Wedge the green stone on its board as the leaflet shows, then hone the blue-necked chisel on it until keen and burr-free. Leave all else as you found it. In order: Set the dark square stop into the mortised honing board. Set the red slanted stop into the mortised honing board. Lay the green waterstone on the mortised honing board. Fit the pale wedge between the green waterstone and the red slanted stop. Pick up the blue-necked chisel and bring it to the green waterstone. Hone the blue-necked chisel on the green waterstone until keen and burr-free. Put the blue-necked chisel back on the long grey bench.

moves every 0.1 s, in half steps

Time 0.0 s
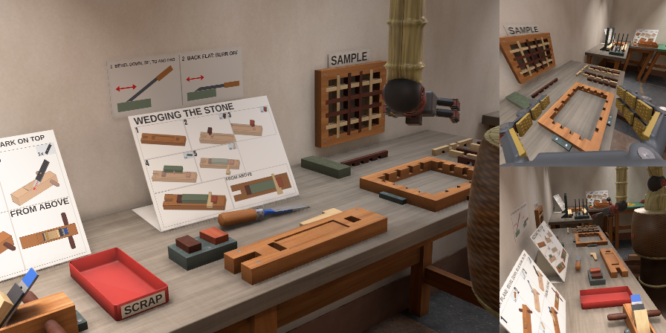C517 R608579608542534584590493457132e589451545

R503498500500500500460
R487500490498498501460
R462504476498496501460
R435510459497492502500
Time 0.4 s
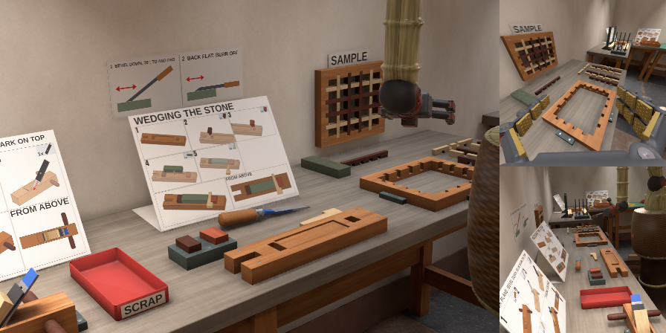C517 R603579605541535584591493459132e587451542

R417514449494488505500
R408516444489486506460
R407516442489482506460
R405516443488480507460
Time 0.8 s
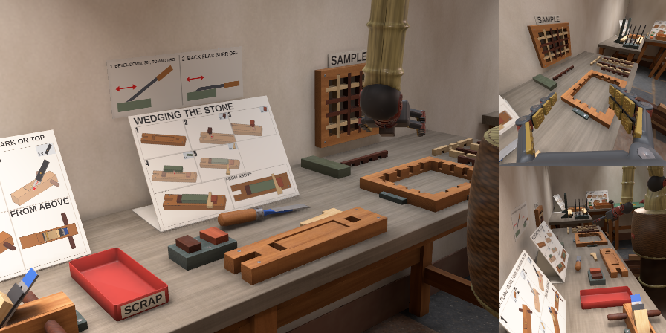C517 R584583593530541586595494470104e581452531

R404516442485478506460
R403516443485476506460
R404516442484474505460
R401514441482474506466
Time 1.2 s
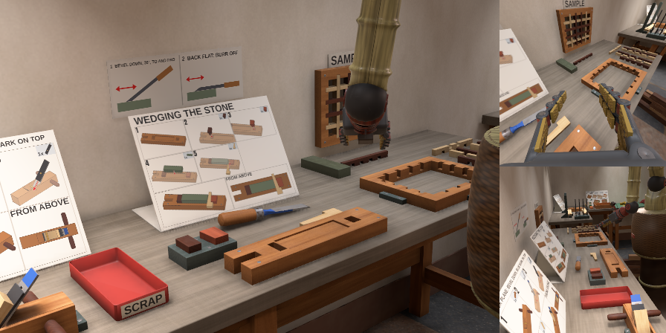C517 R563587581514551585599495486067e579451520

R401514441482474506500
R403514443481472504500
R403516443481470502500
R403514443481470502500
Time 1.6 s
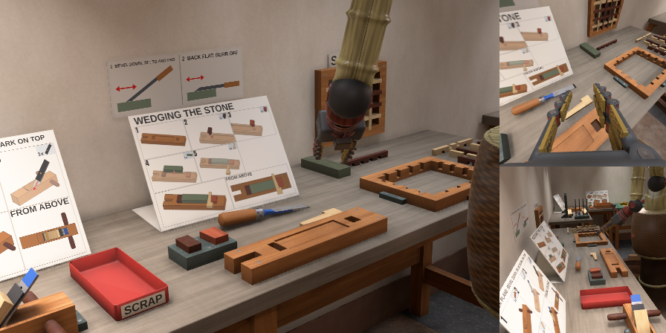C517 R542591569498561579600496506047e578449514

R400514442481472502500
R401514444480472500500
R401514444480470500500
R401514444480470500500
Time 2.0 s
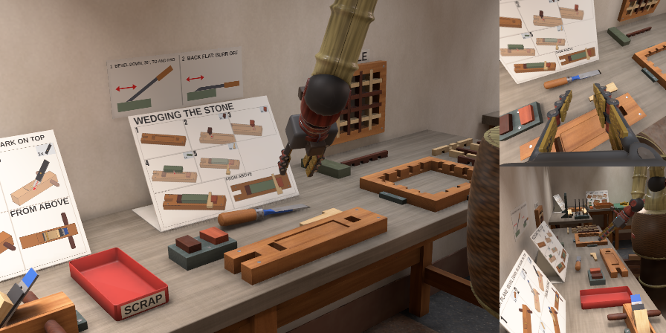C517 R521595557484571568597498526047e576450511

R401514444482472499500
R401512444483474498500
R401514444485474496500
R401514444485474496500
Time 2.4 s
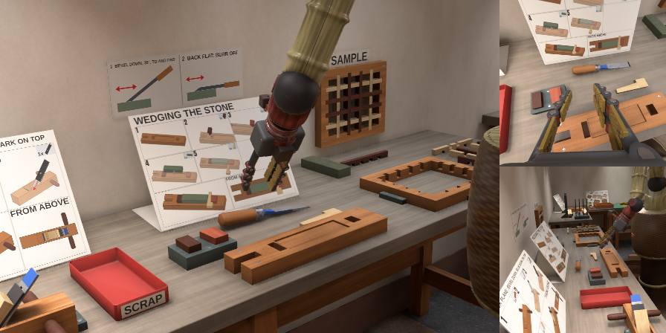C517 R500599545475579556590498543047e571452509

R402514446485476496500
R401514447486478495500
R402516448488480497500
R407518452490484497500
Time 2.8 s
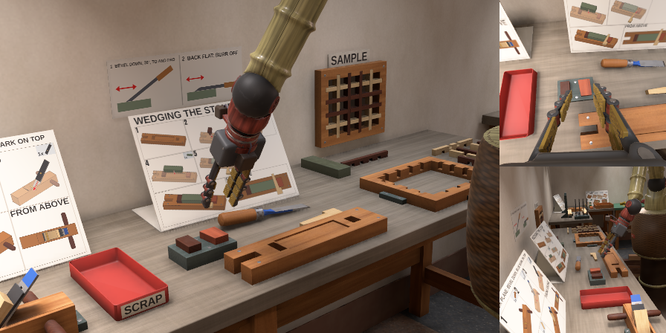C517 R479603534471584545584499555047e562458507

R417520459492486499500
R435522473494490499500
R454522489496494501500
R473516497497496500500
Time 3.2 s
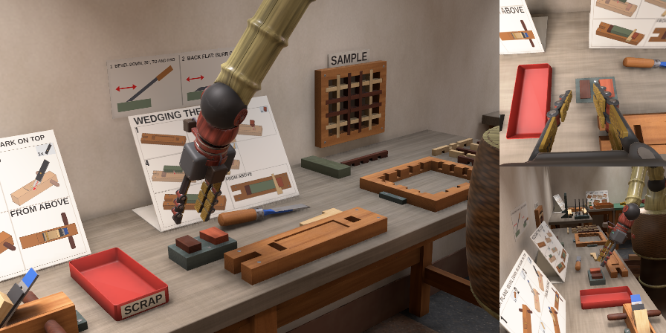C517 R466609528471586541580499559047e555466505

R490506500
R500498500
hold
hold
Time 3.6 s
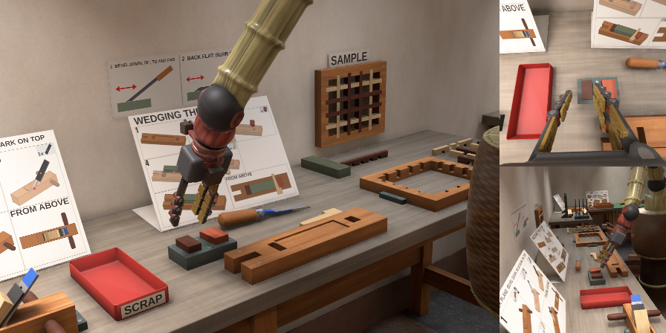C517 R466609528470587540580500560047e554468506

hold
hold
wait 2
R506492501
hold
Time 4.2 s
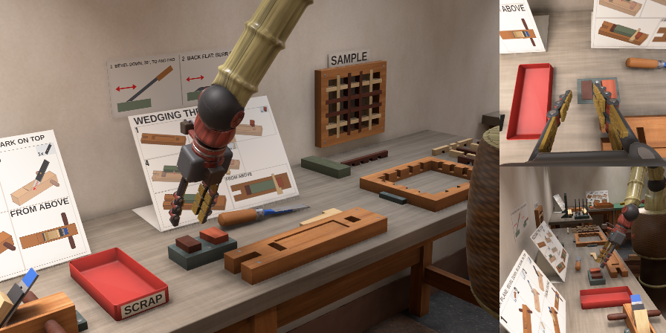C517 R466609529470587540580500560047e554468506

hold
hold
hold
R510514507
R514534515500500503500
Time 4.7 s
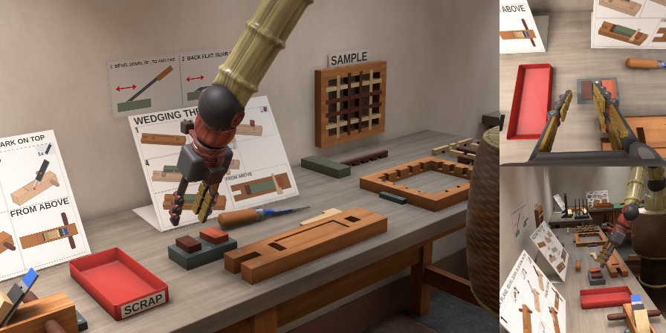C517 R466610529470587540580500560047e554468506

R510550523
R495550524
R491544522
R492534516500500500460
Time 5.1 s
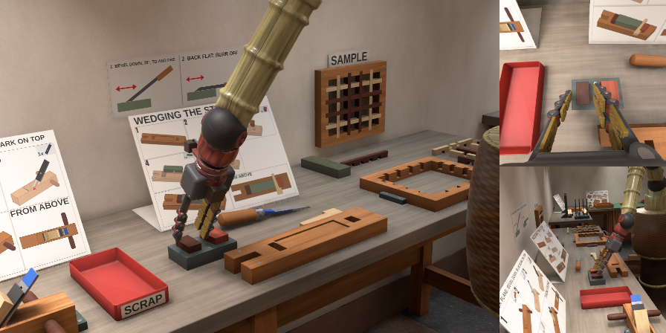C517 R466621534470587540580500560047e550476509

R496518511500500500460
R499506506501500502460
hold
R504498499
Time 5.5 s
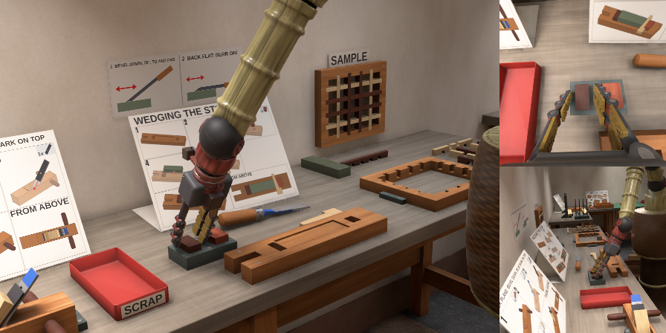C517 R465624535470586540580500560044e549479509

R503496500500500500460
R503498500500500500463
hold
hold
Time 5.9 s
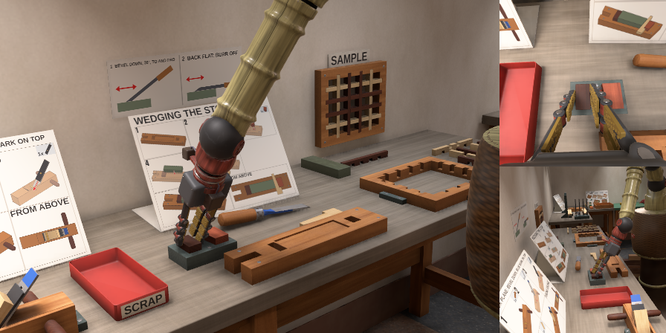C517 R464624535469586540580500560031e549479509

hold
hold
hold
R504470499
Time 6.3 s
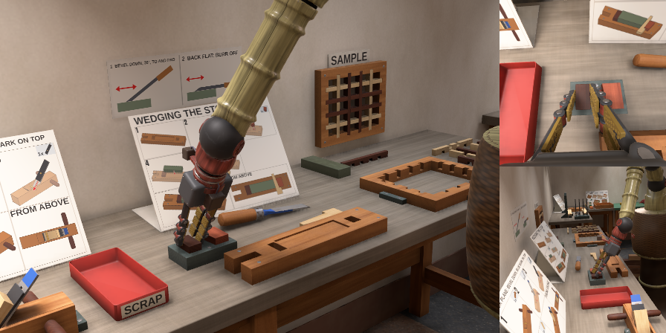C517 R464624535469586540580500560030e549480509

R507442500
R523418498
R548418497
R575436494
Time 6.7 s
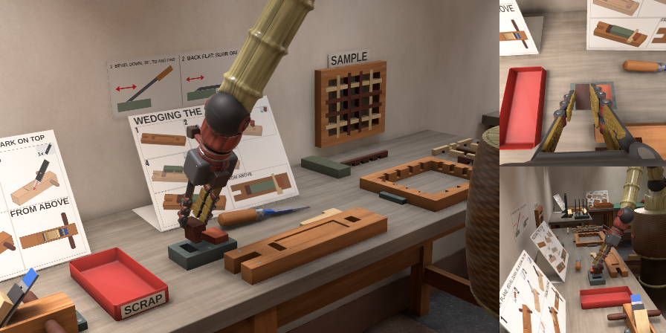C517 R467613535469586540580501560030e555467509

R596460491
R606482488
R607492490
R610504490
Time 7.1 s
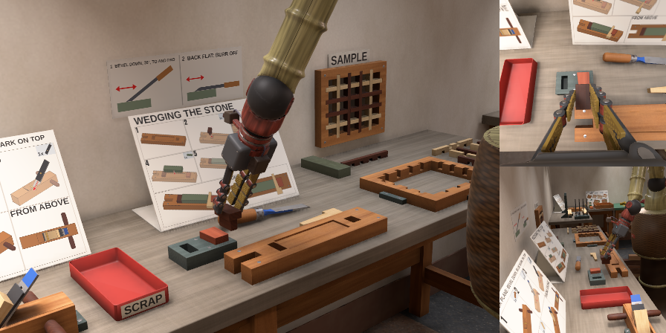C517 R489606533469586540580501560030e566456508

R606508491
R594516490
R577524493e511504494
R552532496e492516496
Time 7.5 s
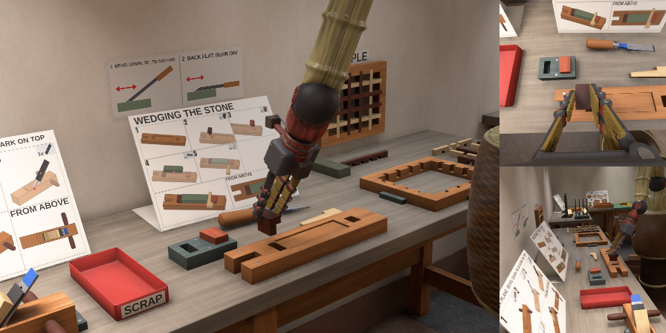C517 R508609531469586540580501560030e574454507

R529530499499500498500e483522498
R514520499e486518498
Re493512498
R504496499
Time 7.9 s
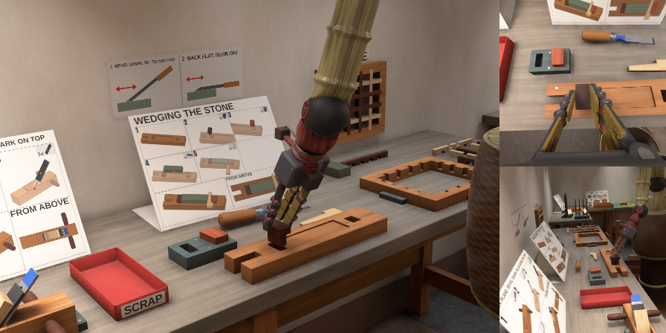C517 R512614531470587540580500560030e572457506

hold
hold
hold
R500502497
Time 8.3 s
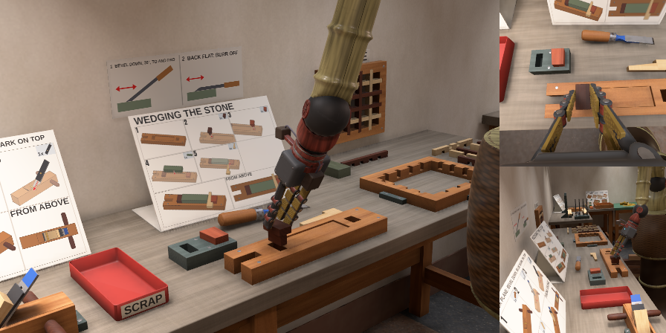C517 R512614531470587540580500560030e572456506

R500506497
R502510496
R503510498500500500500
R504512499
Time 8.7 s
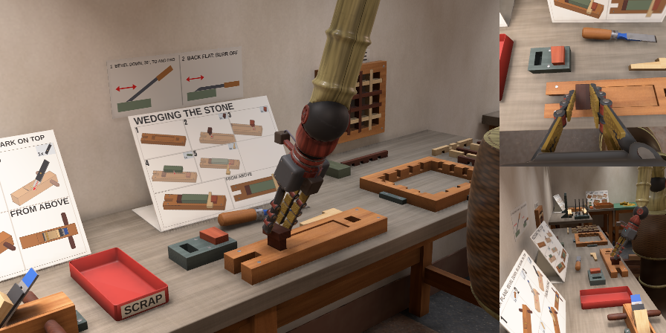C517 R512616530470587540580500560030e571459506

R503514500
R503522500
R503524500
R503522500
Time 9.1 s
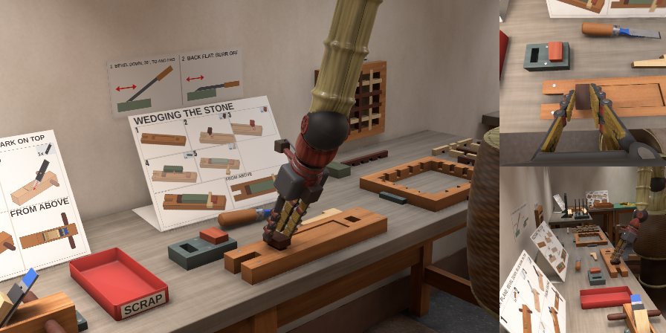C517 R512621530470587540580500560030e569463506

R504516499
R503508500
hold
hold
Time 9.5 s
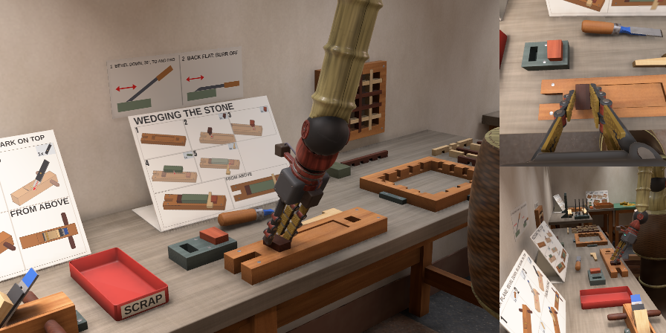C517 R512623530470586540580500560030e568464506

R503504500
R503502500500500500518
hold
hold
R503500500
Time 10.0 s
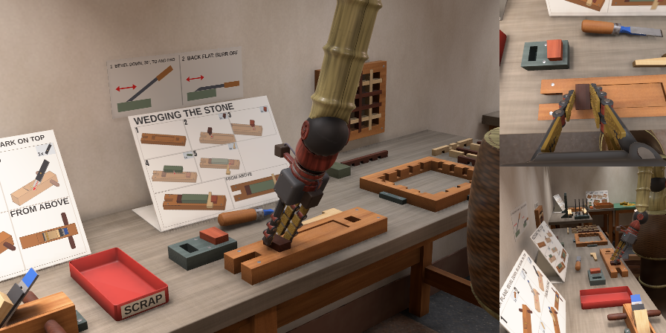C517 R511623530470586540580500560036e568464506

R503498500
hold
R503490498
R512470489
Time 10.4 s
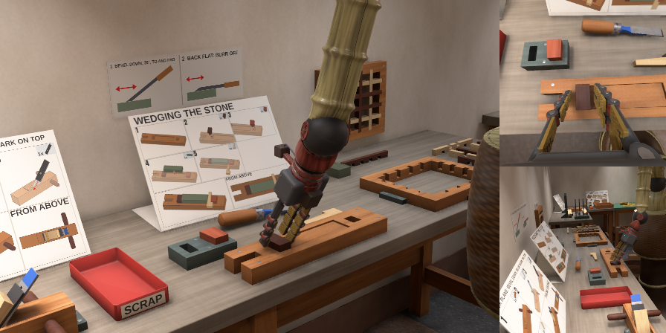C517 R512623530470587540580500560049e568464506

R511446482
R482434489
R444440509500500500505
R411454528
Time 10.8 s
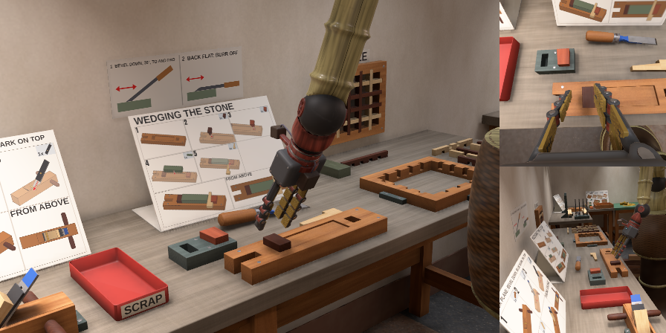C517 R507611529469586540580500560048e571456505

R403470537499502498500
R409480538
R423488534
R446500528
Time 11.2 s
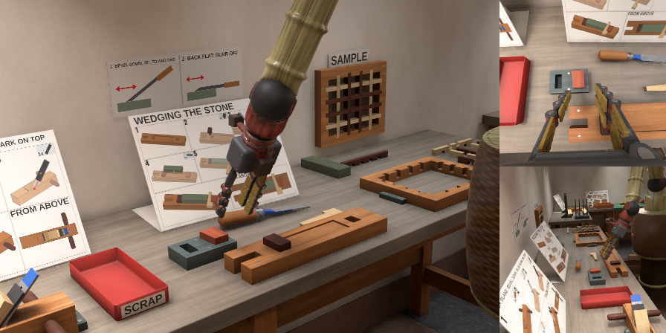C517 R488608536471587540580500559054e563458510

R467508519
R486506511
R496500505
R503496500501500502500
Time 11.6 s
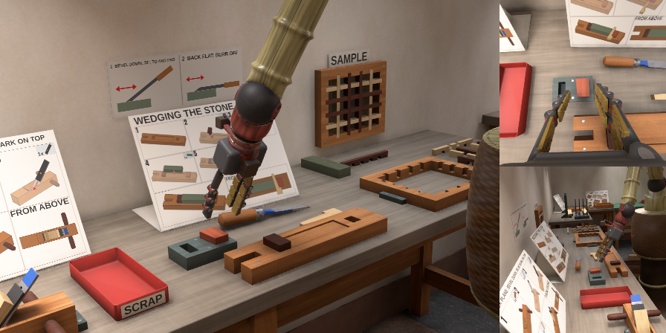C517 R482610539471587540580500560054e561461512

hold
hold
hold
R497516510
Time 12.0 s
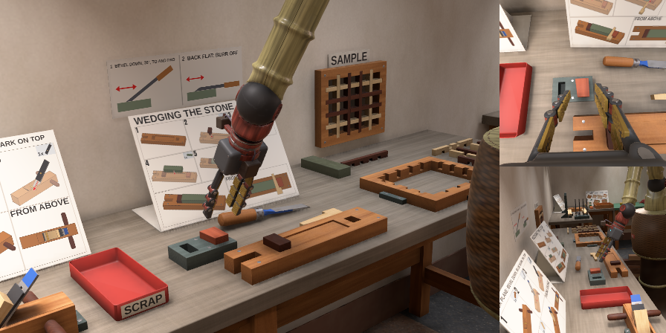C517 R483610539471587540580500559053e561461512

R492534516
R488548521
R485548524
R488542521
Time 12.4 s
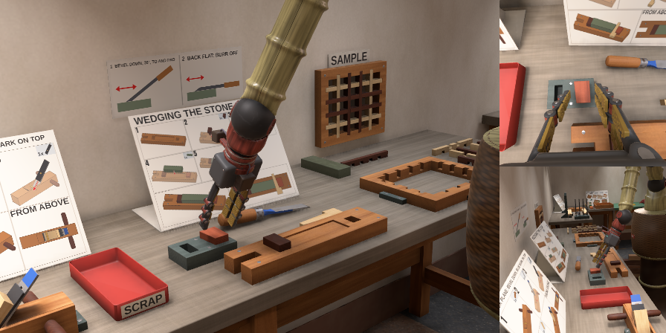C517 R480619543471587540580499559054e556469514

R492532516501500502460
R497518510501498502460
R499508506500498503460
R501500502
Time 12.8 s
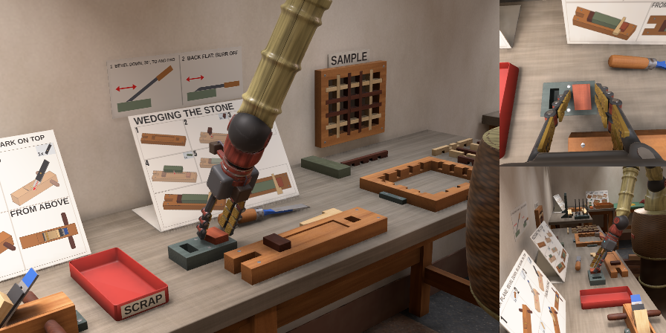C517 R478625546470587540580500560054e553474516

hold
R504498499500500500460
R503496500500500500460
R503498500500500500461
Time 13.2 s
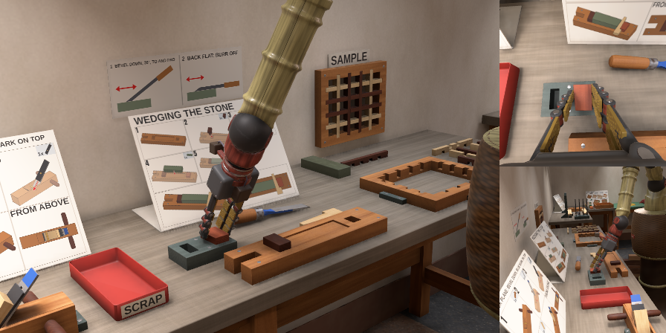C517 R478625546470587540580500560038e554474516

hold
hold
hold
R504472499
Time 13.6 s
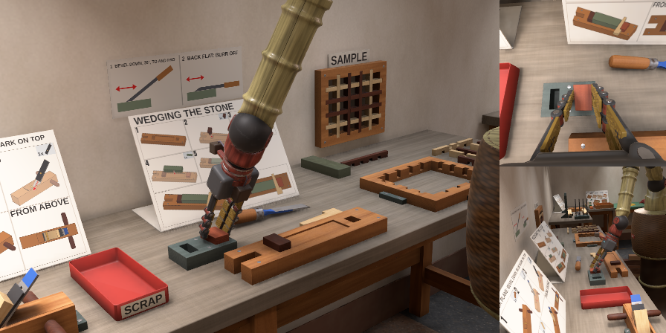C517 R478625546470587540580500560038e553474516

R504446499
R503424500
R506420501
R504422499
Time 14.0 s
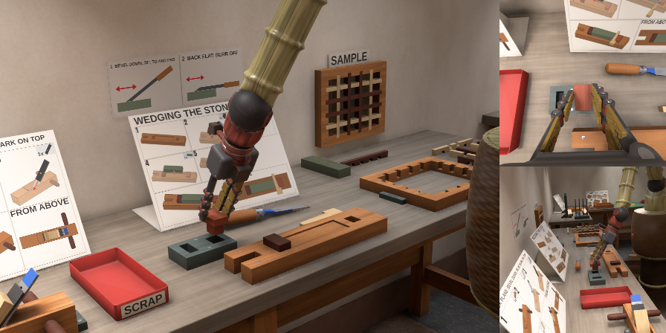C517 R478612546469586540580501560037e558464516

R503434500
R501460502
hold
hold
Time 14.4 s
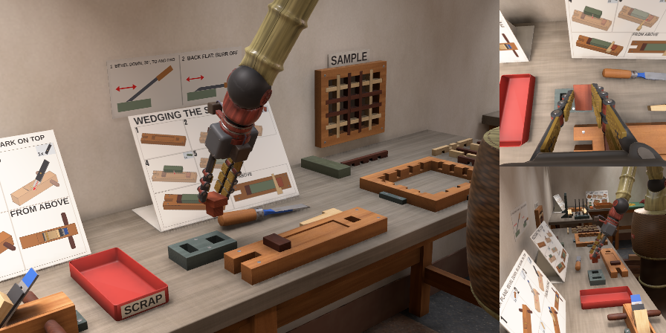C517 R478604546470587540580500560037e561458516

R502496499
hold
hold
R504494499
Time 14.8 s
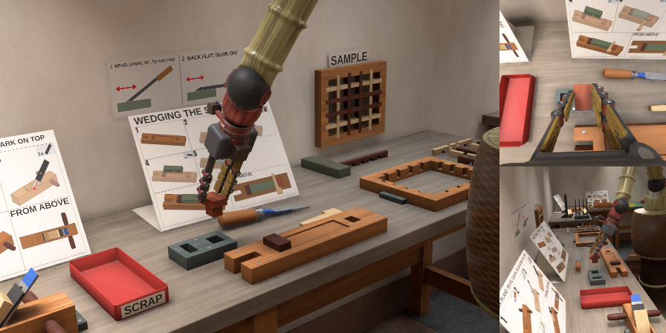C517 R478604546470587540580500560037e561458516

R504494499
hold
hold
hold
B498495500
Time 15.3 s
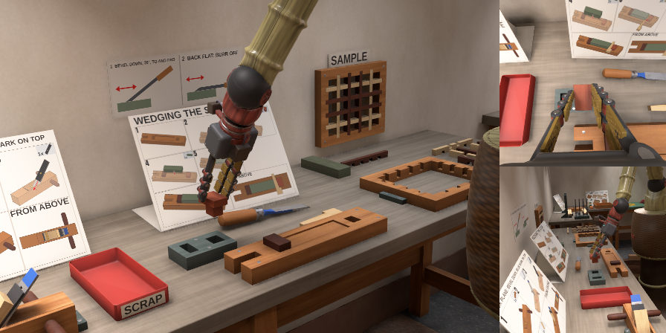C517 R478603546470587540580500560037e561458516

B494485500
B490474500
B486464500
B482455499
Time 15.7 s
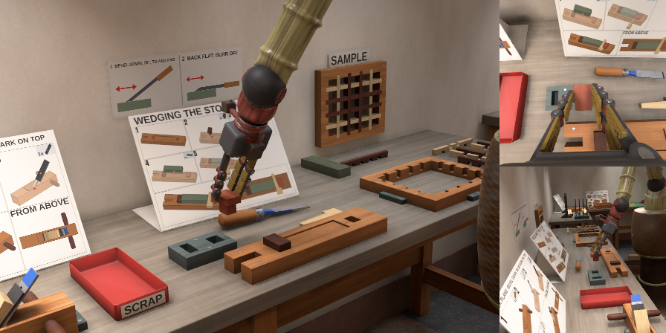C517 R487603549470587540580500560037e572457519

B479448499
B477442500
B476438500
B475437499
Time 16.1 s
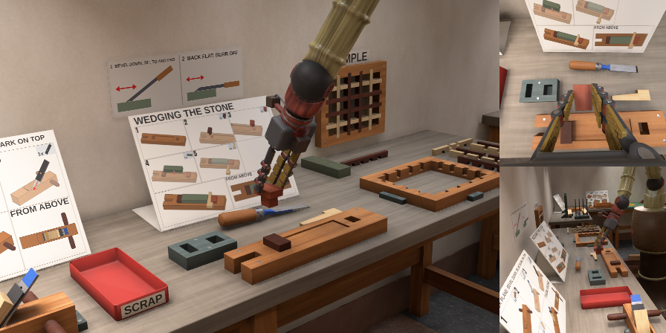C517 R512603558470587540580500560037e595458528

B475437499
B476439500
B478443500
B480449499
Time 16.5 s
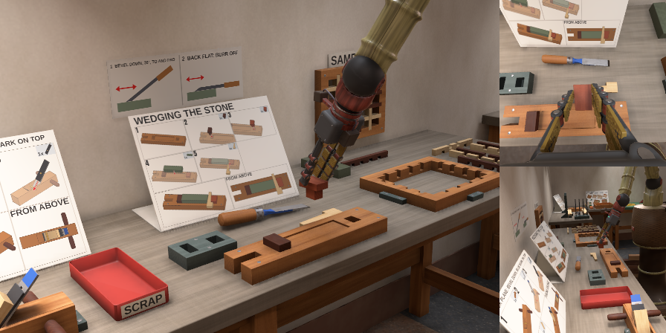C517 R538603567470587540580500560037e621458537

B483457499
B486466500
R500498497 B491477500
B495488500
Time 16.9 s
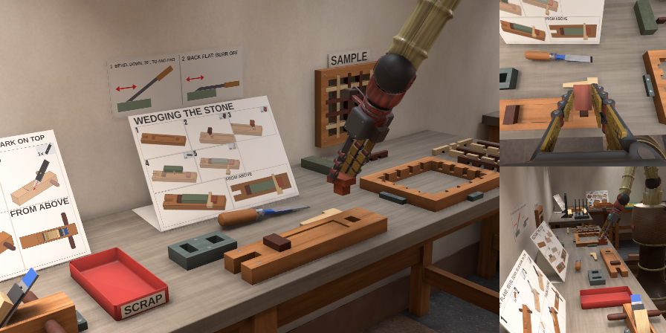C517 R553603572470587540580501560037e635459542

hold
hold
hold
hold
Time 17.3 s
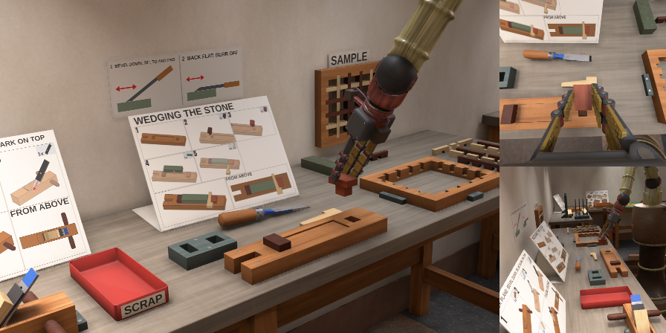C517 R553604572470587540580500560037e636458542

hold
hold
hold
hold
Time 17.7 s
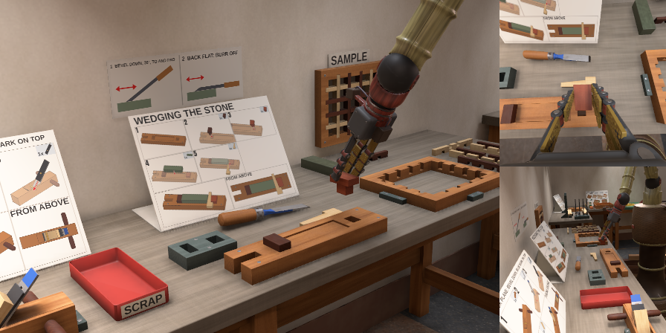C517 R553603572470587540580500560037e637458542

R511506482
R519516466
R523530460
R517538470
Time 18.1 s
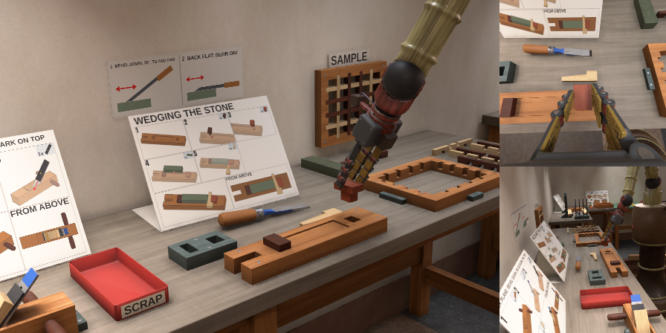C517 R555606568470586540580500560037e636460539

R512538483
R505528494
R506514498
hold
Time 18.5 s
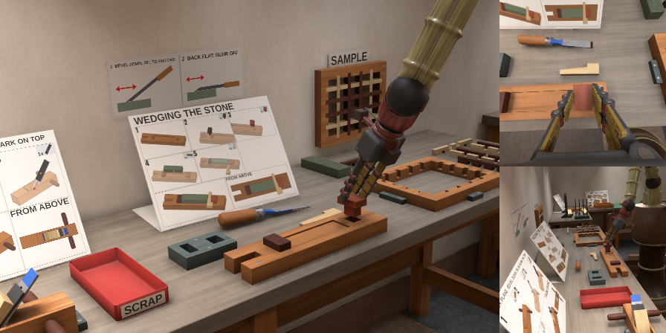C517 R557614565470587540580500560037e634464537

R504496499
hold
hold
hold
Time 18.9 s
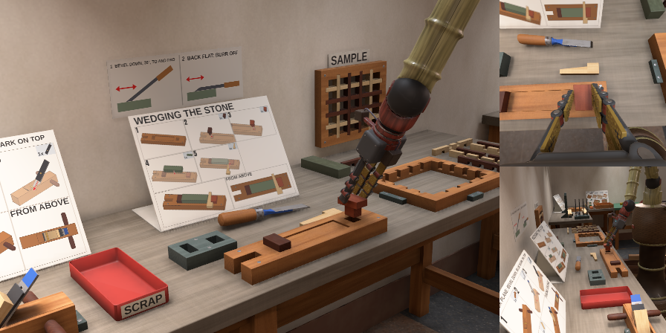C517 R557614564470587540580500560037e634465537

hold
hold
R503496500
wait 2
R502502499500496500500
R502510499500494500500
R502512499
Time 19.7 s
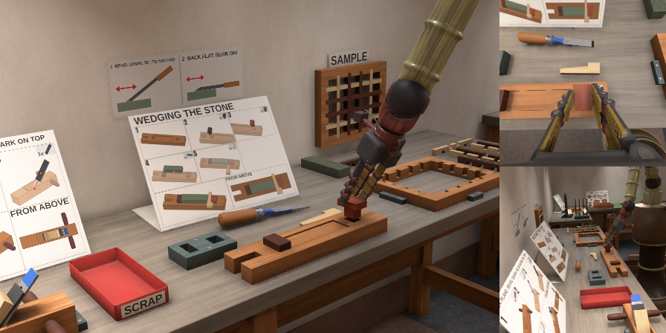C517 R557616564469587539579500561037e633466538

R503510500
R504510499
R504514499
R503526500
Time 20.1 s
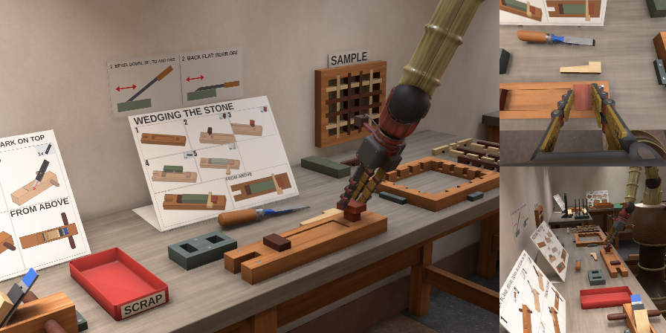C517 R557617564469586540579500562037e633467538

R503536500
R503526500
R503514500
R503508500
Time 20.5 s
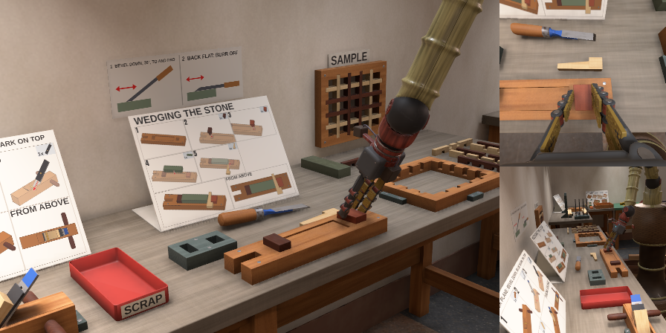C517 R557623564469586540579500562037e631472537

hold
hold
R503504500
R503502500499500498518
R503500500
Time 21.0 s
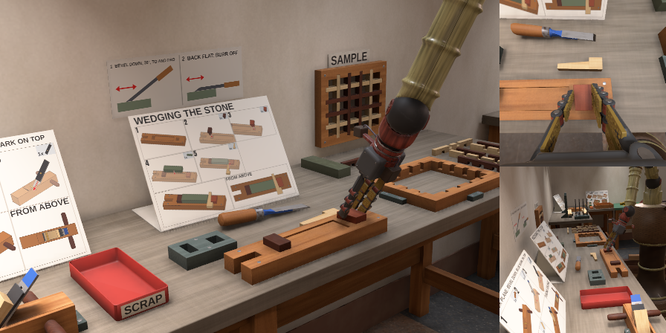C517 R557623564469586540579499562037e630472537

hold
R503500500498500501500
hold
hold
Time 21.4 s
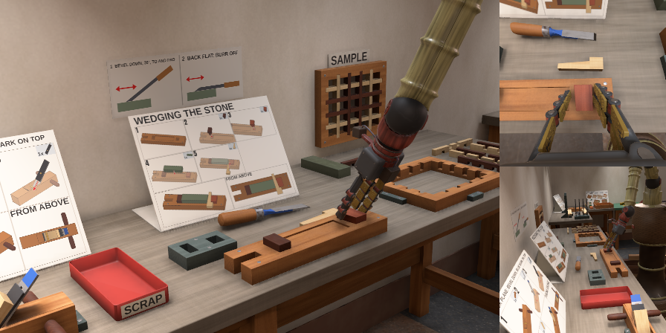C517 R556624564469587539579500562055e631472538

R507492500
R514470489
R520448487
R524442522
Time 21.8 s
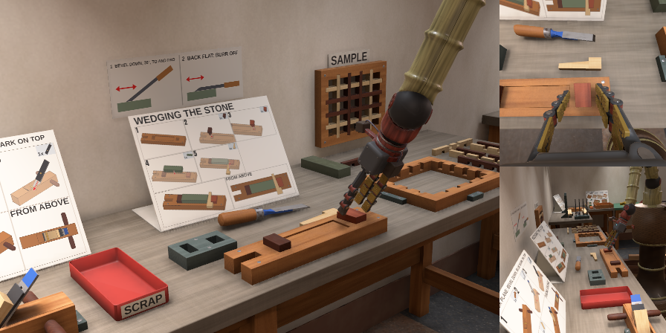C517 R558619563469587539579500562056e633467537

R524454569500500500513
R518474604
R512488613
R509494616503500500500
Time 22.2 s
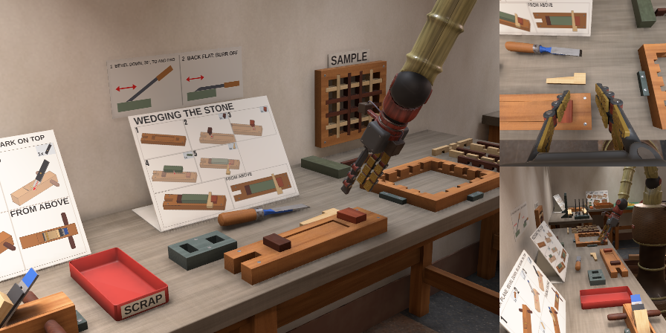C517 R562613581469587539578500562057e637462548

R510492613504502502500
R511492612
R511492612
R511496614504500502500
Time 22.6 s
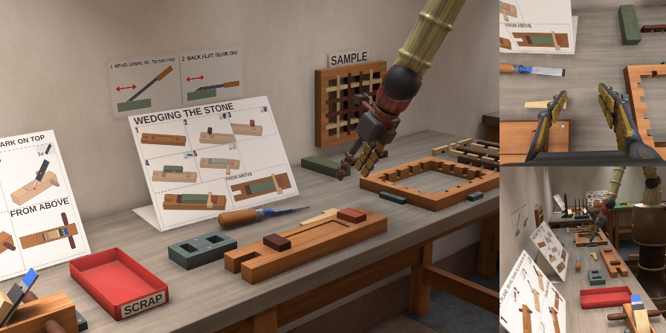C517 R563612604469586540579500561069e639463562

R511496614
R511496612
R511494612502502503500
R511494612
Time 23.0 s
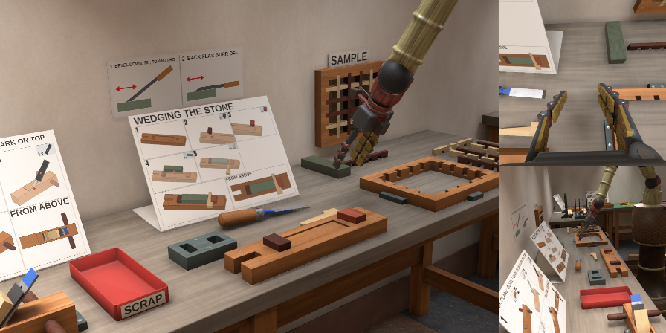C517 R564613628468585541579500561069e641466575

R512494613504502502500
R510494613
R510496613
R508496611
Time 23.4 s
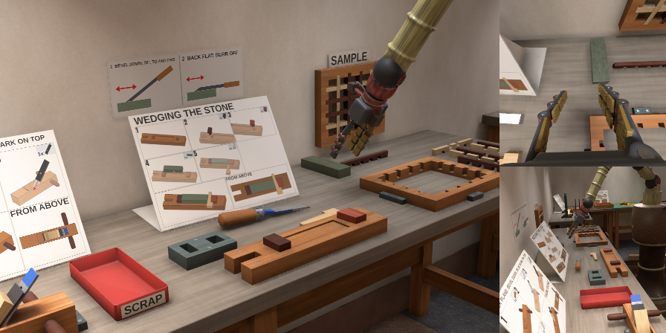C517 R565612652468585542579500561069e643470589

R510498610504502502500
R507502600
R504506585
R500510563
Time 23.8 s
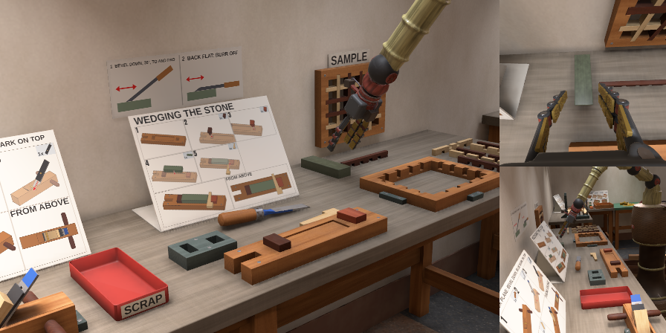C517 R566614673468584543580500560069e644476600

R498514544
R498508521
hold
hold
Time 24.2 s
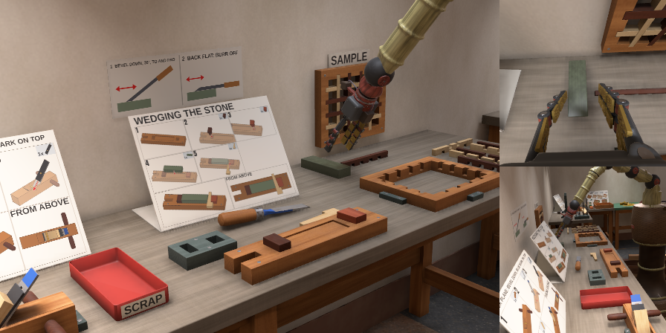C517 R565616679468584543580500560069e644480604

hold
hold
R506500498
hold
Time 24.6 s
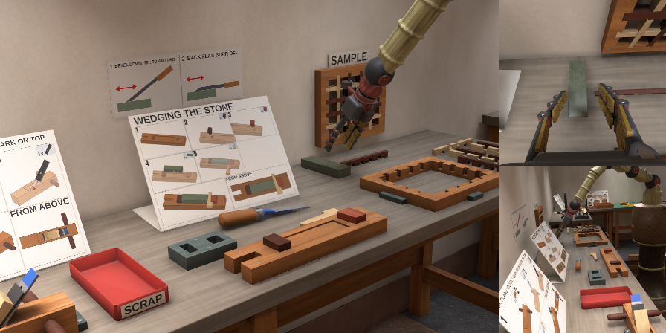C517 R565616680468584543580500560069e644480604

hold
R489514498
R472534503
R467552510
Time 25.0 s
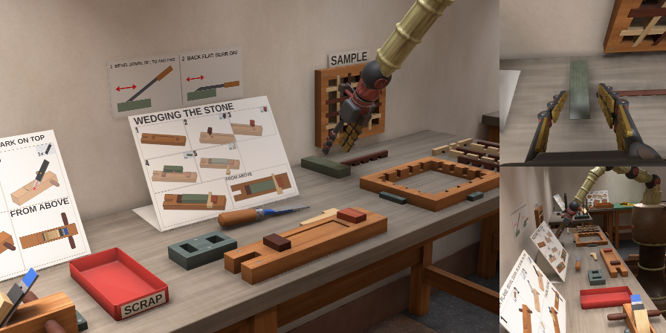C517 R562620680468584543580500560069e642485604

R470552520501500502500
R478546521
R487534520502500503460
R494518512502500503460
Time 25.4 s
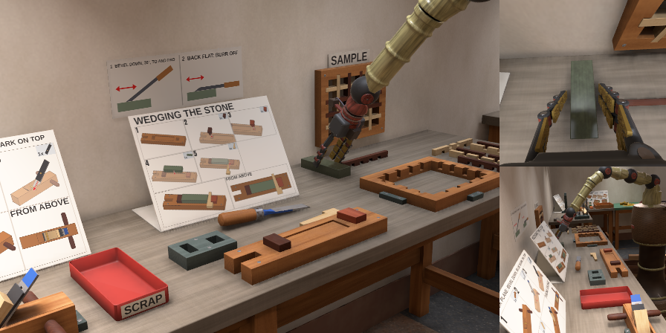C517 R556630685468584543580500560069e639498607

R500510503501500502460
R500500500
hold
hold
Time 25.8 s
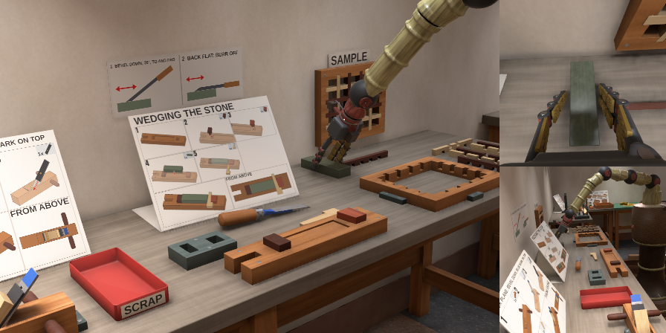C517 R555632686467584544580500560069e638500607

hold
R508498497500500500460
R506496498500500500460
R505496496500500500490
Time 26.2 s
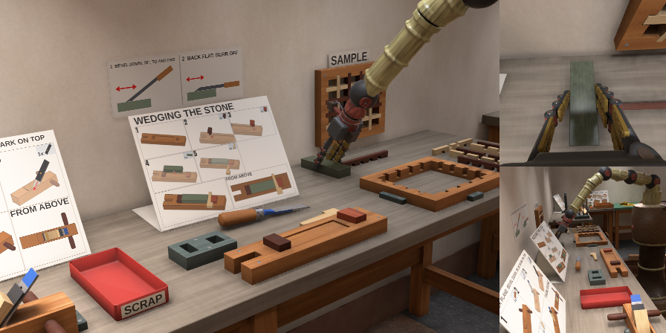C517 R555632686467584544580500560054e638500607

R505496496500500500490
R505496496500500500490
hold
R505492496
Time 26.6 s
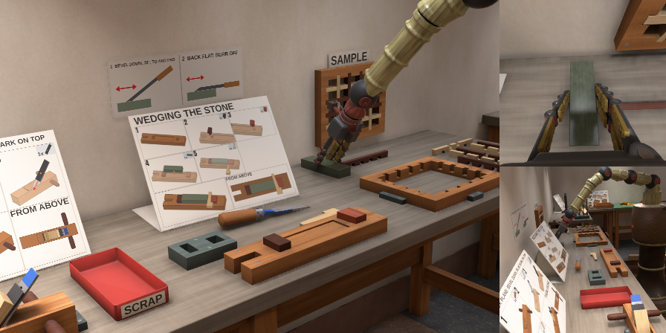C517 R555632686467584543580500560053e638500607

R505468496
R506438495
R514408485501496502500
R528398467501492502500
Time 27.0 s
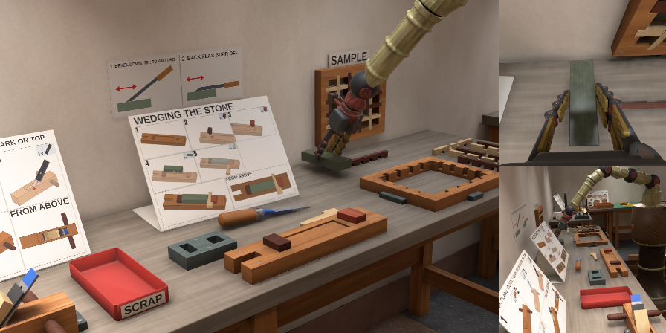C517 R556623685467584543579500561053e640491606

R546418445500486500500
R559444428500482500500
R560474427499482498500
R552486433499484498500
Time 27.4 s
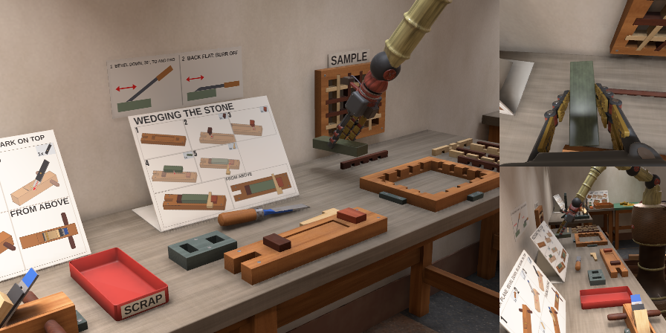C517 R566612672462584539572500570053e647473602

R552494436499484498500
R559496426498478497500
R570492413496474495500
R572494406496470495500
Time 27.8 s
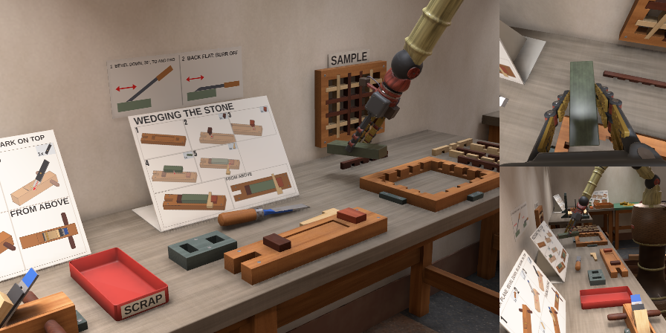C517 R577611658459586531560500580053e654466597

R568496404495468494500
R553496398494466492500
R534496392496464491500
R510496387497464492500
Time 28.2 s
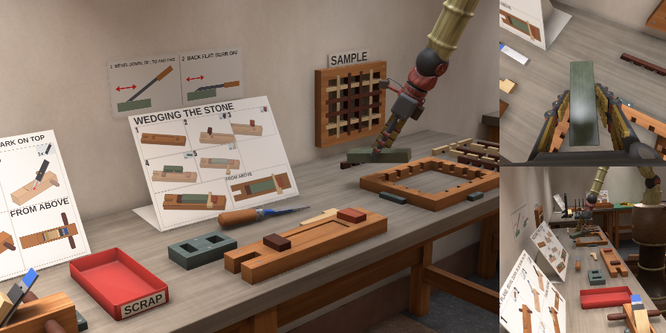C517 R588611638458589518539500592053e658458592

R489494388498464494500
R467492392498462497500
R453496398499462498500
R444494405498462501500
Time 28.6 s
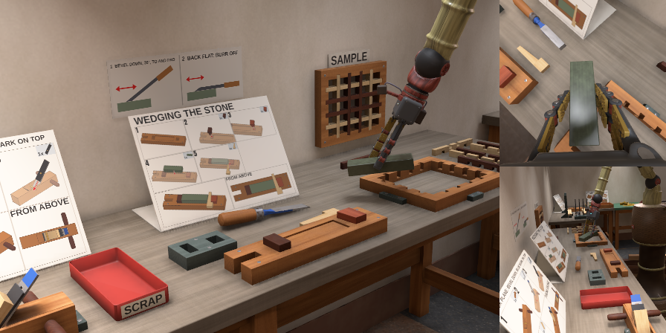C517 R582611616458591506514500599053e652455585

R439492406501462504500
R440490407500462507500
R441490404499464508500
R440490407497464510500
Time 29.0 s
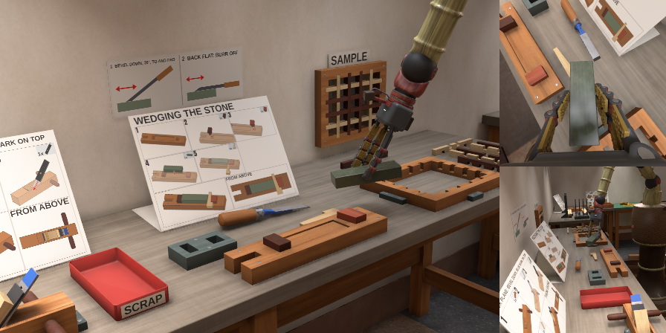C517 R569611597455589495488500599053e646456578

R439492408497464510500
R439492408497466510500
R439490408497468510500
R439490408497470510500
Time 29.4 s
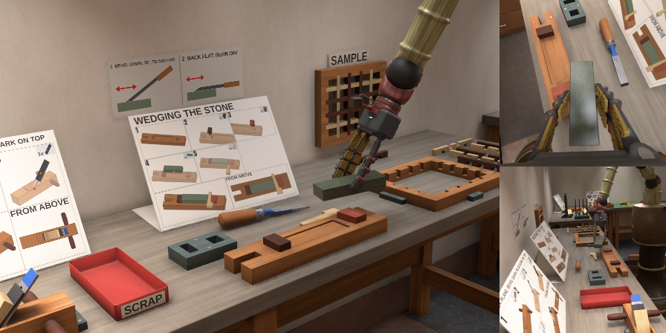C517 R556611578453586482464500593053e639460571

R437488410498472507500
R439490408496476505500
R438490411498478504500
R446498418498480504500
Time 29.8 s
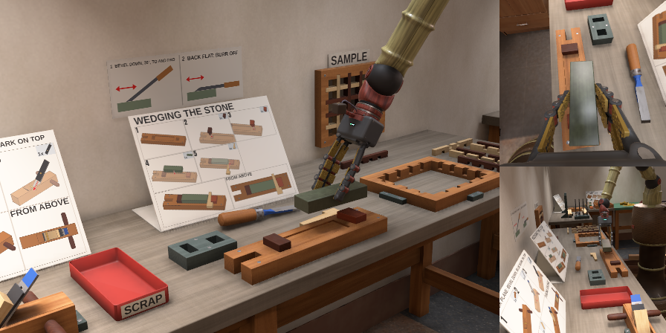C517 R542611559455585472447500585053e632465563

R453502430498484504500
R466510448500490503500
R478512467
R490506483500498503500
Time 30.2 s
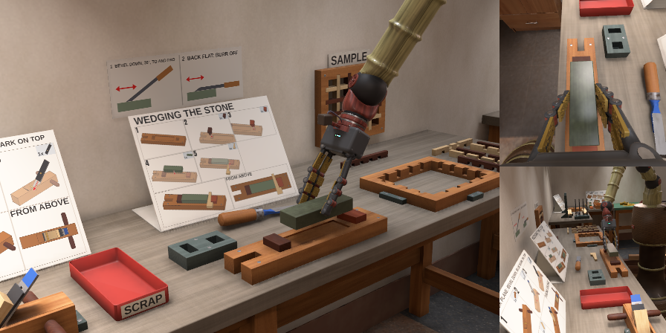C517 R534614547457584468440500580053e627471557

hold
Re502524499
R504492502
R503494500
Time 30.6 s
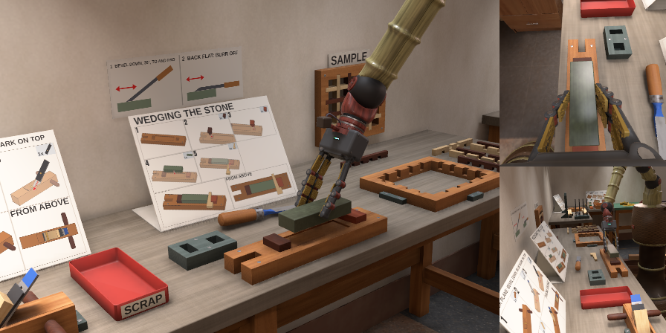C517 R533615547456584467440500580053e627472557

hold
hold
hold
R498502497502500503500
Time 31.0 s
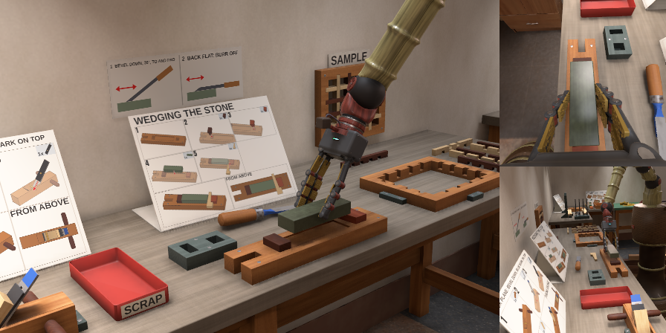C517 R533615547456584467440500580053e627472557

R492514496506500505500
R496524495510500507500
R500526497510502507500
R506520498
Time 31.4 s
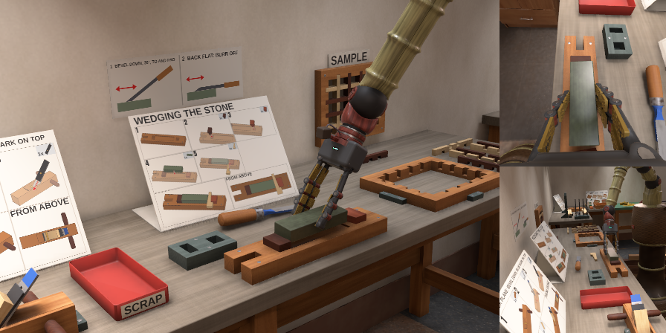C517 R531621546453584473440492580053e625476555

R506510498
R505502494
R504500489497500500500
R501498492492498496500
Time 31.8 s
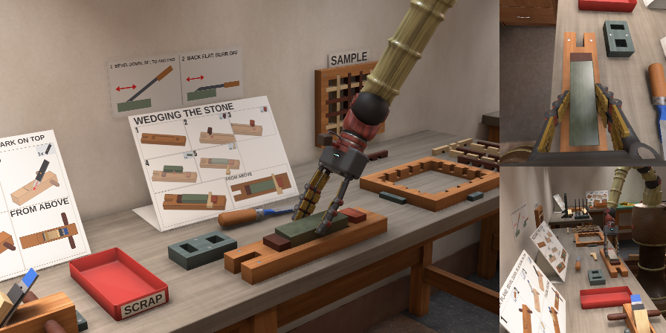C517 R531623545453584473441492580053e624478554

R498500497487498492500
R496502498488498494500
R496500498
R498498497
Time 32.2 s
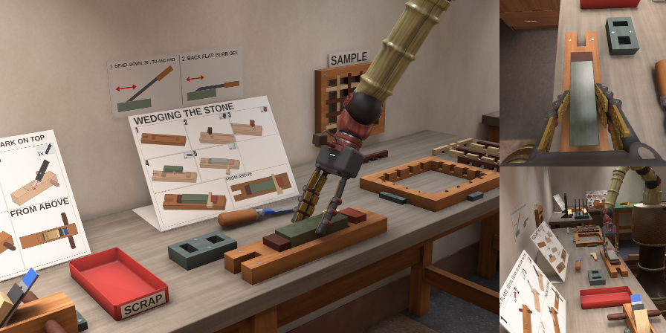C517 R531624545457584467440500580053e623480557

hold
hold
R500496497
R502498499497500500517
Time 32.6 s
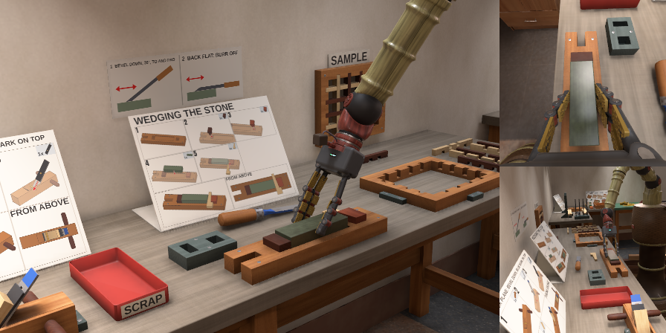C517 R531624545457584468440500580053e623480557

hold
hold
hold
hold
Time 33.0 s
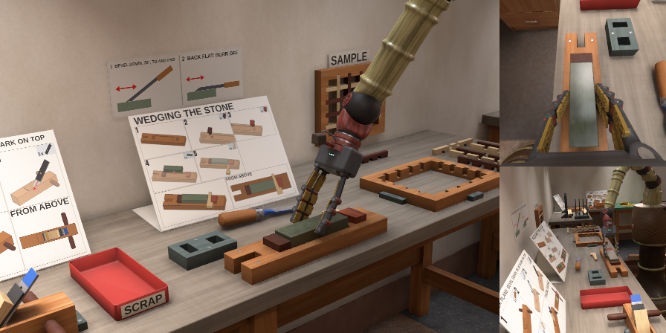C517 R530624545457584467440500580059e623480557

R506500498500500500500
R507496500
hold
R508492501
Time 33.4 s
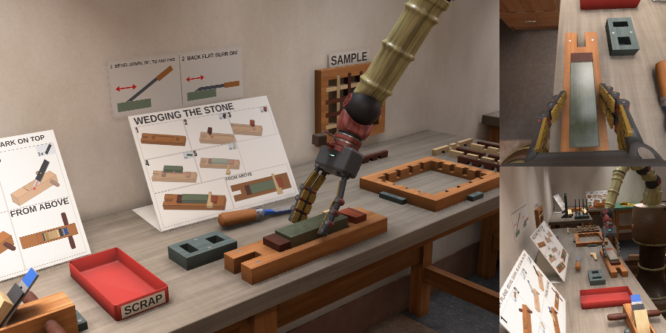C517 R531624545457584467440500580070e623480557

R517472510
R529448518
R535432524
R537436522
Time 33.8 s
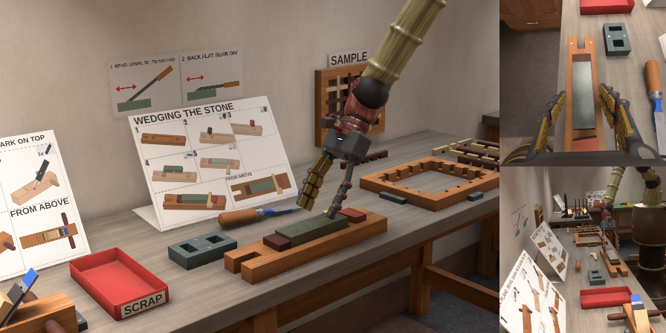C517 R536614549456584467440500580070e627472559

R524460515
R511484504
hold
hold
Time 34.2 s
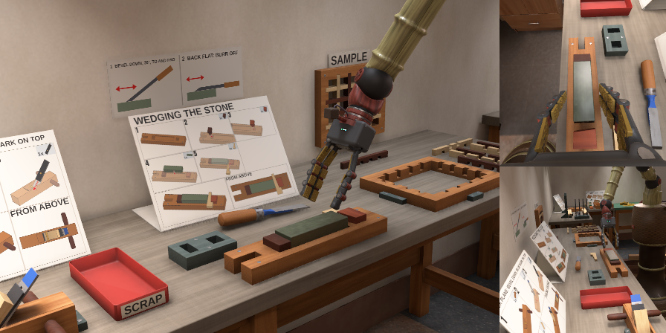C517 R538611550457584467440500580070e630468559

hold
B504504500
B512512500
B520520500
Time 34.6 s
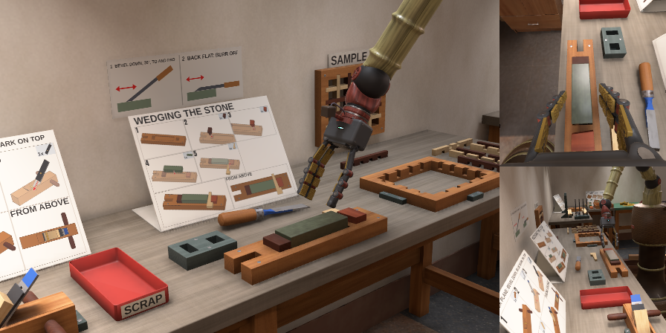C517 R534610551456584467440500580070e627468560

B526527499
B530531499
B533533499
R507492500 B532533500
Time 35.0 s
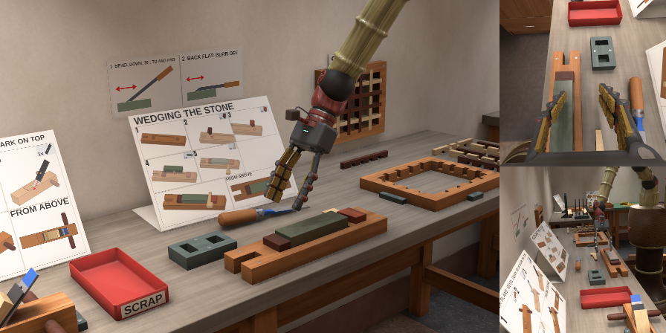C517 R515611552457584467440500580070e610468561

B529530500
B523524500
B516516500
hold
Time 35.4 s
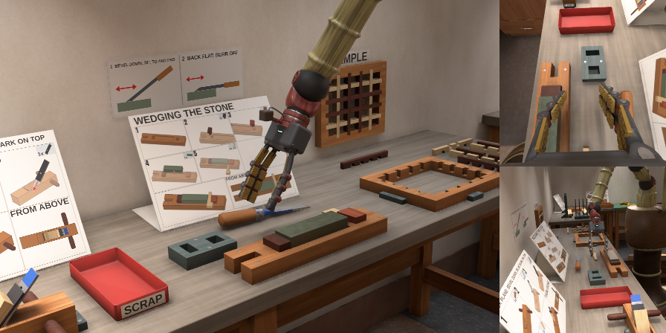C517 R503611553457584467440500580070e596467562

hold
hold
hold
hold
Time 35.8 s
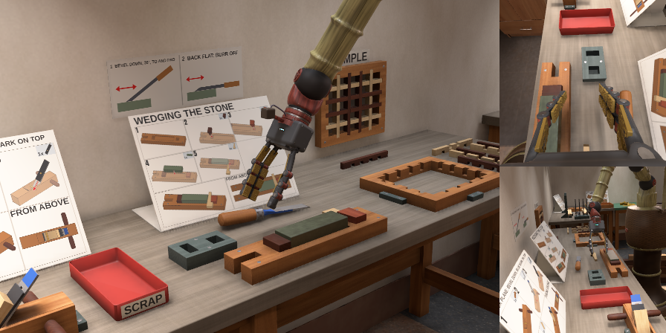C517 R504610553457584467440500580070e596467562

hold
hold
hold
R528496517502500499483
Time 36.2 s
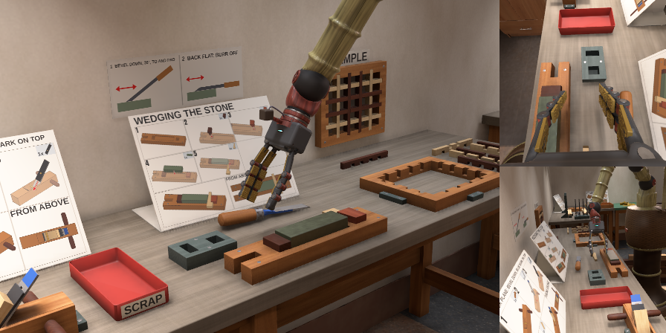C517 R504611553457584467440500580070e595468562

R549498535502500496500
R568498554505502494500
R580498563509502488500
R588500567511502484500
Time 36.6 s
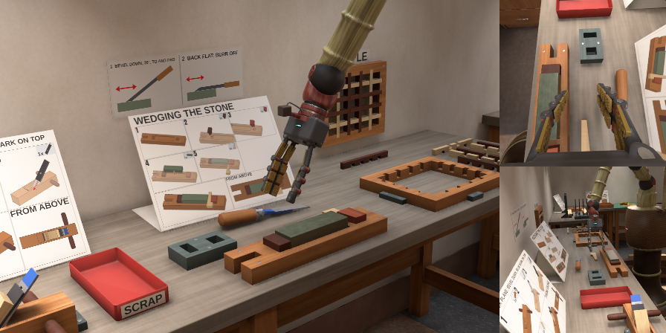C517 R518611565462588472441500581059e600463567

R589502568514502482500
R589502568516502481500
R591502567514502479500
R589500568513502480500
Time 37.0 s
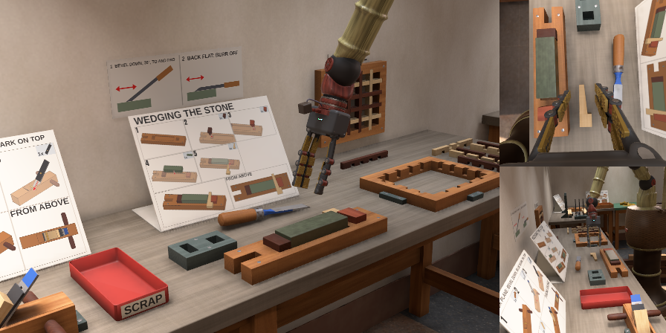C517 R536612579473594481442500581053e606457572

R589504568514502482500
R581510561511502484500
R569514551509502488500
R548518537507500492500
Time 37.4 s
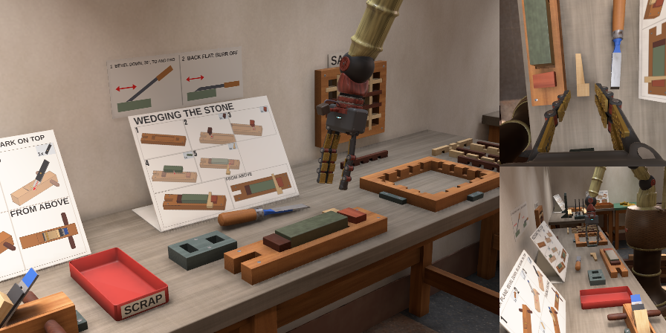C517 R551614591481597487443500582053e610454578

R530520523504500495500
R516516511
hold
hold
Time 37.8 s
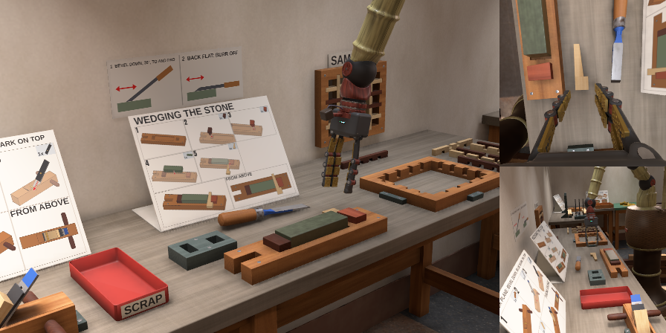C517 R553617593483598488443500582053e610456580

hold
hold
R502518496
R498538494500502500500
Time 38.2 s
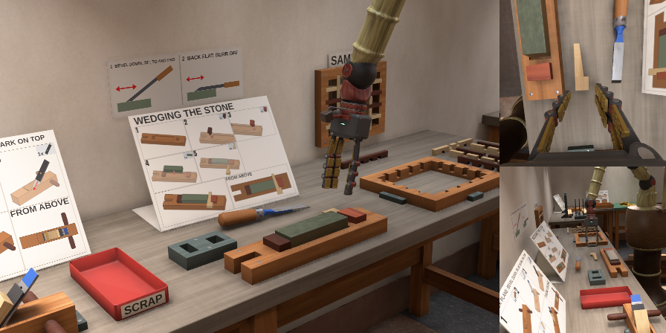C517 R553618593483598488443500582053e609457580

R496554491
R492552493
R497548492501500502500
R496536495501500502460
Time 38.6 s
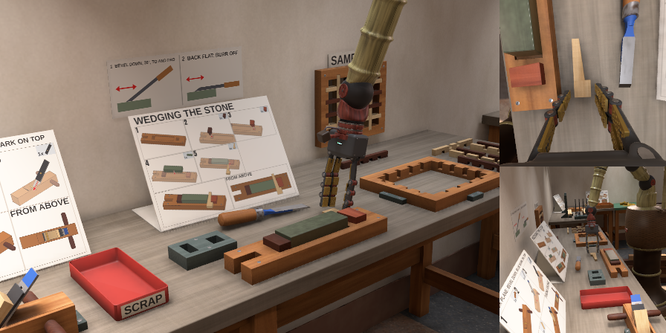C517 R551631591483598488444500583053e603466581

R498520497501500502460
R499508498501500502460
R502502499
R504500499500500500460
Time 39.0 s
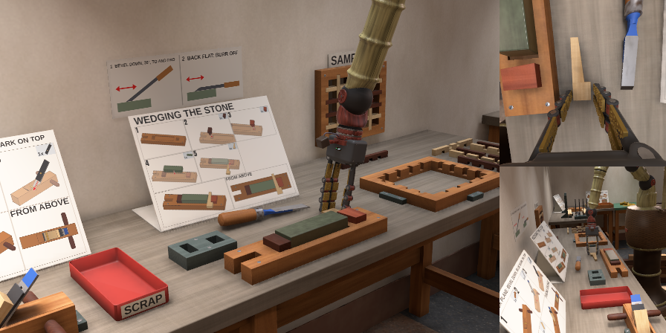C517 R551633591483598489444499583042e602469581

R506500498498500501460
R506500498498500501462
hold
hold
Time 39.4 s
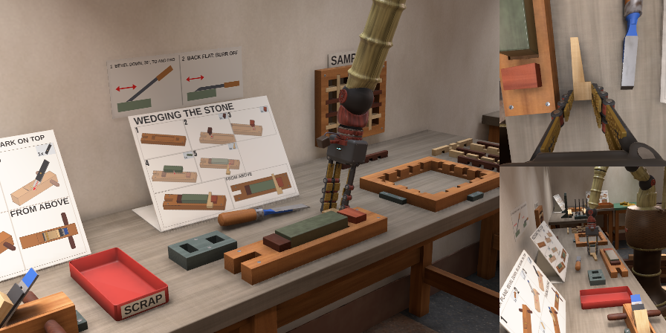C517 R551633591482598489444499583037e602469581

R505470496499502498500
R506442495499504498500
R508418487500516500500
R516418471500528500500
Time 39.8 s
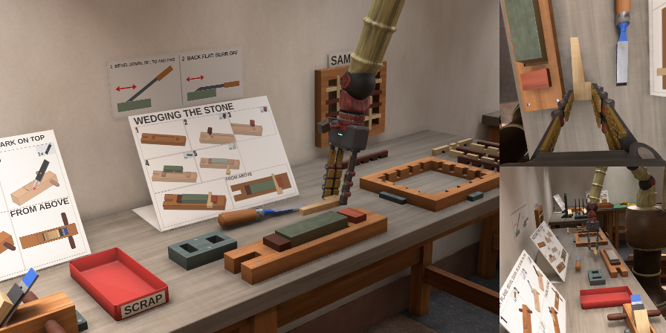C517 R552622589482598490450499587037e606461579

R522432456500534500500
R525450446498536501500
R525470444498538501500
R525480444497538500500
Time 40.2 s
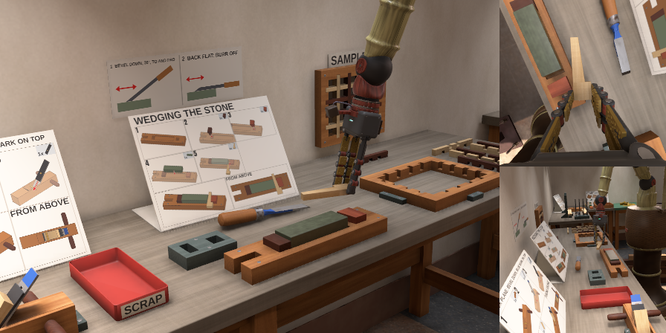C517 R556613578479598496475499597036e611450569

R525488444497538500500
R525492446500538500500
R526496448500538500500
R526498448498538501500
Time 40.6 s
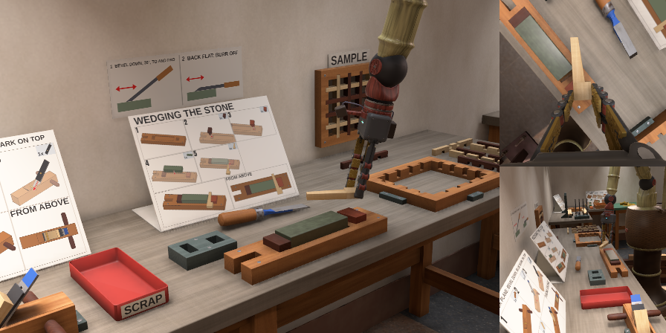C517 R561612567479598501503499600036e611446559

R526500448498538501500
R526498448498538501500
R529502448499538498500
R524500449499536498500
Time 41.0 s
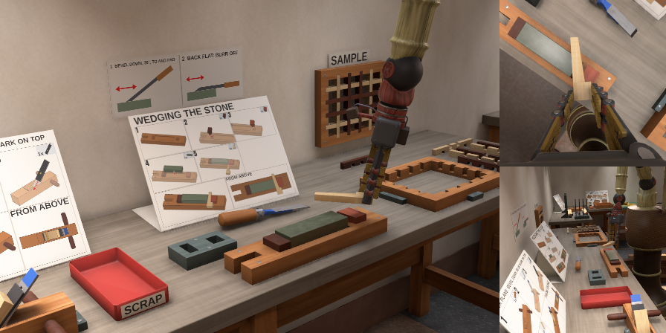C517 R566612557480598507531500595036e611444550

R527502447499536498500
R525498446500538500500
R531502444500538500500
R529504443498538501500
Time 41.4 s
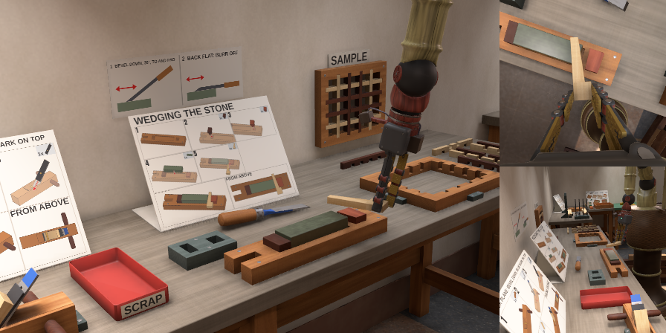C517 R570612545483598513556499583036e610443539

R530506440498538501500
R530512437497536500500
R530522440497534500500
R526530445498530501500
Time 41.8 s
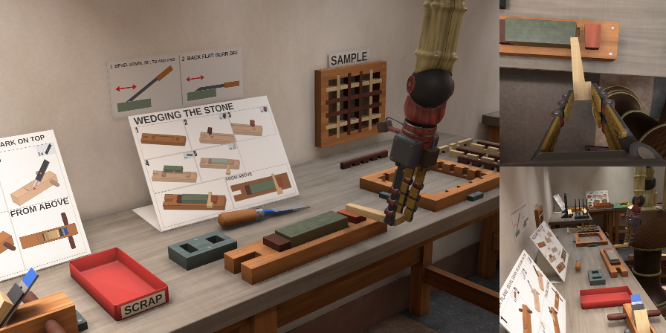C517 R575615533486598516575500566036e609445528

R520534463500520500500
R514534479500510500500
R508522491
R506506498498502501500
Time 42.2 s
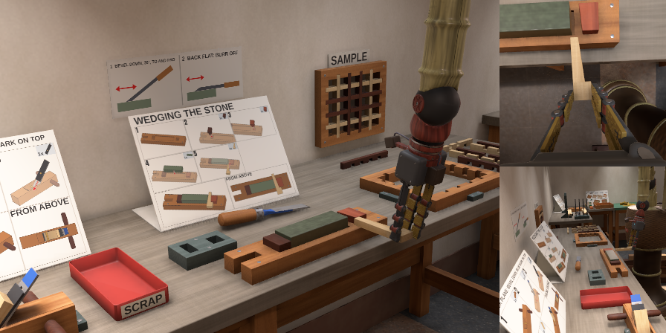C517 R577621529487598517580500560036e606451522

hold
R506498501
hold
hold
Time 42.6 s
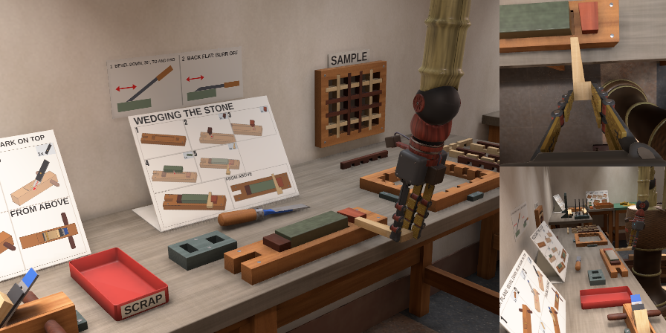C517 R577621529487598517580500560037e606451522

R502506509
R500514517500502500500
R495512524
R488502527
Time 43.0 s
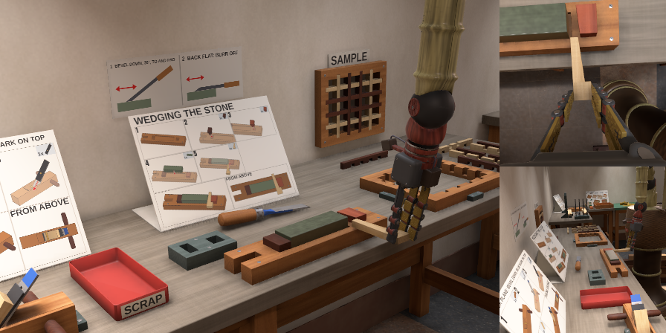C517 R576624532488598517581500559036e604453524

R481498532
R476498535
R473498538
R472498539
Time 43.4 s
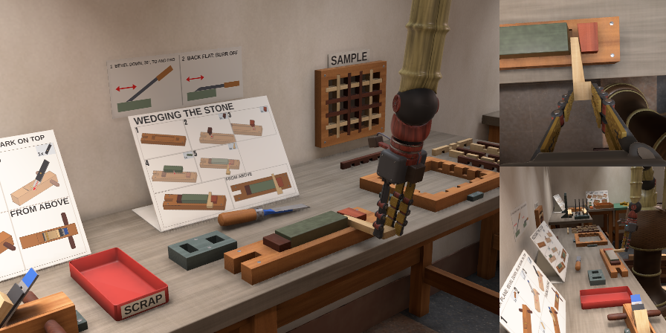C517 R570624539488598517581500559036e602453530

R473498540
R473498538
R474498535
R477498532
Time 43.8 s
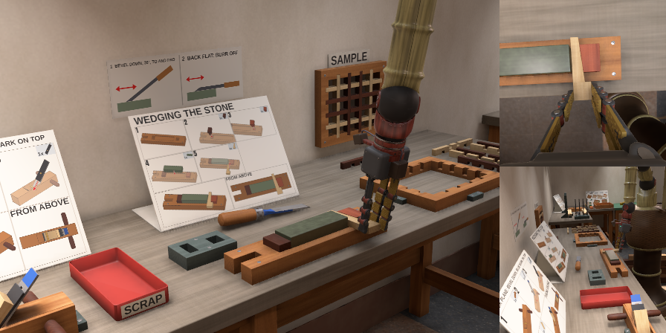C517 R564624547488598517581500559037e600455536

R482498526
R488498521
R495498516
R497498512
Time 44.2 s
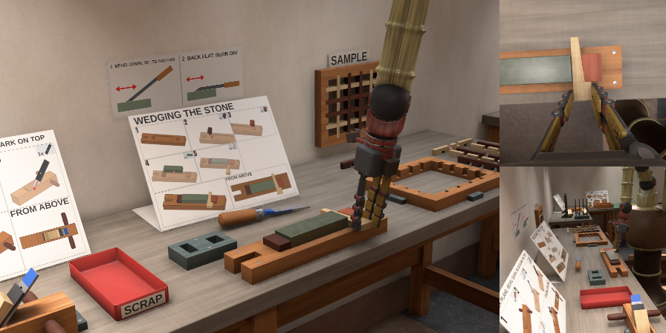C517 R561624550488598516580500559036e599455540

R495498514
hold
hold
R499498508
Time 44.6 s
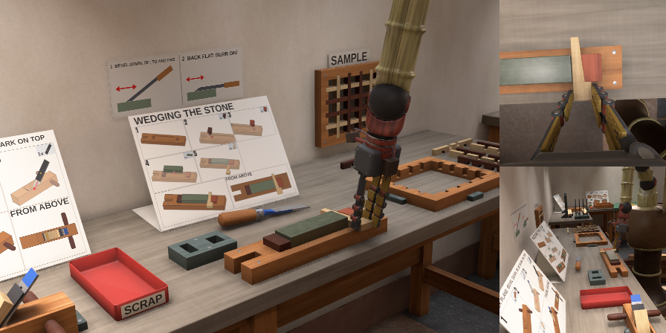C517 R561624550488598515580500559036e599455540

R501498504504500502518
hold
hold
hold
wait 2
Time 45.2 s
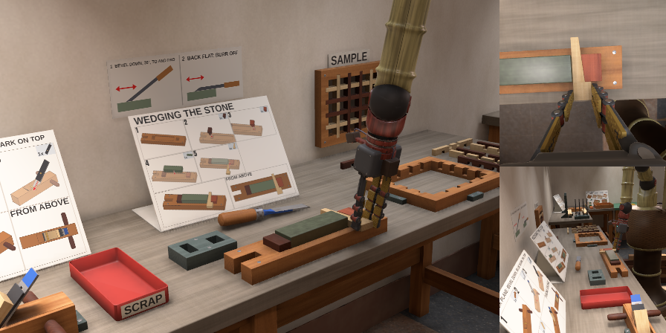C517 R561624550488598516580500560036e599455540

hold
hold
hold
hold
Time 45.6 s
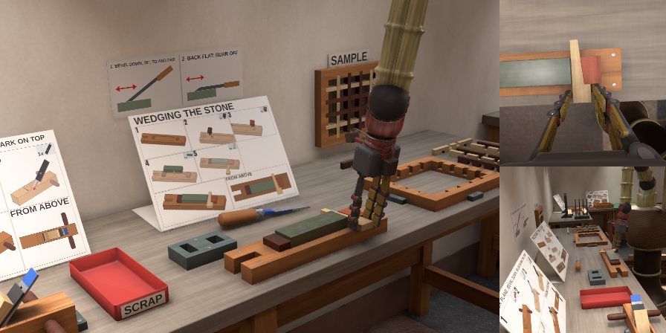C517 R561624551488598517581500559051e599456540

hold
hold
R506494498500500500500
R508470494
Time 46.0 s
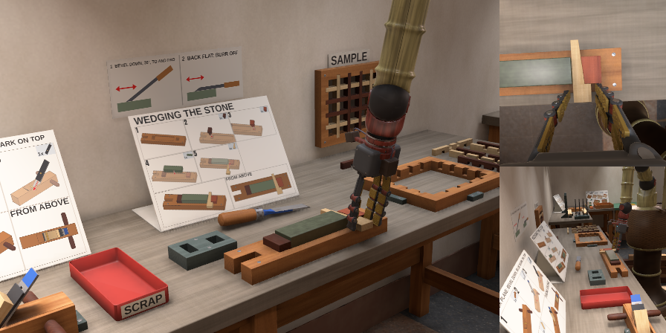C517 R561624551488598517580500559055e599455540

R512444489
R513428488
R516432488
R510456493
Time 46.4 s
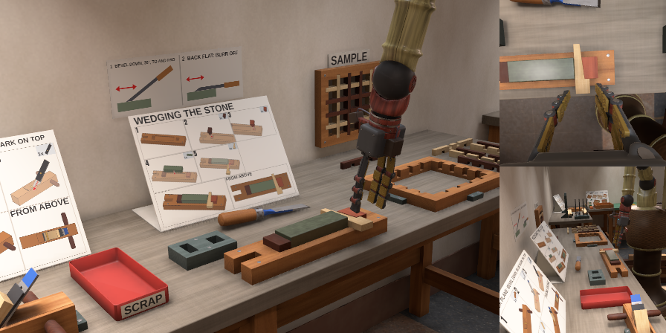C517 R562613549488598517580500559055e608445538

hold
R503500500
hold
hold
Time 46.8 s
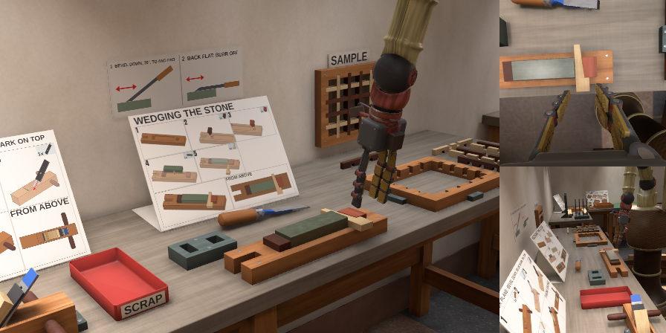C517 R562610548488598517580500559055e609444538

hold
B500501500
B500504500
B501508500
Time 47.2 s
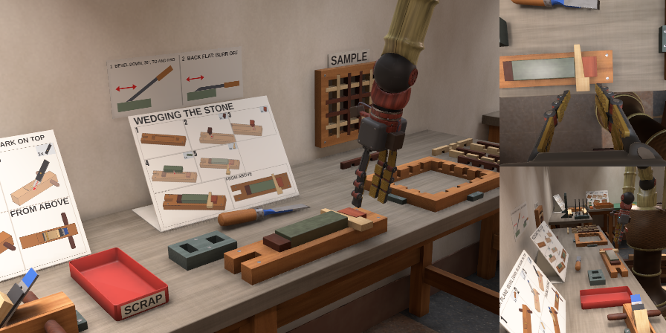C517 R562609548488598517580500559055e609444537

B501513500
B501517500
B501522500
B502526500
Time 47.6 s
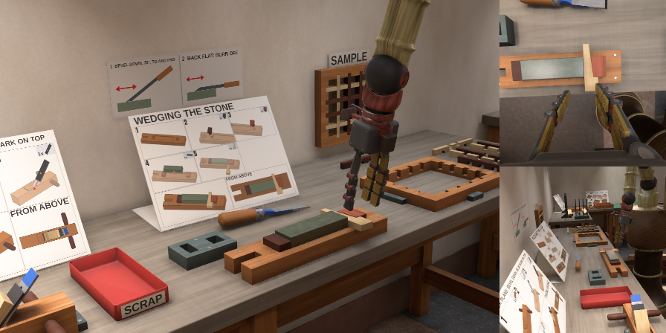C517 R557609544488598517580500559055e603444533

B502530500
B502533500
B502537501
B502541501
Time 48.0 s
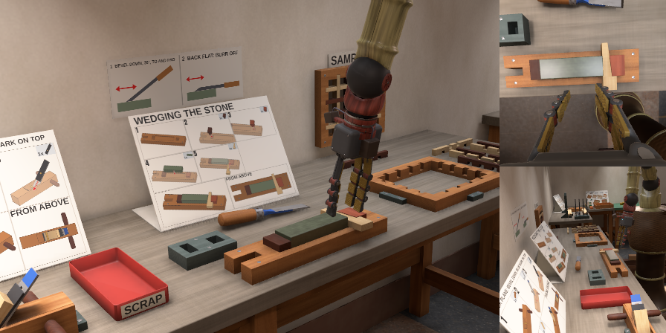C517 R546609535488598517580500559055e592444525

B503545500
B503548500
B503550500
B503552500
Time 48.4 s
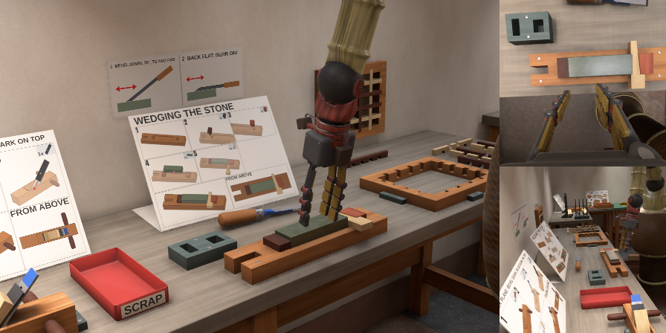C517 R530610523488598517580500560055e577444513

B503555501
B503557501
B503558500
B504560500
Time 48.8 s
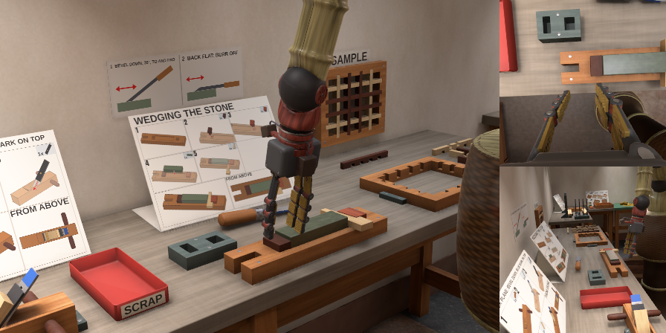C517 R511609509488598517580500560055e558444499

B504561500
B504561501
B503561501
B503562500
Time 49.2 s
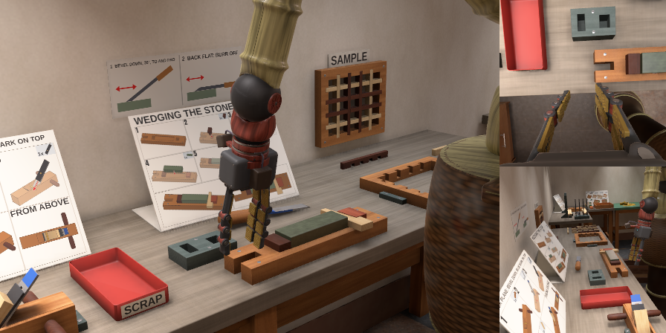C517 R491609493488598517580500560055e538444483

B504561500
B504560500
B504559501
B503558500
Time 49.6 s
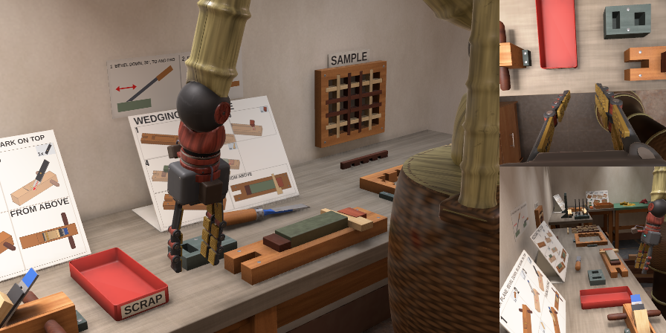C517 R471609478488598517580500560055e518444468

B503556500
B503554500
B503552501
B503549501
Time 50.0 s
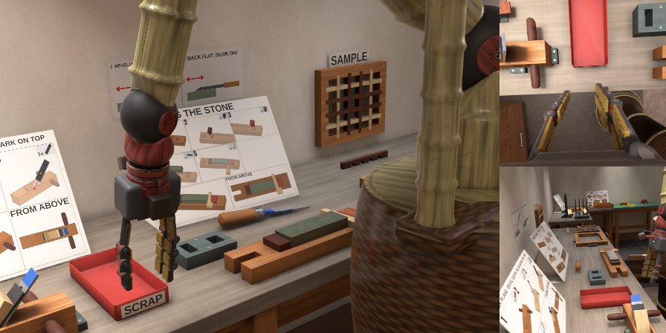C517 R453609464488598517580500560055e500444454

B503546500
B503543500
B502540500
B502536500
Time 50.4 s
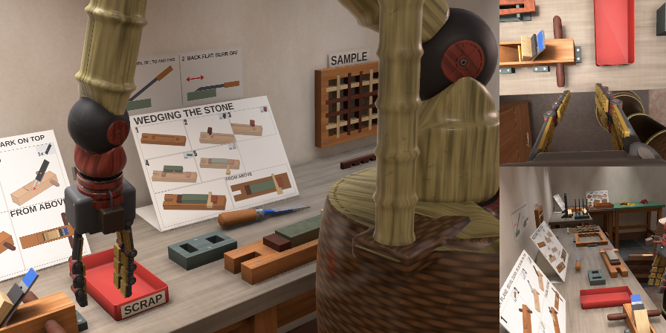C517 R438609453488598517580500560055e485444443

B502533500
B502529500
B501524500
B501520500
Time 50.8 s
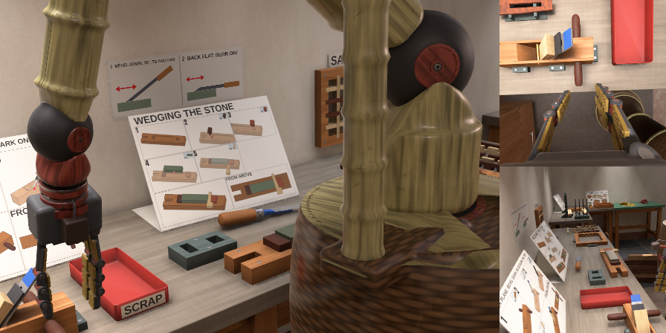C517 R428609445488598517580499560055e476443435

B501516500
B501511500
B501506500
hold
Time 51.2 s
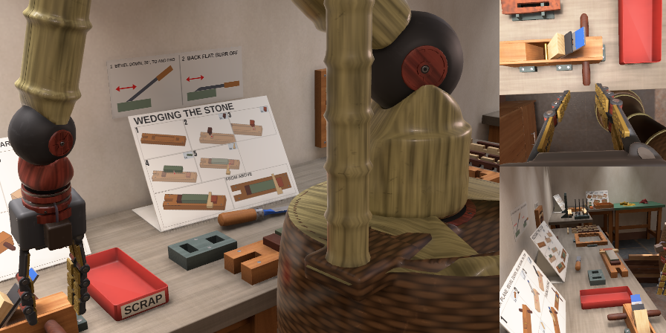C517 R424609442488598517580500560055e471443432

hold
hold
hold
hold
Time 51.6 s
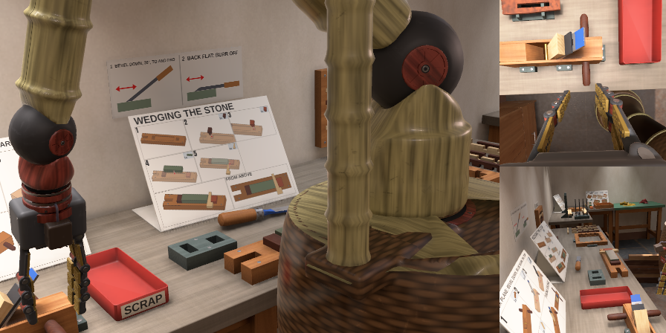C517 R424609442488598517580500560055e471444432

R511474512501504502497
R525450526501508502500
R544446552501514502500
R559462573504518502500
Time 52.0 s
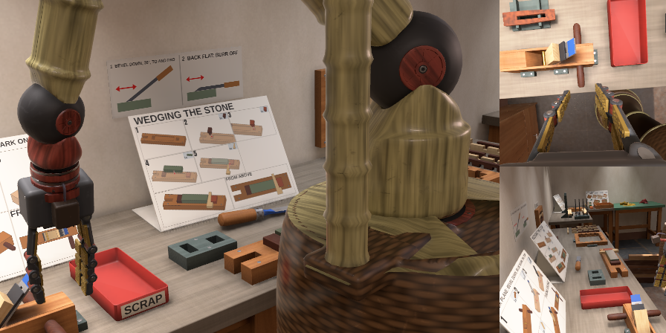C517 R428602448488598518583500555055e478437436

R567480587506522501500
R568490591507526502500
R571498592507530502500
R572500593508532504500
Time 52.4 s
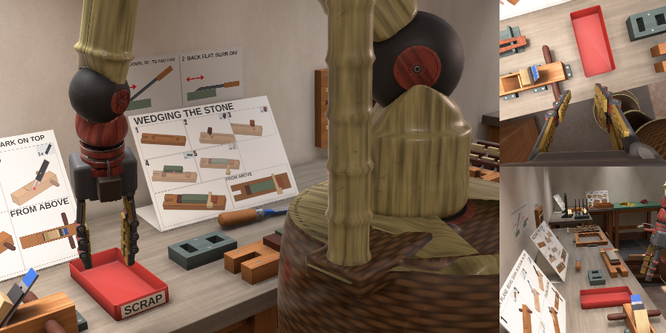C517 R442599466490597523592500540052e484433445

R574500592510534503500
R572498593511536502500
R572498593510538500500
R572500593510538500500
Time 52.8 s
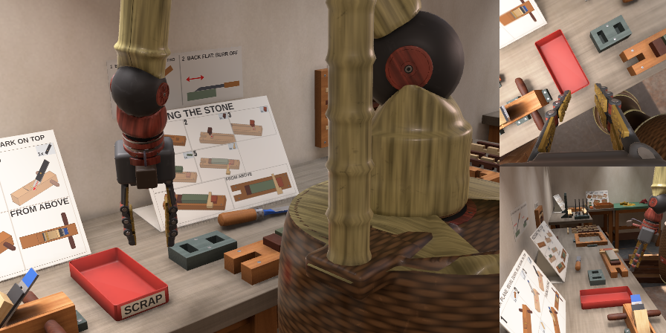C517 R456599486495595531599500516052e488433456

R570500595512538499500
R569500593512540499500
R568500591512540499500
R567498590512540499500
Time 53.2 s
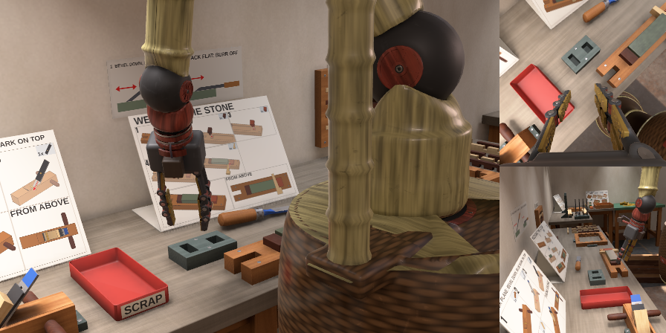C517 R468600502503593536600500492052e491434467

R567498590510538497500
R566498593512538496500
R566500595512540496500
R564498597512540496500
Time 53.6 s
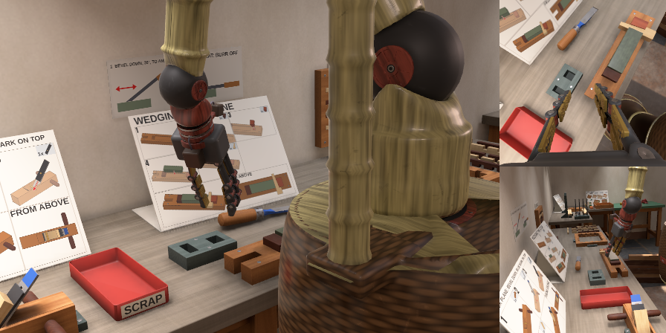C517 R483600524517590541592500461052e495437478

R554498602509538496500
R537498607509536496500
R514498609508536494500
R490498610508534494500
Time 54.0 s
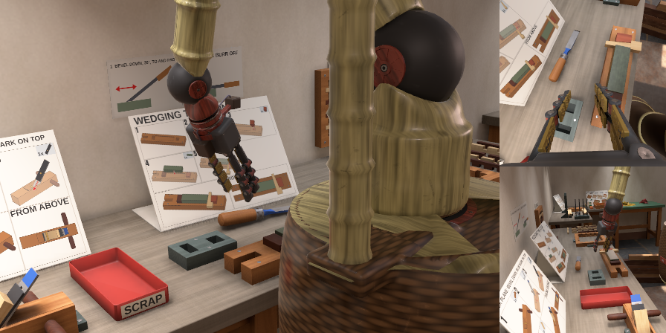C517 R490600546530587539579500439052e497442491

R463500605508530494500
R451508599508528494500
R458526591506526495500
R477546587505524496500
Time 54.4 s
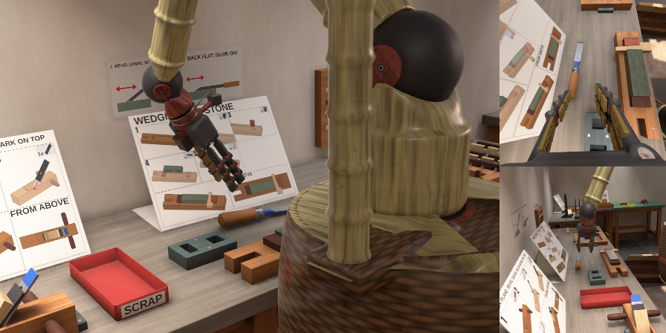C517 R482603566542584535564500423052e491455501

R502560573505520496500
R521564554506516498500
R527556533504510499500
R523540520503504500500
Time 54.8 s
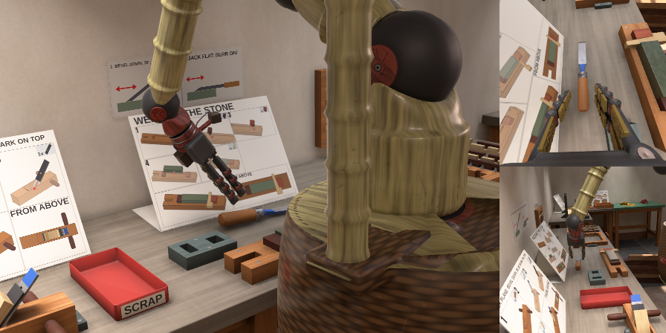C517 R483614578548582531554500416052e488470512

R514522509
R507508502
hold
hold
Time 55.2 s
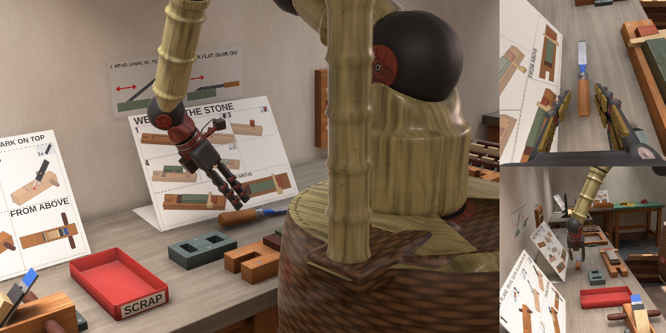C517 R485619580548582531554501416052e489473514

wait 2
R500498497
hold
R500498497
hold
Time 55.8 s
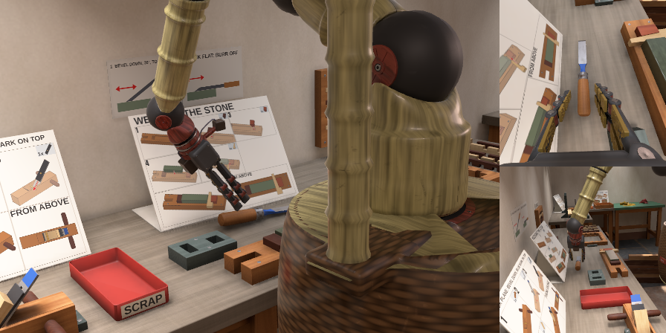C517 R485619580548582531554501416052e488473514

hold
hold
R507514502500502500500
R515532506
R524544512
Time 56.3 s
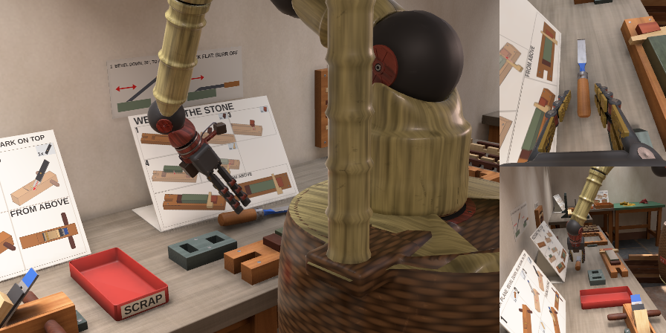C517 R486622580548582530553500415052e488476515

R528542517
R527536513
R522528509500500500460
R515516506502500499460
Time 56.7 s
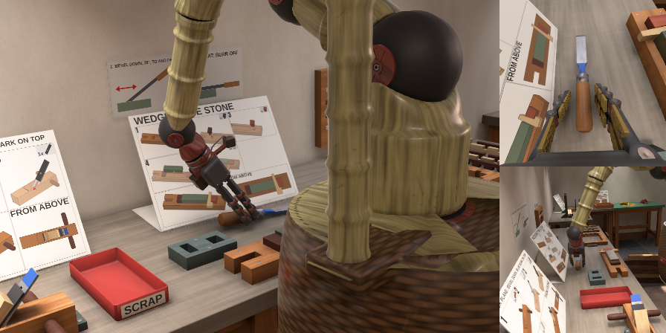C517 R491631584549582530553500415052e489482520

R510510503502500499460
hold
R502500499501500502500
hold
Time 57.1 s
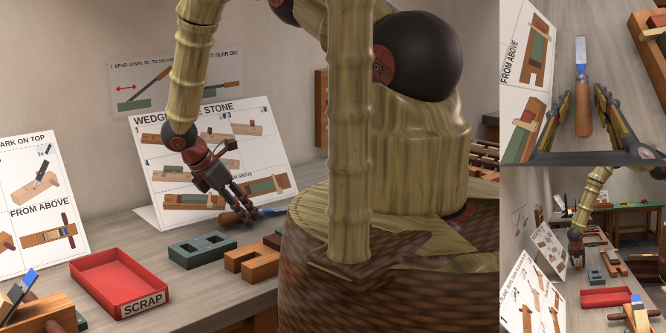C517 R492632584549582530553500415047e490484520

R500500503501498502460
R501500502501500502461
hold
hold
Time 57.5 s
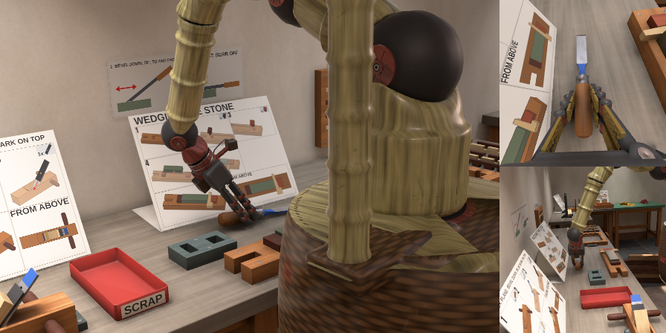C517 R492632584549582530553500415030e490484520

R502470499
R503436498
R504404489500498500500
R508392474
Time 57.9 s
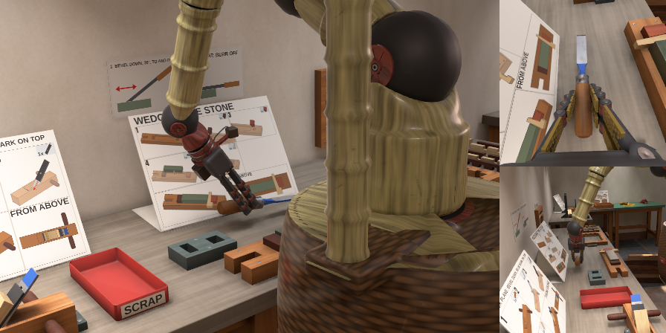C517 R492622583548582531553501415029e492474517

R512398449502498499500
R517416425500496497500
R521446404
R523470393500496497500
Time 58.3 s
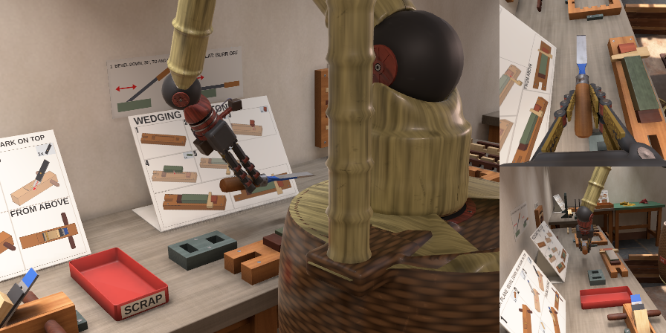C517 R495605569547582532556501417029e496456506

R526488388499496498500
R527494385499496498500
R528500387499498498500
R526504388499498498500
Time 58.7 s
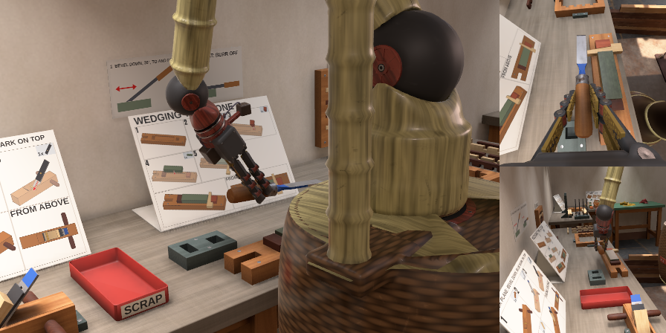C517 R501604546546582534558501419029e495449496

R525512399499498498500
R523518413499498498500
R517526440
R509528466
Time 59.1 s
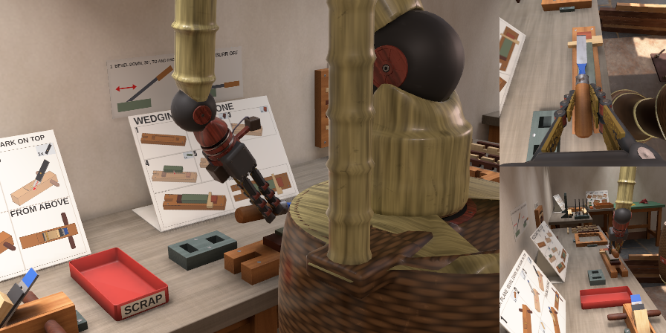C517 R505608528545582535560501420029e491449490

R505520486499500498500
R504506495
R503498498
hold
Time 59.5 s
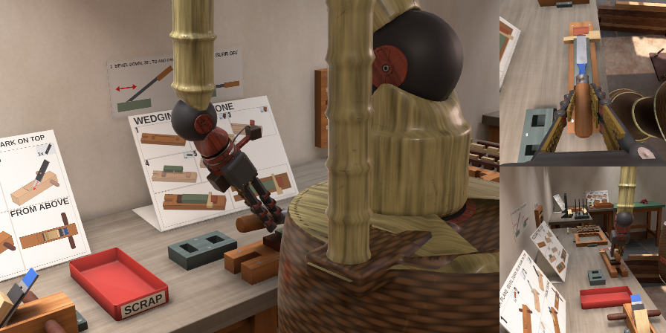C517 R505611526546582534560500420029e489451490

R504496499502500499500
R503496500
R503498500
R506510501
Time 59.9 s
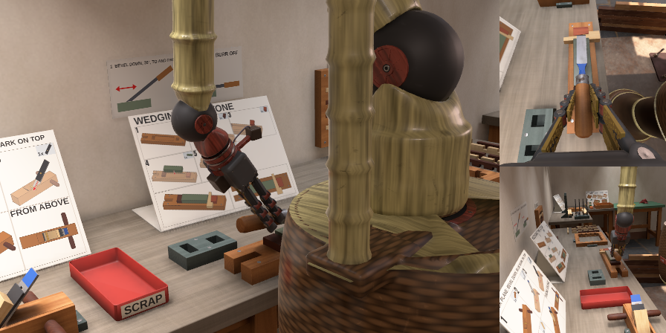C517 R505611526546582534560500420029e489451490

R510522500502498499500
R511524502
R508518501502498499500
R506508501
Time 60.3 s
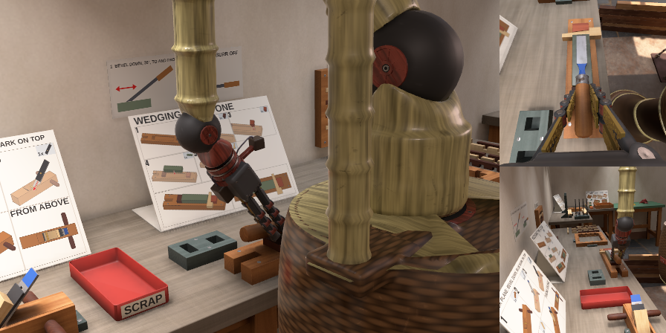C517 R507616527546582535561500421029e487456493

hold
hold
R504500499500500500516
Re493502510
hold
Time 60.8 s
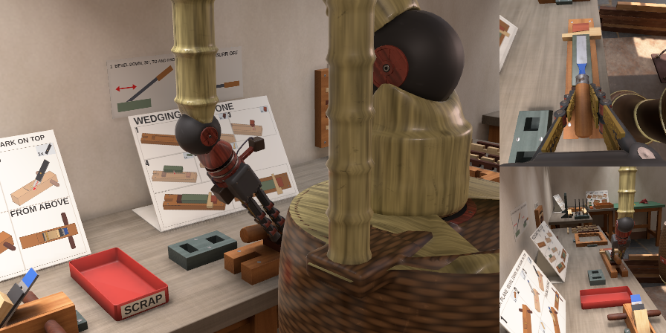C517 R507616527546581535561500421029e486456493

hold
hold
hold
hold
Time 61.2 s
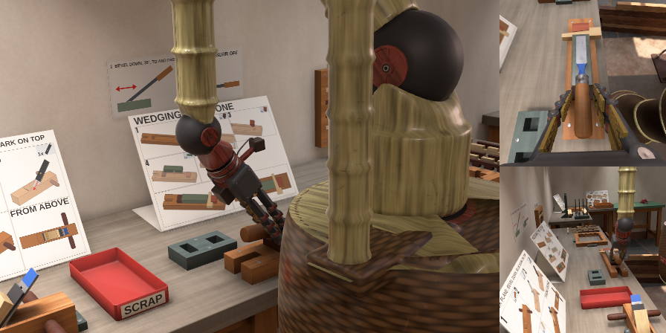C517 R507617527546581535561500421045e486456493

hold
R497496500497500492500
R489496496489498476500
R480498490483496460500
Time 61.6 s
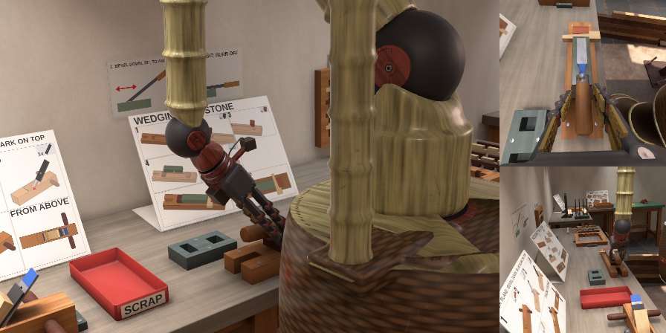C517 R506616526555577532561489421045e483458493

R478500487479492451500
R482500486476490448500
R489500488475486449500
R495500494475484449500
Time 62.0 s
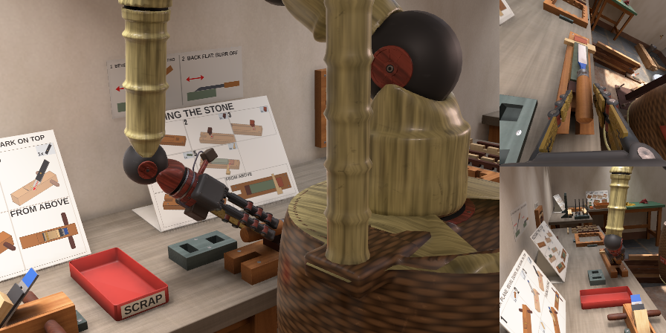C517 R501616524577558526557455431045e470472492

R499500496475482449500
R502502496474478452500
R502502499473476453500
R503502500474474455500
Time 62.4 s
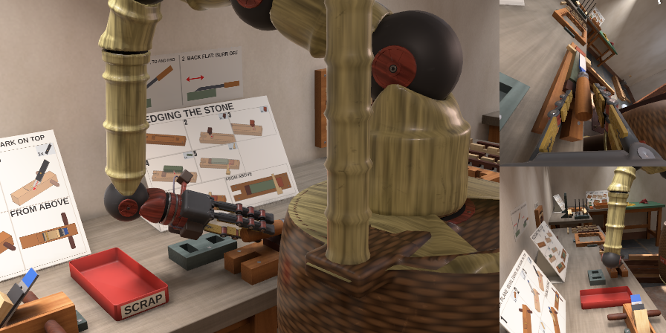C517 R501617524589534530545425451045e461489491

R504502499472472456500
R505502496471470457500
R505502496470468460500
R505502496468468464500
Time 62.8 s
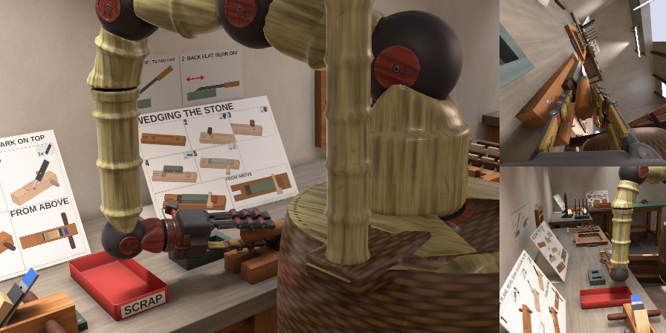C517 R501618524589516542529408474045e454503487

R506500495467468465500
R506500495469470468500
R505500496472474476500
R503498498481482484460
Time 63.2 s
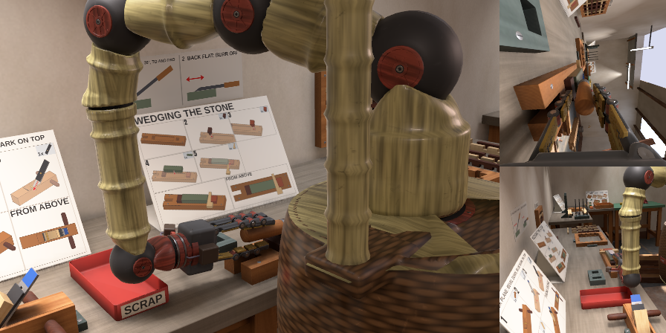C517 R501618523581508559508400502045e451508481

R503496498490492493460
R502498499497498500460
R501498502500500500500
hold
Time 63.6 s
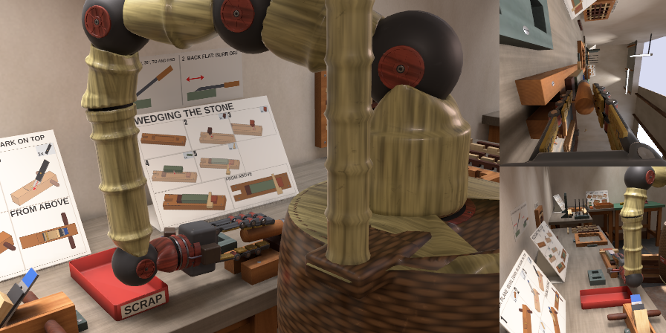C517 R501618523580508560506400505041e451508480

R503496500500500500460
R503496498501500502462
hold
hold
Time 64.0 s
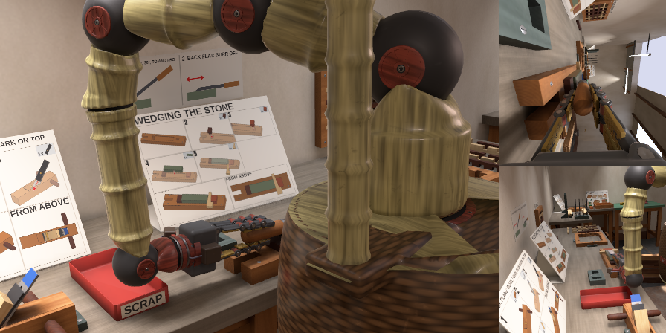C517 R501618523579507560506400504030e450508480

hold
hold
hold
hold
hold
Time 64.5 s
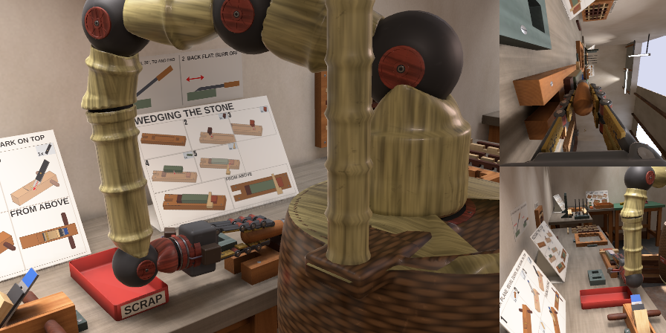C517 R501618523579507560506400504030e450508480

R499482498
R496462495500502507500
R491450492522504526500
R490454487547508543500
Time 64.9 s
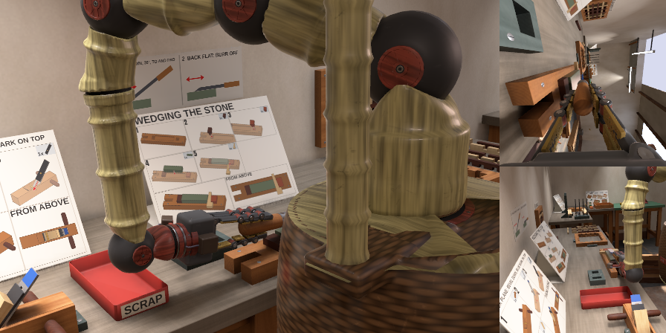C517 R500612522579512560515401499030e452499478

R485458484561512555500
R481458482564516559500
R477460480564518562500
R477462480562520563500
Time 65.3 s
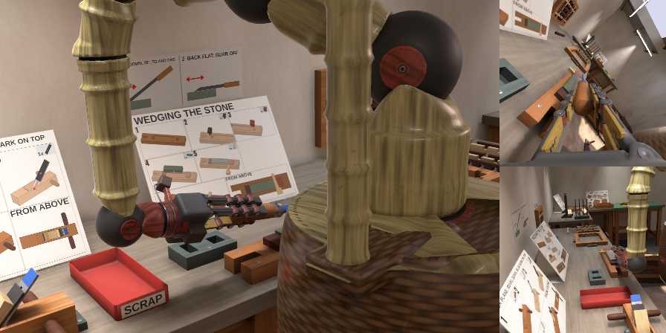C517 R496604518578520559551426457030e454486473

R476462478561522565500
R475462476561524565500
R473464477559528563500
R474468479558532564500
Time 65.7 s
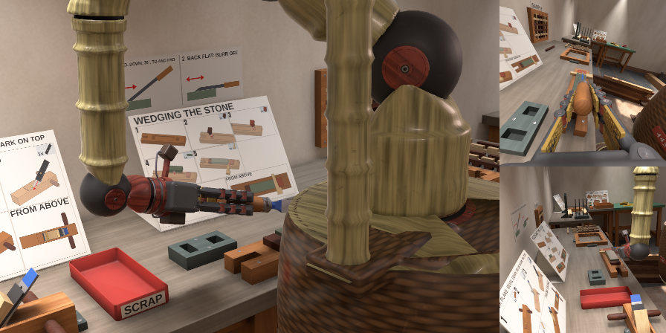C517 R490598513576532557564481426030e458472467

R474470482558534564500
R475472484557536563500
R478476484555538561500
R480480483554540559500
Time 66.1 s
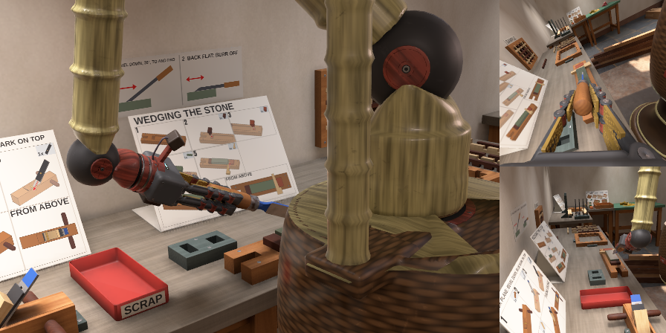C517 R485593509571545554538540416030e465461463

R482482486555544557500
R484486489556546555500
R487490492555548554500
R490494493555548551500
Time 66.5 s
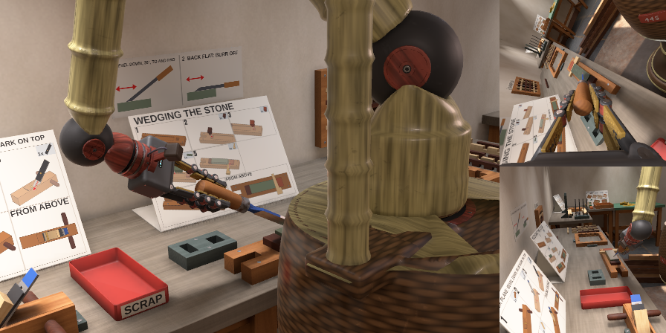C517 R481591507568553551489576436030e469455461

R494500495549542543500
R498506497541534535500
R500510500524520519500
R503514500
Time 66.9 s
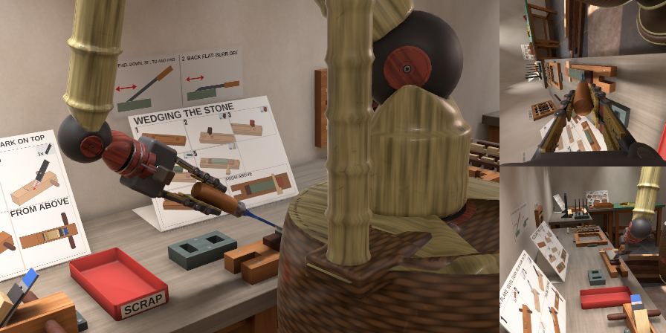C517 R479592506567555550456583466030e469455461

R503520500
R507520502
R534516522
R563510545
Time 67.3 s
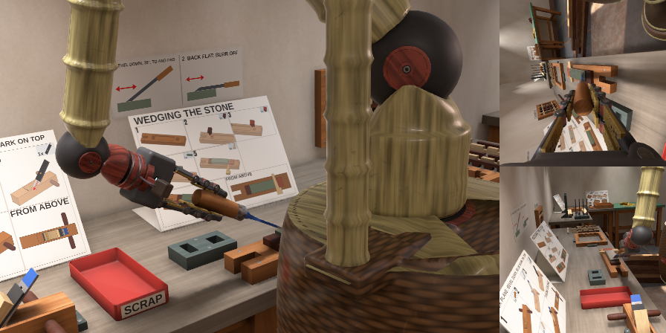C517 R481595507568551552459586470030e466460462

R589506563492500509500
R597504570
R592504564
R571504549
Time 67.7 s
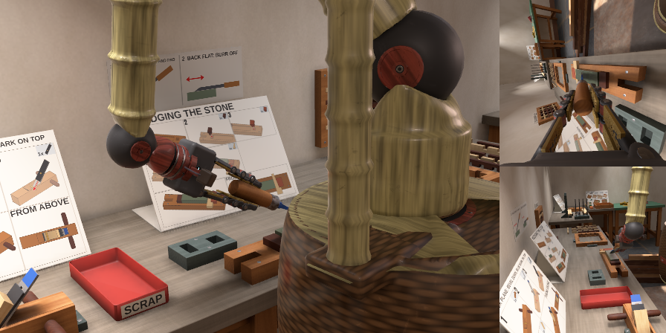C517 R498595521568551552459586470030e474458474

R520504507
R463504467
R425504439
R409502431
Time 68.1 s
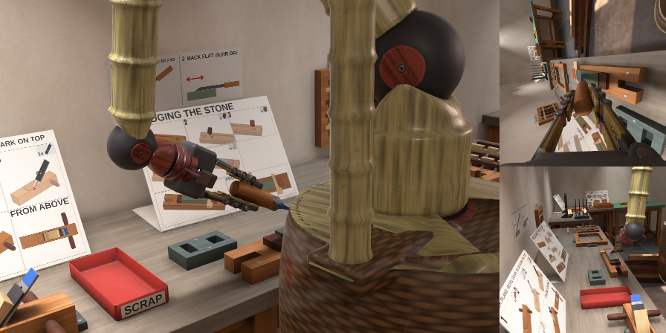C517 R494595517569551552459586470030e472459470

R415502433
R435502449
R488502491
R544502532
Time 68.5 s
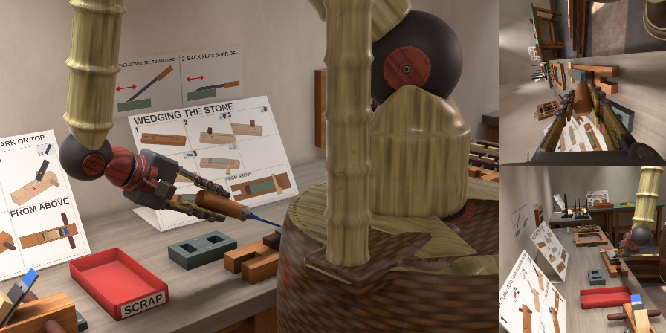C517 R481595508569551552459586470030e467461462

R584502562
R597504570
R593504565
R573504548
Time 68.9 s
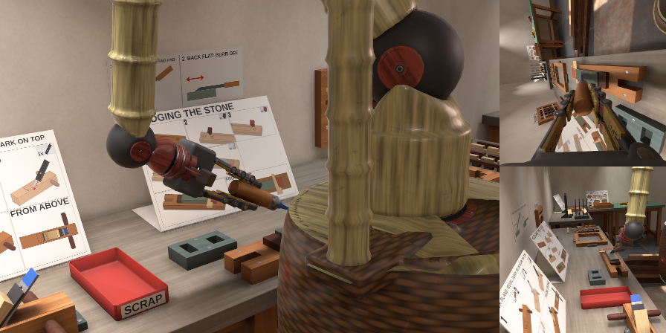C517 R498595521568551552459586469030e475458474

R519504508
R463504467
R422502438
R410502430
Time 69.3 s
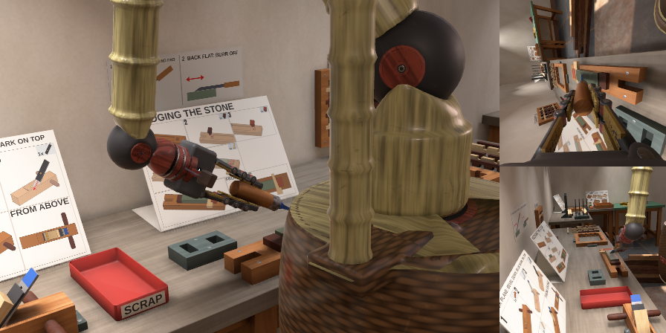C517 R494595517569551552459586470030e472459470

R415502433
R431502447
R460502470
R487502490
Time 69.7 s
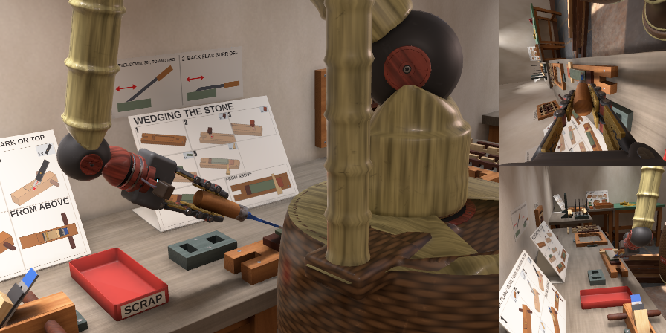C517 R480595506569551552459586470030e466461461

Re490476510
R502502499e491476512
hold
hold
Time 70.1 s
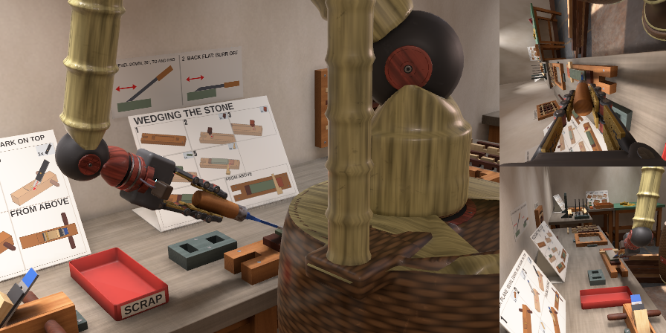C517 R480595506569551552459586470030e466461461

R530502520
R559502543
R589502563
R597504570
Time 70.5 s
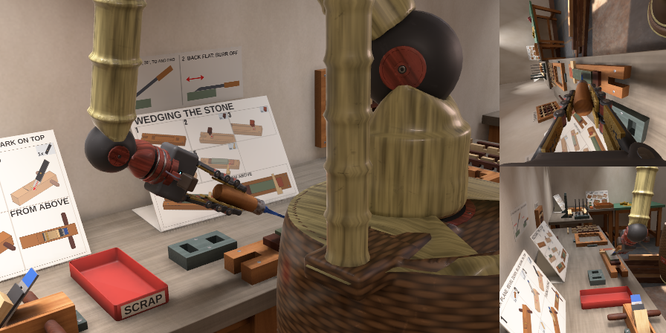C517 R491595516568551552459586469030e471459467

R593504565
R573504551
R520504507
R463504467
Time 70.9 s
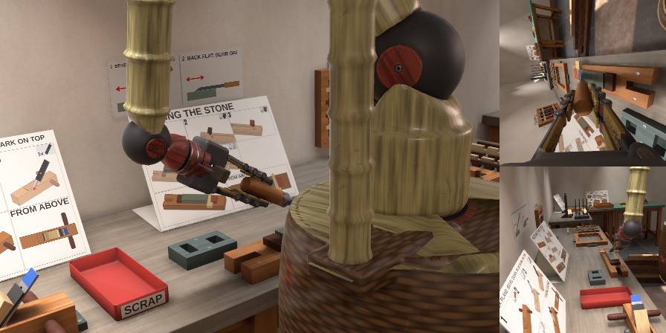C517 R501595522568551552459586469030e477458475

R422504438
R409502431
R415502433
R437502449
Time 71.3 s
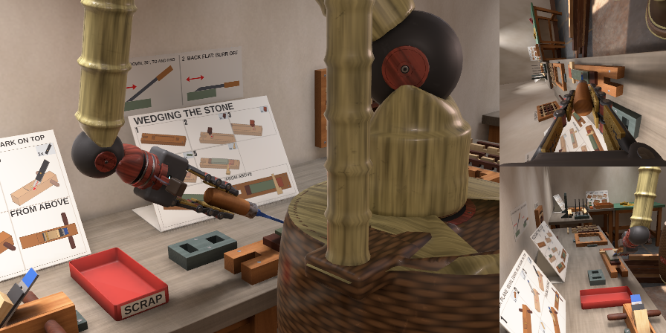C517 R483595509569550552459586470030e469461464

R488502491
R544502532
R583502561
R597504570
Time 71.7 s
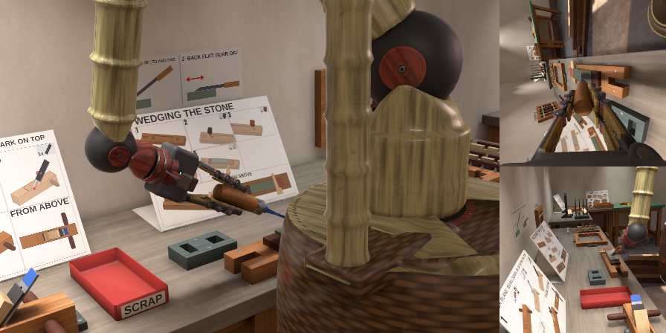C517 R491595516568551552459586469030e471459467

R593504565
R574504550
R519504508
R463504467
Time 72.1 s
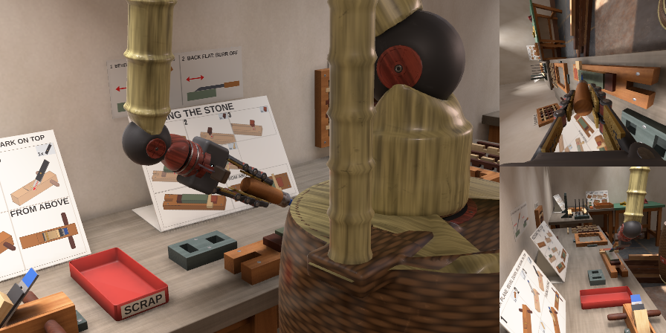C517 R501595522569551552459586470030e477458475

R422504438
R409502428
R415502433
R436502451
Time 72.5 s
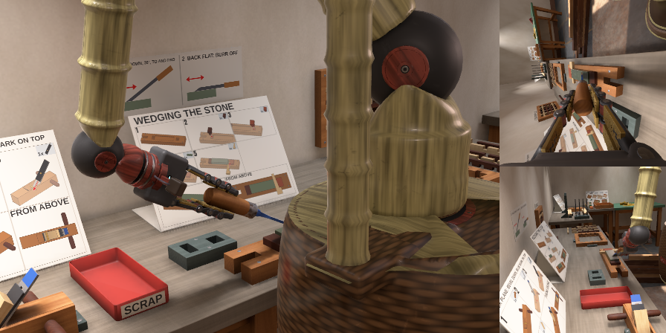C517 R483595509569551552459586470030e469461464

R488502491
R544502532
R583502561
R597504570
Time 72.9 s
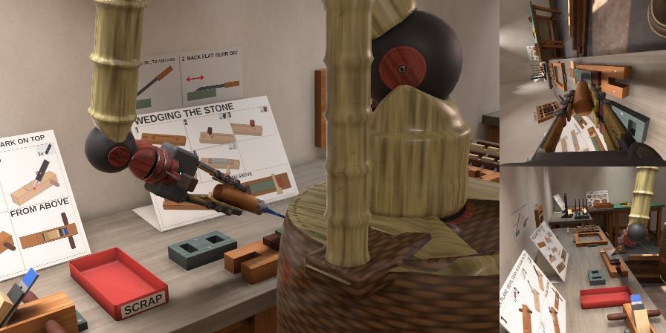C517 R491595516568551552459586469030e472459467

R593504565
R574504550
R519504508
R463504467
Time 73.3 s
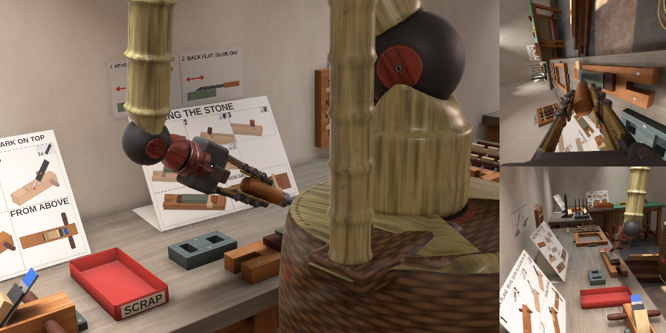C517 R501595522569551552459586470030e478458475

R422504438
R410502430
R415502433
R435502449
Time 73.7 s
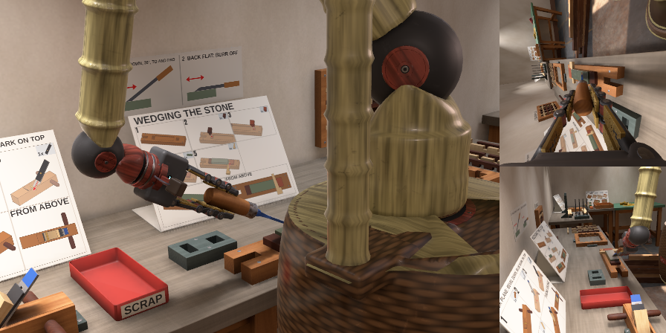C517 R483595509569551552459586470030e470461464

R488502491
R544502532
R584502562
R597504570
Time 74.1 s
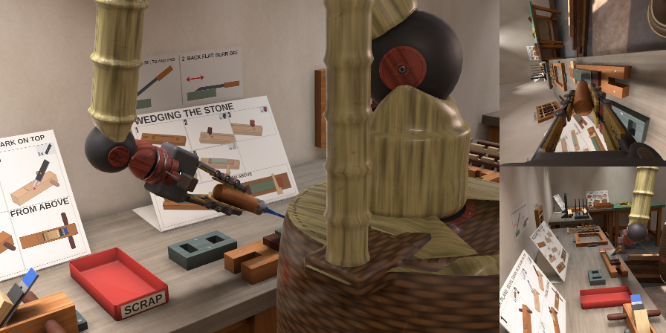C517 R491595516568551552459586469030e472459467

R593504565
R573504548
R519504508
R463504467
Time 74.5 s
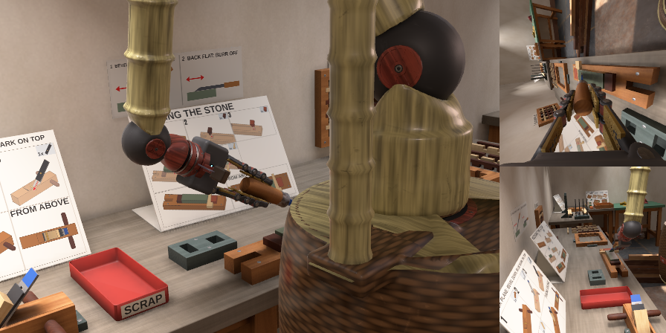C517 R501595522569551552459586470030e478458474

R425504439
R410502430
R415502433
R435502449
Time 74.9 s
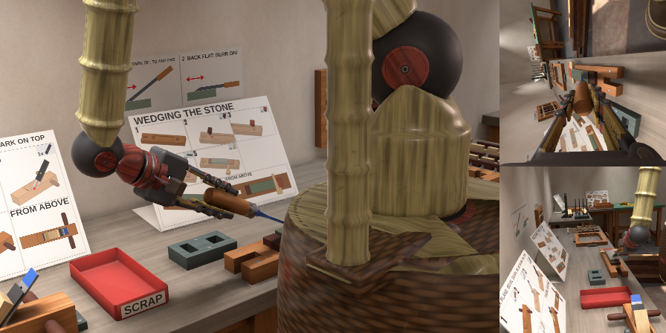C517 R483595509569551552459586470030e470461463

R488502491
R544502532
R583502561
R597504570
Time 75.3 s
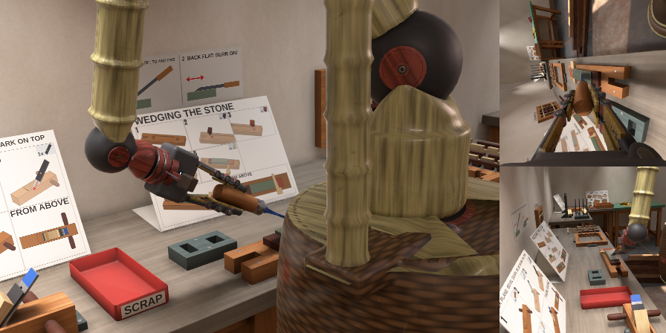C517 R491595516568551552459586469030e473460466

R592504566
R574504550
R520504507
R463504467
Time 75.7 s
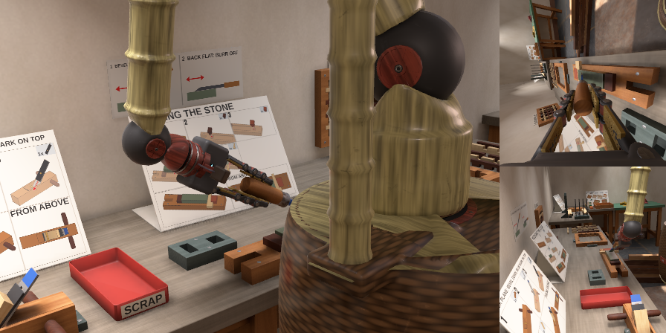C517 R501595522568551552459586469030e479458474

R422504438
R410502430
R417502435
R431502447
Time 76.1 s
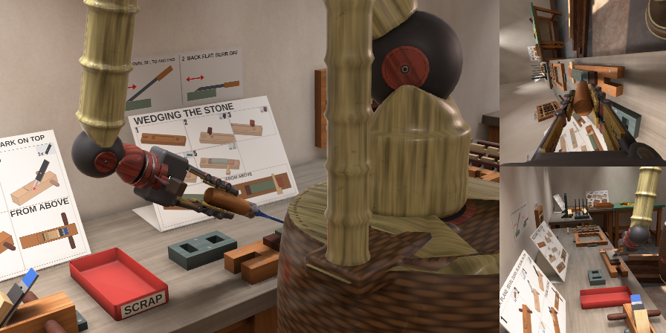C517 R485595510569551552459586470030e471461463

R459502468
Re488480501
Re494476509
Re497478510
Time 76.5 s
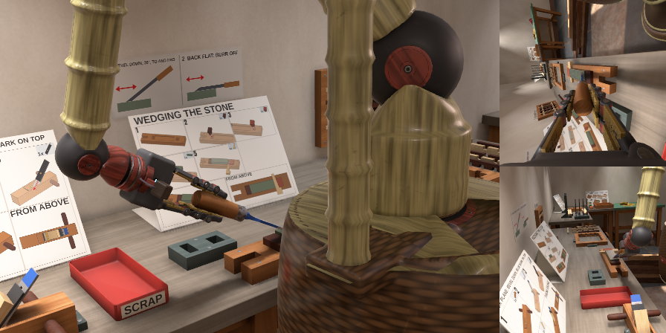C517 R480595506569551552459586470030e468462460

Re499480508
Re500478507
R507502502
R530502520
R559502543
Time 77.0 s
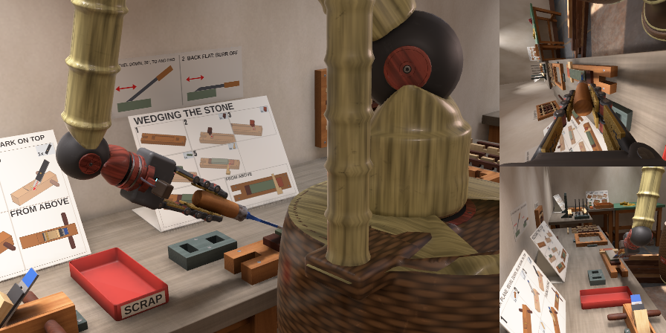C517 R480595507569551552459586470030e469461461

R587504563
R597504570
R593504565
R574504549
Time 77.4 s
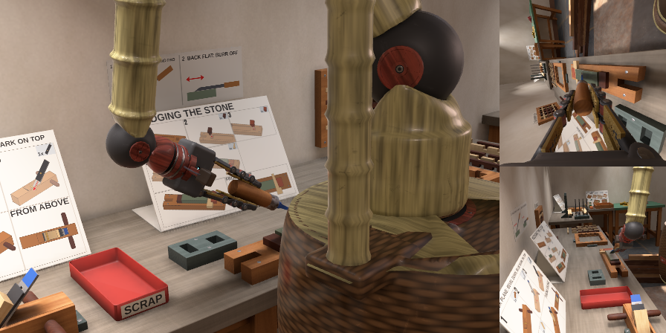C517 R498595521568552552459586469030e477458472

R520504507
R463504467
R423504440
R409502431
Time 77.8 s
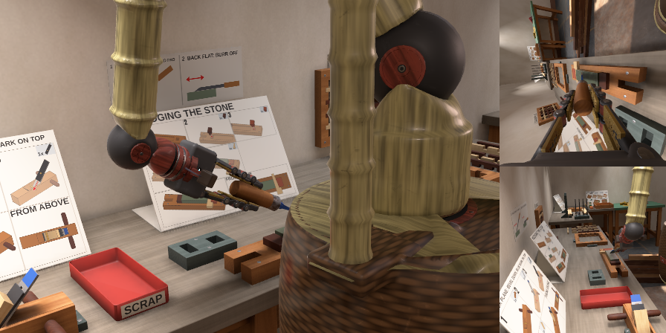C517 R494595517569551552459586470030e474460469

R415502433
R436502448
R490502490
R542502533
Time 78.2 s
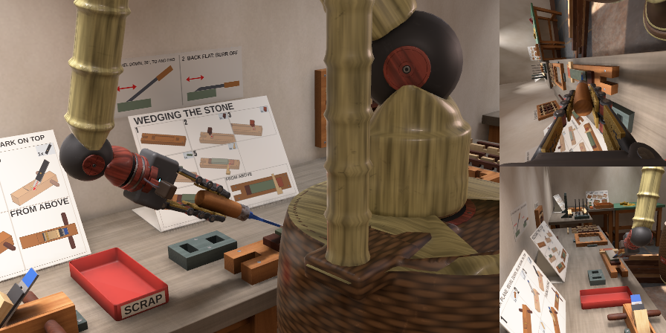C517 R482595508569551552459586470030e469462462

R584502562
R597504570
R592504564
R573504548
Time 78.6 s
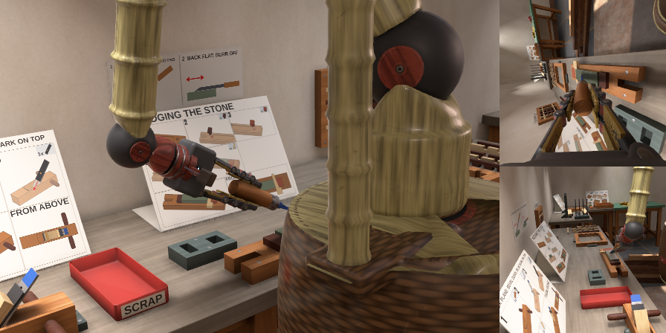C517 R498595521568551552459586469030e478459472

R519504508
R463504467
R423504440
R410502430
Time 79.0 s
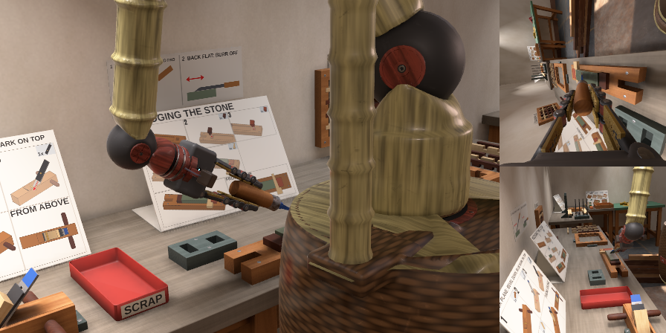C517 R494595517569551552459586470030e475460469

R417502435
R435502449
R488502491
R544502532
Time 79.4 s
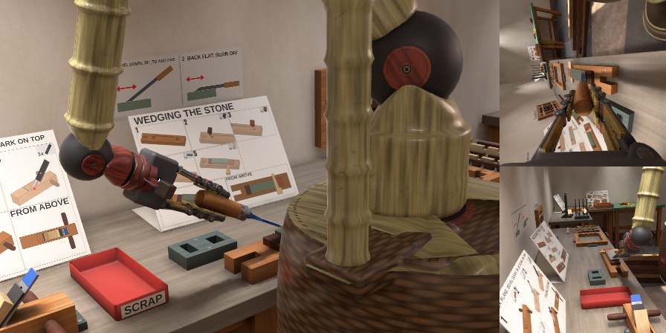C517 R481595508569551552459586470030e470462461

R584502559
R599504569
R593504565
R573504551
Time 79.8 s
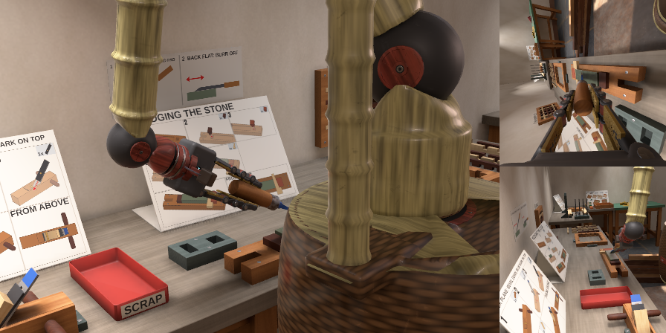C517 R498595521568551552459586469030e478459472

R519504508
R463504467
R422504438
R407502429
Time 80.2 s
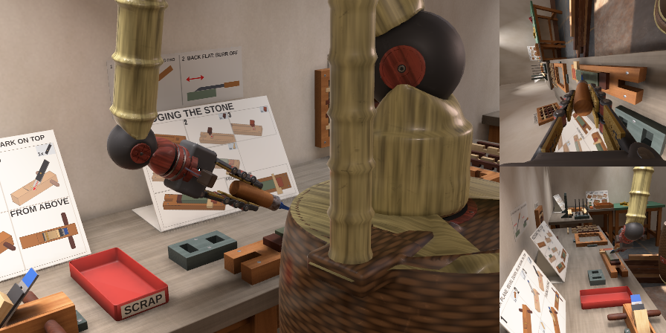C517 R494595517569551552459586470030e475460469

R415502433
R436502451
R491502492
R544500532
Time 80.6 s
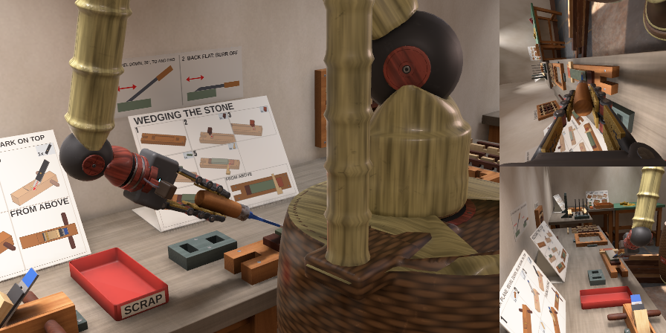C517 R482595508569551552459586470030e470462461

R583502561
R597504570
R593504565
R573504548
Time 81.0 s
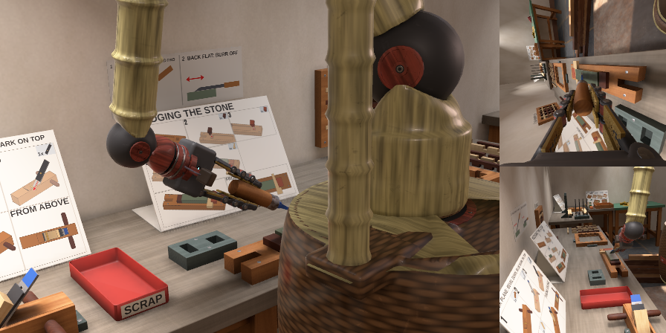C517 R498595521568551552459586469030e479459472

R519504508
R463504467
R422504438
R410502430
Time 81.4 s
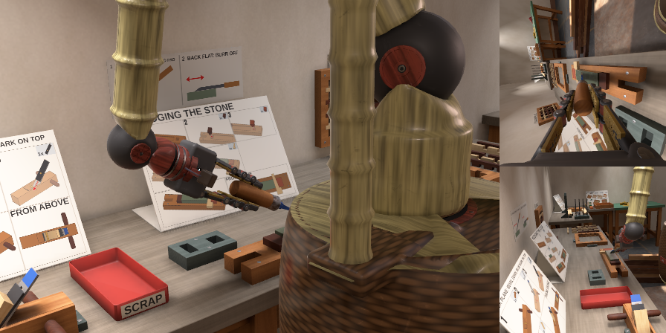C517 R494595517569551552459586470030e476460469

R415502433
R436502451
R488502491
R544502532
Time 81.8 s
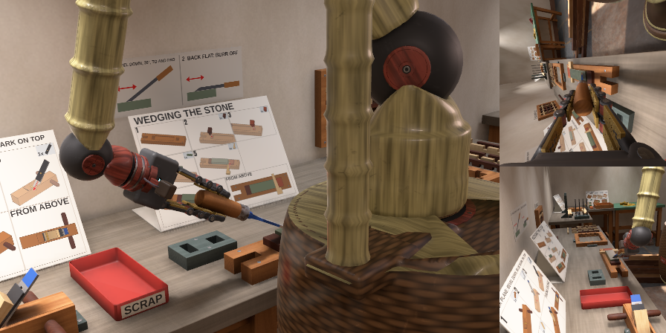C517 R482595508569551552459586470030e471462461

R584502559
R597504570
R593504565
R571504549
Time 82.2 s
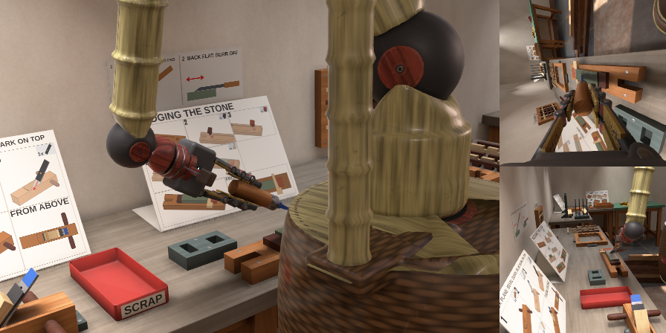C517 R498595521568551552459586469030e479459472

R519504508
R463504467
R425504439
R409502431
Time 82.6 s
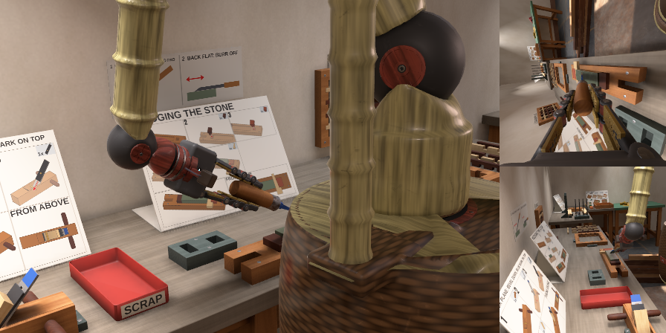C517 R494595517569551552459586470030e476460468

R415502433
R429502445
R460502470
R487502490
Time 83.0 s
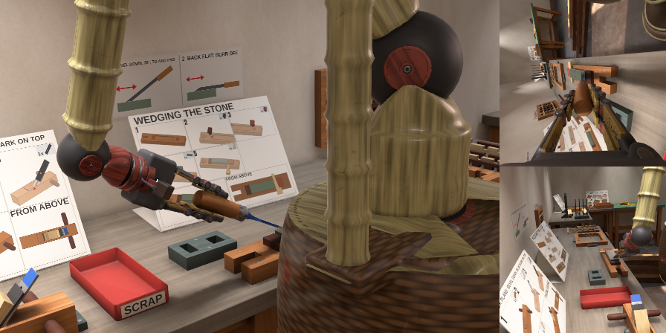C517 R480596506569551552459586470030e470463460

Re484472512
Re485472514
hold
hold
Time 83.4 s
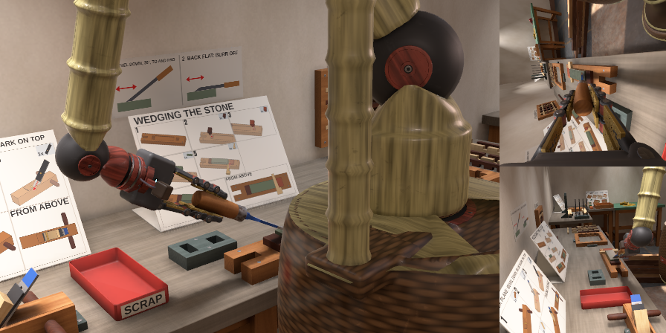C517 R480595506569551552459586470030e470463460

R530502520
R559502543
R589502563
R597504570
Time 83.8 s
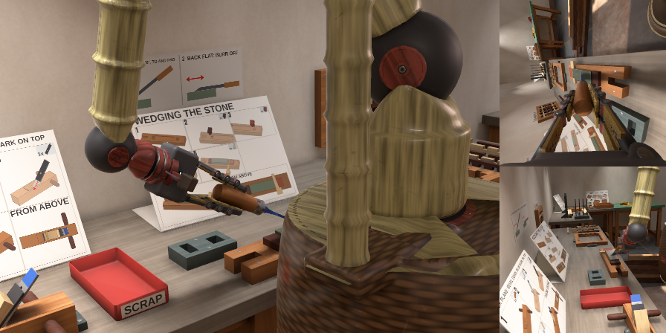C517 R491595516568551552459586469030e475460466

R593504565
R574504550
R519504508
R463504467
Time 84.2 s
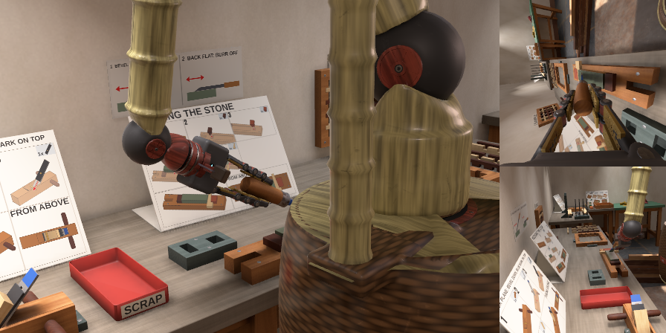C517 R501595522569551552459586469030e481459473

R422504438
R410502430
R415502433
R435502449
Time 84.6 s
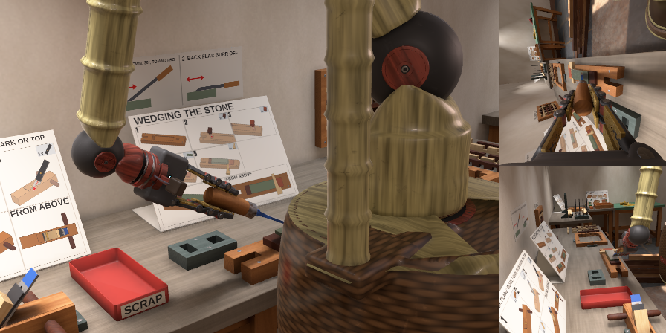C517 R483595509569551552459586470030e472462463

R488502491
R542502533
R584502562
R599504569
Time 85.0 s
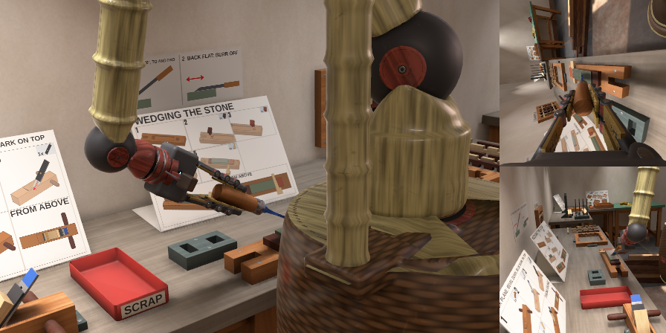C517 R489595514568551552459586469030e475461466

R593504565
R573504548
R519504508
R463504467
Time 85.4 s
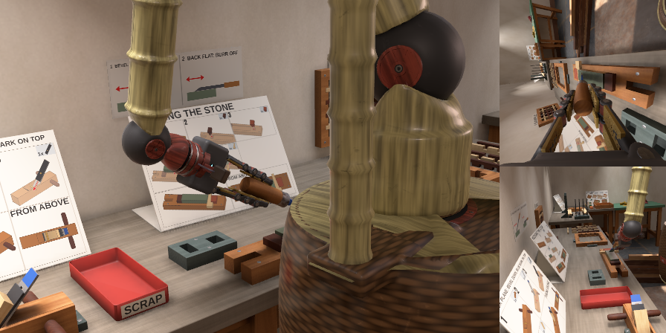C517 R501595522568551552459586469030e481459473

R423504440
R410502430
R415502433
R435502449
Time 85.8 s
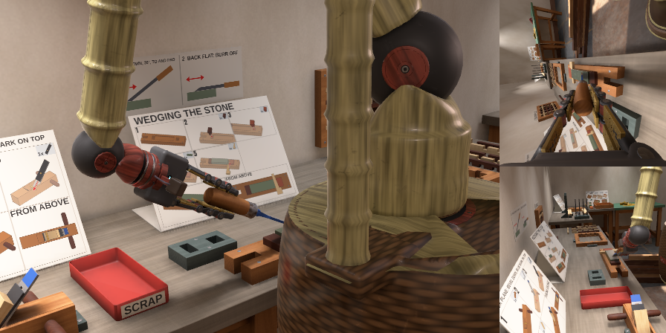C517 R483596509569551552459586470030e473462462

R488502491
R544502532
R584502559
R599504569
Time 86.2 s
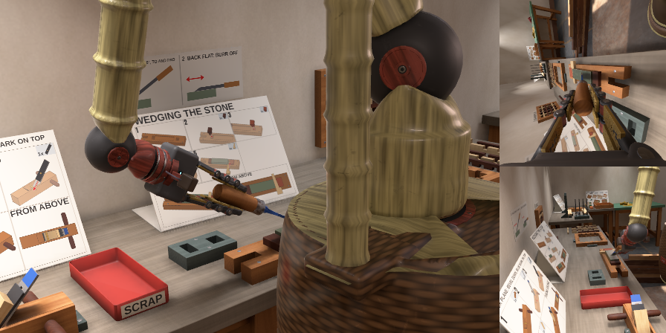C517 R491595516568551552459586469030e475461465

R593504565
R573504551
R519504508
R463504467
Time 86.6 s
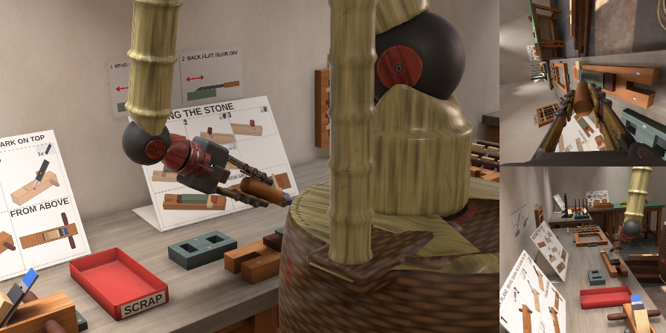C517 R501595522569551552459586470030e482459473

R422504438
R409502431
R415502433
R432498446
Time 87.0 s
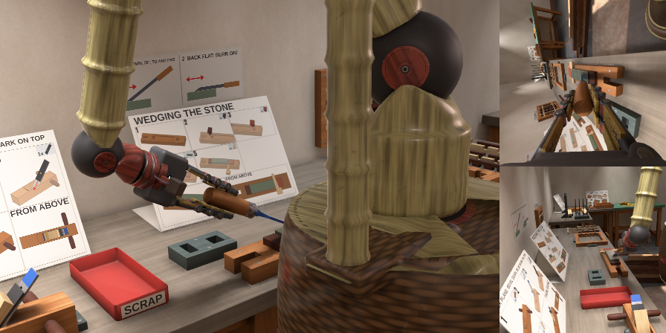C517 R483596509569551552459586470030e473462462

R463478467
R490458487490496507500
R506454495478482491500
R514464492467466469500
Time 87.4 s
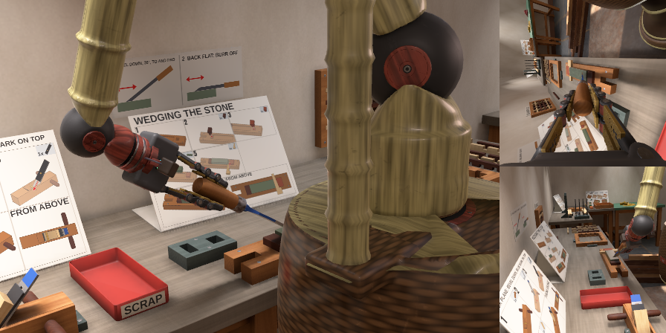C517 R480590506565556551460583460030e477455458

R510482487459452451500
R509496486451444441500
R514508485448444437500
R518516484448444434500
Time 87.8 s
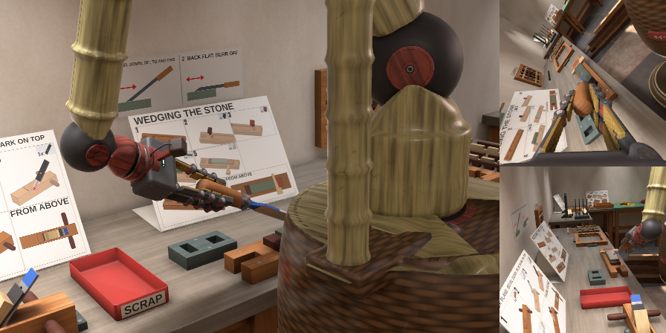C517 R483589503565548558519564425030e474456455

R522522483450446430500
R524528482452446426500
R523534480454450425500
R523538480455452423500
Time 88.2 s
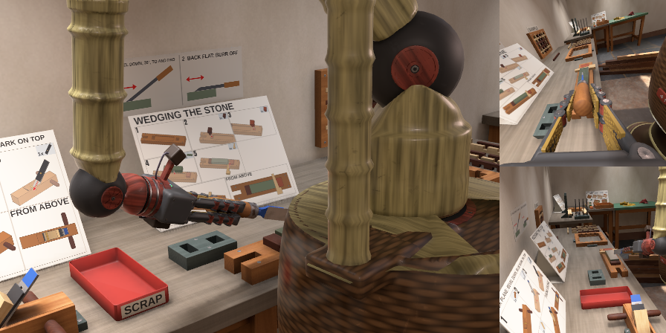C517 R487596499564535568569512429030e465467450

R525542484456456421500
R526544485458460417500
R526546485460464415500
R526546488460468415500
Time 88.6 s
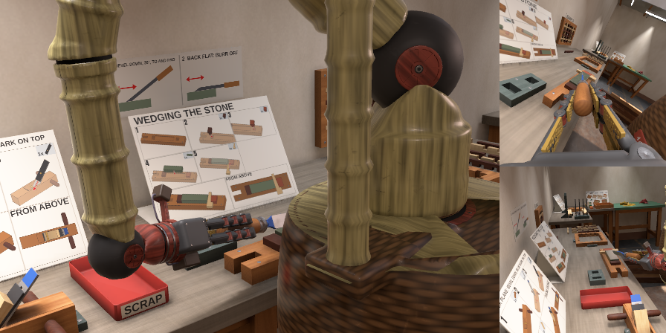C517 R491606496560520577573448456030e455485443

R526544491460472415500
R524544492458476414500
R521540494458482414500
R518534497459486418500
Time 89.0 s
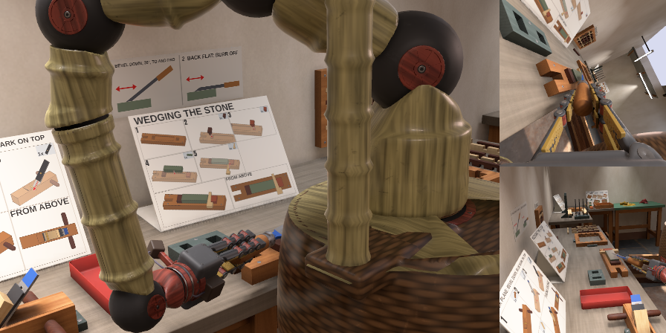C517 R495615495557507582530405488030e448504439

R512524499465490436500
R509516498473492457500
R506514498486496478500
R503514498
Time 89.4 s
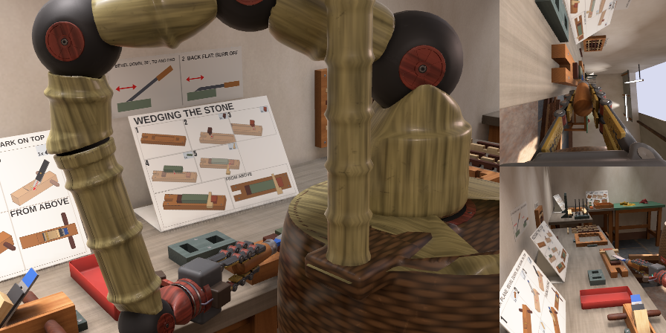C517 R497619495554504584502400504030e447511437

R502512499
Re490498500
hold
hold
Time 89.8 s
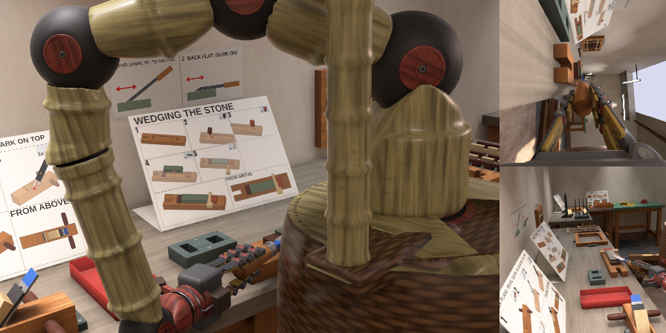C517 R496620495554503584501400502030e446515437

R502506499
R507512502
R532512523
R562506546
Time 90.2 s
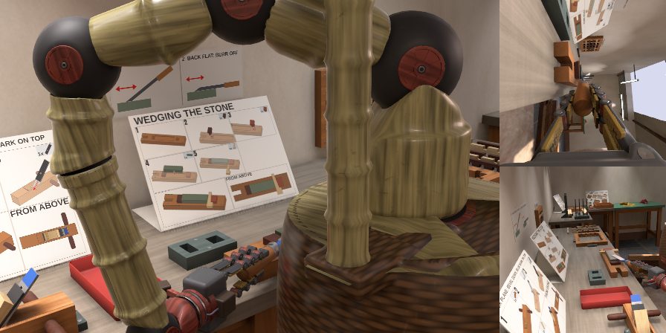C517 R500622497554500584500400500030e446518439

R583502561
R575500554
R521502512
R461502467
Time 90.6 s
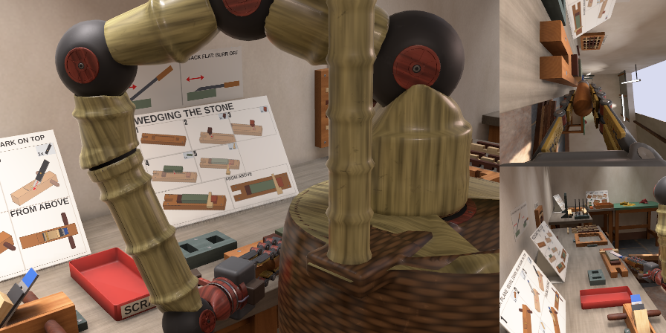C517 R509622504554500584500400500030e448520450

R423502440
R429500445
R484500489
R545500537
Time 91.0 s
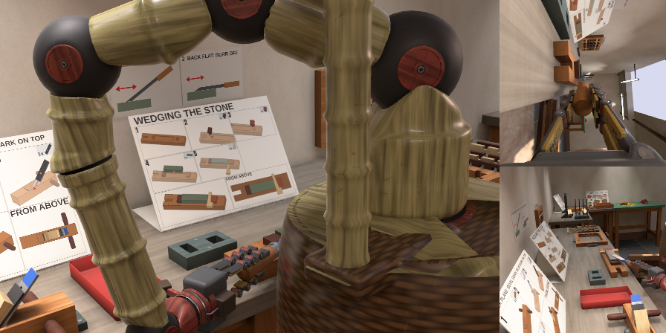C517 R500622497555501584500400501030e446518440

R580502560
R575502554
R520502510e498484517
R462500466e485470456
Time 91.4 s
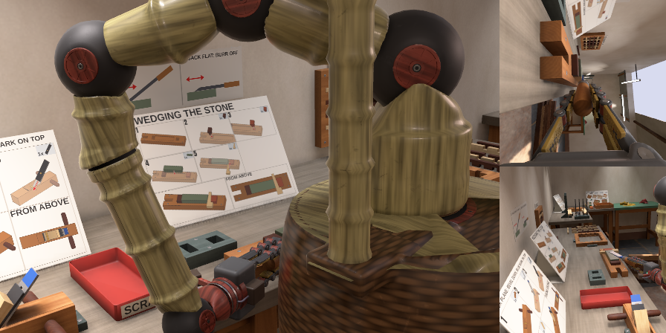C517 R509622504554501584500400501030e447520450

R424500442e480462426
R424502442
R454502465
hold
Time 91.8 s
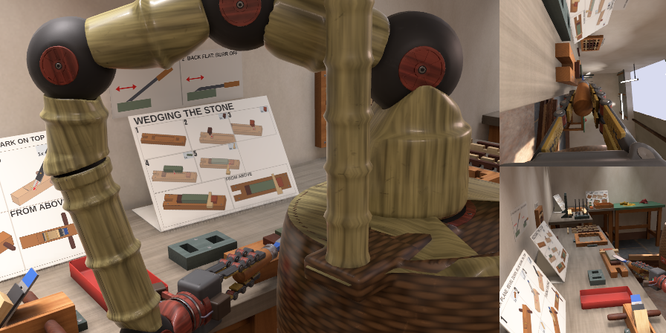C517 R496622494555500584500400501030e444518437

hold
hold
R532500526
R561500549
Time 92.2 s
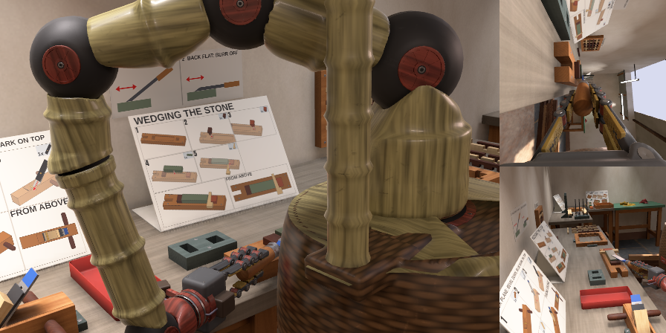C517 R500622497554501584500400501030e445518439

R583500561
R574502552
R521502512
R462502466
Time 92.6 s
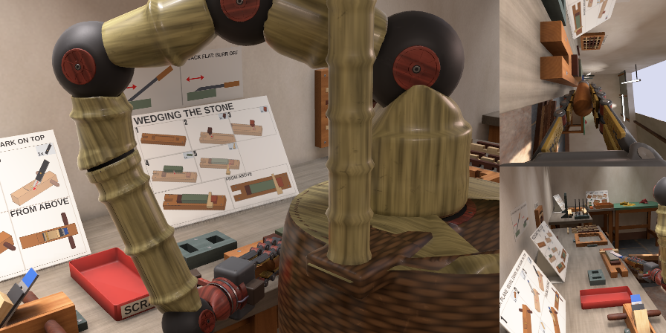C517 R509622504554501584500400501030e447521450

R424500442
R429500445
R484500489
R546500535
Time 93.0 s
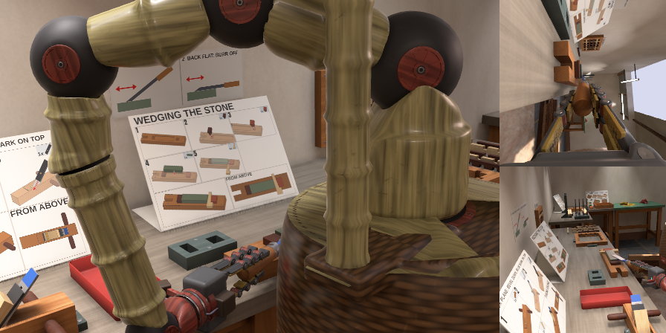C517 R500622497555501584500400501030e445518439

R581502562
R573502555
R520502510
R461500464
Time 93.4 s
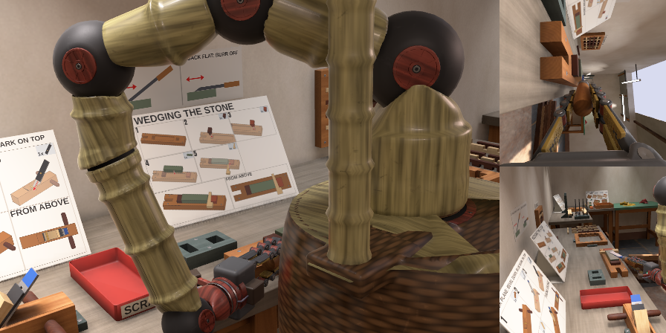C517 R509622504554501584500400501030e447520450

R426500440
R431500447
R486502491
R543502535
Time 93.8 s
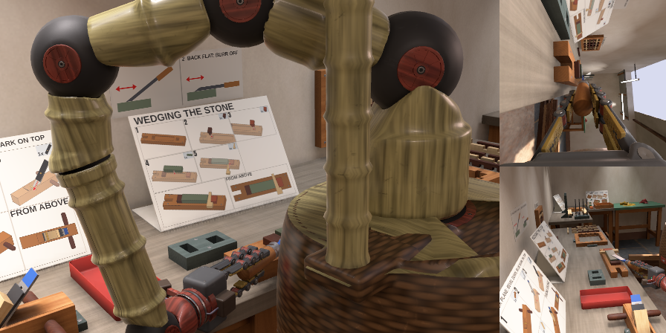C517 R500622497555501584500400501030e445518440

R580502560
R575500554
R521500512
R462500466
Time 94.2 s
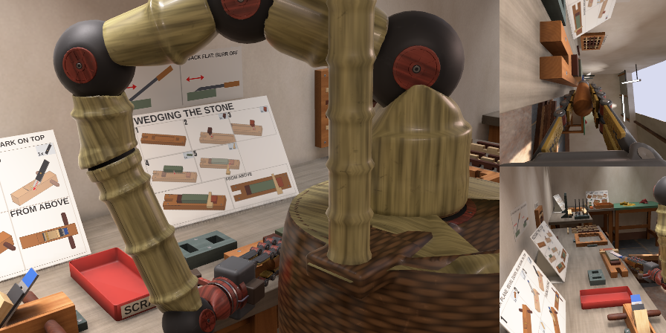C517 R509622504554501584500400501030e447520450

R423502440
R429502445
R484500489
R546500535
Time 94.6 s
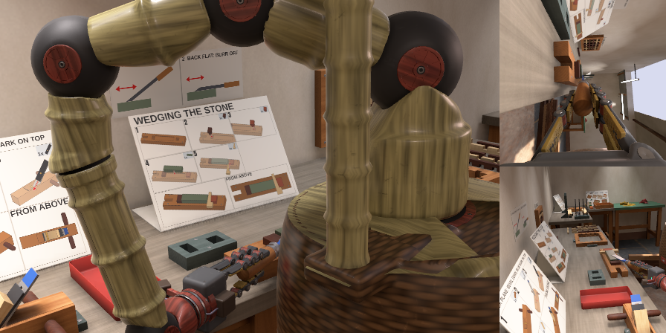C517 R500622497555501584501400501030e445518439

R580500560
R575502554
R520502510
R462502466
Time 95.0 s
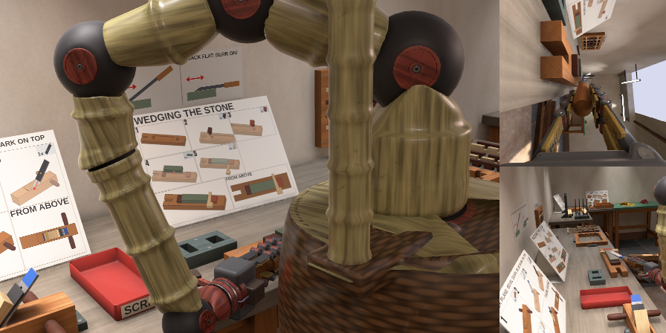C517 R509622504554501584500400501030e447520450

R424500442
R429500445
R484500489
R545500537
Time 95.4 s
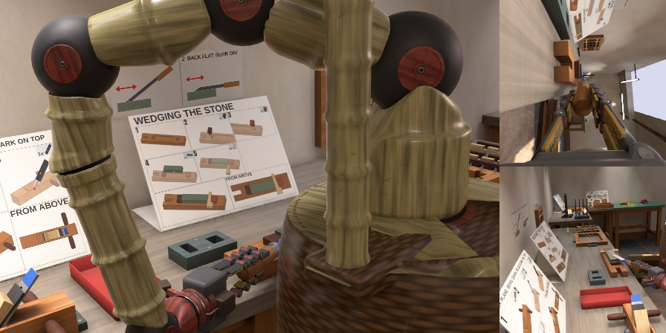C517 R500622497555501584500400501030e445518439

R581502562
R579498559
R547482540490506507500
R511464524489510508500
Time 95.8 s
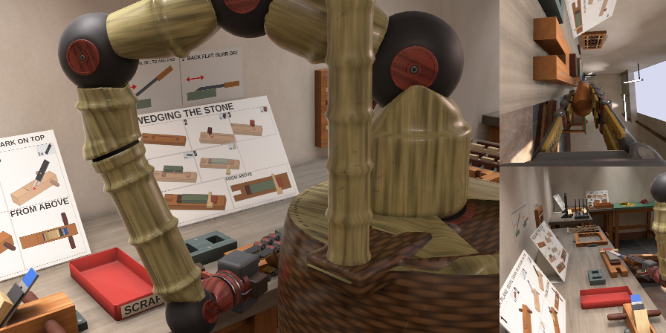C517 R512620508555504583502400504030e448518454

R485464526492520506500
R476476538497526502500
R469486548500530500500
R470490550502528499500
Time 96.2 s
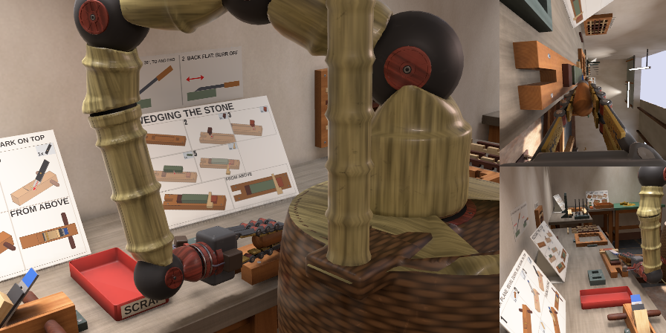C517 R506616516570509570506400507030e451506467

R475496544503524500500
R481500534503520500500
R488506524502512499500
R494510515502506499500
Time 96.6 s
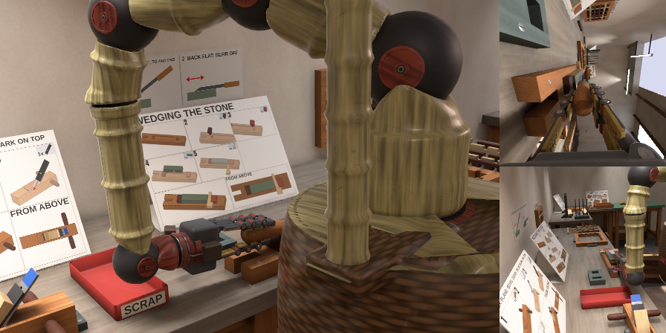C517 R502617522579508560507400505030e454506477

R499508506502502499500
hold
hold
R503500500498500504516
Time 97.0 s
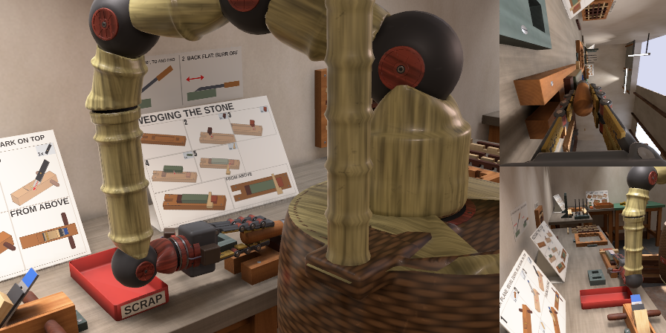C517 R501618522580507560505400504030e453509478

hold
hold
hold
R503500500
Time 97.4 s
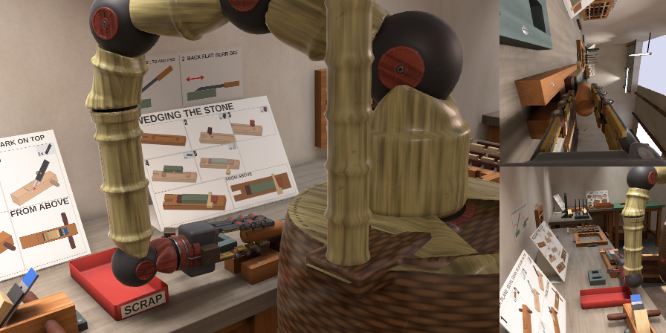C517 R501618523580507560506400504036e454508478

hold
hold
hold
R503498500501502502500
R501498502512510509500
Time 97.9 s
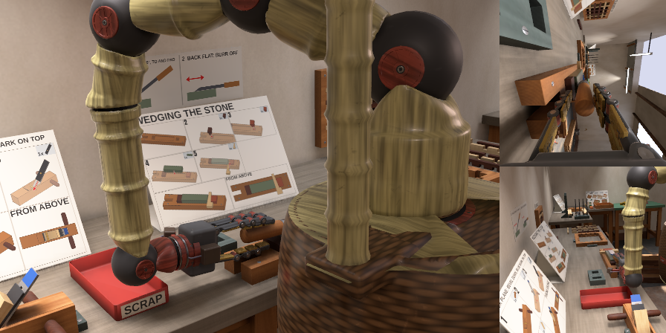C517 R501618523580508559507400504046e454508479

R500496503523520520500
R501494504530526527500
R501494504532530533500
R502494503533532538500
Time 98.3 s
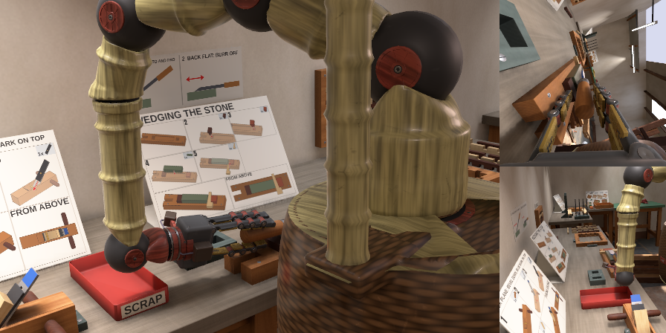C517 R501618523587513547523404482046e456506483

R500494503533532538500
R501494502530530540500
R502494503529528543500
R504492502528526544500
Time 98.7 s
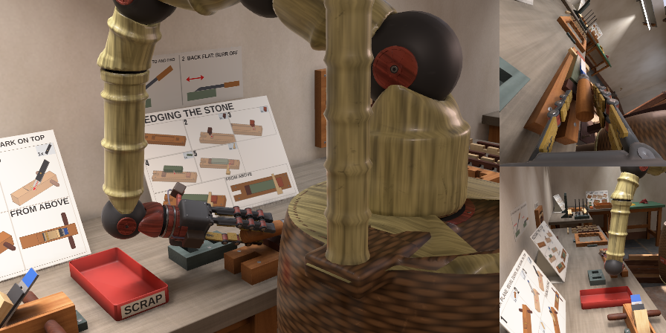C517 R501617524590530533543422455046e462495488

R503492500526524545500
R503492500526522548500
R507492502524522549500
R511492504524520549500
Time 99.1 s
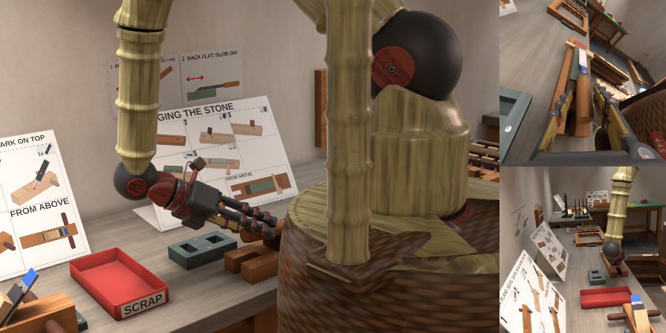C517 R501617524580554526555449434046e471479490

R515494506524516552500
R519496508524512552500
R523494510523510550500
R521496512519508546500
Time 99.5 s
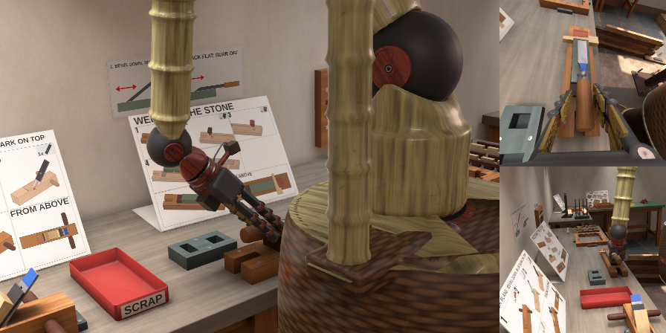C517 R505616526559575531561484422046e484463489

R519496508515506536460
R512498503508502521460
R506498501503500508460
hold
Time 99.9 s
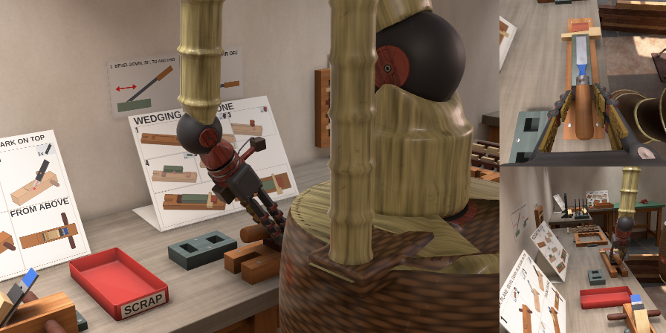C517 R507617527546582535560500420044e492458488

R500498500500500500460
R503496500500500500462
Re486502511
hold
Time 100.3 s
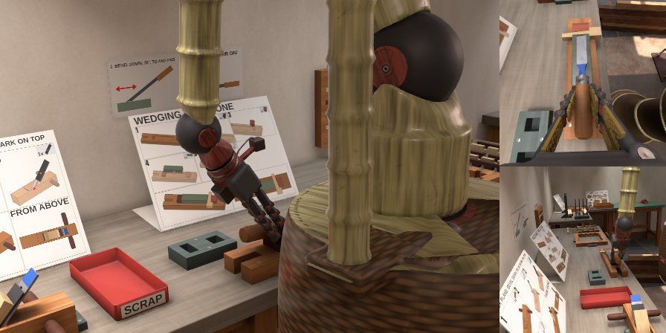C517 R507616527546582535560500420030e492457488

hold
R502498499
hold
hold
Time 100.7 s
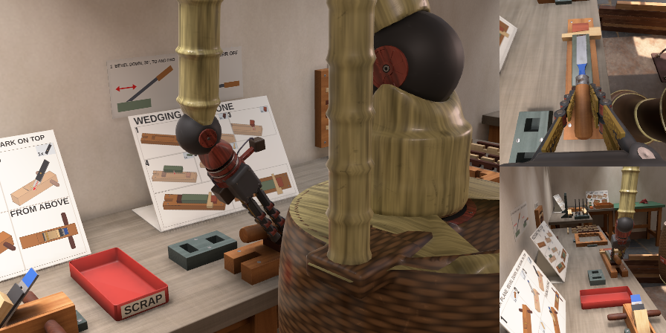C517 R507617527546581535560500420029e491458489

hold
R501468502
R500440507
R493434538
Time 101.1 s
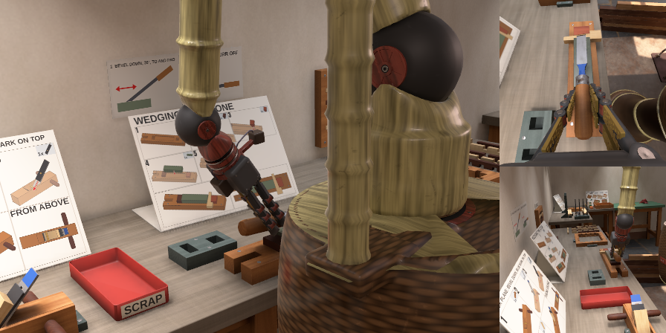C517 R506611528545582535560501420029e495452487

R488448571500502497500
R480468600500504497500
R476482608502504499500
R476492608503504500500
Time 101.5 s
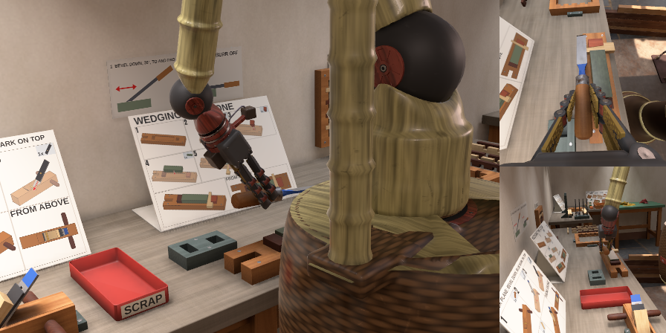C517 R502605545547582533558499419029e498451493

R477492607504504499500
R479496606504504499500
R478502604
R477520600503502500500
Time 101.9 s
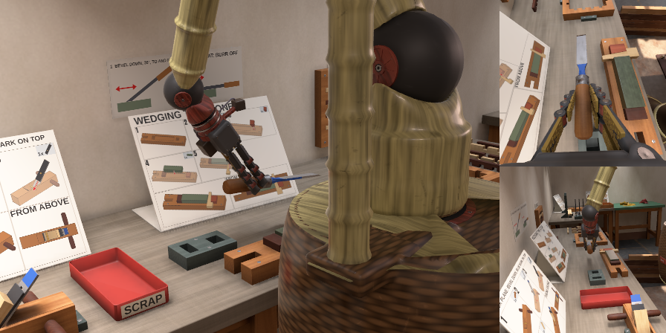C517 R497605568548582532556500417029e498458503

R479542593503504500500
R484568569
R490582547504502499500
R496582521
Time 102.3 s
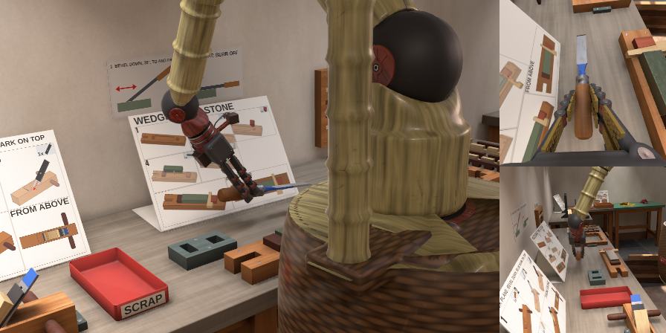C517 R493619584549582530553500415029e495474514

R499570506
R500552497
R501536494
R500516497
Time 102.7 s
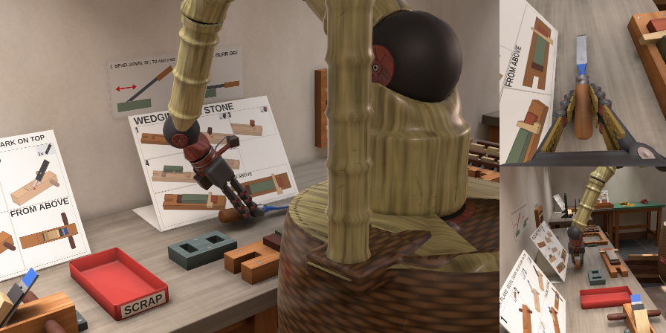C517 R493631585548582531553501415029e492484518

hold
hold
R500496497
hold
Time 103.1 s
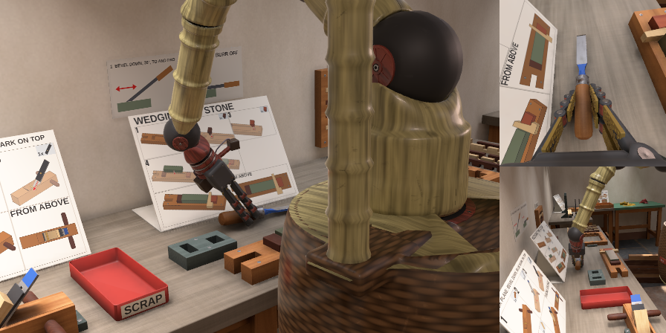C517 R493632584548582531553501415029e492485518

hold
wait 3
R500496497502500499519
hold
hold
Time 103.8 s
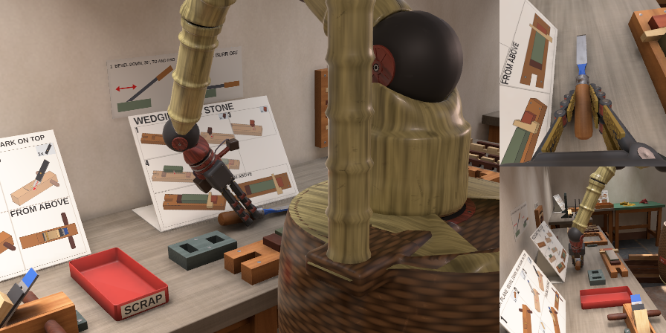C517 R492632584548582532553501415029e492485518

hold
R502496499500500500500
hold
hold
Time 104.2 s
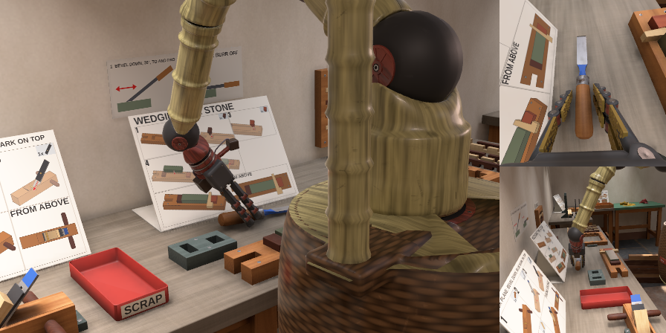C517 R492632584548582531553501415048e492485518

hold
R496486495
R485468486
R474446479
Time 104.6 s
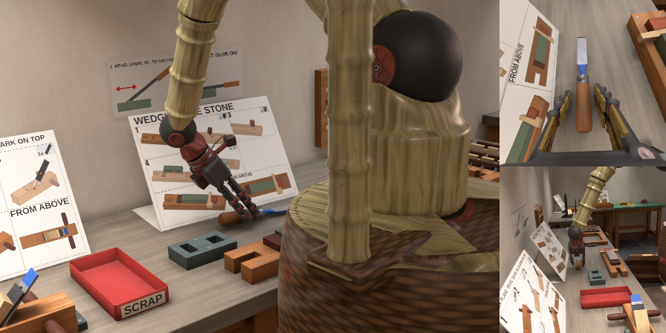C517 R490628583548582532554501416048e491483516

R470432470
R468420464500500500540
R472414459500500500540
R479414458499502498540
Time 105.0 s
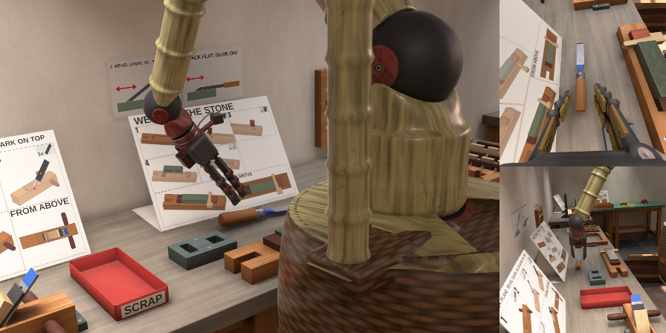C517 R484612575548582532554502416050e490470508

R485420459499502498540
R489432466497500500537
R491444472
R497460480
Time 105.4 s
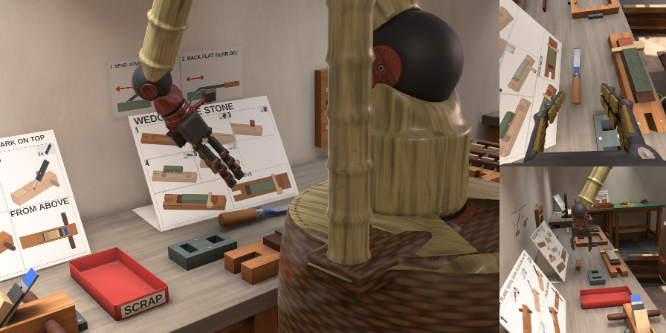C517 R481599568548582532554501416082e492459500

R500480490500502500500
hold
hold
hold
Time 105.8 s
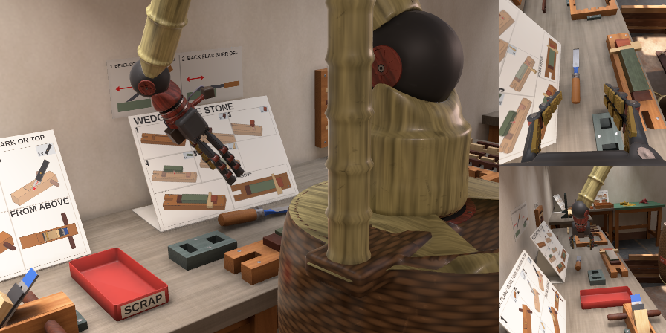C517 R481598568548582532553501415090e492458499

hold
hold
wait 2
R504498502
hold
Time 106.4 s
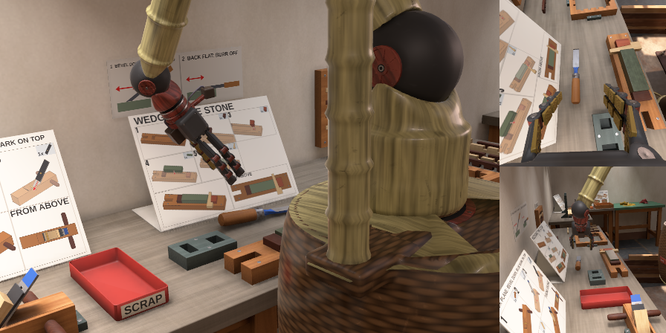C517 R481598568549582531553501415090e492458499

hold
hold
hold
hold
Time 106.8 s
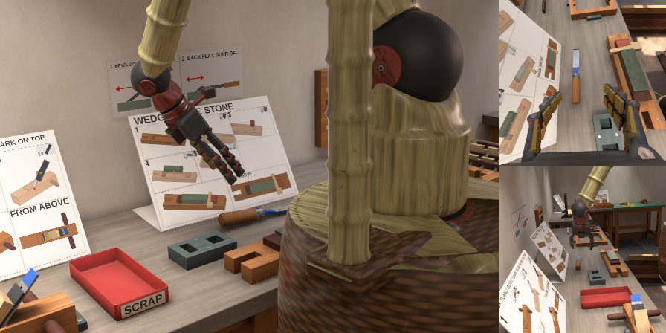C517 R481598568549582531553501415090e492458499

hold
hold
hold
hold
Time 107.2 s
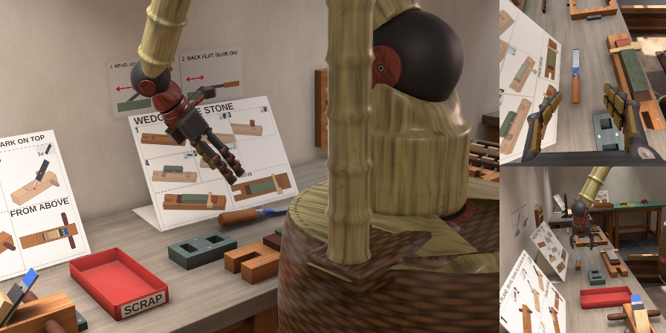C517 R481598568549582531553501415090e492458499

done
